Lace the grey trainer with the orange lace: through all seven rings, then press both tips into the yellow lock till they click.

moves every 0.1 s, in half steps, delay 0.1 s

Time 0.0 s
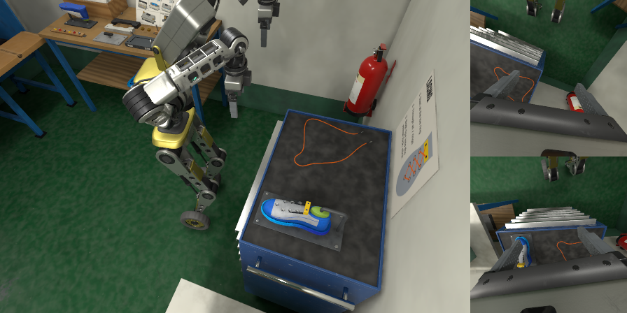C554 R492661418500600500518500598110e431626384 L519651497500600500518500598110e474617549

hold
R500494500 L500494500
R500482500e500482500 L500482500e500482500
R500470500e500466500 L500470500e500466500
R500468500e501464498 L500468500e499464502
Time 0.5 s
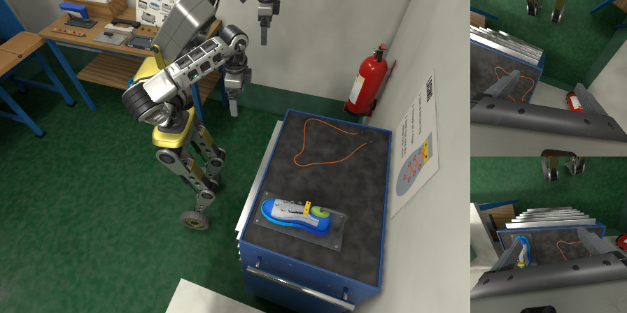C554 R492659418500600500518500598110e431625384 L519648497500600500518500598110e474616549

R500478500e501478498 L500478500e499476502
R500492500 L500492500
hold
hold
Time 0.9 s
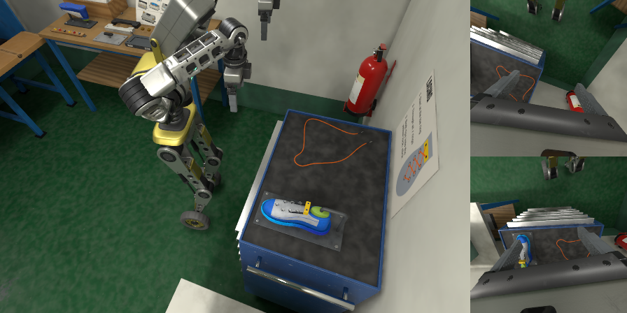C554 R492655418500600500518500598110e431620384 L519644497500600500518500598110e474611549

hold
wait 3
B500500499
B500500494
B501500486
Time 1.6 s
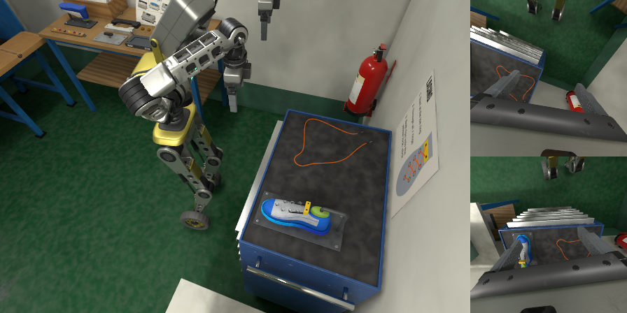C554 R492655418500600500519500598110e431620384 L519644496500600500518500598110e474611548

B501500478
L501500498 B502500470
B502500463
B502500456
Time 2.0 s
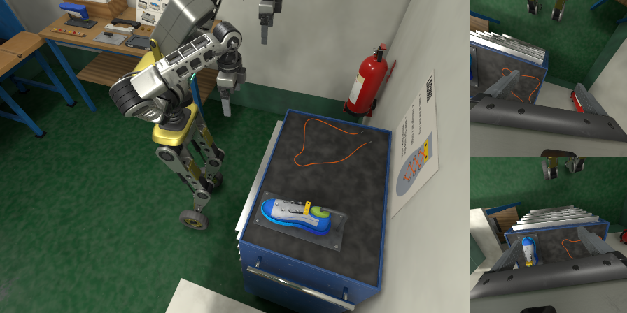C554 R487655413500600500525500597110e425620383 L520644489500600500525500597110e478611545

R499500497 L499500497 B502500450
B503500444
B504500438
B504500433
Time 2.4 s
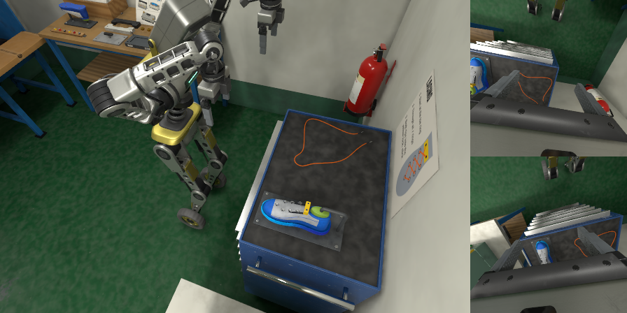C554 R476655402500600500540500592110e411620383 L520644473500600500540500592110e487611535

B504499428
B504499424
R498500499 B504500421
B504500419
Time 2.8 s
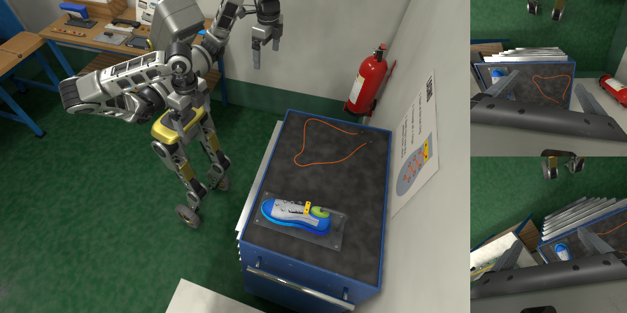C554 R457655391500600500559500581110e391620386 L516644450500600500559500581110e497611519

B504500418
B504500416
L499500497 B504500416
B505499416
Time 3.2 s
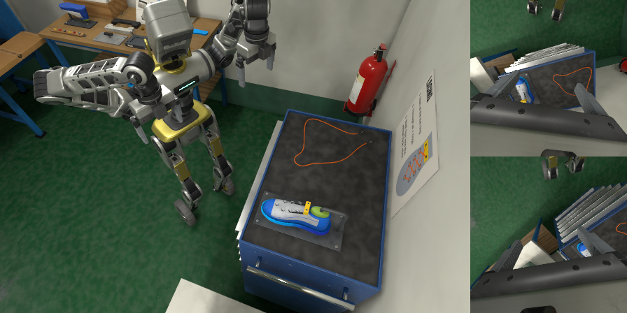C554 R434655384500600500577500563110e368620396 L506644427500600500577500563110e504611498

L500500500 B505499418
B504500420
B504500423
B504500426
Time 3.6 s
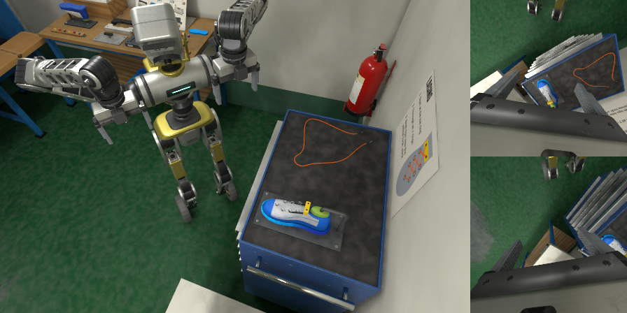C554 R410655383500600500591500543110e349620411 L490644406500600500590500543110e506611476

B504500430
B503500435
B503499440
L501500503 B503499445
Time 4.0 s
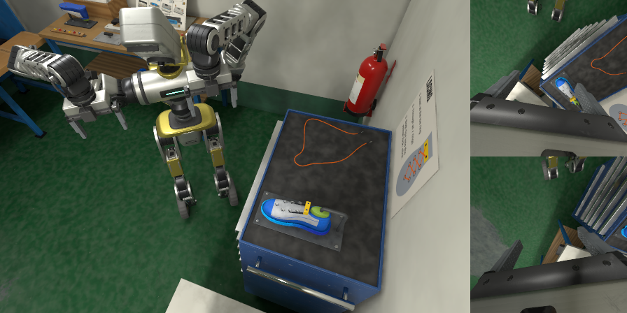C554 R390655387500600500597500523110e336620427 L473644393500600500597500523110e503611457

B503500452
R503500499 B502500459
B502500466
B501500473
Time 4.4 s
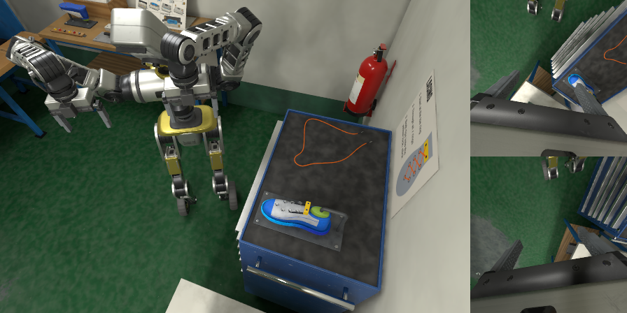C554 R378655391500600500600500509110e329620439 L461644386500600500600500510110e499611445

L500500500 B501500481
B501500489
L504500501
hold
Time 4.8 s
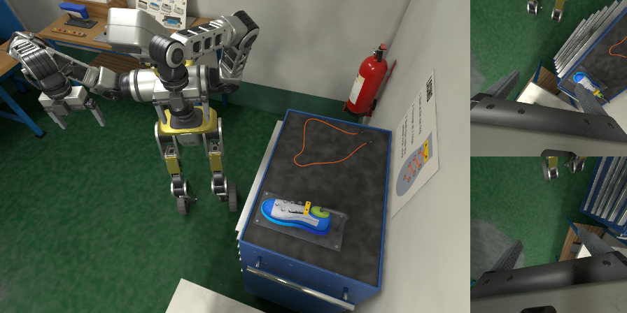C554 R374655393500600500600500504110e327620445 L456644384500600500600500505110e497611440

hold
hold
hold
hold
B502500498
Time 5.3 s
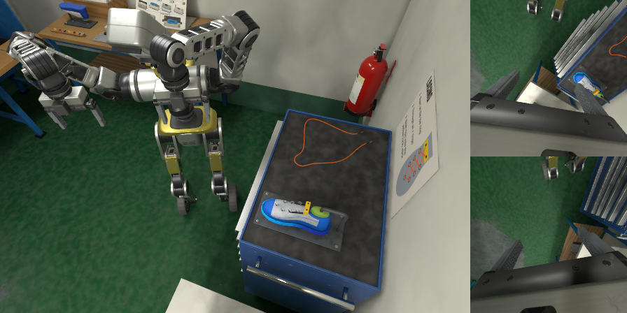C554 R374655393500600500600500504110e327620445 L457644384500600500600500505110e497611440

B511500491
B526500479
B541499467
B552498459
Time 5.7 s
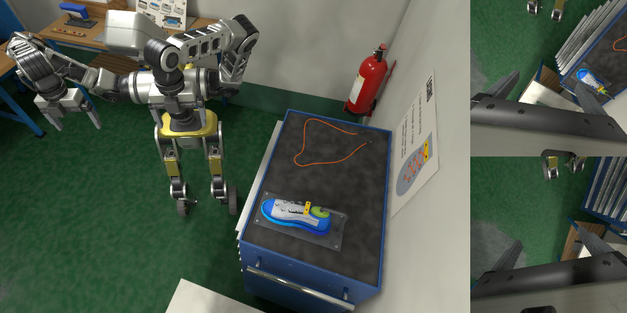C554 R371654389500600499600500500110e326620443 L453644377500600499600500500110e496611433

R497502497 L498502495 B556497455
B554498456
B546498463
B533499473
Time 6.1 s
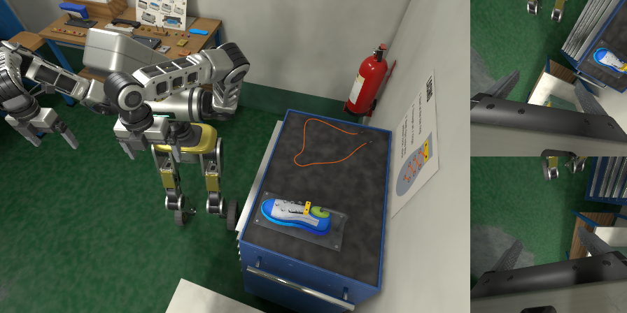C554 R358655373500600500599500487110e322620433 L438644350500600500599500487110e489611401

B517500485
R502498505 B505500499
B502500513
B505500525
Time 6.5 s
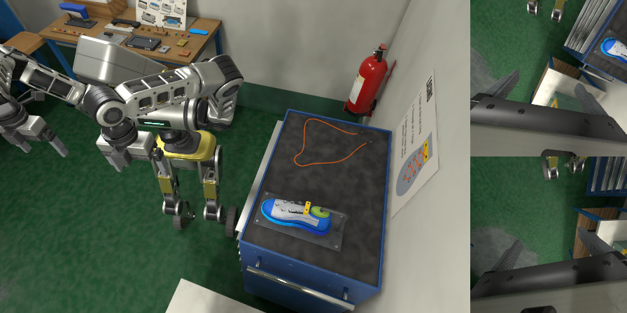C554 R355655368500600500599500484110e319620428 L434644343500600500599500484110e485611389

R500502494 L502502494 B510500536
B513501547
R503500499 B516501557
L504500501 B519501564
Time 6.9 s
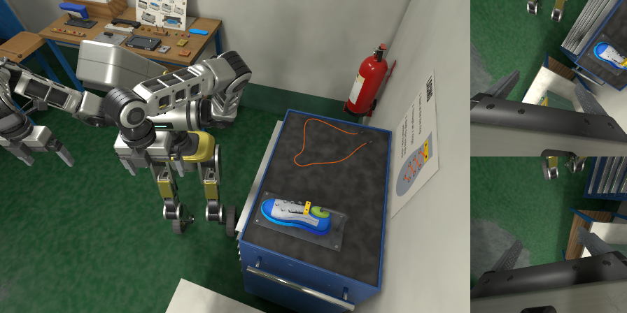C554 R364655356500600500600500496110e321620414 L446644340500600500600500496110e490611392

B520501570
B521501575
R501500498 B521501577
B522502577
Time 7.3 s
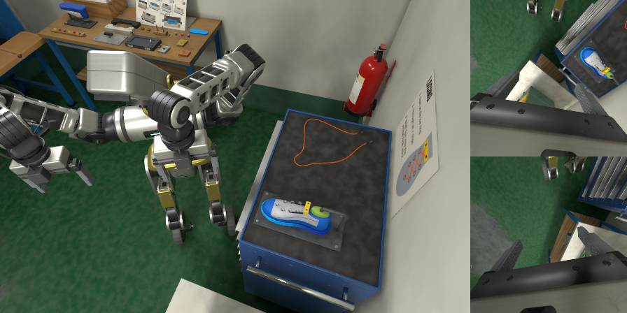C554 R384655337500600500598500518110e329620386 L467644339500600500598500518110e499611399

B521502576
B520501573
B518501567
B517501559
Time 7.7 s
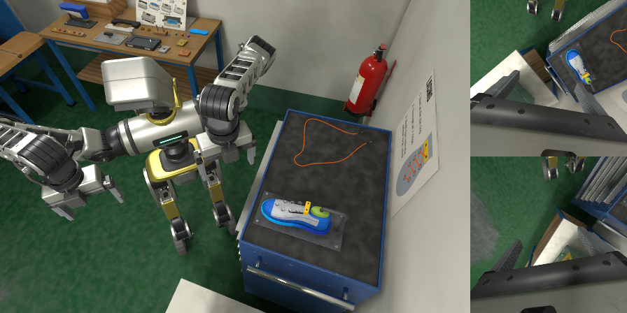C554 R408655321500600500592500539110e344620357 L489644343500600500592500539110e507611408

B514501551
R499500502 B511500541
B508500529
L496498500 B505500517
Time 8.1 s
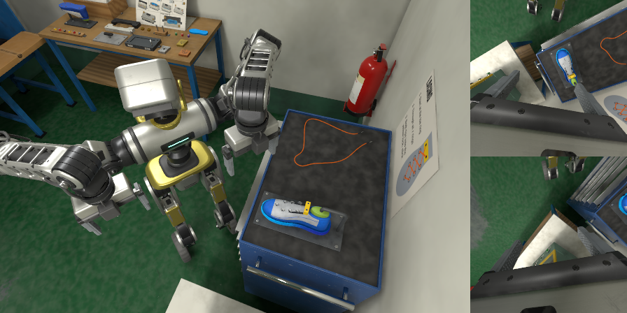C554 R425655315500600500586500552110e358620339 L502644348500600500585500552110e511611416

R496500499
L498500499
hold
hold
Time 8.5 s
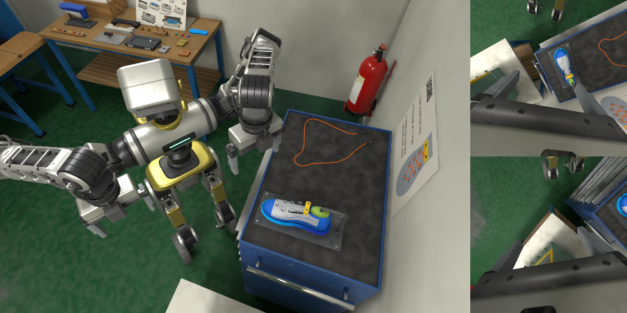C554 R427655315500600500585500553110e361620336 L503644348500600500584500554110e511611417

hold
hold
hold
R482500485484488496460 L522508511498494516460e544518513
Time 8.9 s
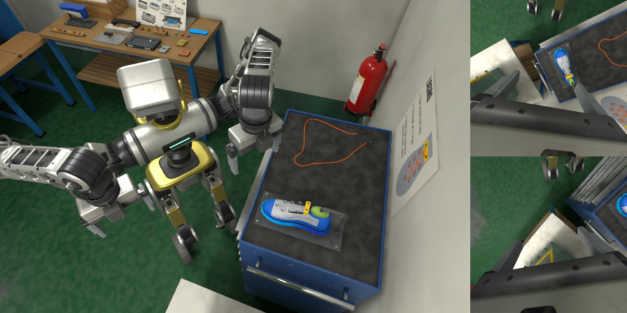C554 R427655314500600500585500553110e361620336 L503644348500600500584500554110e511611417

R465500467467474491460 L546518520493488534460e590542528
R457500451453462488460 L569526531491482546460e612562548
R457498439443456487460 L580530537489476551460e612576560
R464496426437456486460 L582530542488468553468e599584572
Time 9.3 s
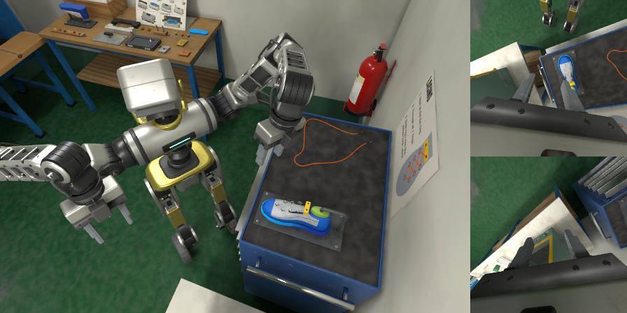C554 R420655306509596474572511569047e351625337 L514648353475597494575524561037e526619422

R476496422434458487482 L583530547489464550500e577582579
R490494419433460489500 L581530551493460547500
R502492417433464489500 L581530552496456544500
R508494417434468487500 L581532552498454540500
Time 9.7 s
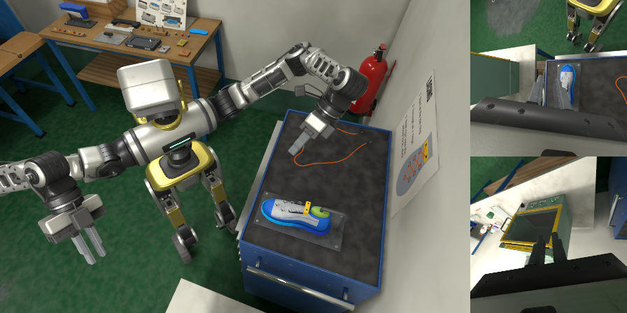C554 R416654287534568435549546574015e333648334 L534656365444578473536553577020e546641443

R509494422436470488500 L576532553500452539500e527590575
R508496428437474491500 L572534553503450537500e518590569
R506500436436478493500 L569538554507450537500
R503504448436480494500 L565542553512450537500
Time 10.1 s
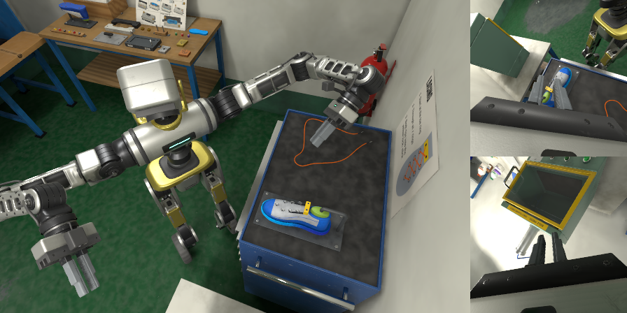C554 R417653273551535422540571558015e328665332 L548662375438563454496556583020e550655455

R503506458437484497500 L562544550514448535500
R507510471435486503500 L561548547518446537500
R514512486431486506500 L561554547521446540500
R526514506429484511500 L561558547523444541500
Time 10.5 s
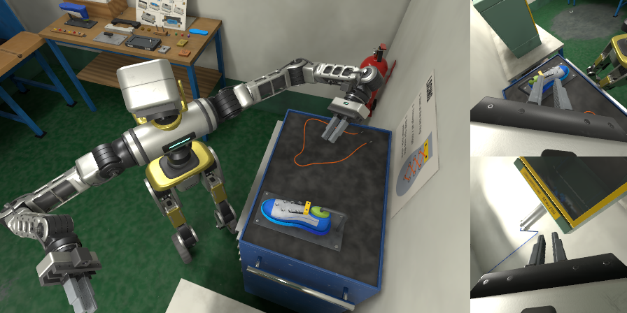C554 R419654265561497421534591523015e327688334 L562672386443553437450539577020e549671468

R540514524428482515500 L561560547527444541500
R556512543427478517500 L559560546530444539500
R570512557426474519500 L557562546532442538500
R580514570426472519500 L555558547533442536500
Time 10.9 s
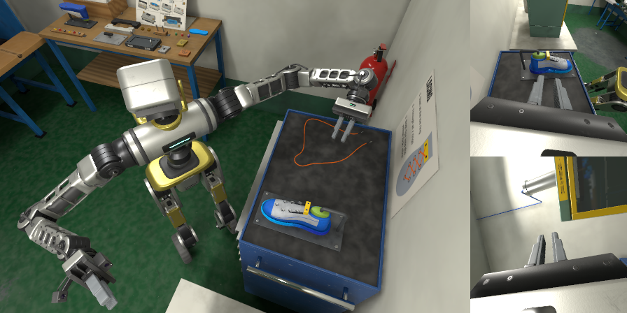C554 R429657272574467442524594476015e330704337 L575685396457551426415504552020e545682475

R585516575428472519500 L554556549533442536500
R586520578428470519500 L553554551534442534500
R586528578431468518500 L555554553534440534500
R582538577431468518500 L554552555534438534500
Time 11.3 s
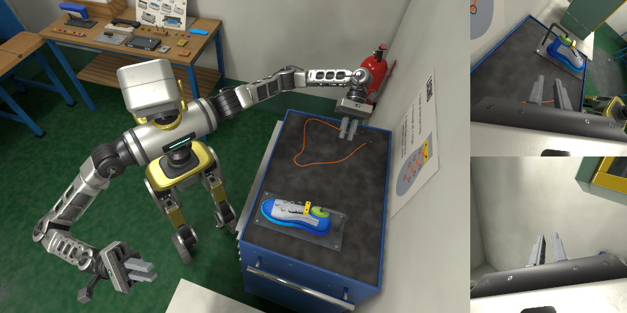C554 R447661288588457481521573435015e339712331 L587697406475561425405471509020e541687479

R580548571433468519500 L551552556536438533500
R576558564435466520500 L549550557536438533500e497500503
R576564557437466519500 L547548557535436531500e499496502
R579572552437464519500 L545548556535436531500e503494497
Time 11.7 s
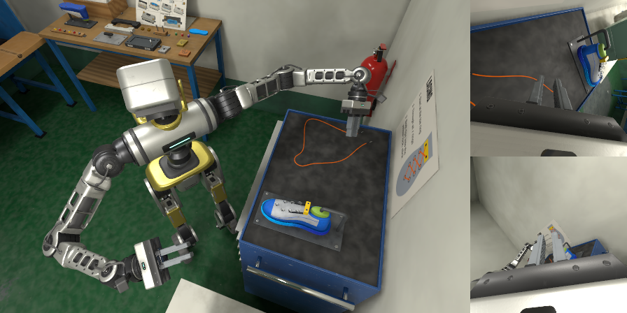C554 R465673303593471523533537413015e350712321 L598708419491575435423453457020e539688481

R579578550440462517500 L543548555536436529500
R585582548443460519500 L539546554535436526500
R588582549445460520500 L536546552536438524500
R593578553445458521500 L532546551534440522500
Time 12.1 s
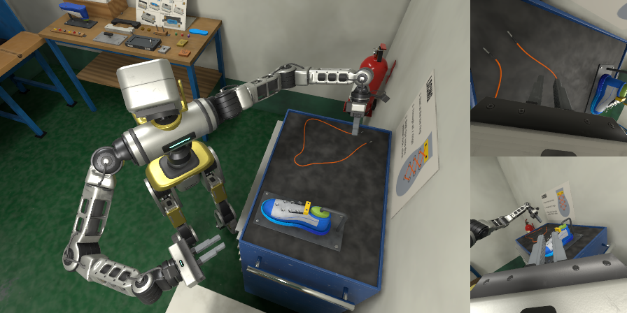C554 R483690314583500556556505417015e371712311 L607718431500589455464458417020e540685480

R594572556445456521500 L531544548535440520500
R588560555450460519500 L526538544533446515500
R579546552454464519500 L522532538531454510500
R567532549457468516500 L517526534529460507500
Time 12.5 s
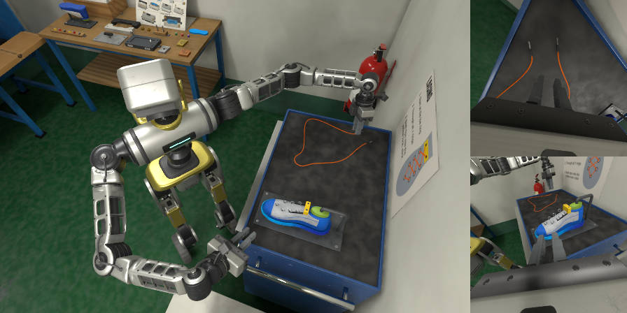C554 R502704326560536572579487441015e399704306 L613727441501598479507479402020e544681476

R560524545460472515500 L516522532526464506500
R550518537467478513500 L511518526522472504500
R538512530475482510500 L509514521518480503500
R520506516487490506500 L505506510510488502500
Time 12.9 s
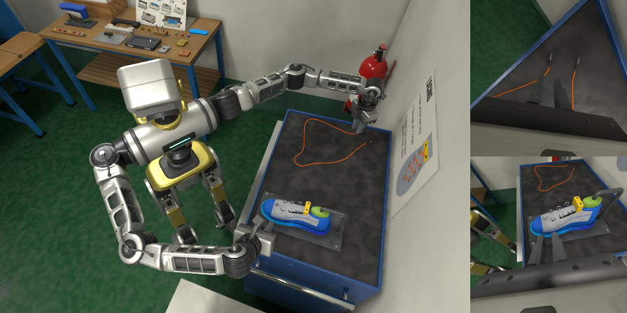C554 R514709335540560569591483462015e421692310 L616732447500600497531497405020e547678472

hold
hold
R500500500
hold
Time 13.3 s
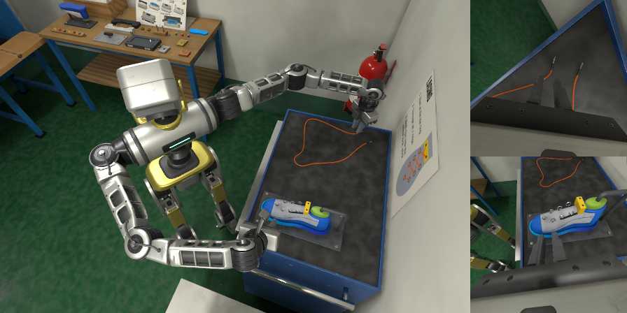C554 R516710336537563568592483466015e426689312 L616732448500600500534500406020e548677470

L504506500
L508514501
L512524502500502500500
L514528503
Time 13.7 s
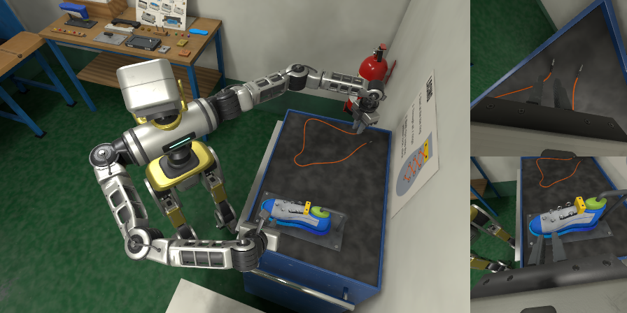C554 R516710336537563568592483466015e426690312 L617735448500600500534500406020e548677469

L511526500
L506524500
L504516501
L502510501
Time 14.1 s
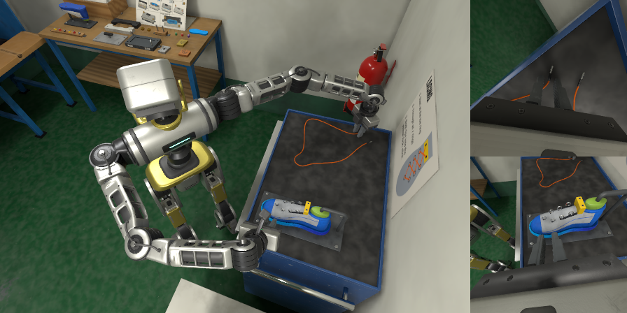C554 R516710336537563568592483465015e426690312 L619740448500600500533500406020e550676466

hold
hold
L500506500500500500480
hold
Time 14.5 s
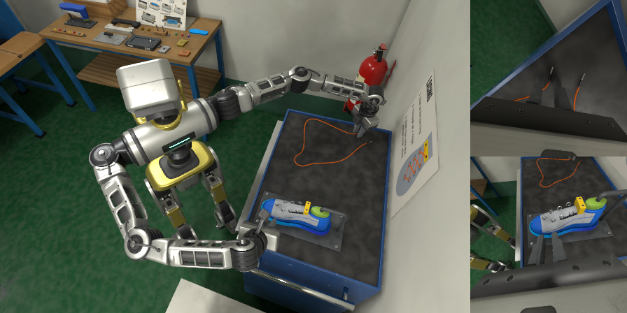C554 R516710336537563568592483465015e426690312 L619740448500600500533500406012e550677465

hold
hold
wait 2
L498496499
L494486498500502500500
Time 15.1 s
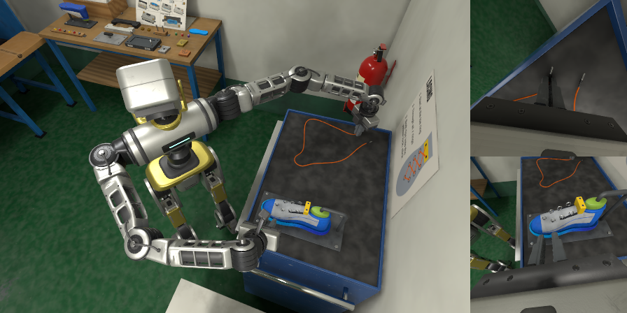C554 R516710336537563568592483465015e426690312 L619740448500600500533500406003e550677465

L482466491500504500500
L467450481500508500500
L448444469500510500500
L433448463500512500500
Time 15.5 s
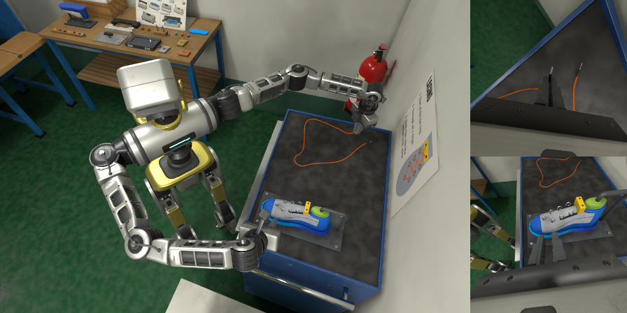C554 R516710336537563568592483465015e426690312 L615734446500600500530500405003e547677470

L422458457499514502500
L415470452499516502500e479526526
L411478448501516503500
L409486448499516502500
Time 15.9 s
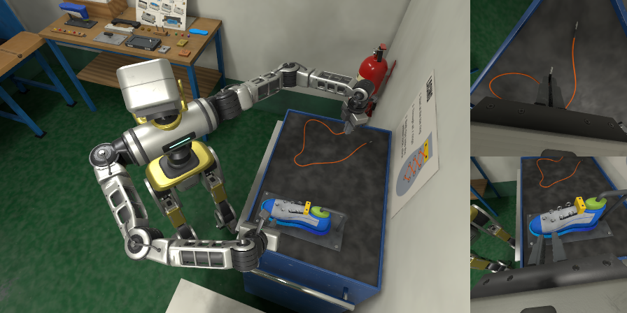C554 R516710336537563568592483466015e426690312 L599724437501600500520500402003e542682479

L409492448499514502500
L409492448499514504500
L409494448500516504500e497508503
L409494448501516503500
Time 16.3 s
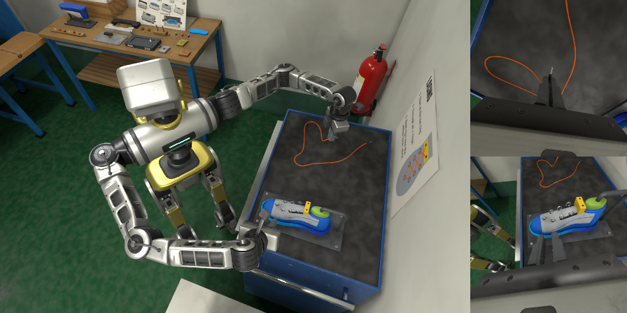C554 R516710336537563568592483466015e426690312 L578721425501600500508500400003e538686483

L409494446499516502500
L409496448499514502500
L412498449499514502500
L421496455500514504500
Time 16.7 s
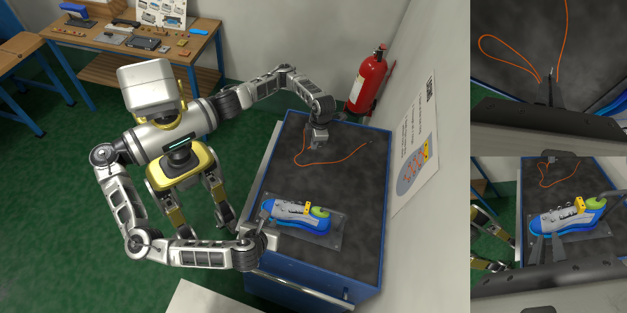C554 R516710336537563568592483465015e426690312 L561720415501600500498500400003e540684481

L439498464500510504500
L460500476499506502500
L481500488
hold
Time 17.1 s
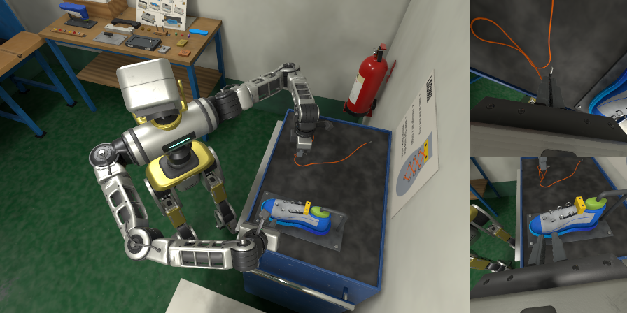C554 R516710336537563568592483465015e426690312 L548720407501600500491500400003e543681478

L498500499
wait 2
R499500497 L501500498 B500500501
L501500496500502500500 B500500503
R497500497500502500500 L500500496 B500500505
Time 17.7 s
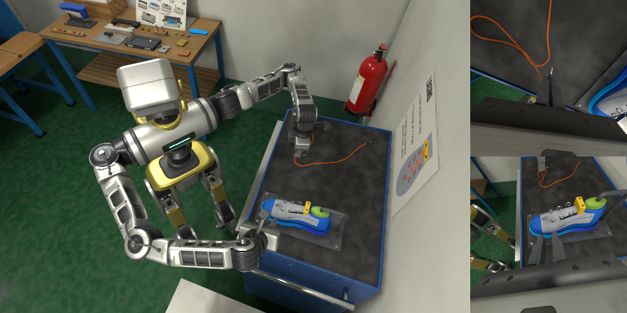C554 R516710336537563568592483466015e426690312 L547719407500600500491500400003e543681477

R497500497 L500500496 B500500507
R494500493500502500500 L498500493500502500500 B500500508
R492500493500502500500 L500500489 B500500510
R491500490500504500500 L499500485500504500500 B500500513
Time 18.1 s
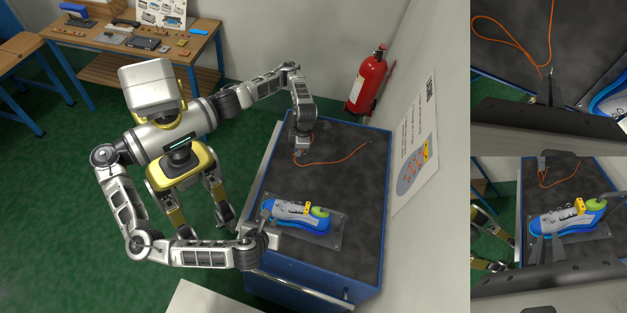C554 R517710337537563568593483466015e427690312 L547719408500600500491500400003e543680478

R490500487500504500500 L498500482500504500500 B500500515
R489500485500504500500 L498500482500504500500 B500500516
R485500483500506500500 L500500478500506500500 B500500517
R484500481500506500500 L499500474500506500500 B500500518
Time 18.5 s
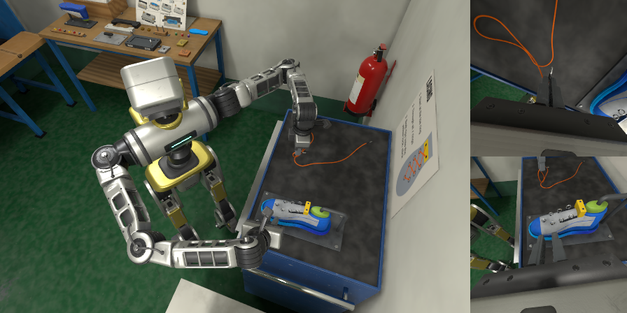C554 R518710338536563569593483468015e428690310 L547719410500600500493500400003e542678480

R482500480500506500500 L498500471500506500500 B500500520
R481500478500508500500 L498500471500508500500 B500500521
R479500477500508500500 L497500469500508500500 B500500522
R478500474500508500500 L498500465500508500500 B500500523
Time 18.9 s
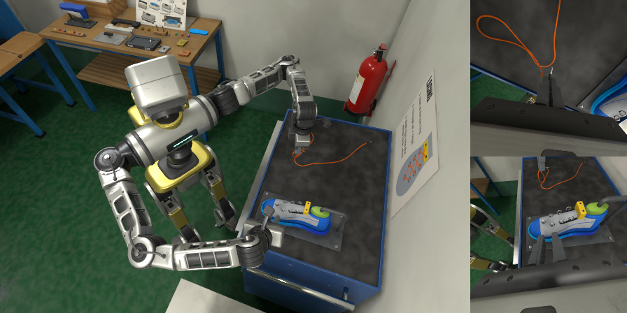C554 R518710339535563569593483468015e429691307 L547719411500600500493500400003e542675482

R476500474500508500500 L498500465500508500500 B500500524
R477500472500508500500 L497500463498508499500 B500500524
R475500471500508500500 L497500463498510499500e516476465 B500500524
R475500471500510500500 L498500461500510500500 B500500524
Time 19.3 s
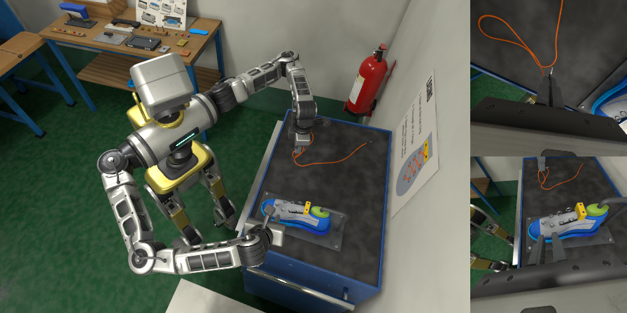C554 R519710339535563569593482469015e430692303 L547720411500600500494500400003e541671483

R475500471500510500500 L498498461500510500500 B500500524
R475500471500510500500 L498500461500510500500 B500500524
R475500471500508500500 L498500461498510499500 B500500524
R475500471500508500500 L498500461498508499500 B500500523
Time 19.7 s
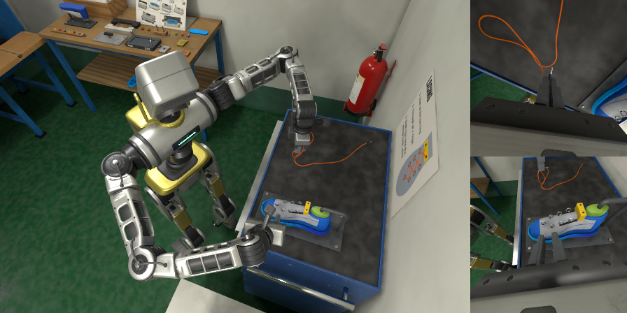C554 R519710340535563569593482469015e430694299 L547719412500600500494500400003e539665483

R475500471500510500500 L498500461500508500500 B500500522
R475500471500510500500 L500500461500510500500 B500500521
R477500472500508500500 L499500463500510500500 B500500520
R478500474502508501500 L498500467500508500500 B500500519
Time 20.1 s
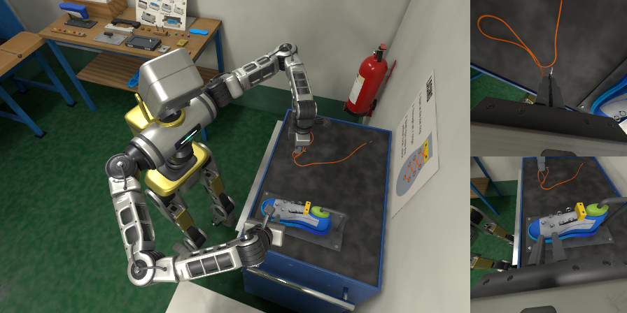C554 R519710339535563569593482469015e430694297 L547719411500600500494500400003e539663483

R477500476502508501500 L498500467500508500500 B500500518
R479502477500506500500 L497500469500508500500 B500500517
R481500478500506500500 L498500471500506500500 B500500515
R482500480500506500500e472492489 L499500474498506499500 B500500513
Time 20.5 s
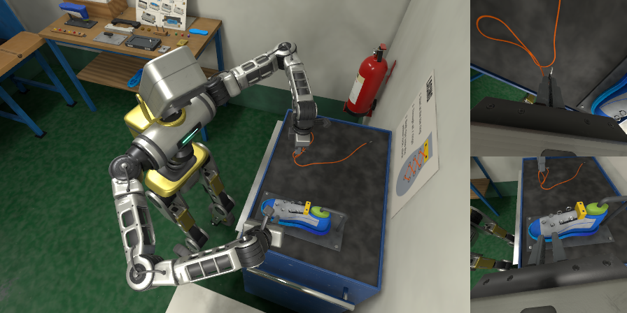C554 R518710339535563569593482468015e430694294 L547720410500600500493500400003e538661482

R484500481500506500500 L499500474498506499500 B500500511
R485500483500506500500 L498500478500506500500 B500500510
R489500485 L499500480 B500500508
R490500487500504500500 L499500485500504500500 B500500506
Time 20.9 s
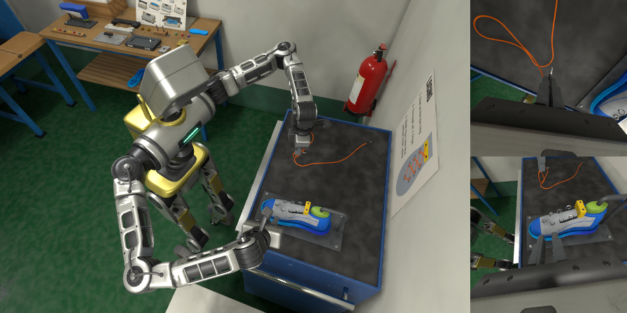C554 R517710338536563569593482467015e428693292 L547720409500600500492500400003e537660481

R491500490 L499500487500504500500 B500500504
R492500493500502500500 L500500489
R494500493500502500500 L499500491500502500500
R496500494 L500500494
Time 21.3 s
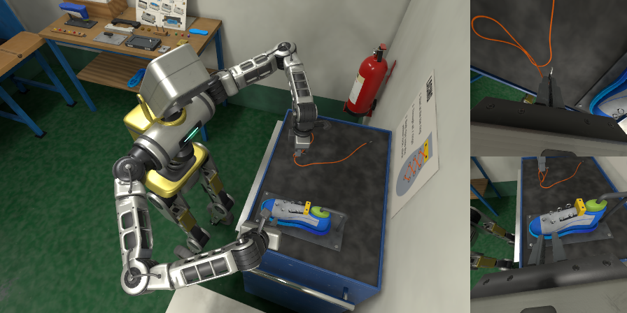C554 R517710337537563568593482467015e427693291 L547720408500600500491500400003e537660479

R497500497500502500500 L500500496
hold
hold
R500506506504498495500 L493500495501510498500
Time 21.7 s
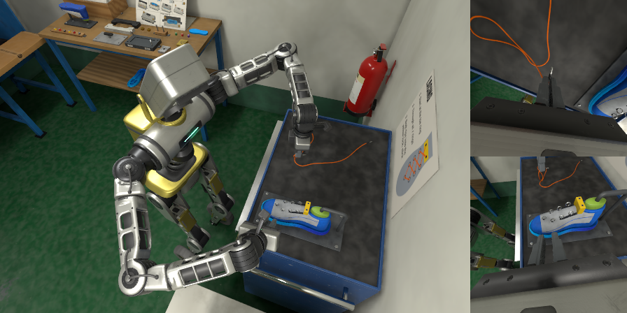C554 R516710336538563568592483465015e426693291 L547720407500600500491500400003e538660478

R499514515510496491500 L487500489501520496500
R498524527518494486500 L479500477503536493500
R501530537524492481500 L471500470504550491500
R509534542528492477500 L466500466504558489500
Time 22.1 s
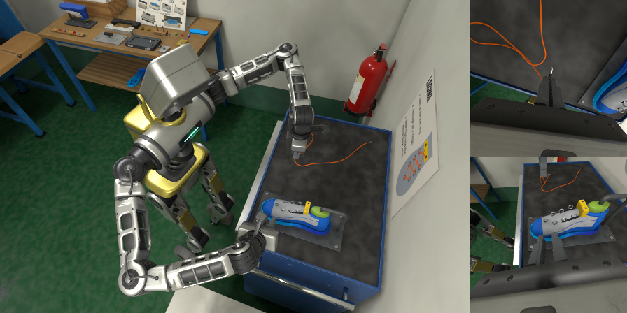C554 R516713339540556573592479466015e424698292 L544720404503600501476502403003e538659476

R515534544529492475500 L467498464505562487500
R517530539526492478500 L468498460505564487500
R516524530522494483500 L469500458505564487500e503484454
R512514518513496488500 L470502456504564489500e501484453
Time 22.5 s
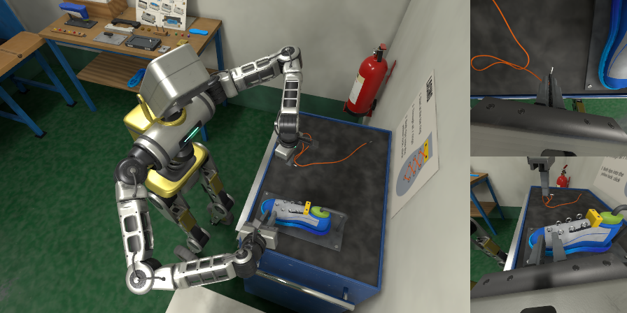C554 R518720348542533585590470467015e424710297 L537719396513599501436509424003e540657467

R507506509507498494500 L472500455504564489500
R503502503 L473500453505564487500
L474502451505564487500
L478504446505564487500
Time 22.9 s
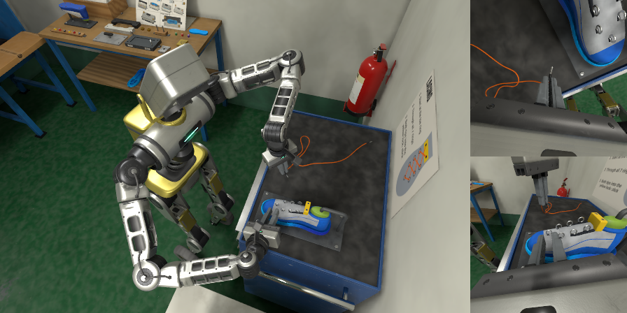C554 R520722351542524587588467467015e425715300 L531719387522598496409519463003e540654457

L484506442504564489500
L489510440504562489500
L493512441504558489500
L496514449504546491500e494502461
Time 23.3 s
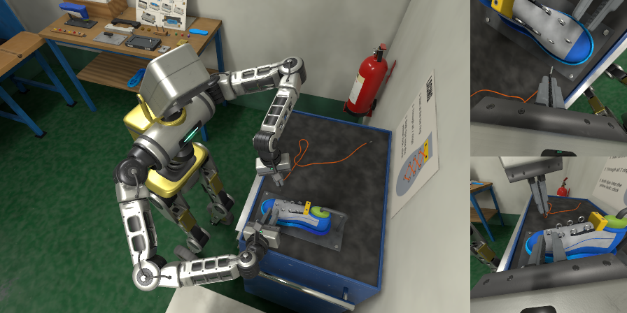C554 R520722351542525587588468466015e425715300 L527721373527595487405529514003e539656444

L499514459500530494500
L498510471499516497500
L498506484
hold
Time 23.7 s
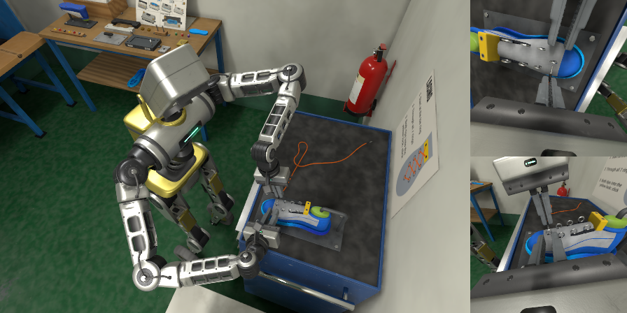C554 R520722351542525587588468466015e425715299 L526724365528594483411532533003e538656439

L500502500500500500500
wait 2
L500500500
R499500502
R500500504
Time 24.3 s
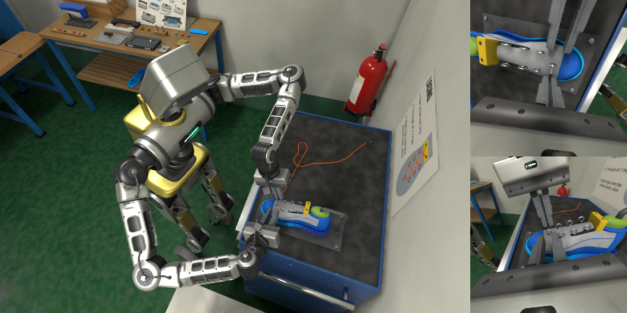C554 R520722351542525587588468466015e425715299 L526724365528594483411533533003e538656439

R502502507
R505502510 L500500496
R506502511 L498500493
R506500511 L495500490
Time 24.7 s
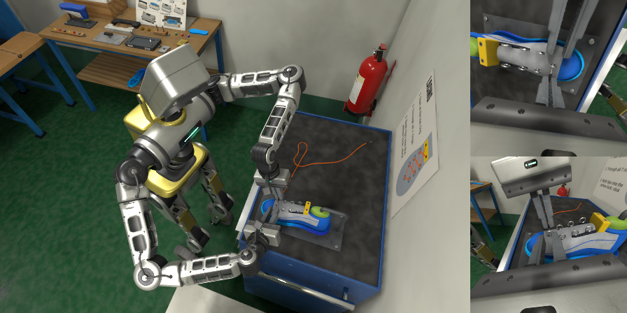C554 R521722353542525587588468467015e426715300 L526724364528594483411532533003e538656438

R504500512 L495500485
R504502512 L495500485
R505502510 L494500487
R503502508 L495500490
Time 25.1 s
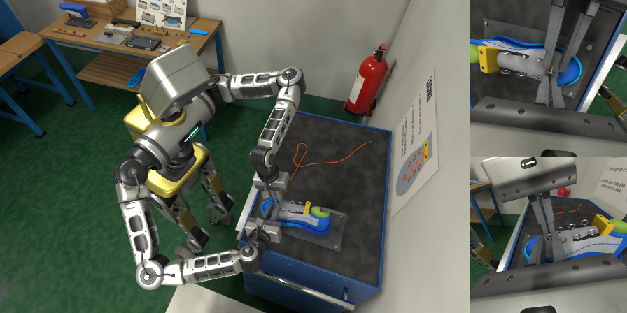C554 R522722355542525587588468467015e427715300 L525724361528594483411532533003e538657436

R502500505 L498500493
hold
hold
R500502500500500500486
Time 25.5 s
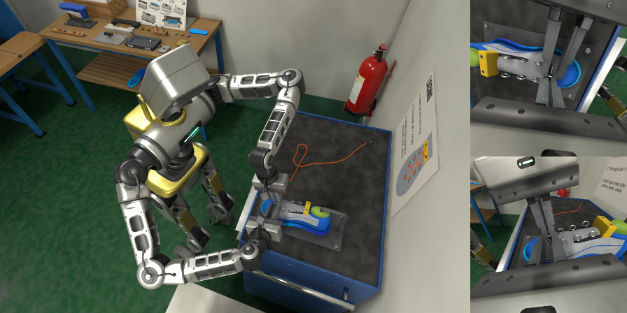C554 R522722356542525587588468466015e428716301 L525724360528594483411532533003e537657434

hold
R500500500
hold
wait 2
L501500498501500498510
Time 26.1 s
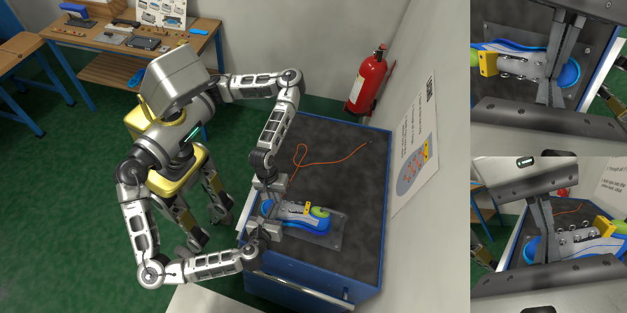C554 R522722356542524587588468466002e428716301 L525724360528594483411532533003e537657434

hold
hold
hold
R499500497 L499498502
R497500490
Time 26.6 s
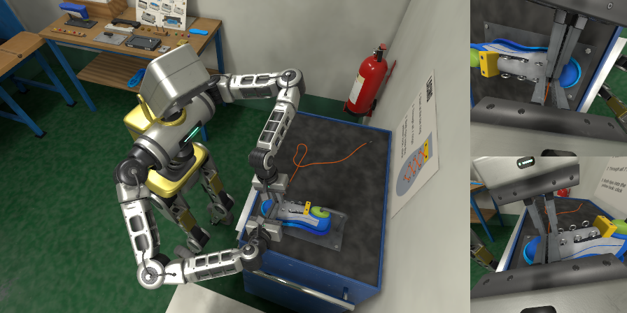C554 R522722356542525587589468467002e428716301 L525724360529594483412533533013e537657434

R494498483 L497492501
R490496475 L496484500
R487488472503500499500 L491476496497500501508
R486478471505498498500 L487470489497500503500
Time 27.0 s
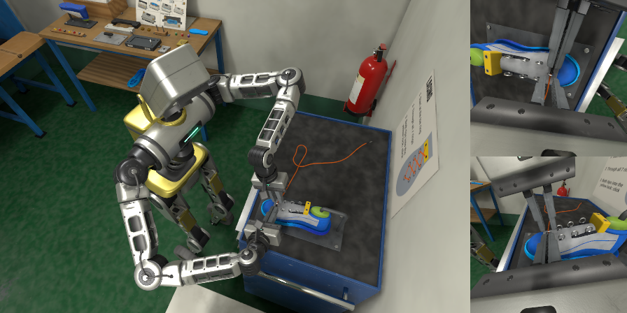C554 R520721351542524588588468466002e425715300 L524721360528594482412533533021e537655434

R487474473505498498500 L486472475495502502500
R488472476505498498500 L486476465495502502500
R491476484 L487486463495502502500
R495484490503498499500 L491496467
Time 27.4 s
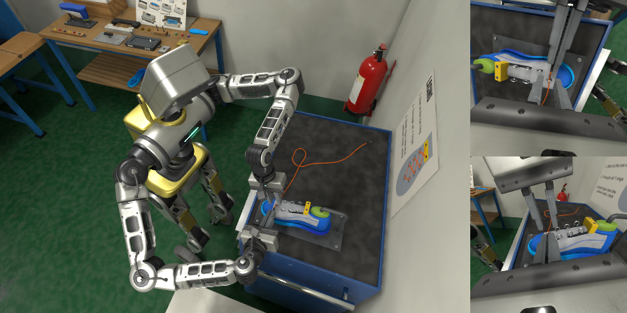C554 R518716346541520589588467466002e424714299 L521716354527594479411532533021e536654432

R498492495 L494504476
L496504483
L499504491
hold
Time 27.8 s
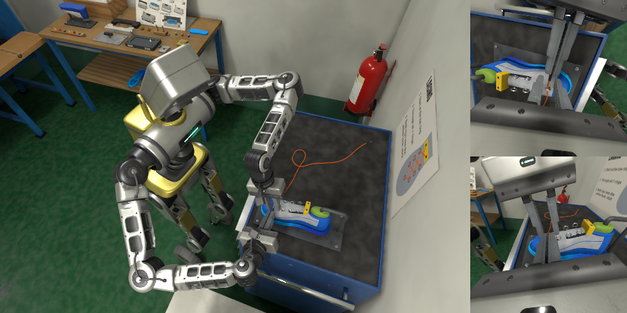C554 R517715345541520589588467467002e423713298 L520716350526594478412533533021e534654427

hold
L500500500498500499478
hold
L500500500500500500500
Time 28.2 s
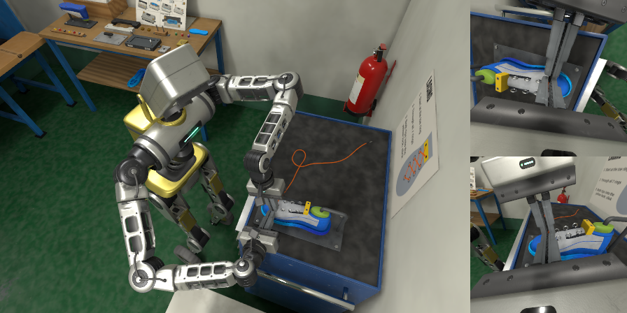C554 R517715345541520589588467467002e423713298 L520717349527594477412533533004e534655427

hold
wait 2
R499500502500500500512
hold
hold
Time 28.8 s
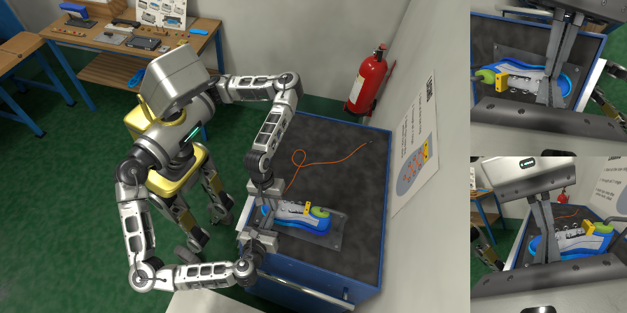C554 R517715345541519589588467467014e423713298 L520717349526594478412533533003e534655427

hold
R501502496 L501500503
R501502492 L503498508500500496500
R506504490503498497500 L509498516503498493500
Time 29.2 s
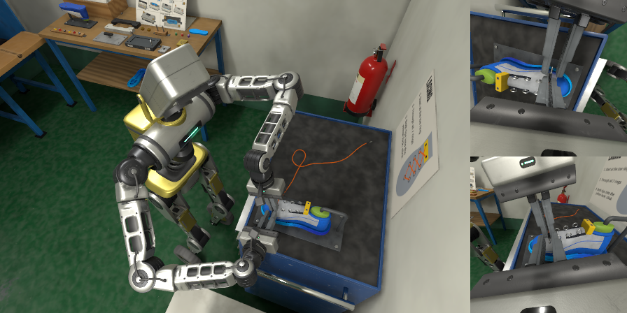C554 R517715344541519589588467467014e423713298 L520717350527593477412534533003e534654428

R515510489508496495500 L514498525511496489500
R522518493512494492500 L518498526518492488500
R527522502513494488500 L520496527524490488500
R527520508511496489500 L522496528528488487500
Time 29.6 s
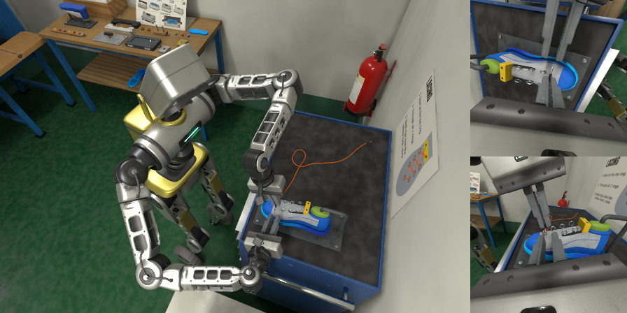C554 R521718343539512591588465467014e427716301 L523716355535593487413537533003e533652427

R520514510507496492500 L522496526530486488500
R510508506506498496500 L519498522528488489500
R503504503503500499500 L516502515523490492500
L512508507517492494500
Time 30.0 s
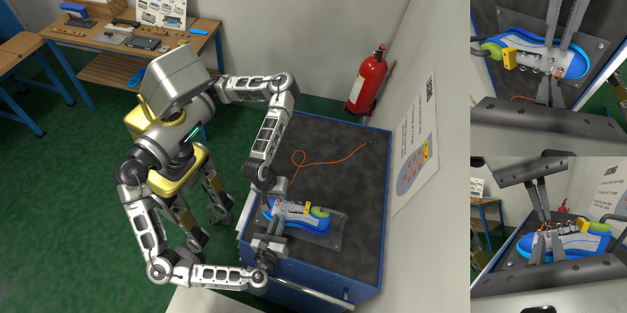C554 R524720345537504593587463467014e433719305 L527716360543590510413538533003e529650421

L509514499510496495500
L505516493
L503512493
L502506494
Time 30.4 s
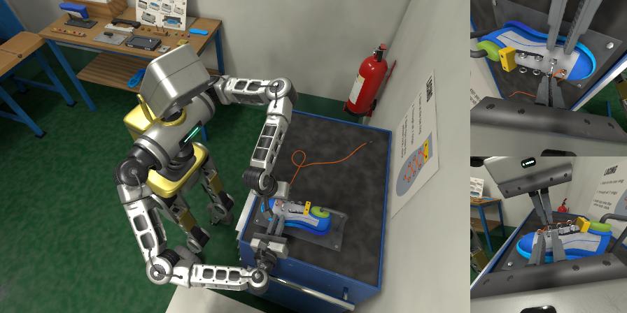C554 R524720345537505593587463467014e433719305 L529718360545588517413538533003e527652417

hold
L501502498
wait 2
R502500501 L499502497
L498502495499500502500
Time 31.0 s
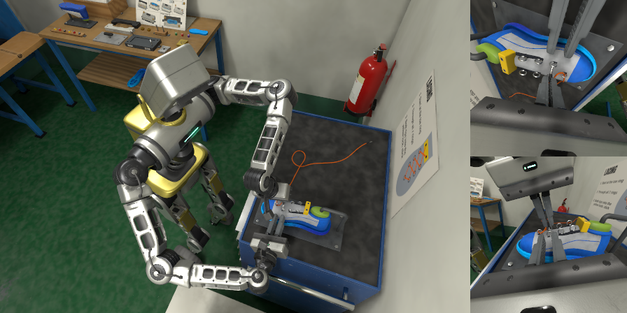C554 R524720345537505593587463467014e433719305 L529719359545588517413538533003e527653416

R503500508 L499506491497502503500
R506502513 L499508487492504503500
R508502518 L499510485485506505500
R509502521 L498510482480508507500e515500523
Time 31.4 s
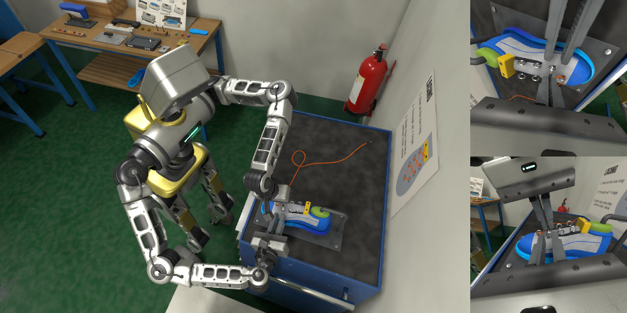C554 R525721346537505593587462467014e433719305 L529720357543589514413537533003e527654416

R507502516 L499510485480508507500e515500523
R505504508 L501506492485506505500
R502502505 L500502496
hold
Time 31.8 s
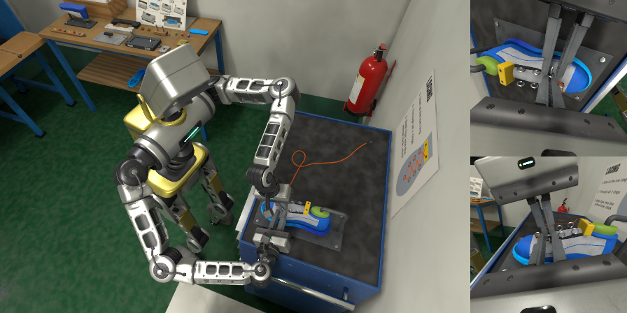C554 R527721349537505593587463467014e435720307 L529722354540592500413537533004e530654420

hold
R500500500500500500486
hold
hold
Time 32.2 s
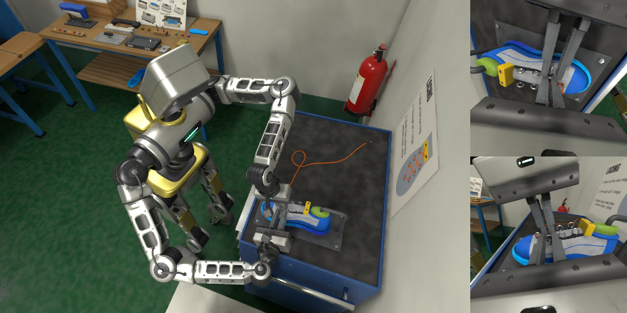C554 R527721350537505593587463467012e435720307 L529722354539592499413537533004e531654421

hold
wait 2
L500500500500500500510
L500500500500500500509
hold
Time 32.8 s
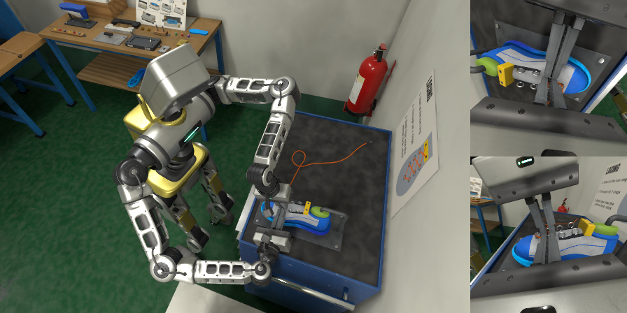C554 R527721350537505593587463467002e435720307 L529722354539592499413537533014e531654421

hold
R500500496
R497502490 L499498502
R496502483497500501500 L497490503
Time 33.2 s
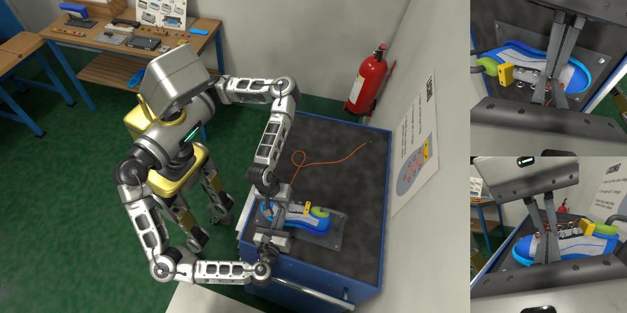C554 R526721349537505593587463467002e435720307 L529722354539592499413537533013e531654421

R493498478495502502500 L494480504497500501500
R489488479490506503500 L490474498492504503509
R486476482483508506500 L488470493485506505500
R486466486480508507500 L486470486477508508500
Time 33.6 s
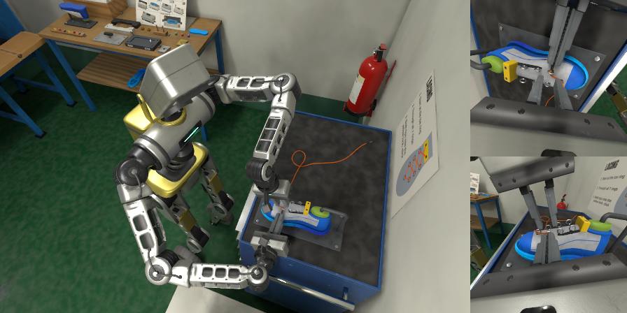C554 R524719345540513591587463467002e431717303 L527717354537592493413538533022e532652424

R487462489477508508500 L485472477475512510500
R488468491480508507500 L489482472477510508500
R490478494485506505500 L491494473484506507500
R495488496 L494502476490504505500
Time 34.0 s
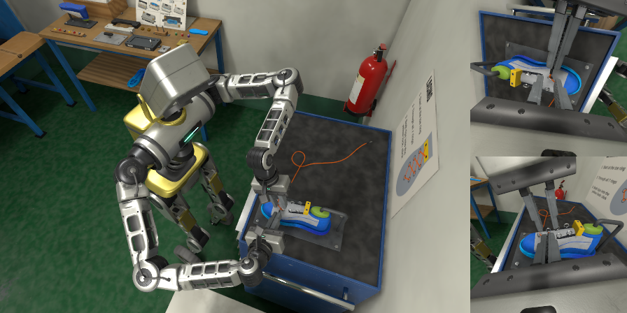C554 R522712343544528585587462467002e427710297 L524713349531592476413537532022e534652428

R498494499497502501500 L496504483
L499504491
R500500500 L500502496
hold
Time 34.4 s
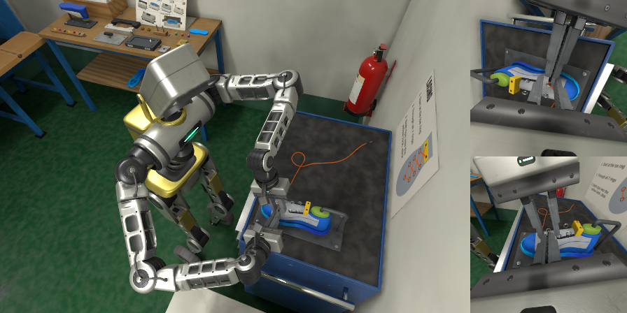C554 R521711343545529585587462467002e426709297 L524713346530592474413537532022e534653427

hold
L499500502500500500478
hold
L500500500
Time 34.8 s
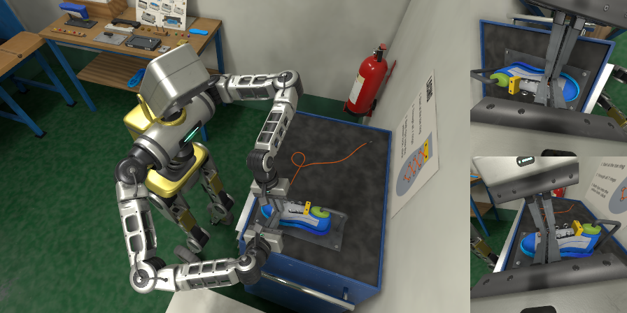C554 R522711342545529585587462467002e426709297 L524713346530592474413537532004e534653427

hold
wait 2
R500500500500500500512
hold
hold
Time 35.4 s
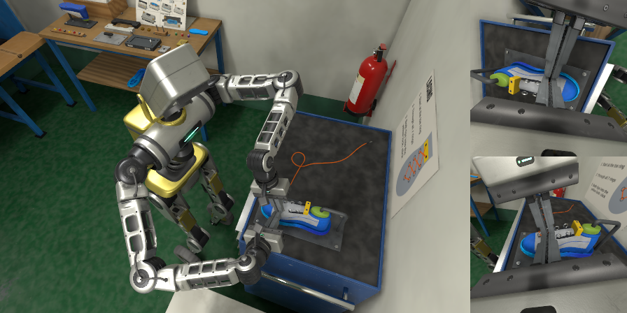C554 R522711342545529585587462467014e426709297 L524713346530592474413537532004e534653427

hold
R499500497 L503500503
R497500492 L505500510499500497500
R498500493 L513500522495502496500
R503498499496502500500 L521500534490504498500
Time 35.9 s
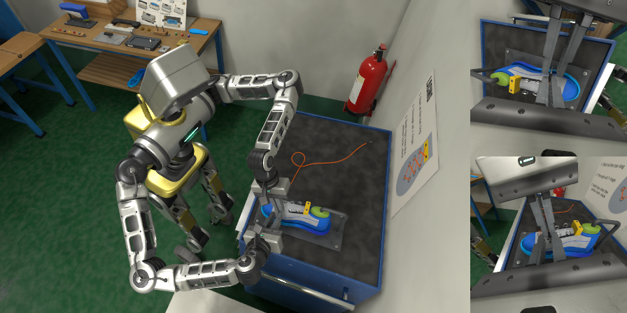C554 R521712342545529585587462467014e426709297 L524713347530592473413538532004e534653428

R513496511490504503500e509480493 L531502542487506501500
R524494526483506504500 L537504549483508504500
R531496536479508505500 L540506552482508508500
R534502541479510505500 L540508552482508508500e516526603
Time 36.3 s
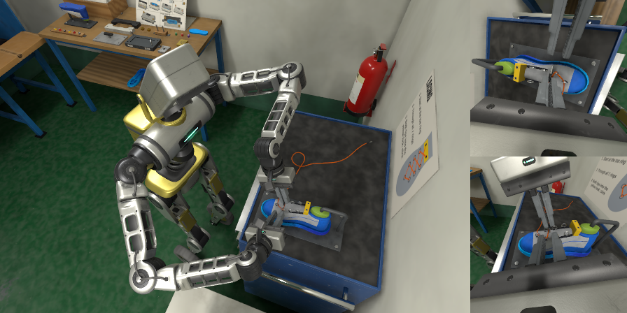C554 R525711345547537580586461468014e430704295 L532714357528588462415541532004e540657449

R532510534479510505500 L535516543480510507500e508530591
R525516525481508504500 L530526533481510505500
R518516515489504502500 L524532516485508505500
R510510508495502502500 L516532498489506506500
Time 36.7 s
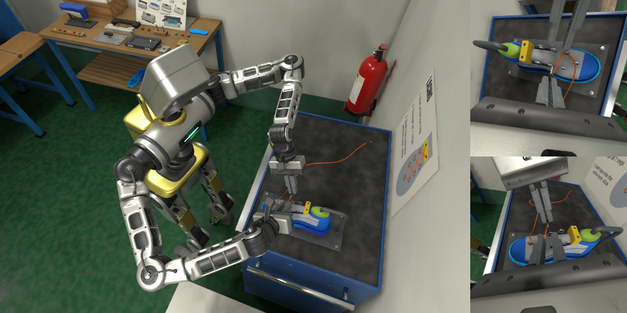C554 R530713351550549572586460468014e434701296 L538717365521584449415541532004e541662463

R504504500497502501500 L508526486492504503500
L501516485
L499506491498500499500
hold
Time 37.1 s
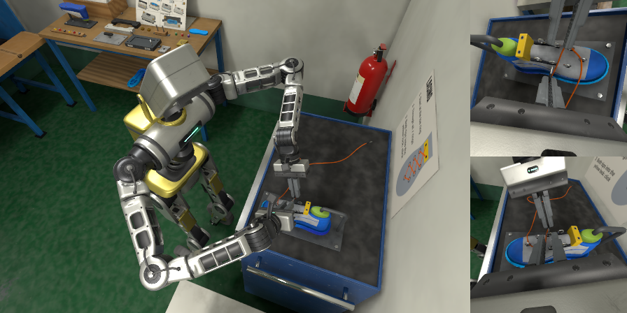C554 R532714352550551570586460468014e436700296 L540723364517581444415541533004e542667465

hold
hold
R500502500 L499498497
R501504503 L498498495
R504506506 L495496490
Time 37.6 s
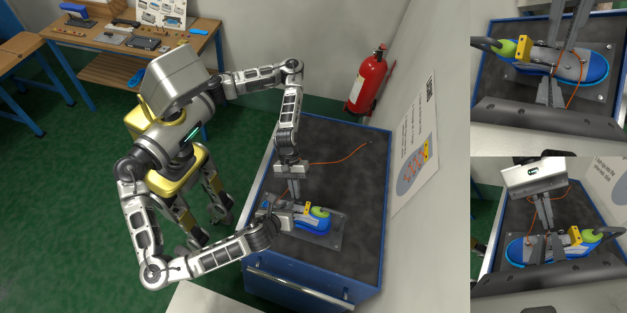C554 R532714352550551570586459468014e436701296 L540723363517581444415541532004e542667464

R509508510 L492494486
R510512513 L491494484
R512514513 L492496486
R509512510 L495496490
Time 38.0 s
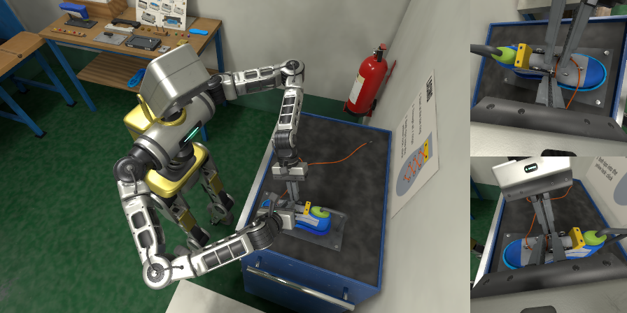C554 R534716354550551570586460468014e437701297 L538722360517581444415541532004e542667461

R506506507 L497498492
R503502503 L497498497
hold
hold
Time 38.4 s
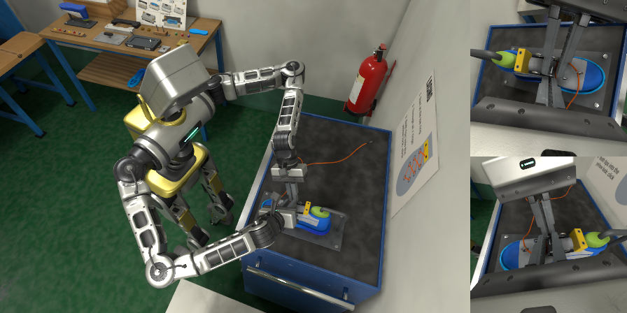C554 R535718356550551570586460468014e439702298 L538721359517581443415541532004e543666460

R500500500500500500486
hold
hold
hold
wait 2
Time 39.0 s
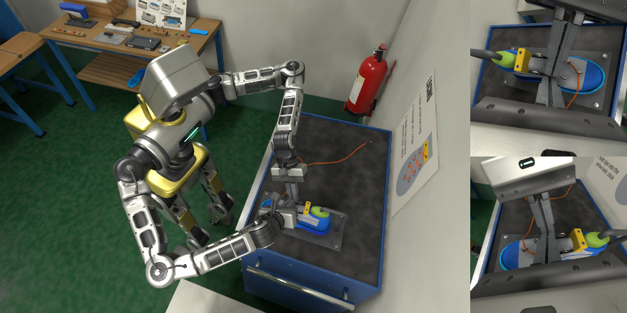C554 R535718356550551570586460468002e439702298 L538721359517581443415541532004e542666460

L500500500499500502510
L500500500499500502509
L500500500500500500500
hold
R499500497498500499500
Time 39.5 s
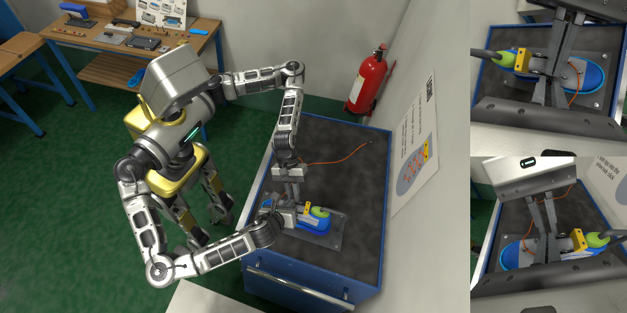C554 R535718356550551570586460468002e439702298 L538721359517581443414541532013e543667460

R498498495 L500498500
R495494492495502502500 L497492501
R492492486490506505500 L495484502
R489488483488506504500 L489476500505498498509
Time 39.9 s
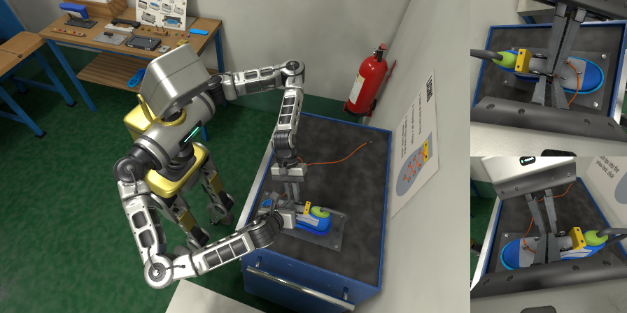C554 R534717354551554568586459468002e438701298 L537720359517581443414540532013e542666460

R488486482 L484468492512494496500
R488484480504498500500 L482466480517490494500
R489484479517492494500 L483468472523488492500e486452426
R489484479527488491500 L485476473523490492500e481454426
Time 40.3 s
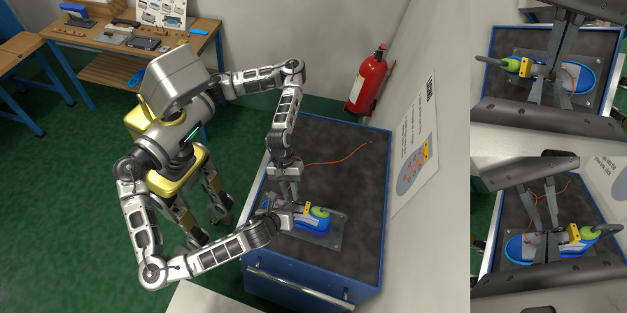C554 R531713350551552568586459468002e435699296 L534713356524586455414540532022e541658449

R489482479530486490500 L488484476517492494500
R489482483525486490500 L493494480510496495500
R494486489521490491500 L496502481
R497492492515494495500 L498508484
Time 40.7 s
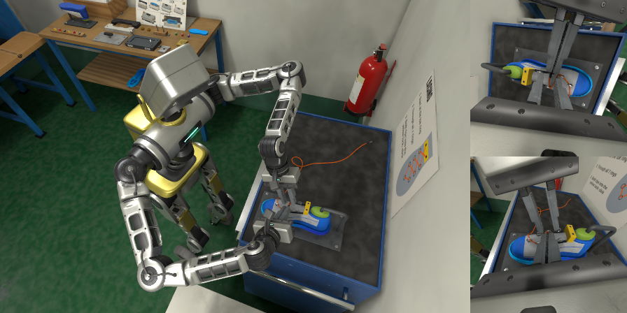C554 R529710346547536580586459468002e433704297 L532711351528589464415541532022e538654441

R498496495507496498500 L498508489
R499498497503498499500 L498504493
hold
L501500498
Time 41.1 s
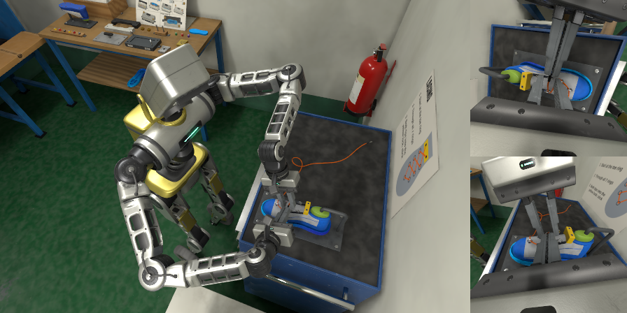C554 R529709345546531583586459468002e433706298 L532712349528589463415541532022e538654438

L500500500500500500478
L500500500
hold
hold
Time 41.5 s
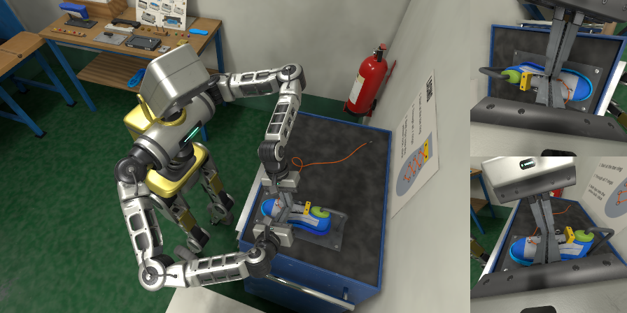C554 R529709345546531583586459468002e433706298 L532712349528589463415541532004e538654438

hold
hold
R500500500500500500512
hold
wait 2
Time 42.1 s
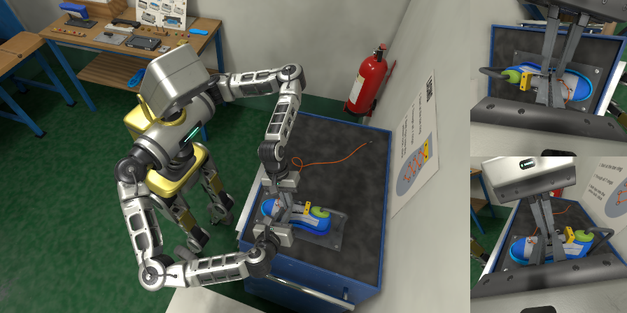C554 R529709345546531583586459468014e433706298 L532712349528589463415541532004e538654438

R499502497 L501500503
R498502493 L503500508
R504504484505498498500 L508500514505496498500
R511508478513494494500 L512500518512494496500
R519516479520490493500 L513498516517492494500
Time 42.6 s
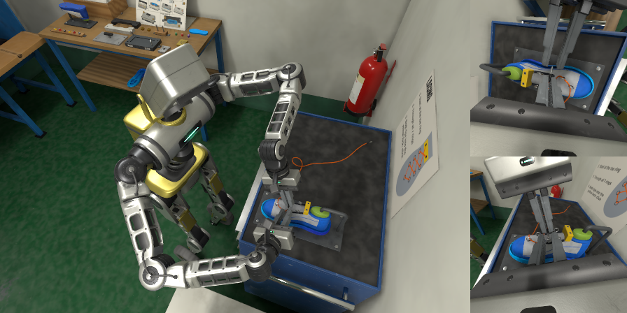C554 R529710343545528584585459468014e433707298 L533712351530589466414541532004e538654438

R525520484524488492500 L515498517524488492500
R526520493524488492500 L516496515528486489500
R522516500521490491500 L517496513530486488500
R516510504516494493500 L515496512530486488500
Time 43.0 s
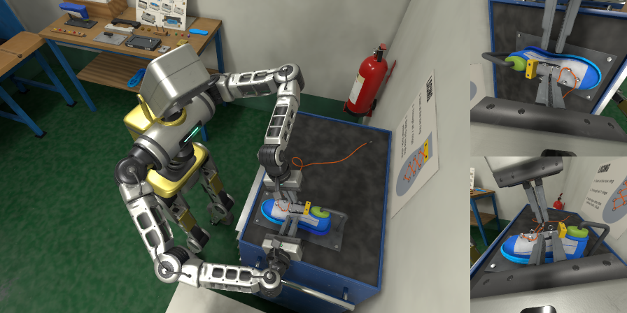C554 R534714340539511591586459468014e441711304 L536711354538591485414541532004e535651433

R509506504 L515494512530486488500
R503504503 L513496509526488489500
R499500502500500500500 L511502504521490491500
R500500500 L509508499515492495500
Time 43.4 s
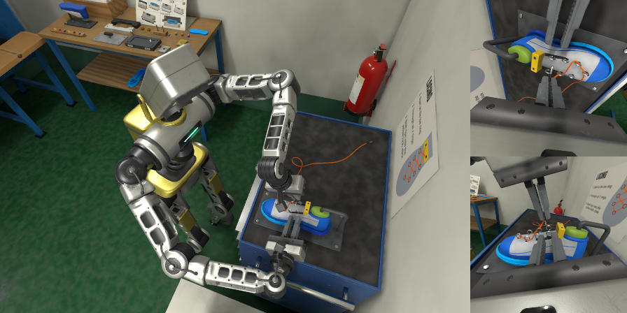C554 R536715341537505593585459468014e446713308 L539711357546589508415541532004e530649423

L507514492510496497500
L505514491
L503512493501500498500
L502508494
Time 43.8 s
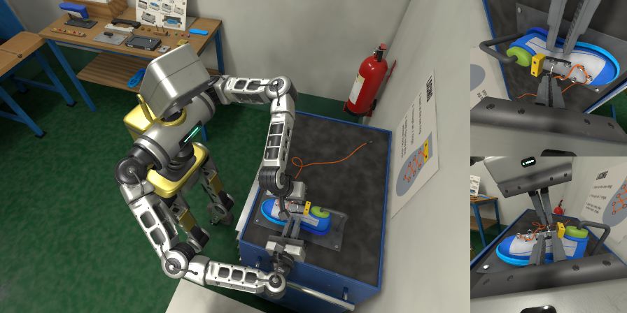C554 R536715341537505593585459468014e446713308 L541713355547587515415541532004e527651417

hold
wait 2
L499500497
R501502503 L500502494499500502500
R503502508 L498506489495502502500
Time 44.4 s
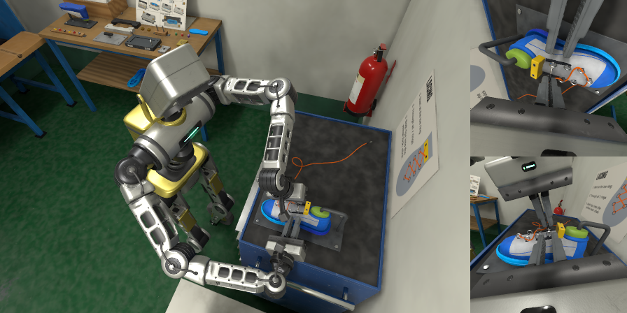C554 R536715341537505593585459468014e446713308 L541714355547587515415541532004e527652416

R505502515 L497508486492504503500
R508502518 L499508485485508505500
R509504521 L499508485480510507500
R507504516 L500508489482508508500
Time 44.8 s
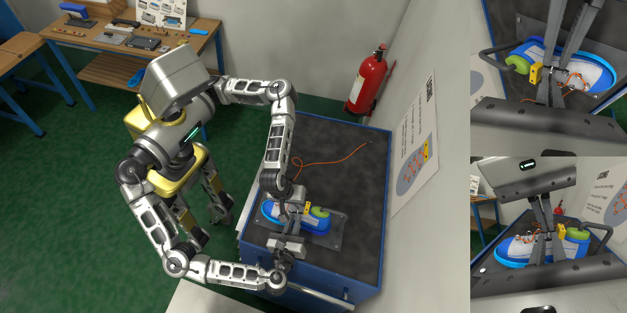C554 R537715343537505593585459468014e446713309 L540715352545589508415541532004e528653417

R505502510 L499506491487506506500
R502500505
hold
hold
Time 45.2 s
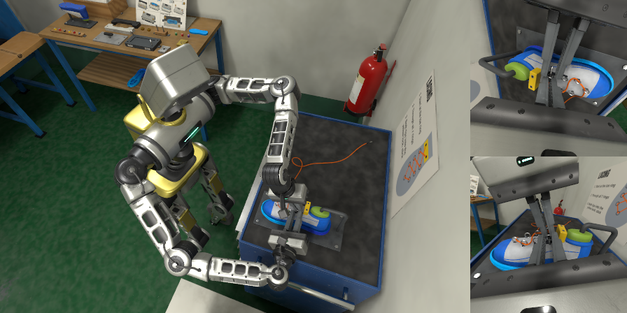C554 R538716346537505593585459468014e447714309 L540716350542591497414540532004e531654421

R500500500500500500486
hold
hold
hold
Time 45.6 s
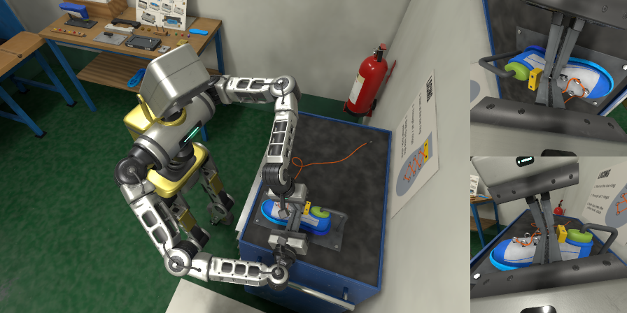C554 R538716346537505593585459468004e447714309 L540716350542591497414540532004e531654421

hold
hold
L500500500500500500516
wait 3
R500502496
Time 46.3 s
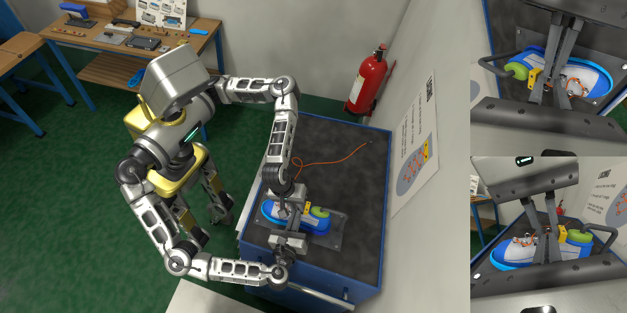C554 R538716346537505593585459468004e447714309 L540716350542591497414540533019e531654421

R497504490 L502498501
R495502481 L501492503498498499500
R491500469497502501500 L501484509498496499500
R482490459492504503500 L507478520496484499500
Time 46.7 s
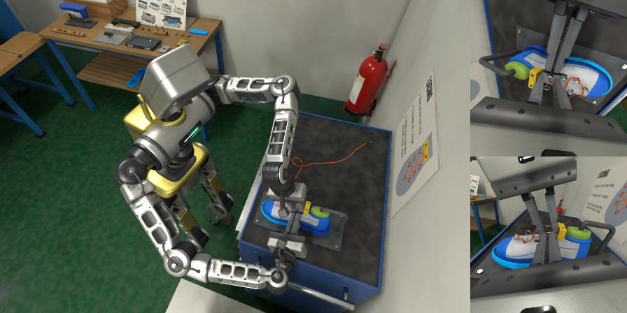C554 R537716343537505593585459468004e447714309 L540715350542591497414540531020e531653422

R472476451487506506500 L519480533495468496500
R467458451483506506500 L537484544493452495500
R463444458481508505500 L551492556491436495500
R459436467480510507500 L561496564489428496500e509494527
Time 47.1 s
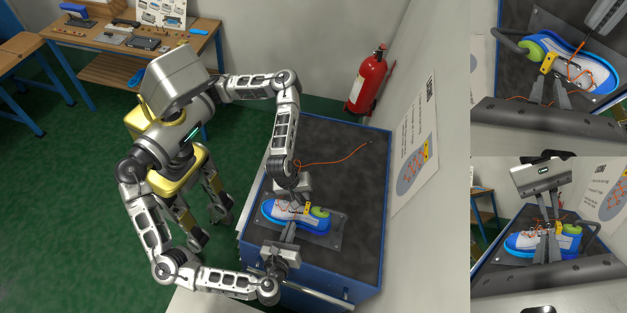C554 R531710333541516590586459468004e440709302 L546711358544590505410544505020e532651425

R457430473480510507500 L563496565489424496500
R457430473480508507500 L565494566487424495500
R457432468482508508500e462444470 L565498566484426496500
R456434464482508508500e461442474 L565500566484426498500
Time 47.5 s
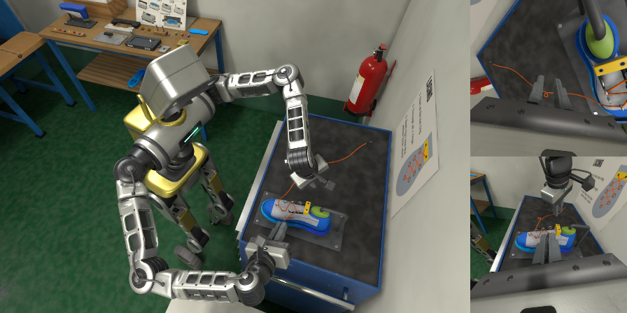C554 R522695326546532583586459468004e430700294 L559711372539590520424544452020e534651432

R455434461480510507500 L563500565483426500500
R456436457480510507500 L563500565480426501500
R457438456480508507500 L563502565478426500500
R458438454480508507500 L564504563478426502500
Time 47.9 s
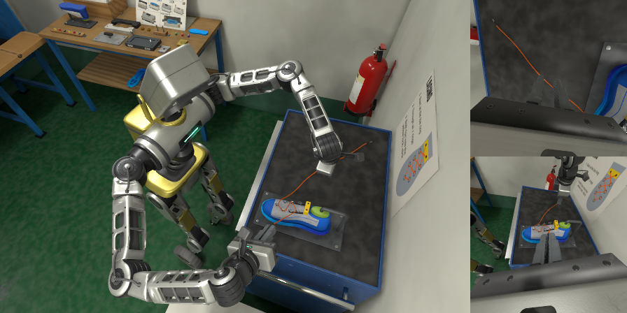C554 R512681318550546573585460468004e422688289 L573711386526593525462534414020e538653440

R457438451480510507500 L564508563477428504500
R456442453480510507500 L562514562474430505500
R457444456482508508500 L560524562474430505500
R466452461484506507500 L559528559474430507500
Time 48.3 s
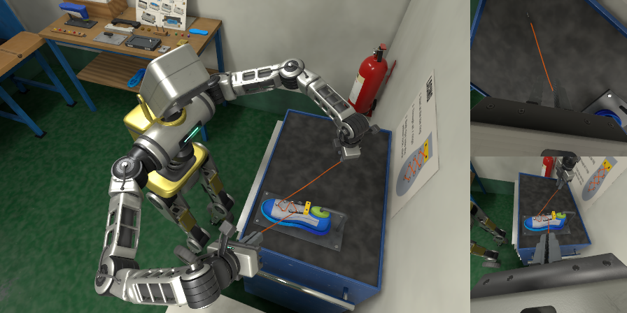C554 R503668308552559562585459468004e418678288 L587713400510598518513516402020e540657449

R477466472488504504500 L554532555474434507500
R487482484493504502500 L545528545477446504500
R494492493497502501500 L533522532484462502500
L519512518491478501500
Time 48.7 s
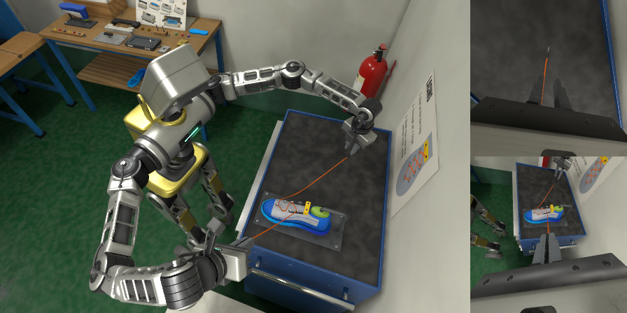C554 R498661303552565555585459468004e417672288 L598720412500600501556501417020e542665457

hold
hold
L500500500
hold
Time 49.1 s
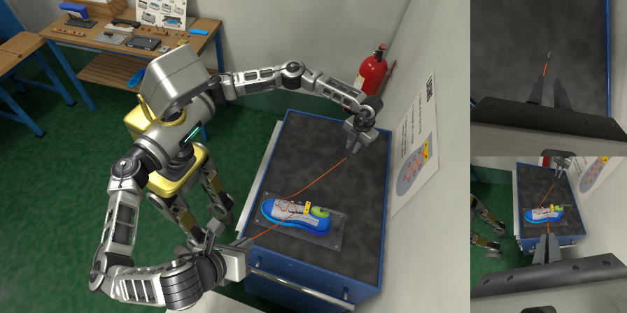C554 R498662302552565556586459468004e417672288 L599720412500600500560499420020e542665457

L500502500
R510506506499504502500 L497514501
R524512511500508506500 L495528502500502500500
R544524519499514513500 L493544506500504500500
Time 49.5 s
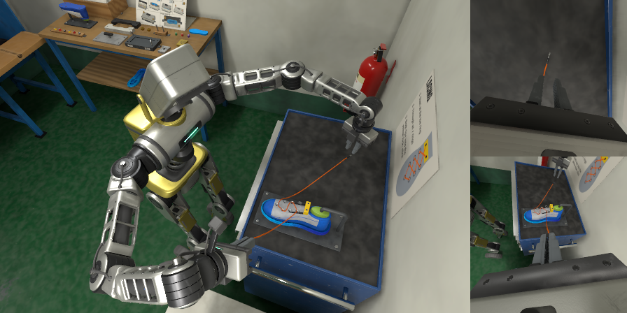C554 R501663304552566554585461466004e419672288 L599723413500600500559500419020e543666458

R561534526500520517500 L493554506500504500500
R572540534499524519500 L493546506
R578544537498526521500 L497528503500502500500
R581546535498526521500 L497512501
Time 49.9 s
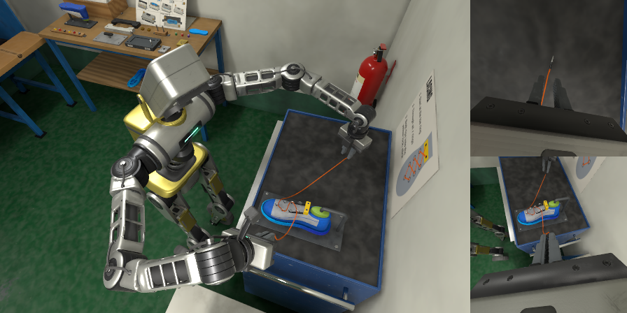C554 R513670309550573547584472454004e426672289 L597732414500600500557500418020e543669461

R580550533498526521500
R576554531500528522500 L500500500
R574558531500528522500
R569566527498528523500
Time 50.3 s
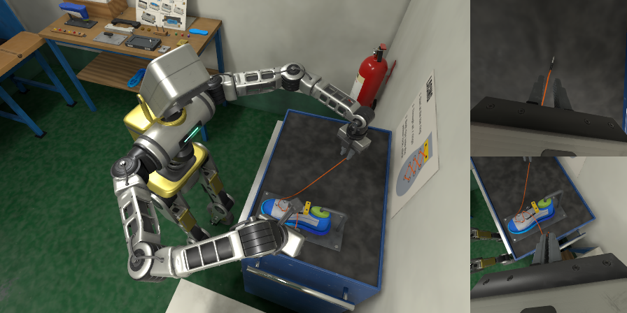C554 R530681316546581537577485437004e440670294 L597733414500600500557500418020e543670461

R562572522498526523500
R552580516499526519500
R543586510500528517500
R535592505500530511500
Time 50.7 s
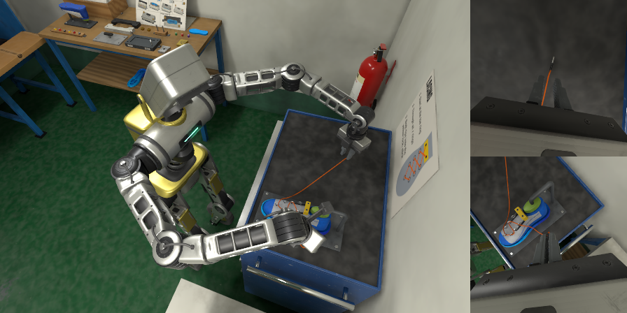C554 R544700321538589527562497422004e455673303 L597733414500600500557500418020e543670461

R525594503503530503500
R506594502504530495500
R490590505504532491500
R469580509504532489500
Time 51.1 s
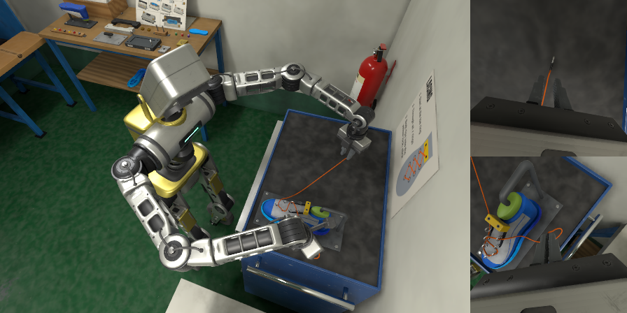C554 R547718321543588520545499411004e454680302 L597733414500600500557500418020e543670461

R449568515504532489500e429534462
R433554519504534489500e424526464
R420542525504532489500e422520468
R418532524504530489500
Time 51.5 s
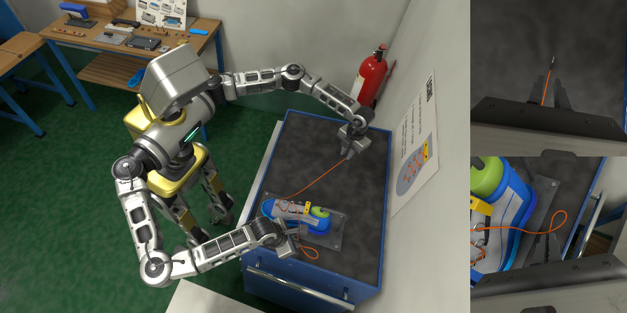C554 R533732326556583509519498402004e435689293 L597733414500600500557500418020e543670461

R423526522504528489500
R436520516505520487500
R451514511503512486500
R468508505502506488500
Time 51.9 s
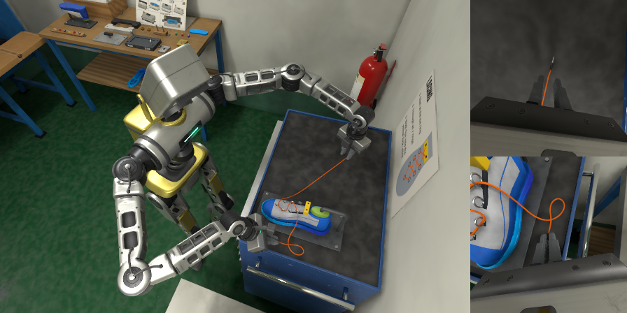C554 R519737329563577502504500400004e425693291 L597733414500600500557500418020e543670461

R478506502502502488500
R485504501502500490500
R489502500500500494510
hold
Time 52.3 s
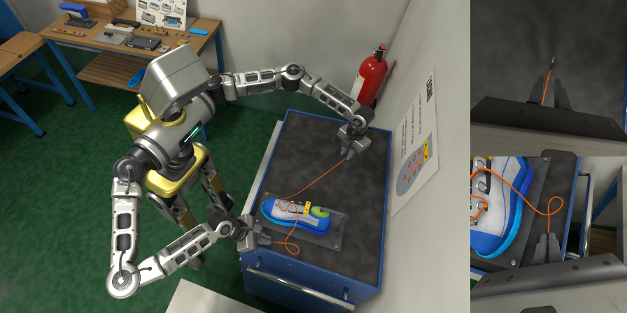C554 R515738330570572502503500400004e416695290 L597733414500600500557500418020e543670461

hold
hold
hold
hold
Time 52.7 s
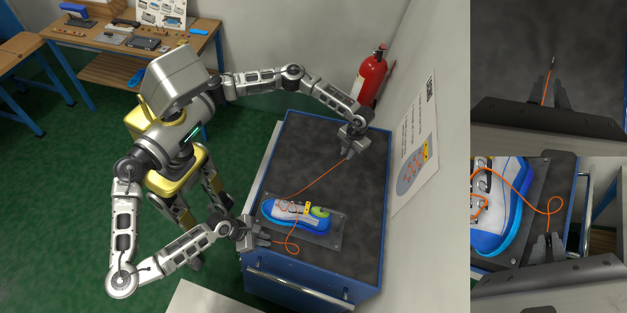C554 R515738330570571502503500400014e415695290 L597733414500600500557500418020e543670461

hold
hold
hold
hold
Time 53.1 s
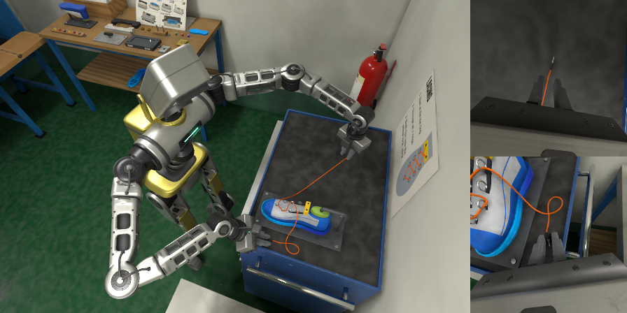C554 R515738330570572502503500400014e415695290 L597733414500600500557500418020e543670461

hold
hold
hold
hold
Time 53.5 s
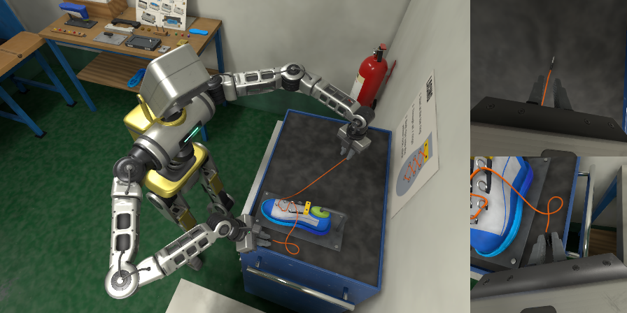C554 R515738330570572502503500400014e415695290 L597733414500600500557500418020e543670461

hold
hold
hold
hold
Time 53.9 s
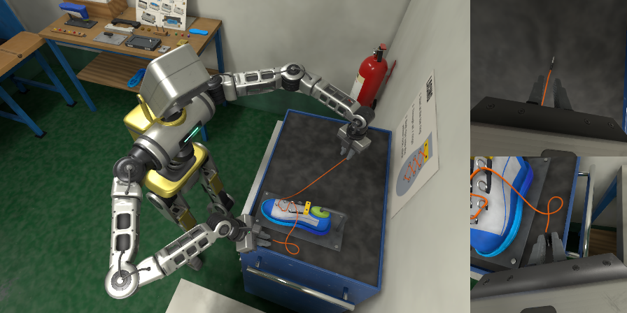C554 R515738330570572502503500400014e415695290 L597733414500600500557500418020e543670461

hold
hold
hold
hold
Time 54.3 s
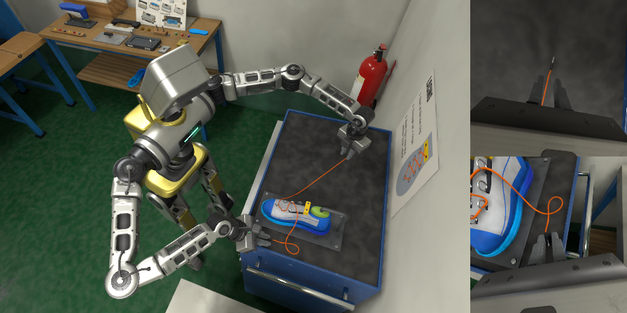C554 R515738330570572502503500400014e415695290 L597733414500600500557500418020e543670461

hold
hold
hold
hold
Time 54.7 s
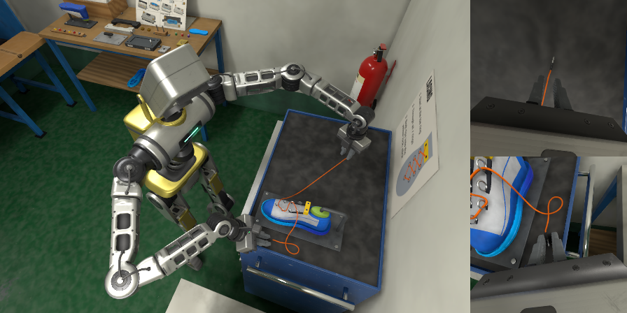C554 R515738330570572502503500400014e415695290 L597733414500600500557500418020e543670461

hold
hold
hold
hold
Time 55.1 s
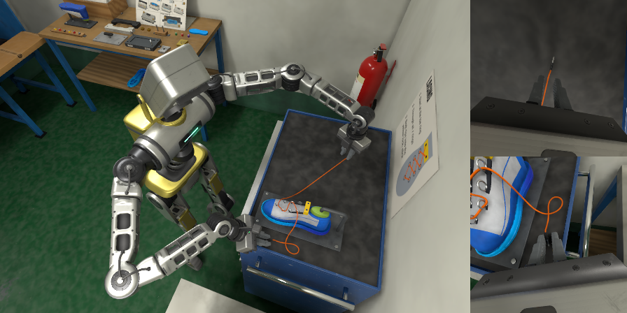C554 R515738330570572502503500400014e415695290 L597733414500600500557500418020e543670461

hold
hold
R500492500 L506508502
R500482500499498502500 L510518506
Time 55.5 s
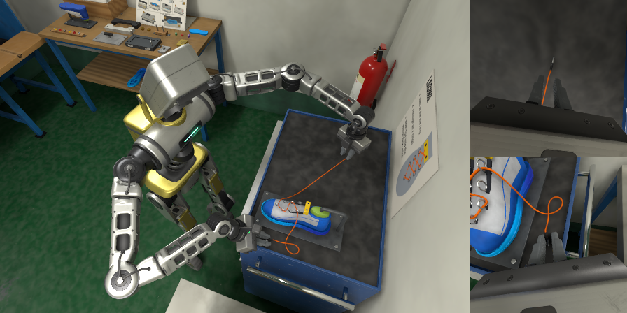C554 R515738330570572502503500400014e415695290 L597733414500600500557500418020e543670461

R504468500497492507500 L513528509500498500500
R508456501497486514500 L514532508
R513452501495476524500 L511528504
R515454501495470530500 L504520501
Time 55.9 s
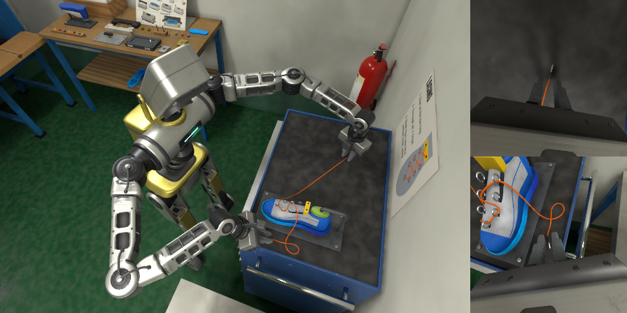C554 R516730330564577506510499401014e418691289 L600739415500600500558500418020e543673459

R514464503496472526500 L502510501
R509476504499480519500 L499506502500500500480
R504490501
R502496501 L502508501
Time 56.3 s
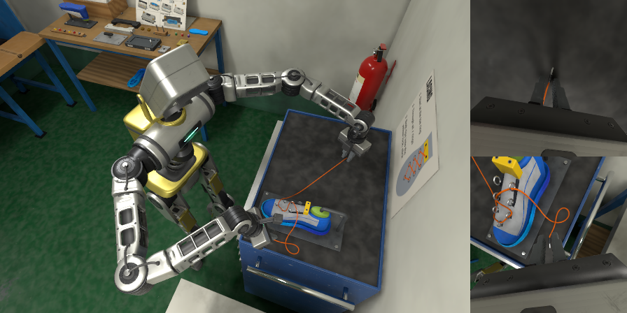C554 R518723330548586514528500404014e427684290 L600740416500600500558500418004e543674459

R500500500500500500500
hold
hold
hold
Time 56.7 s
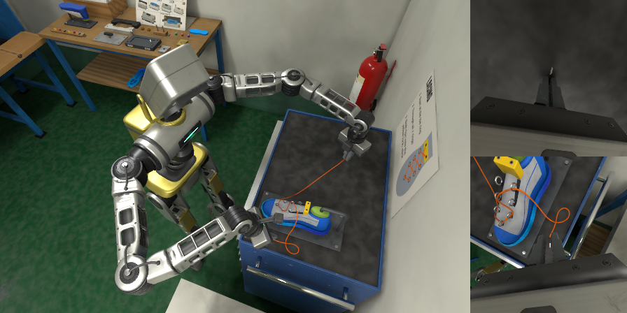C554 R518723330548586514528500404014e428684290 L600740416500600500558500418003e543674459

hold
R503502499
R504504500e504494501
hold
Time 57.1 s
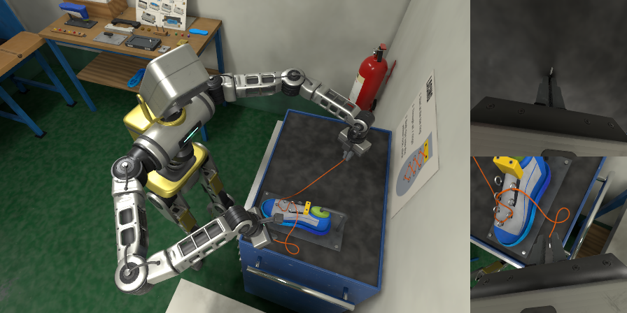C554 R518723330548586514528500404014e428684290 L600740416500600500558500418003e543674459

R503500499
hold
hold
R502496505498492499500 L500498500500502500500
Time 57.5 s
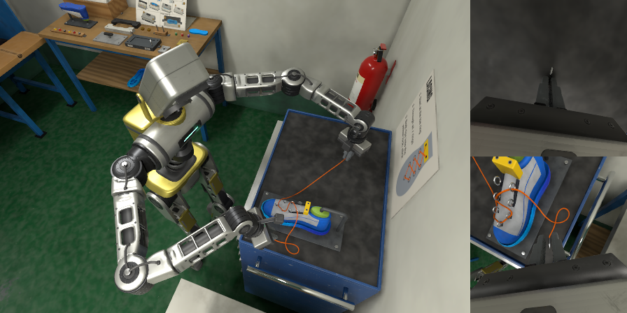C554 R518723330548586514528500404014e428683290 L600740416500600500558500418003e543674458

R505492510497484497500 L496486499500506500500
R505486519495472492500 L484464496497520497500
R503480525494462489500 L469446490494536493500
R503476531494454489500 L454440486492550493500
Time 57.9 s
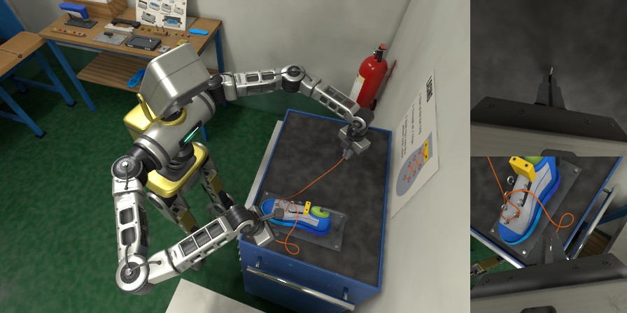C554 R519720333549585521546495411014e428683290 L597734415503600498545497411003e543670464

R507476533494452487500 L443444482493560491500e485464556
R509478533494452487500 L433454474491566490500
R507478533492452486500 L426464469491568490500
R509480533492450486500 L426472469494568489500
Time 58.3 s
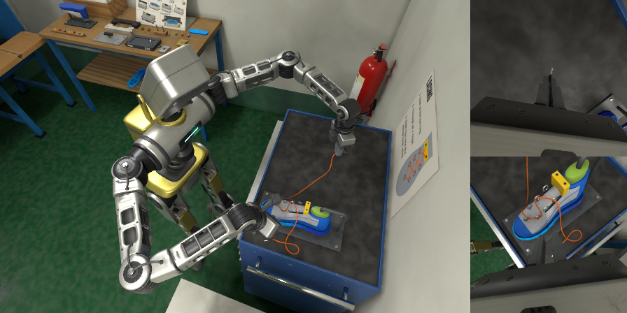C554 R521716340548582532570487430014e430683291 L585724410507599490505490401003e540665474

R510488534494452487500 L427482467494568487500
R512496535499456485500e519508507 L428488464493568484500
R515502534505460481500 L430492464494568483500
R516508532516470474500 L431492463495566481500
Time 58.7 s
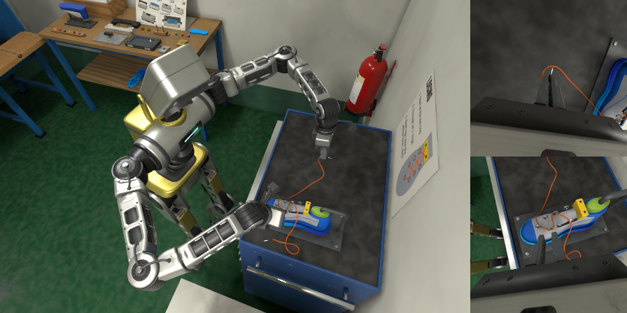C554 R523714348543576548589475461014e435686293 L567720402512597480449488415003e537664482

R516512530526478471500 L432496459496566481500
R515512523527484474500 L435500458497566480500
R512510518526488478500 L435502458496564477500e501496496
R508508512518492486500 L436502456497564475500e504492484
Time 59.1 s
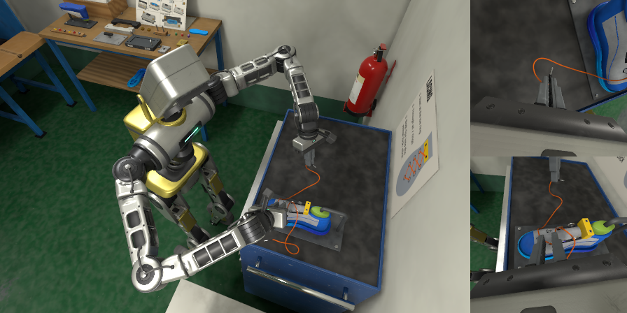C554 R526716353547559565588465467014e433694293 L555720395515595472417497445003e537665482

R504506506510496491500 L439502453499564474500e507492475
L443504448500562472500e510494468
L445506442499562470500e512496458
L455512433499562470500e513494445
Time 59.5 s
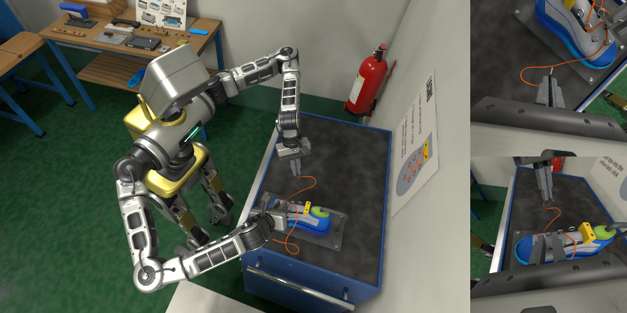C554 R527717354549552570587462467014e432699295 L542720384518591463402516489003e539663477

L465516429498558471500
R500500500 L479518432499548476500
L488518442498536482500
L494512461500520489500
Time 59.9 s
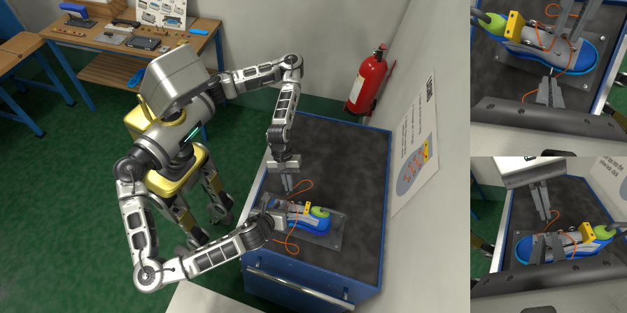C554 R527717354549552570587462467014e432699295 L535724369520587455410535527003e541663464

L495506479500508496500
hold
hold
hold
L500500500
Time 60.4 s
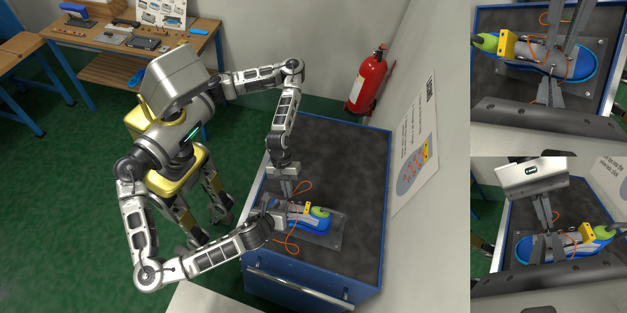C554 R527717354549552570587462467014e432699295 L534725365520586453413538533003e542664459

hold
R497500501
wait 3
L499500497
R501500503 L498498495
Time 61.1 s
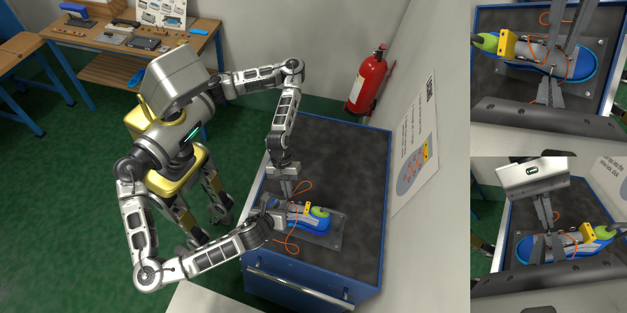C554 R527717354549552570587462467014e432699294 L534725365520586453413538533003e542664459

R504504506 L495496490
R507510509 L494496487
R510514513 L492496486
R510514513 L492494486
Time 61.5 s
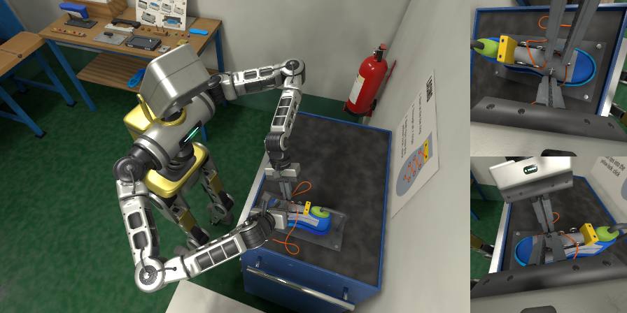C554 R528719356549552570587462467014e434700295 L533724363520586454413538533003e542663456

R509510510 L494496489
R506506507 L497496492
L500498496
hold
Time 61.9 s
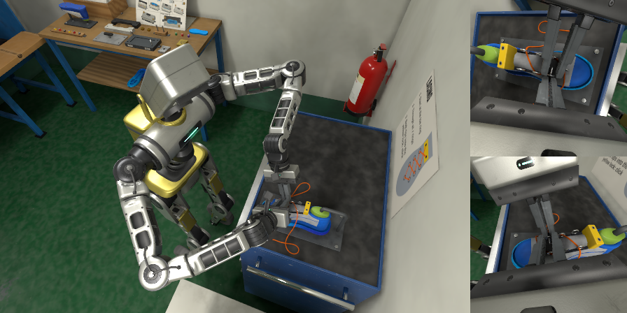C554 R529720358549552570587462467014e435701296 L532723361520586454413538533003e542663454

R500500500
R500500500500500500486
hold
hold
hold
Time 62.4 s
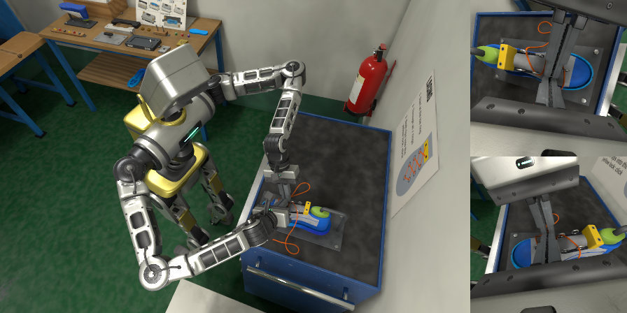C554 R530720358549552570587462467002e435701296 L532723361520586454413538533003e542663454

hold
hold
L500500500500500500510
hold
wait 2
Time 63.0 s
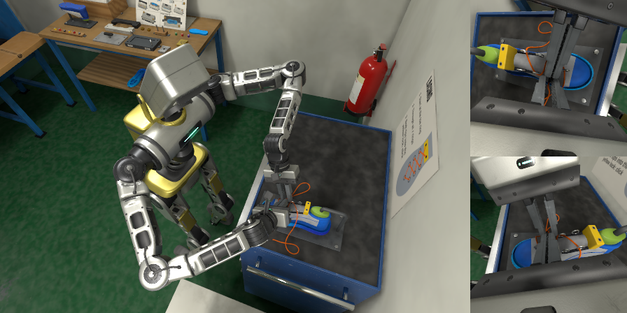C554 R529720358549552570587463467002e435701296 L532723361520586454413538533013e542663454

R499498497
R498498495497502501500 L499498502
R495496490495502502500 L497492501
R492492486490504505500 L495484502
R489488483488506504500 L490476498503498499508
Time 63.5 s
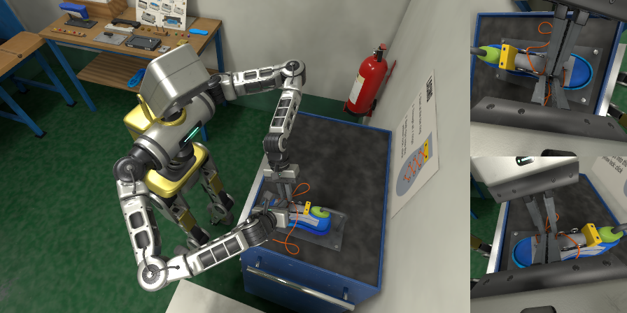C554 R529719356549554568587463467002e434700296 L532722361520586453413538533013e542662455

R488486480 L487468491507496498500
R488484480505498498500 L485466479510496495500
R489482479517492494500 L483470472513496494500e485464445
R489482479527488491500 L486478471512496496500e483468444
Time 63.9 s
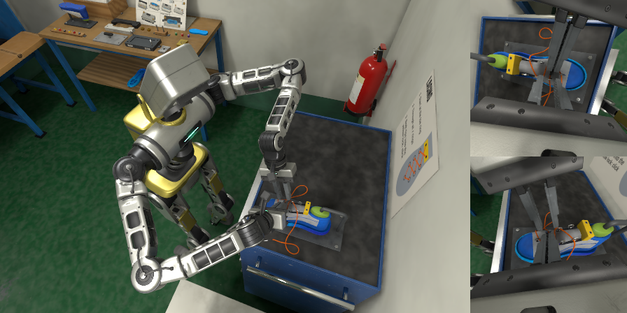C554 R526716352550555567587462467002e432697294 L529716358523588459413538533021e541658450

R491482479530486490500 L488486476510496497500
R492484482527488491500 L493494480
R494486487521490491500 L496502481
R497490492513494494500 L498508484
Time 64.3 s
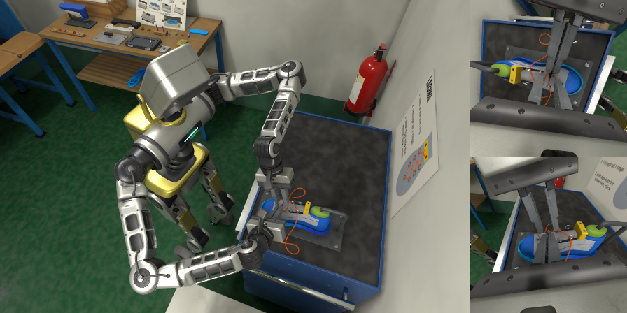C554 R524713348546537581587463467002e428703295 L527713353525590464413537533021e538653440

R497496497507498498500 L498508489
R498500499 L498506493
hold
hold
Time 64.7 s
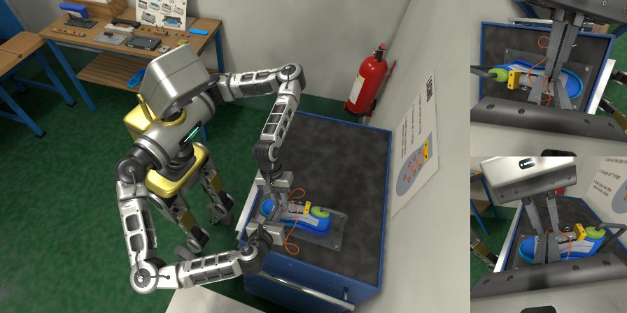C554 R524712347545532583587463467002e428705295 L526715351525590464413537533021e537654437

L502500501500500500478
R500500500501500498500
hold
R500500500 L500498500
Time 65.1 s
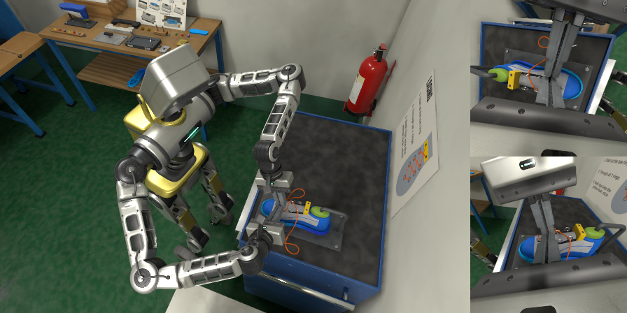C554 R524712347546532583587462467002e428705295 L526715351525590464413537533003e537654437

hold
hold
L500500500
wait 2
R500500500500500500512
hold
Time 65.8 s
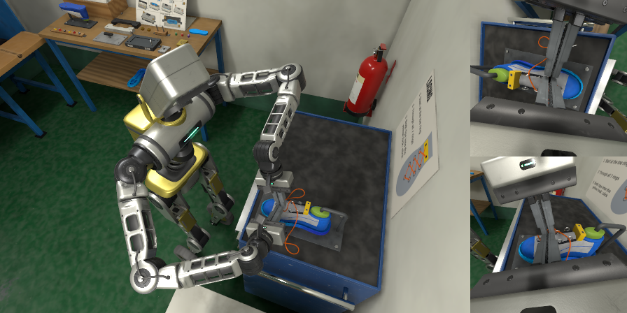C554 R524712347545532583587462467002e428706296 L526715351525590464413537533004e537654437

hold
hold
R499500497 L501500503501498498500
R499502491502498501500 L503500508
R504506484505496498500 L508500514504498495500
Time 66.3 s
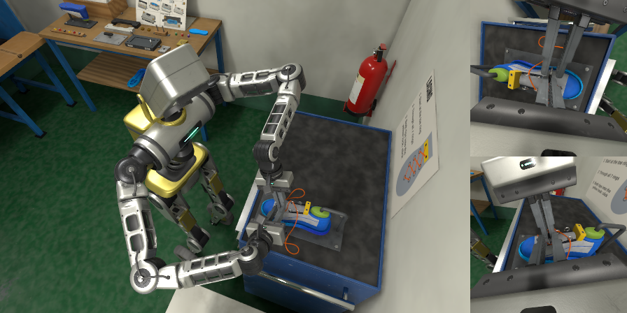C554 R524712347545532583587462467014e428706296 L526714351526590465413538532004e537654437

R510510480511494494500 L512500518510496491500
R517516479519492490500 L512500518517492489500
R524520483524490488500 L513498516523488490500
R526522493524490488500 L516496515528486489500
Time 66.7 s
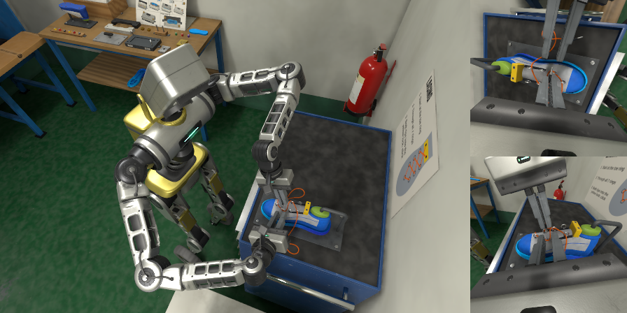C554 R525714343543523587586461468014e430709298 L529714355532590472414540532004e536652436

R523518502520490488500 L517496513528486487500
R515512506514492492500 L515496512528486487500
R507506503508496497500 L513496511530486488500
L512498509527488491500
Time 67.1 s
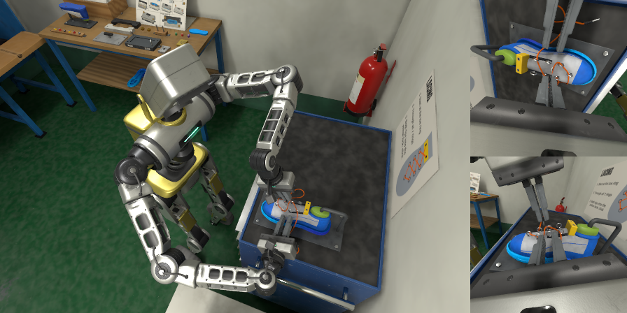C554 R530717342537506592586459468014e439715305 L532714357541591494414541532004e532649427

L511502504523490492500
L509508499516492493500
L507514492508496497500
L505514491
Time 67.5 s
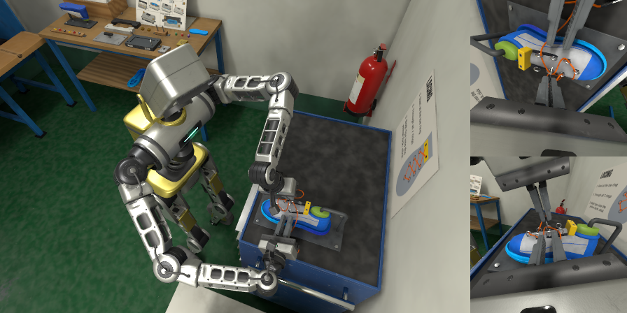C554 R530718343537505593586459468014e439715305 L534714358547587513414541532004e527649419

L503512493
L502508494500500500500
hold
L500500500
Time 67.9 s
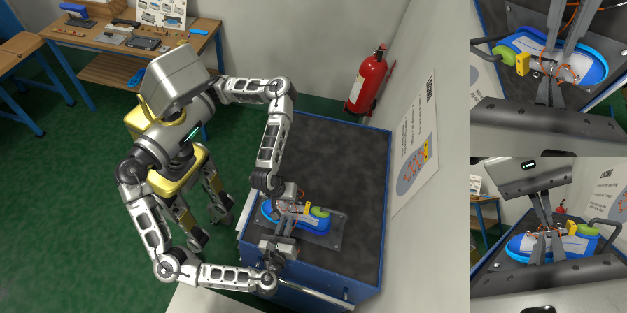C554 R530718343537505593586459468014e439715305 L535717357547587515414541532004e527651417

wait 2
R501500503 L499502497
L500504494
R503502508 L500506489496502500500
R506502513 L497508486490504503500
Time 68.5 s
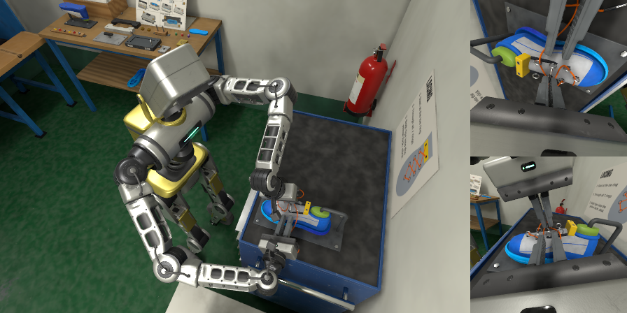C554 R531718343537505593586459468014e439715305 L535717356547587514414541532004e527652416

R507502520 L497508486485508505500
R507502520 L499508485482510508500
R507502516 L501508487482508508500
R506502511 L499506491487506506500
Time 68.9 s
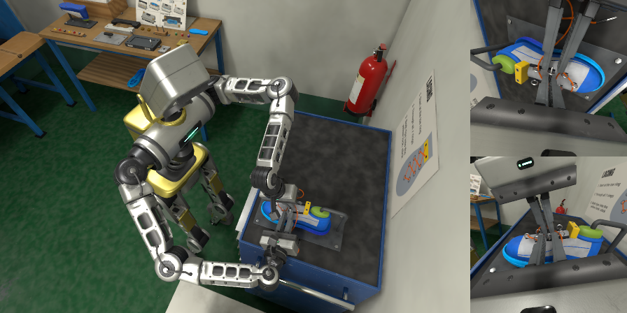C554 R532718346537505593586459468014e440716306 L535719353544590504415541532004e529652419

L500502496493504502500
hold
hold
R500500500500500500486
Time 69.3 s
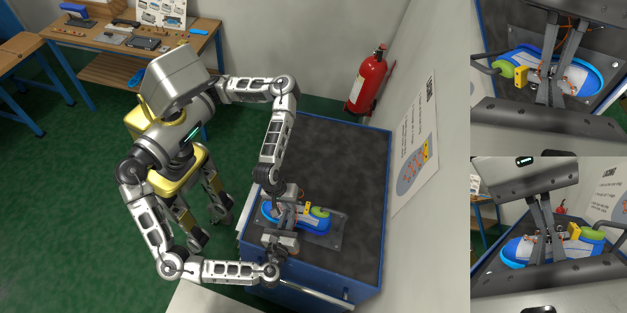C554 R533719348537505593586459468014e441716307 L535719352542591497415541532004e531653421

hold
hold
hold
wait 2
L500500500500500500510
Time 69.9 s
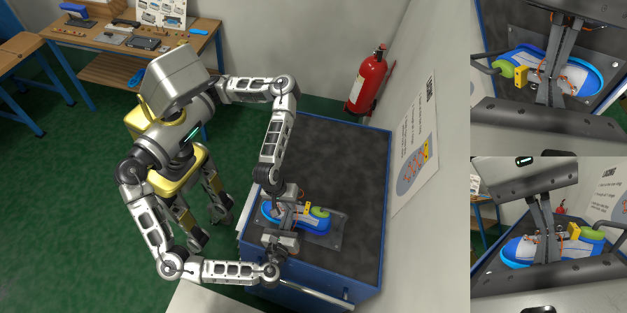C554 R533718348537505593586459468002e441716307 L535719352542591497415541532004e531653421

L500500500500500500509
hold
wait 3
R500500496
R497502490 L497498501
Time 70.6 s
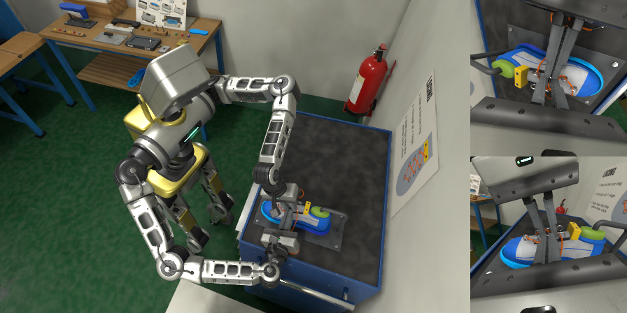C554 R533719348537505593586459468002e441716307 L535719352542591497415541532013e531653421

R496502483 L495492502
R492500477496502500500 L492482503497500501500
R489490479490506503500 L489474500492502503509
R486476482484508507500 L488468493485506505500
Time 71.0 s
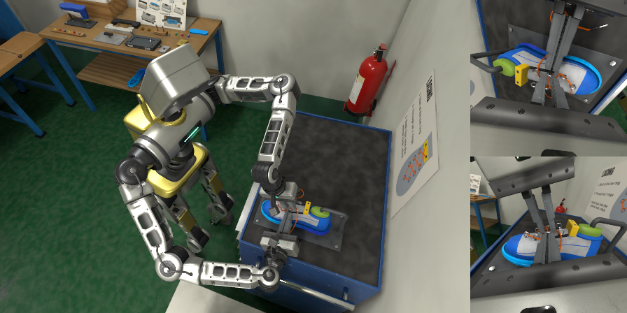C554 R531719344538507592585459468002e438715305 L533717353542591495414541532013e531651423

R484468485480510507500 L486468486480510507500
R485464490477510508500 L485472477477512510500
R488468493480508507500 L487482473479512509500
R490476494485506505500 L491492473485508505500
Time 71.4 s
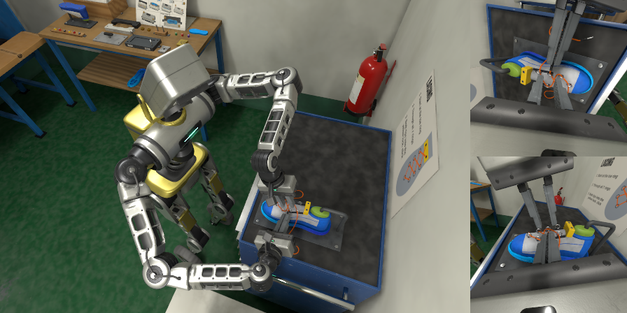C554 R529713341543521588585459468002e433709299 L531711350536591481414541532022e533650428

R493486495492504503500e488478487 L494502476490504503500e498500495
L496504481
R500498500 L499504491
hold
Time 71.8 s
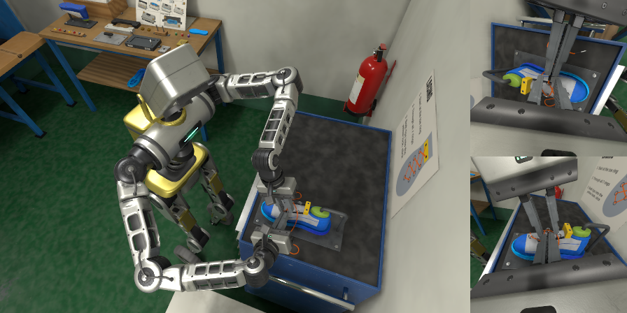C554 R527709340545528584585459468002e431705296 L529710345533590473415541532022e533651428

hold
L500500500500500500478
hold
hold
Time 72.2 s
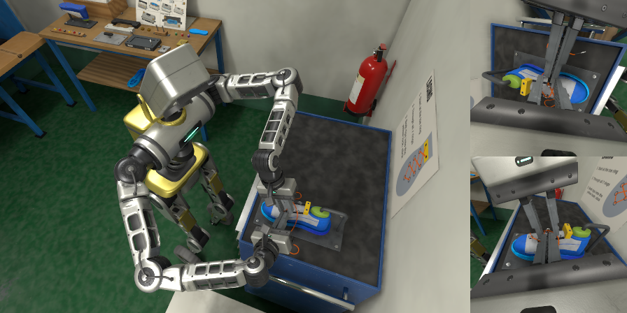C554 R527709341545528585586459468002e431705296 L529711344533590473415541532020e533651427

hold
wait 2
R500500500500500500512
hold
hold
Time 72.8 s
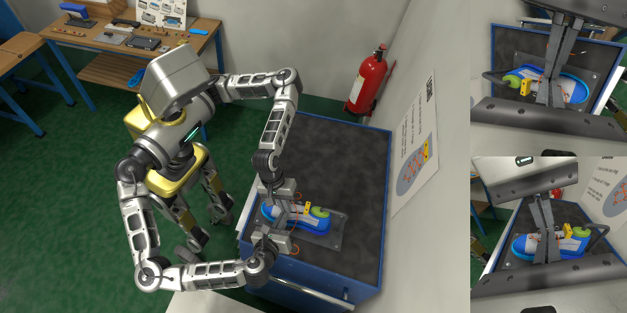C554 R527709341545528585586459468014e431705296 L529711344533590473415541532004e533651427

hold
R499500497 L503500503
R498500493 L505500510
R498500493498502499500 L511500521497502501500
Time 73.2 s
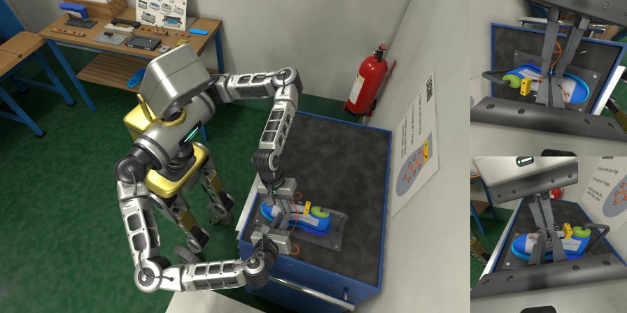C554 R527709340545528585586459468014e431705296 L530711345533590473415541532004e533651428

R503498499496502500500 L521500534492504503500
R513496511492504503500 L533502543487506506500
R524494526487506506500 L540504547484508507500
R531498536480508507500 L541506550482508508500
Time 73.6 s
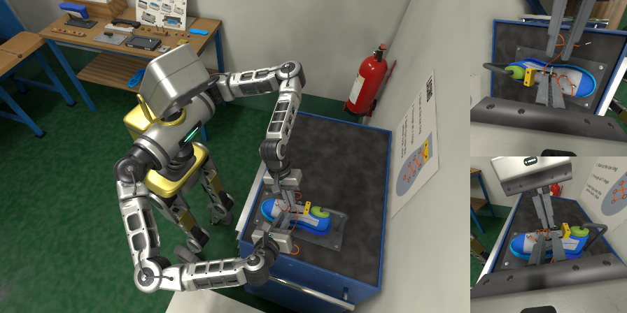C554 R529708342547534581585459468014e433702296 L536711354528589464415541532004e539654443

R535500537477510508500 L538508551480508507500
R534508534480510507500 L537514544480508507500
R529516526483508506500 L532524534483510506500
R520516516488506504500 L524532516485508505500
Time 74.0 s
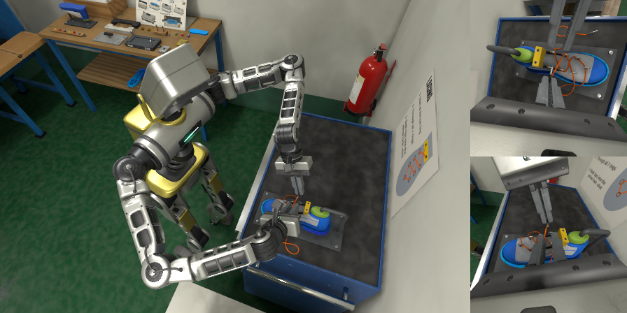C554 R536709349550547573586459468014e438698296 L543713362522584451414541532004e541659458

R510510506 L514534497487506506500
R504506501497502501500 L508526486492504503500
L503514486496502500500
L499506491
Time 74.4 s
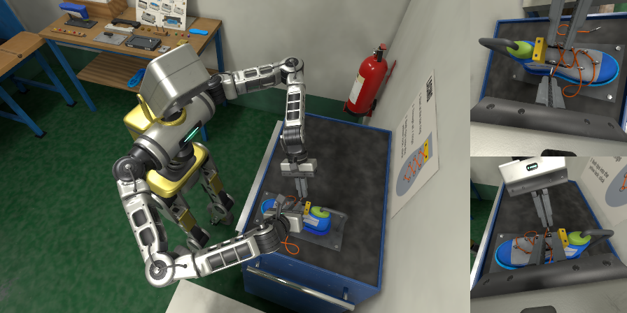C554 R538711350551551569585459468014e441696297 L546720362517581444415541532004e542666464

L500502496
hold
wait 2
L499498497
R501502503 L498498495
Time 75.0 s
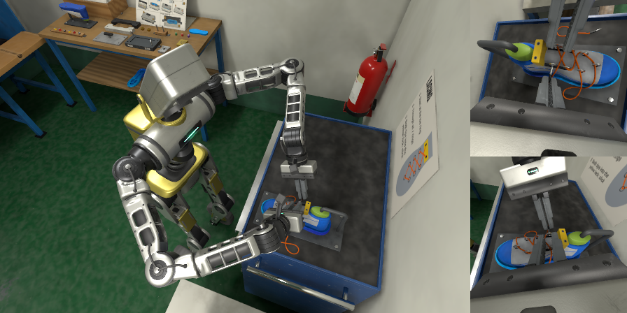C554 R538711350551551569585459468014e441696297 L546720361517580443415541532004e542667463

R504506506 L495496492
R507510509 L492496488
R510512513 L491494486
R510512513 L493494484e499490485
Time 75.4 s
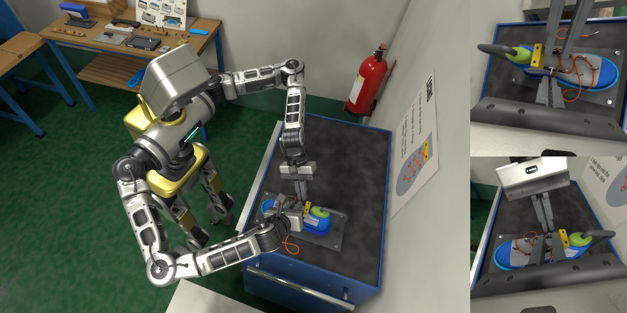C554 R539712351551551569585459468014e442697298 L545719359517581443415541532004e542666462

R509510510 L496496488e499488487
R506508507 L497498492e499494491
L497498497
hold
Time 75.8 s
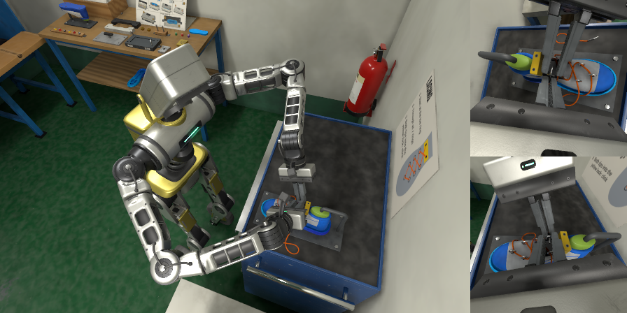C554 R541715353550551569585459468014e444698299 L544718356517581443415541532004e542664459

hold
R500500500500500500486
hold
R500500500
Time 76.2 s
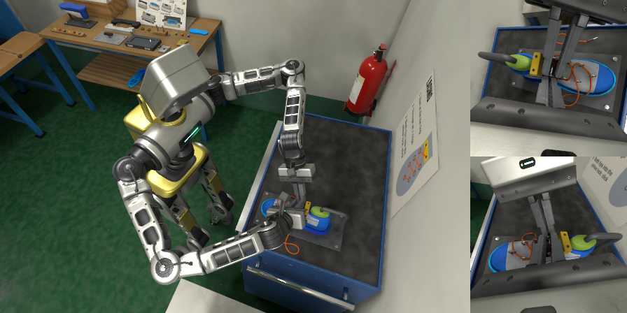C554 R541715354551551569585459468003e444698299 L543718356517581443415541532004e542664459

hold
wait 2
L500500500499500502510
L500500500499500502509
hold
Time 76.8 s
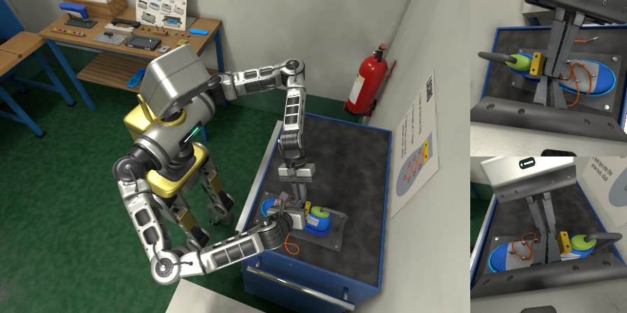C554 R541715354551551569586459468002e444698299 L543718356517580443414541532014e542665459

hold
R499500497 L500500500
R498498495497502501500 L499498502
R493494491495504502500 L499492504
R491490486489506506500 L496482509
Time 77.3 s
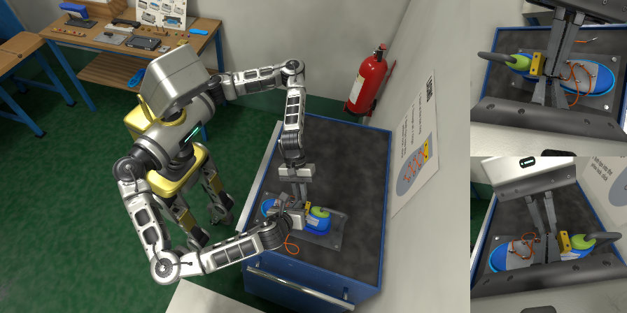C554 R540714353551552568585459468002e443697298 L543718357517581443414540532013e542664459

R487482484490508515500 L495474524494502504507
R483472489497508525500 L501466543489504511500
R481460495508508535500 L507462565483504517500
R479452498521506545500 L512458580477506521500
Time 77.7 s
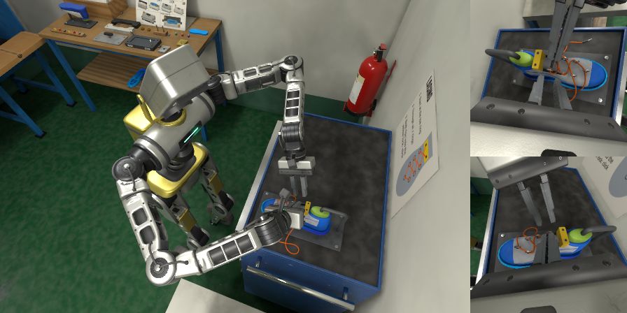C554 R538711350548560563588467465002e443691297 L543713362513579440413538532020e541664467

R483446506531506548500 L516456587475508525500
R488444515534506550500 L516450586475508527500
R495442524536506550500 L512440580473508526500
R500446528536506550500 L511430571473508526500
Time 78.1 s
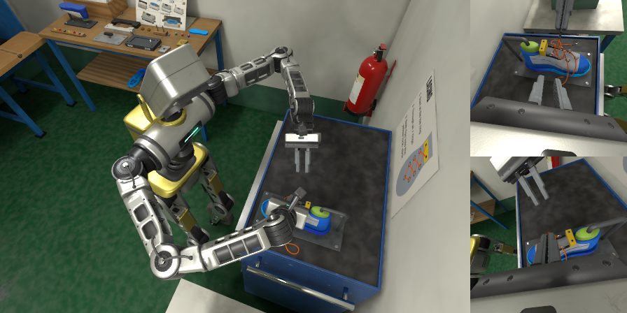C554 R534700351530560574590506458002e449685299 L546703380497568426409528530020e534671491

R505448532536508550500 L507420559472508528500
R509448533536508550500 L504412546472508528500
R510450536536506550500e536488533 L498408527472508528500
R510450536536506550500e533492532 L490410503472508528500
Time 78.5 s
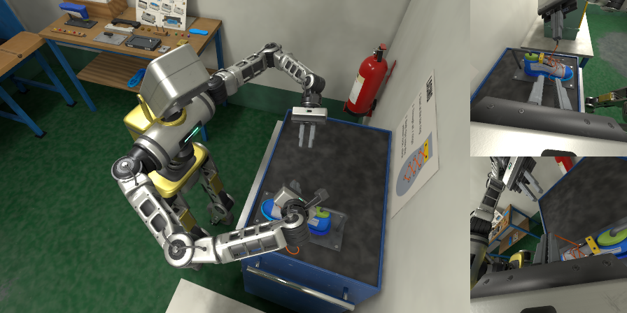C554 R535688358514546588577550461002e458681306 L547686393481549415406516530020e526674503

R509450531536508550500e529496526 L485418477473508526500
R511448528536508550500 L479432453474508524500
R510444523536508550500 L480448447477506521500
R508444518538506551500 L484466457483504515500
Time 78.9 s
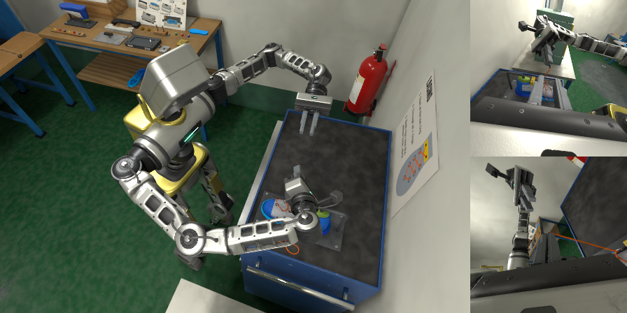C554 R537677365505524597549584477002e464680312 L544668389469526409406504534020e528674500

R508444514537506549500 L489480474490502509500
R508444507532506545500 Le502494494
R504446506525506535500 L499500497
R502450507519504524500
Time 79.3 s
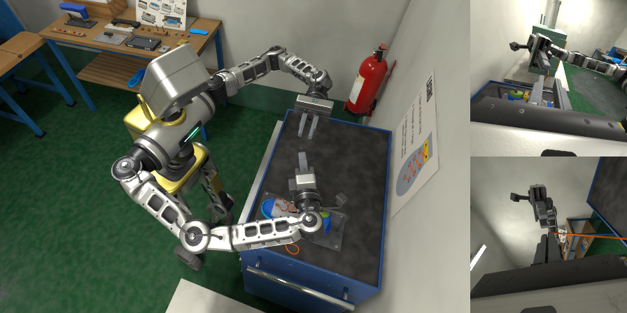C554 R539665368505500600515599500002e466682314 L542664383465516408406500535020e531673497

R501456509509502514500
R500464511504500506500
R498476510
R500494506 L500500500
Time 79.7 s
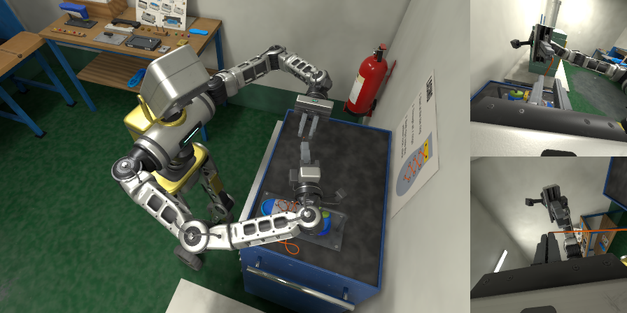C554 R539654370507491599503600508002e466680314 L542664383465516408406500535020e531673497

R501516503 L499500497
R499538502 L498500493
R500544500 L495502485
R501538498 L492502477
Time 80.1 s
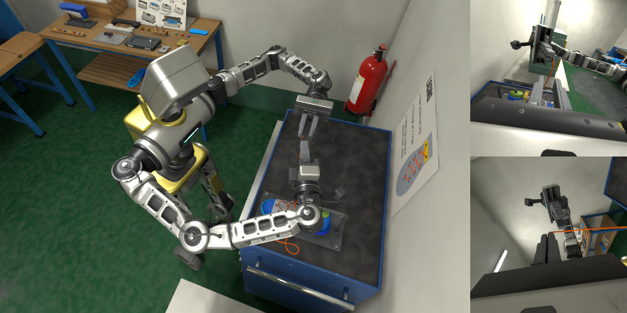C554 R539658371507491599503600508002e465682314 L542664382465516408406500535020e531673496

R500528500 L487504472
R500514500 L487504467
L490502470
L493502480
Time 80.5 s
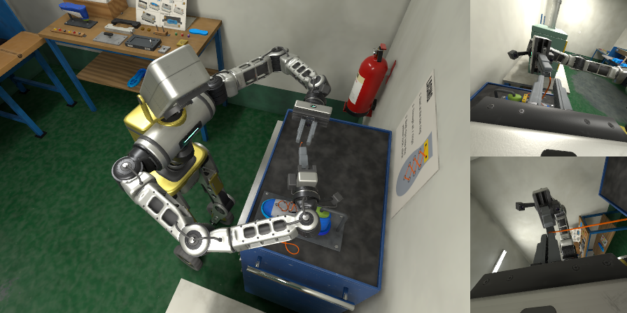C554 R539664371507491599503600508002e465685313 L540664376465516408406500535020e533673493

R500500500 L495500490500500500480
hold
hold
hold
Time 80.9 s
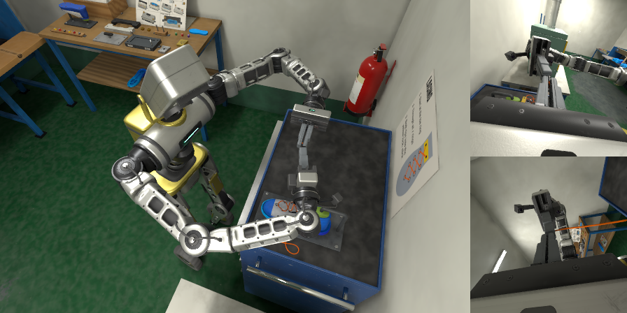C554 R539664370507491599503600508002e465685313 L538665373465516408406500535004e534672490

hold
hold
hold
R500500500500500500512
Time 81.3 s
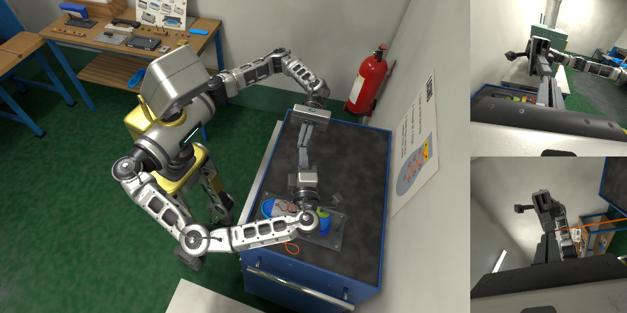C554 R539664370507491599503600508002e465685313 L538665373465516408406500535003e534672490

hold
R498500499
R497502492 L503502503
R494504483 L505506508505500498500
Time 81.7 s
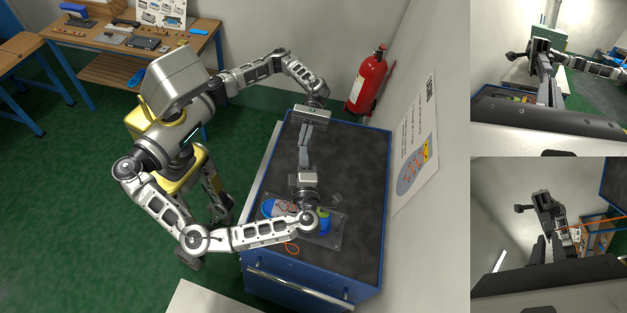C554 R539664371507491599503600508014e465685313 L539664374465516408406500535003e534672491

R487512463 L509516510516500493500
R479524445e475506475 L513528511528502489500
R474538430498500499500 L518544505542502486500
R473550425492500499506 L522554498552500482500
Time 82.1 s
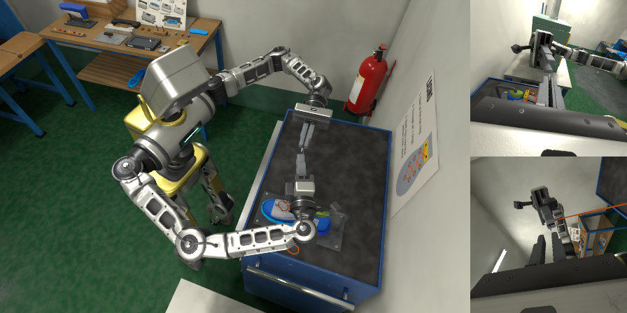C554 R536667363507491599503600508014e461686310 L540668376466528410407500536003e534670490

R473562432477498500500 L523560490555498479500
R472568440461496500500 L521560485558498477500
R474576451444494500500 L518560477558500477500
R476584456432494499500 L516558470558500477500e508440402
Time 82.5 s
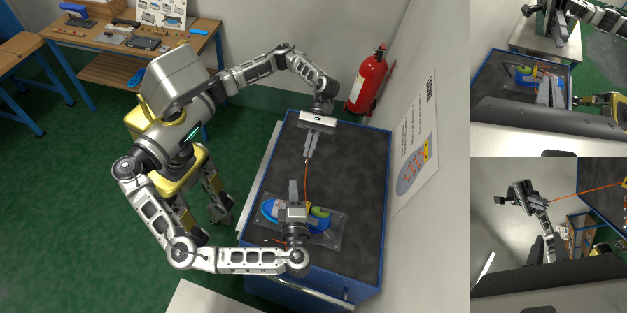C554 R530679348507507600503600492020e456686305 L545680374473565429406499535003e537661480

R477586459428494498500 L513558460558500477500
R476588461426494497500 L509554454556500477500
R481590467425494499500 L506554446555500479500
R484590470425494499500 L505550444555500479500
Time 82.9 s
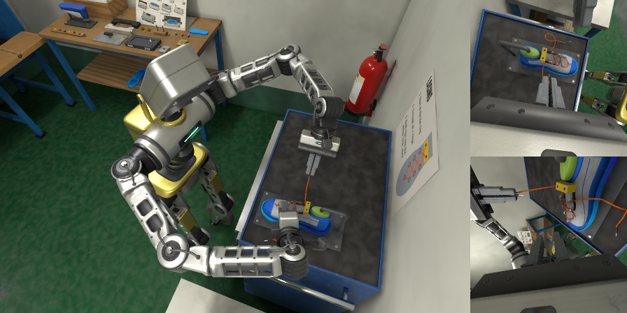C554 R525698340503556583506583444020e452678301 L548693366486592464407500536003e538650455

R485592473425494499500 L499546446550500481500
R486592475425494499500e494466500 L495540453543500484500
R490590481428494498500e506472507 L495532468528500487500
R492582486434494498500 L496522481514500492500
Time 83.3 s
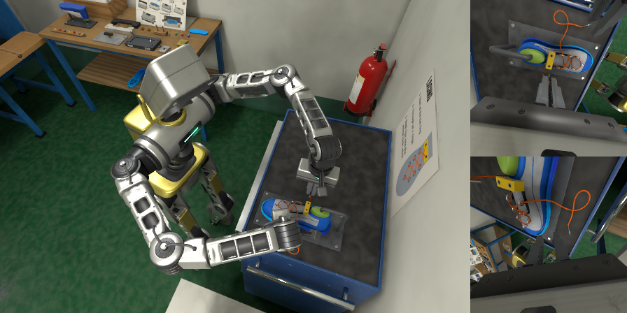C554 R521718334500591541509541409020e450672300 L548702355499600500406499535004e530649424

R495564492449496500500 L498512493505500498500
R497544492464498499500 L501506498
R498522495481498499500
hold
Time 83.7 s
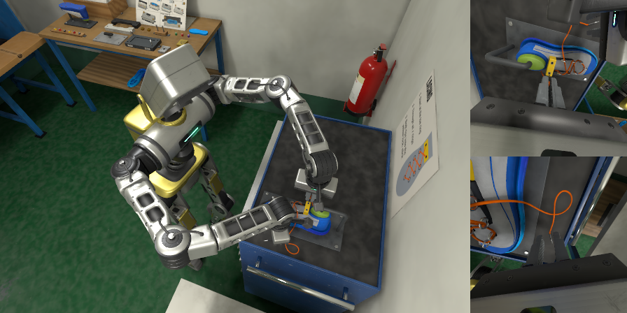C554 R520732331500600503512503401020e454669303 L548705352503600507406500535004e527650418

R500500500
hold
hold
hold
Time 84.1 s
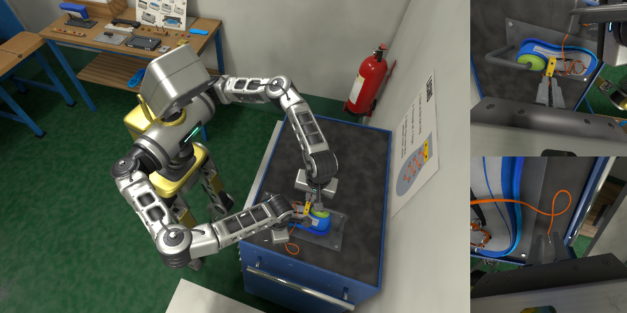C554 R520733331500600500513500401020e454669303 L548705352502600507406500535004e527651418

hold
hold
L500502500
L500506500
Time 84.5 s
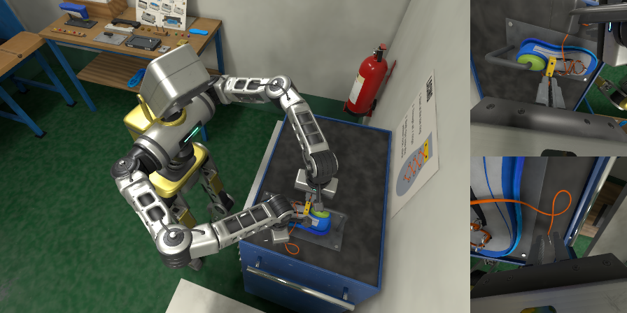C554 R520733331500600500513500401020e454669303 L548705352502600507406500535004e527651418

L500508500
L500510500
L500512500
L500512500
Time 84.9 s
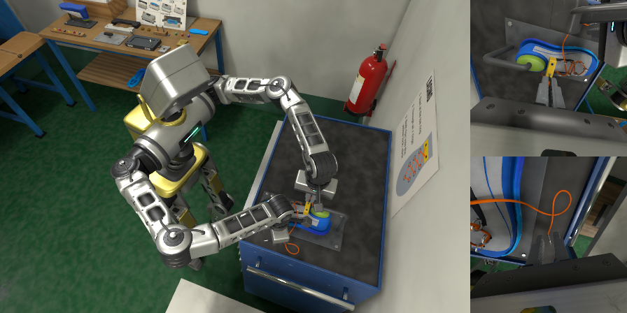C554 R520733331500600500513500401020e454669303 L548707352502600507406500535004e528651418

L501512498
L501512498
hold
hold
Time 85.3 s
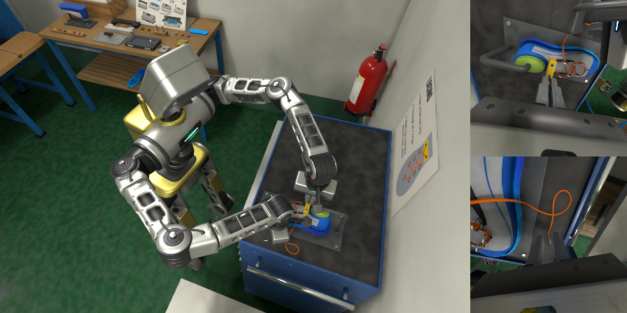C554 R520733331500600500513500401020e454669303 L548708352502600507406500535004e528652418

L500508500
L500512500
L500516500
L500520500
L500522500
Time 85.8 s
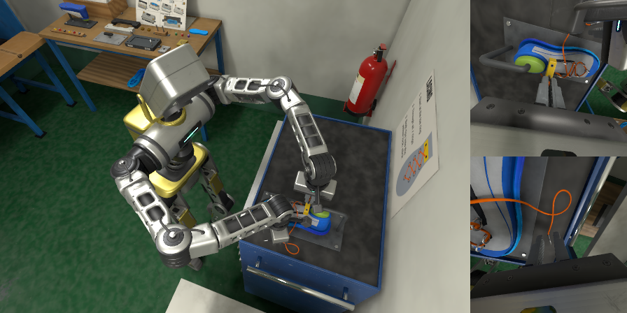C554 R520733331500600500513500401020e454669303 L548709352503600507406500535004e528652418

L500520500
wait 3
L500514500
L500510500
L500506500
L500502500
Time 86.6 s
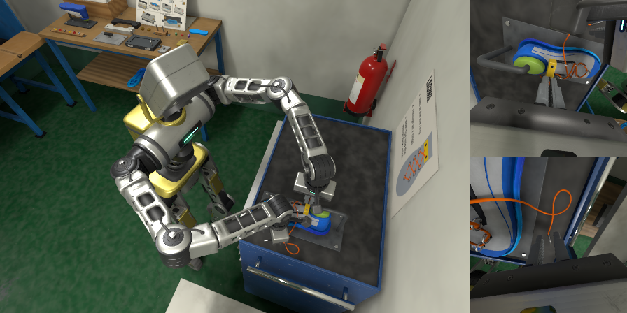C554 R520733331500600500513500401020e454669303 L548710352503600507406500535004e528652418

L500500500
L500498500
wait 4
L500496500
hold
hold
R496508500 L500498500500500500512
R493518502500502500500
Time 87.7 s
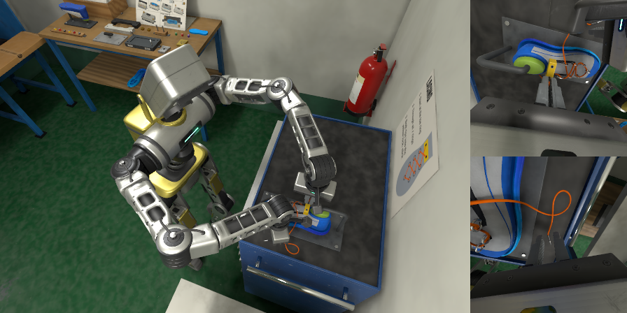C554 R520733331500600500513500401020e454669303 L548710352502600507406500535004e528652418

R491528501
R491532501 L500500500
R494528500 L502498501
R496520499 L501490503
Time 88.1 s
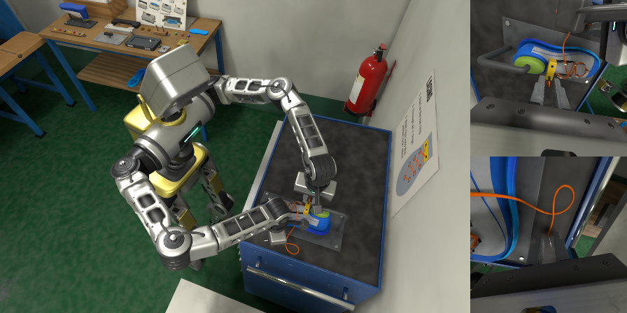C554 R518738331500600500512500401020e453671302 L548710352502600507406500535016e528652418

R500512500 L500478504
L502470507
R500506500 L502472505
L503478503
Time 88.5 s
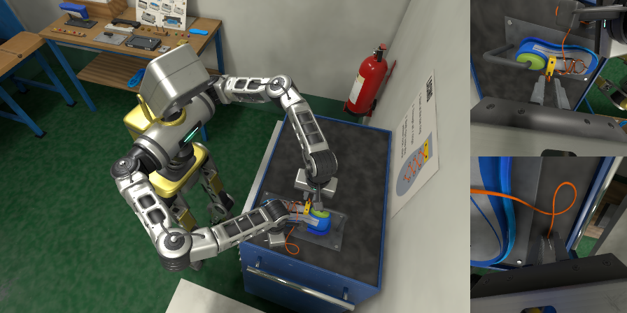C554 R518740331500600500512500401020e453672302 L548705353502600507406500535016e528650419

L502488501
hold
hold
R500506500500500500480
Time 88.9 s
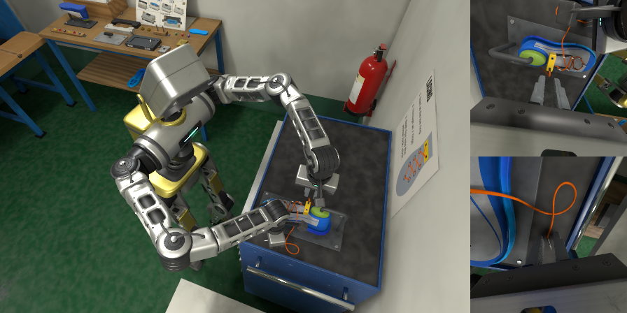C554 R518740331500600500512500401020e453672302 L548702354502600507406500535016e528649419

hold
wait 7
L502502501
hold
hold
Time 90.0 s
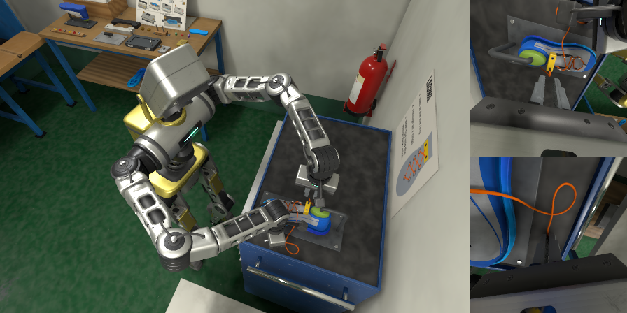C554 R518740331500600500512500401004e453672302 L548702354502600507406500535016e528649419

hold
R500498500500498500500 L493500506497504501500
R497486501501494496500 L485498518495510502500
R497464501505482491500 L474496533492516503500
R499444504508468486500 L464500544492522505500e522480571
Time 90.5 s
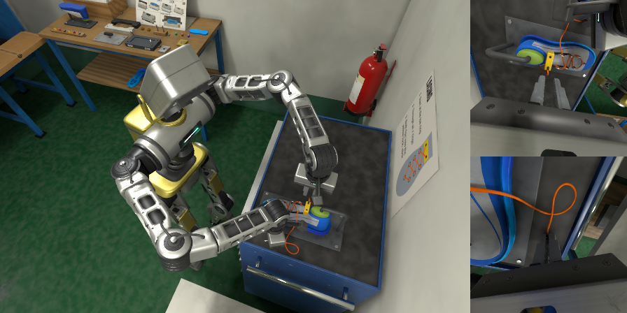C554 R518739331501600500514500401004e452672302 L547703355502600506408500538016e529648423

R500434504512456479500 L462512550491526507500e522488575
R504430506514446475500 L463526550490528509500e525504574
R514432508515442473500 L468542543487530510500e526518566
R524436509517444472500 L475554537488528508500
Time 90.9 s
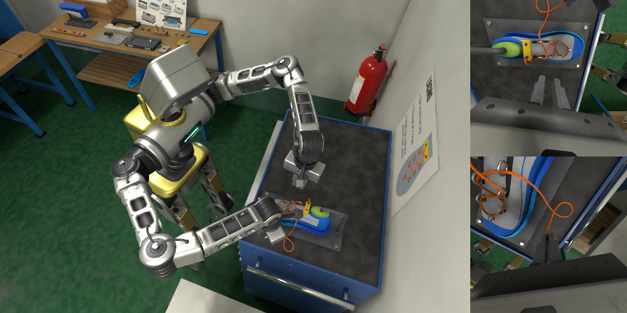C554 R518726332514598511544504410004e444669297 L539705366498600498416499555016e534646438

R532442510522446472500 L481560533490526509500
R539446511529450470500 L484558526491526507500
R544448508538458469500 L488546519493520506500
R546452509544464470500 L493530512496514505500
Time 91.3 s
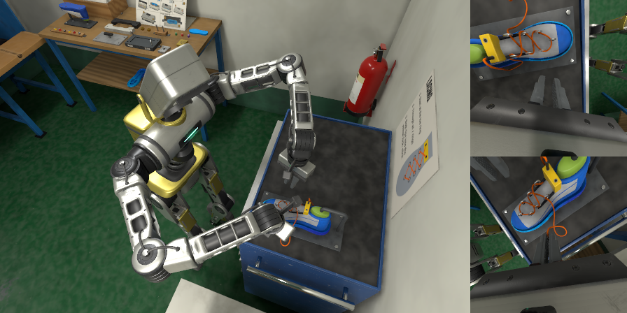C554 R524713334526590534576503435004e442671295 L534717373491599491429500571016e539653449

R546458514548466469500 L496516505
R547462518550470470500 L499506502
R547470522552478471500 L502502501500500500500
R545480528556484472500 L502500501
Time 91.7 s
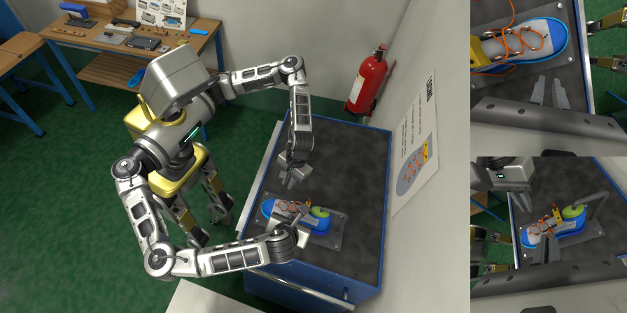C554 R536702337531561573591502459004e449683299 L533721374488599490434500575016e540656451

R541492533558492473500
R536500533557498475500
R526508527548500482500
R518512520537500487500
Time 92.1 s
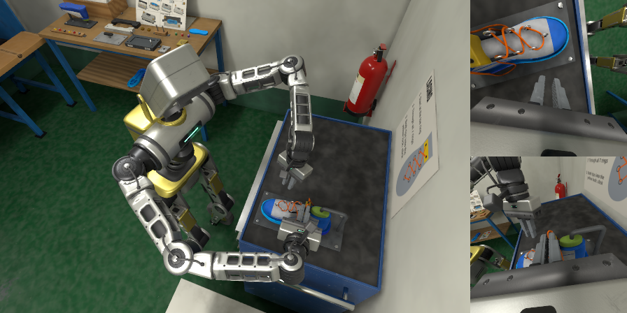C554 R543700343534525591594500465004e454694305 L534721374488599490434500575016e540656451

R508512512520500493500
R502510507508500497500
R501504503
hold
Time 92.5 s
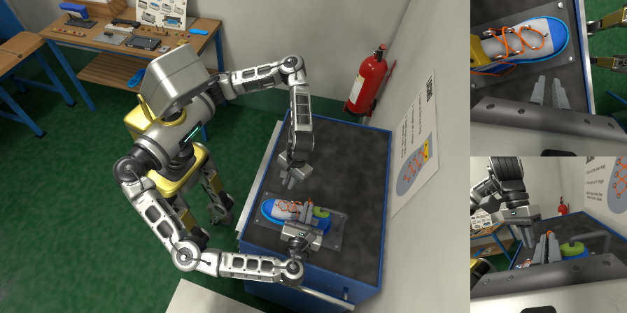C554 R546703346535506593594500465004e456702309 L534721374488599490434500575016e540656451

R500500500
hold
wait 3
R500502500
R500504500
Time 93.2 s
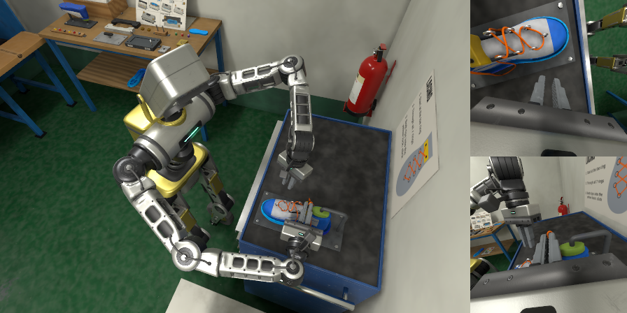C554 R546703346535506593594500465004e456702309 L534721374488599490434500575016e540656451

R500508500
R499510502
R499512502
R500512500
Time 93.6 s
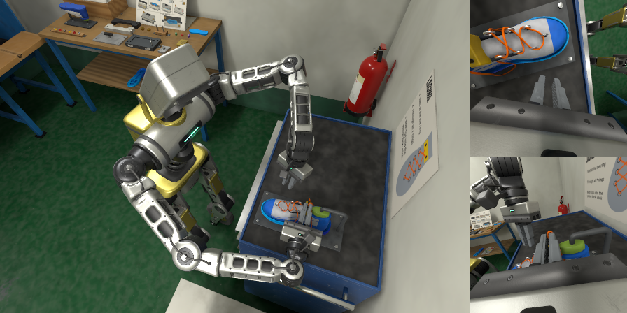C554 R546705346535506593594500465004e456702310 L534721374488599490434500575016e540656451

R500512500
R500510500
L500500500
R500508500499500502500
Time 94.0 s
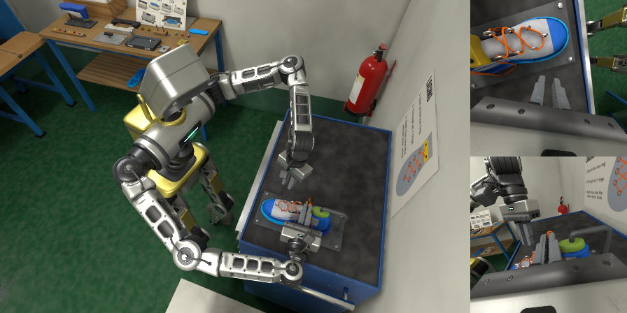C554 R546706346535505593594499465004e456703310 L534721374488599490434500575016e540656451

hold
hold
R500506500
R500510500
R500516500
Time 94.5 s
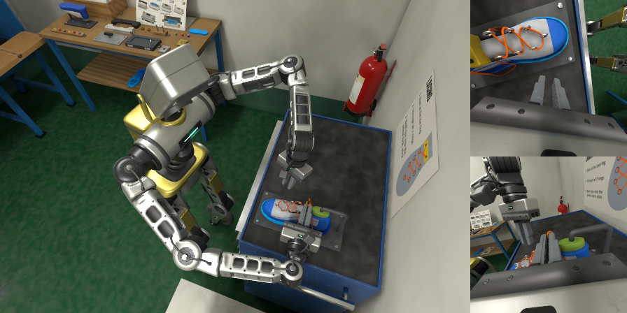C554 R546706346535505593594500465004e456703310 L534721374488599490434500575016e540656451

R500520500
R500522500
R500524500
hold
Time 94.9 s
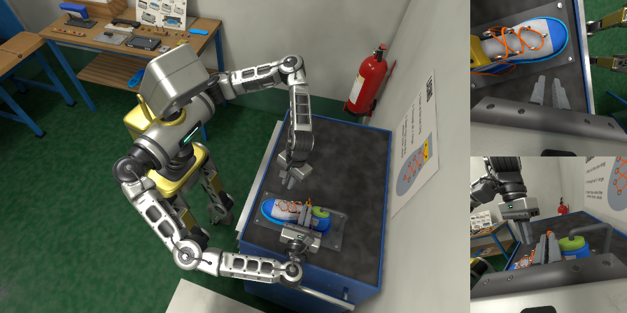C554 R546708346535504593594499465004e456704311 L533721375488599490434500575016e540656451

hold
hold
R499512502
R499510502
R500506500
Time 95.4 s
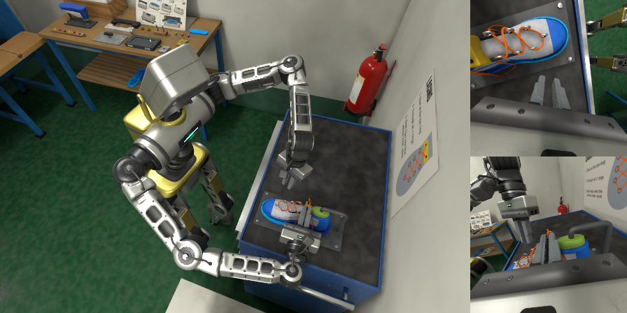C554 R546708346535504593594499465004e456704311 L533721374488599490434500575016e540656451

R500502500
R500500500
R500498500
hold
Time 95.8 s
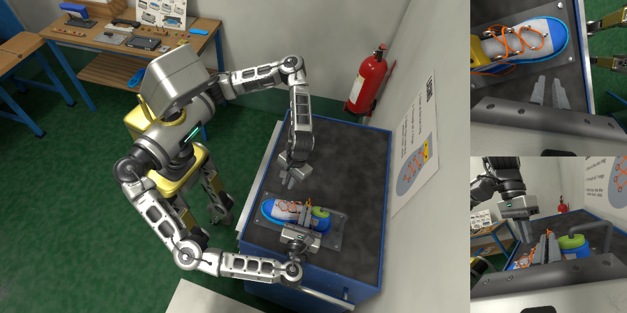C554 R546708346535506593594500465004e456704311 L534721374488599490434500575016e540656451

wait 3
R500496500
hold
hold
R500496500501500498512 L496490499497496501500
L491480496494490504500
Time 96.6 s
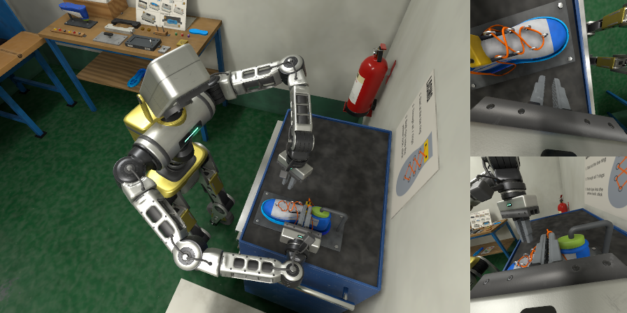C554 R546708346535506593594500465005e456704310 L534721374488599490434500575016e540656451

L487462495489484506500
L487450495486478509500
R498500499 L490442503482472512500
R498494499 L496442516482472514500
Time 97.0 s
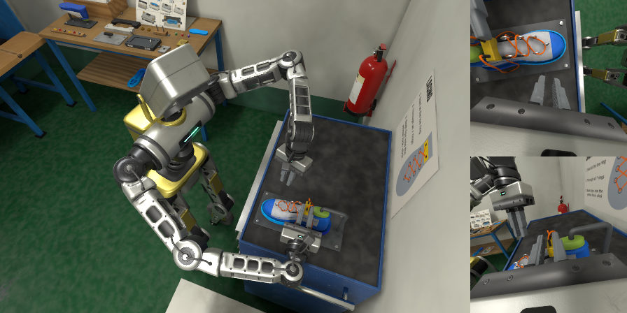C554 R546707346535506593594499465016e456703310 L531712374485597479424502565016e540654456

R496480494499500502500 L508448529482472512500
R492464486497500501540 L517454539482472512540e487500579
R480456473492500503540 L521460545482472512540
R466452461487500506540 L522468543485474511540
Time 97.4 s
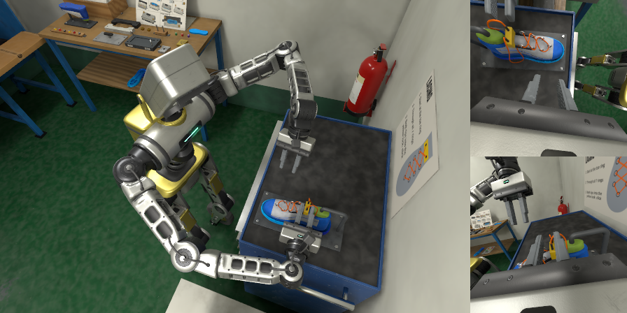C554 R544702344535507593594500465037e455702309 L533701380482591463412502547049e538653471

R449454448482500508528e452456452 L517478534488482508524
R435460441477500508500 L513486522492488505500
R429466440477500508500
R430474447478500507500 L501498503
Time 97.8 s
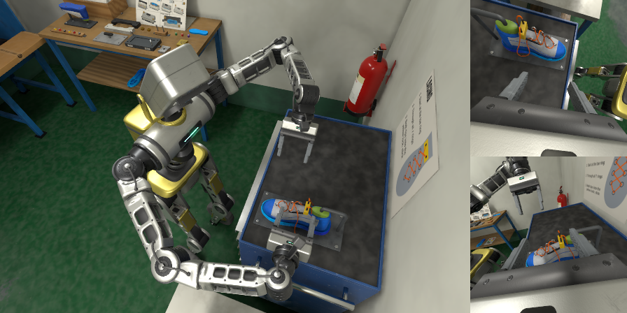C554 R532693333535523591593500464080e446693299 L537697387482586453406500535080e535656483

R446482462483500506500
R464488477490498505500
R483494489495498502500
hold
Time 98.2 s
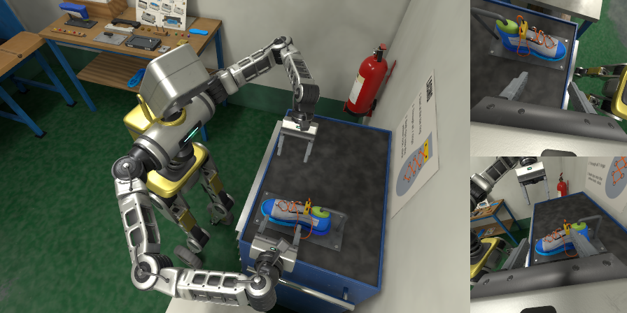C554 R522689326533534588594500465080e436688293 L537697387482586453406500535080e535657484

hold
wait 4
R499502502
hold
hold
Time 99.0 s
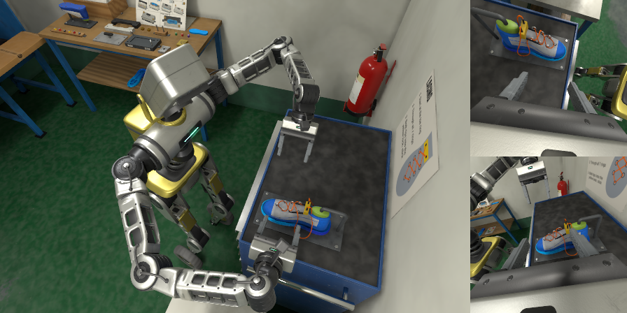C554 R522689326533534588594500465080e435688293 L537697387482586453406500535080e535656484

R501500498
hold
hold
hold
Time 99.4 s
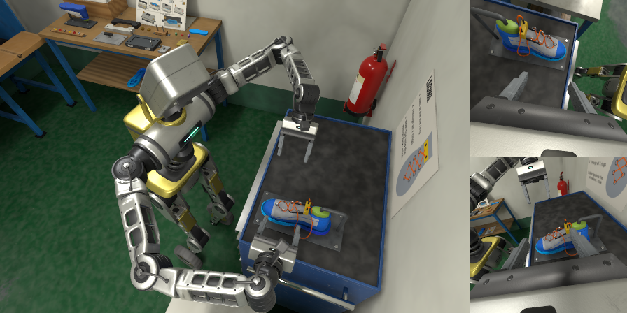C554 R522689325533534588594500465080e435688293 L537697387482587453406500535080e535656484

hold
hold
hold
hold
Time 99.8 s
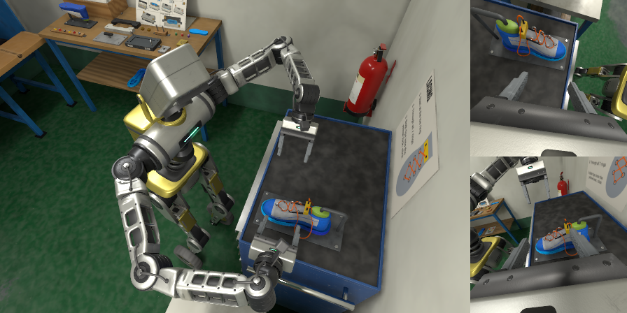C554 R522689325533534588594500465080e436688293 L537697387482586453406500535080e535656484

hold
hold
hold
hold
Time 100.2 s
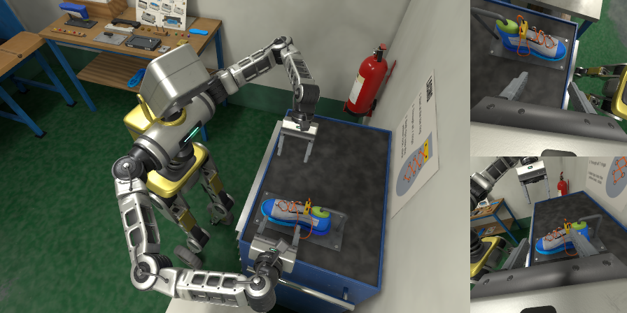C554 R522689325533534588594500465080e436688293 L537697387482586453406500535080e535656484

done
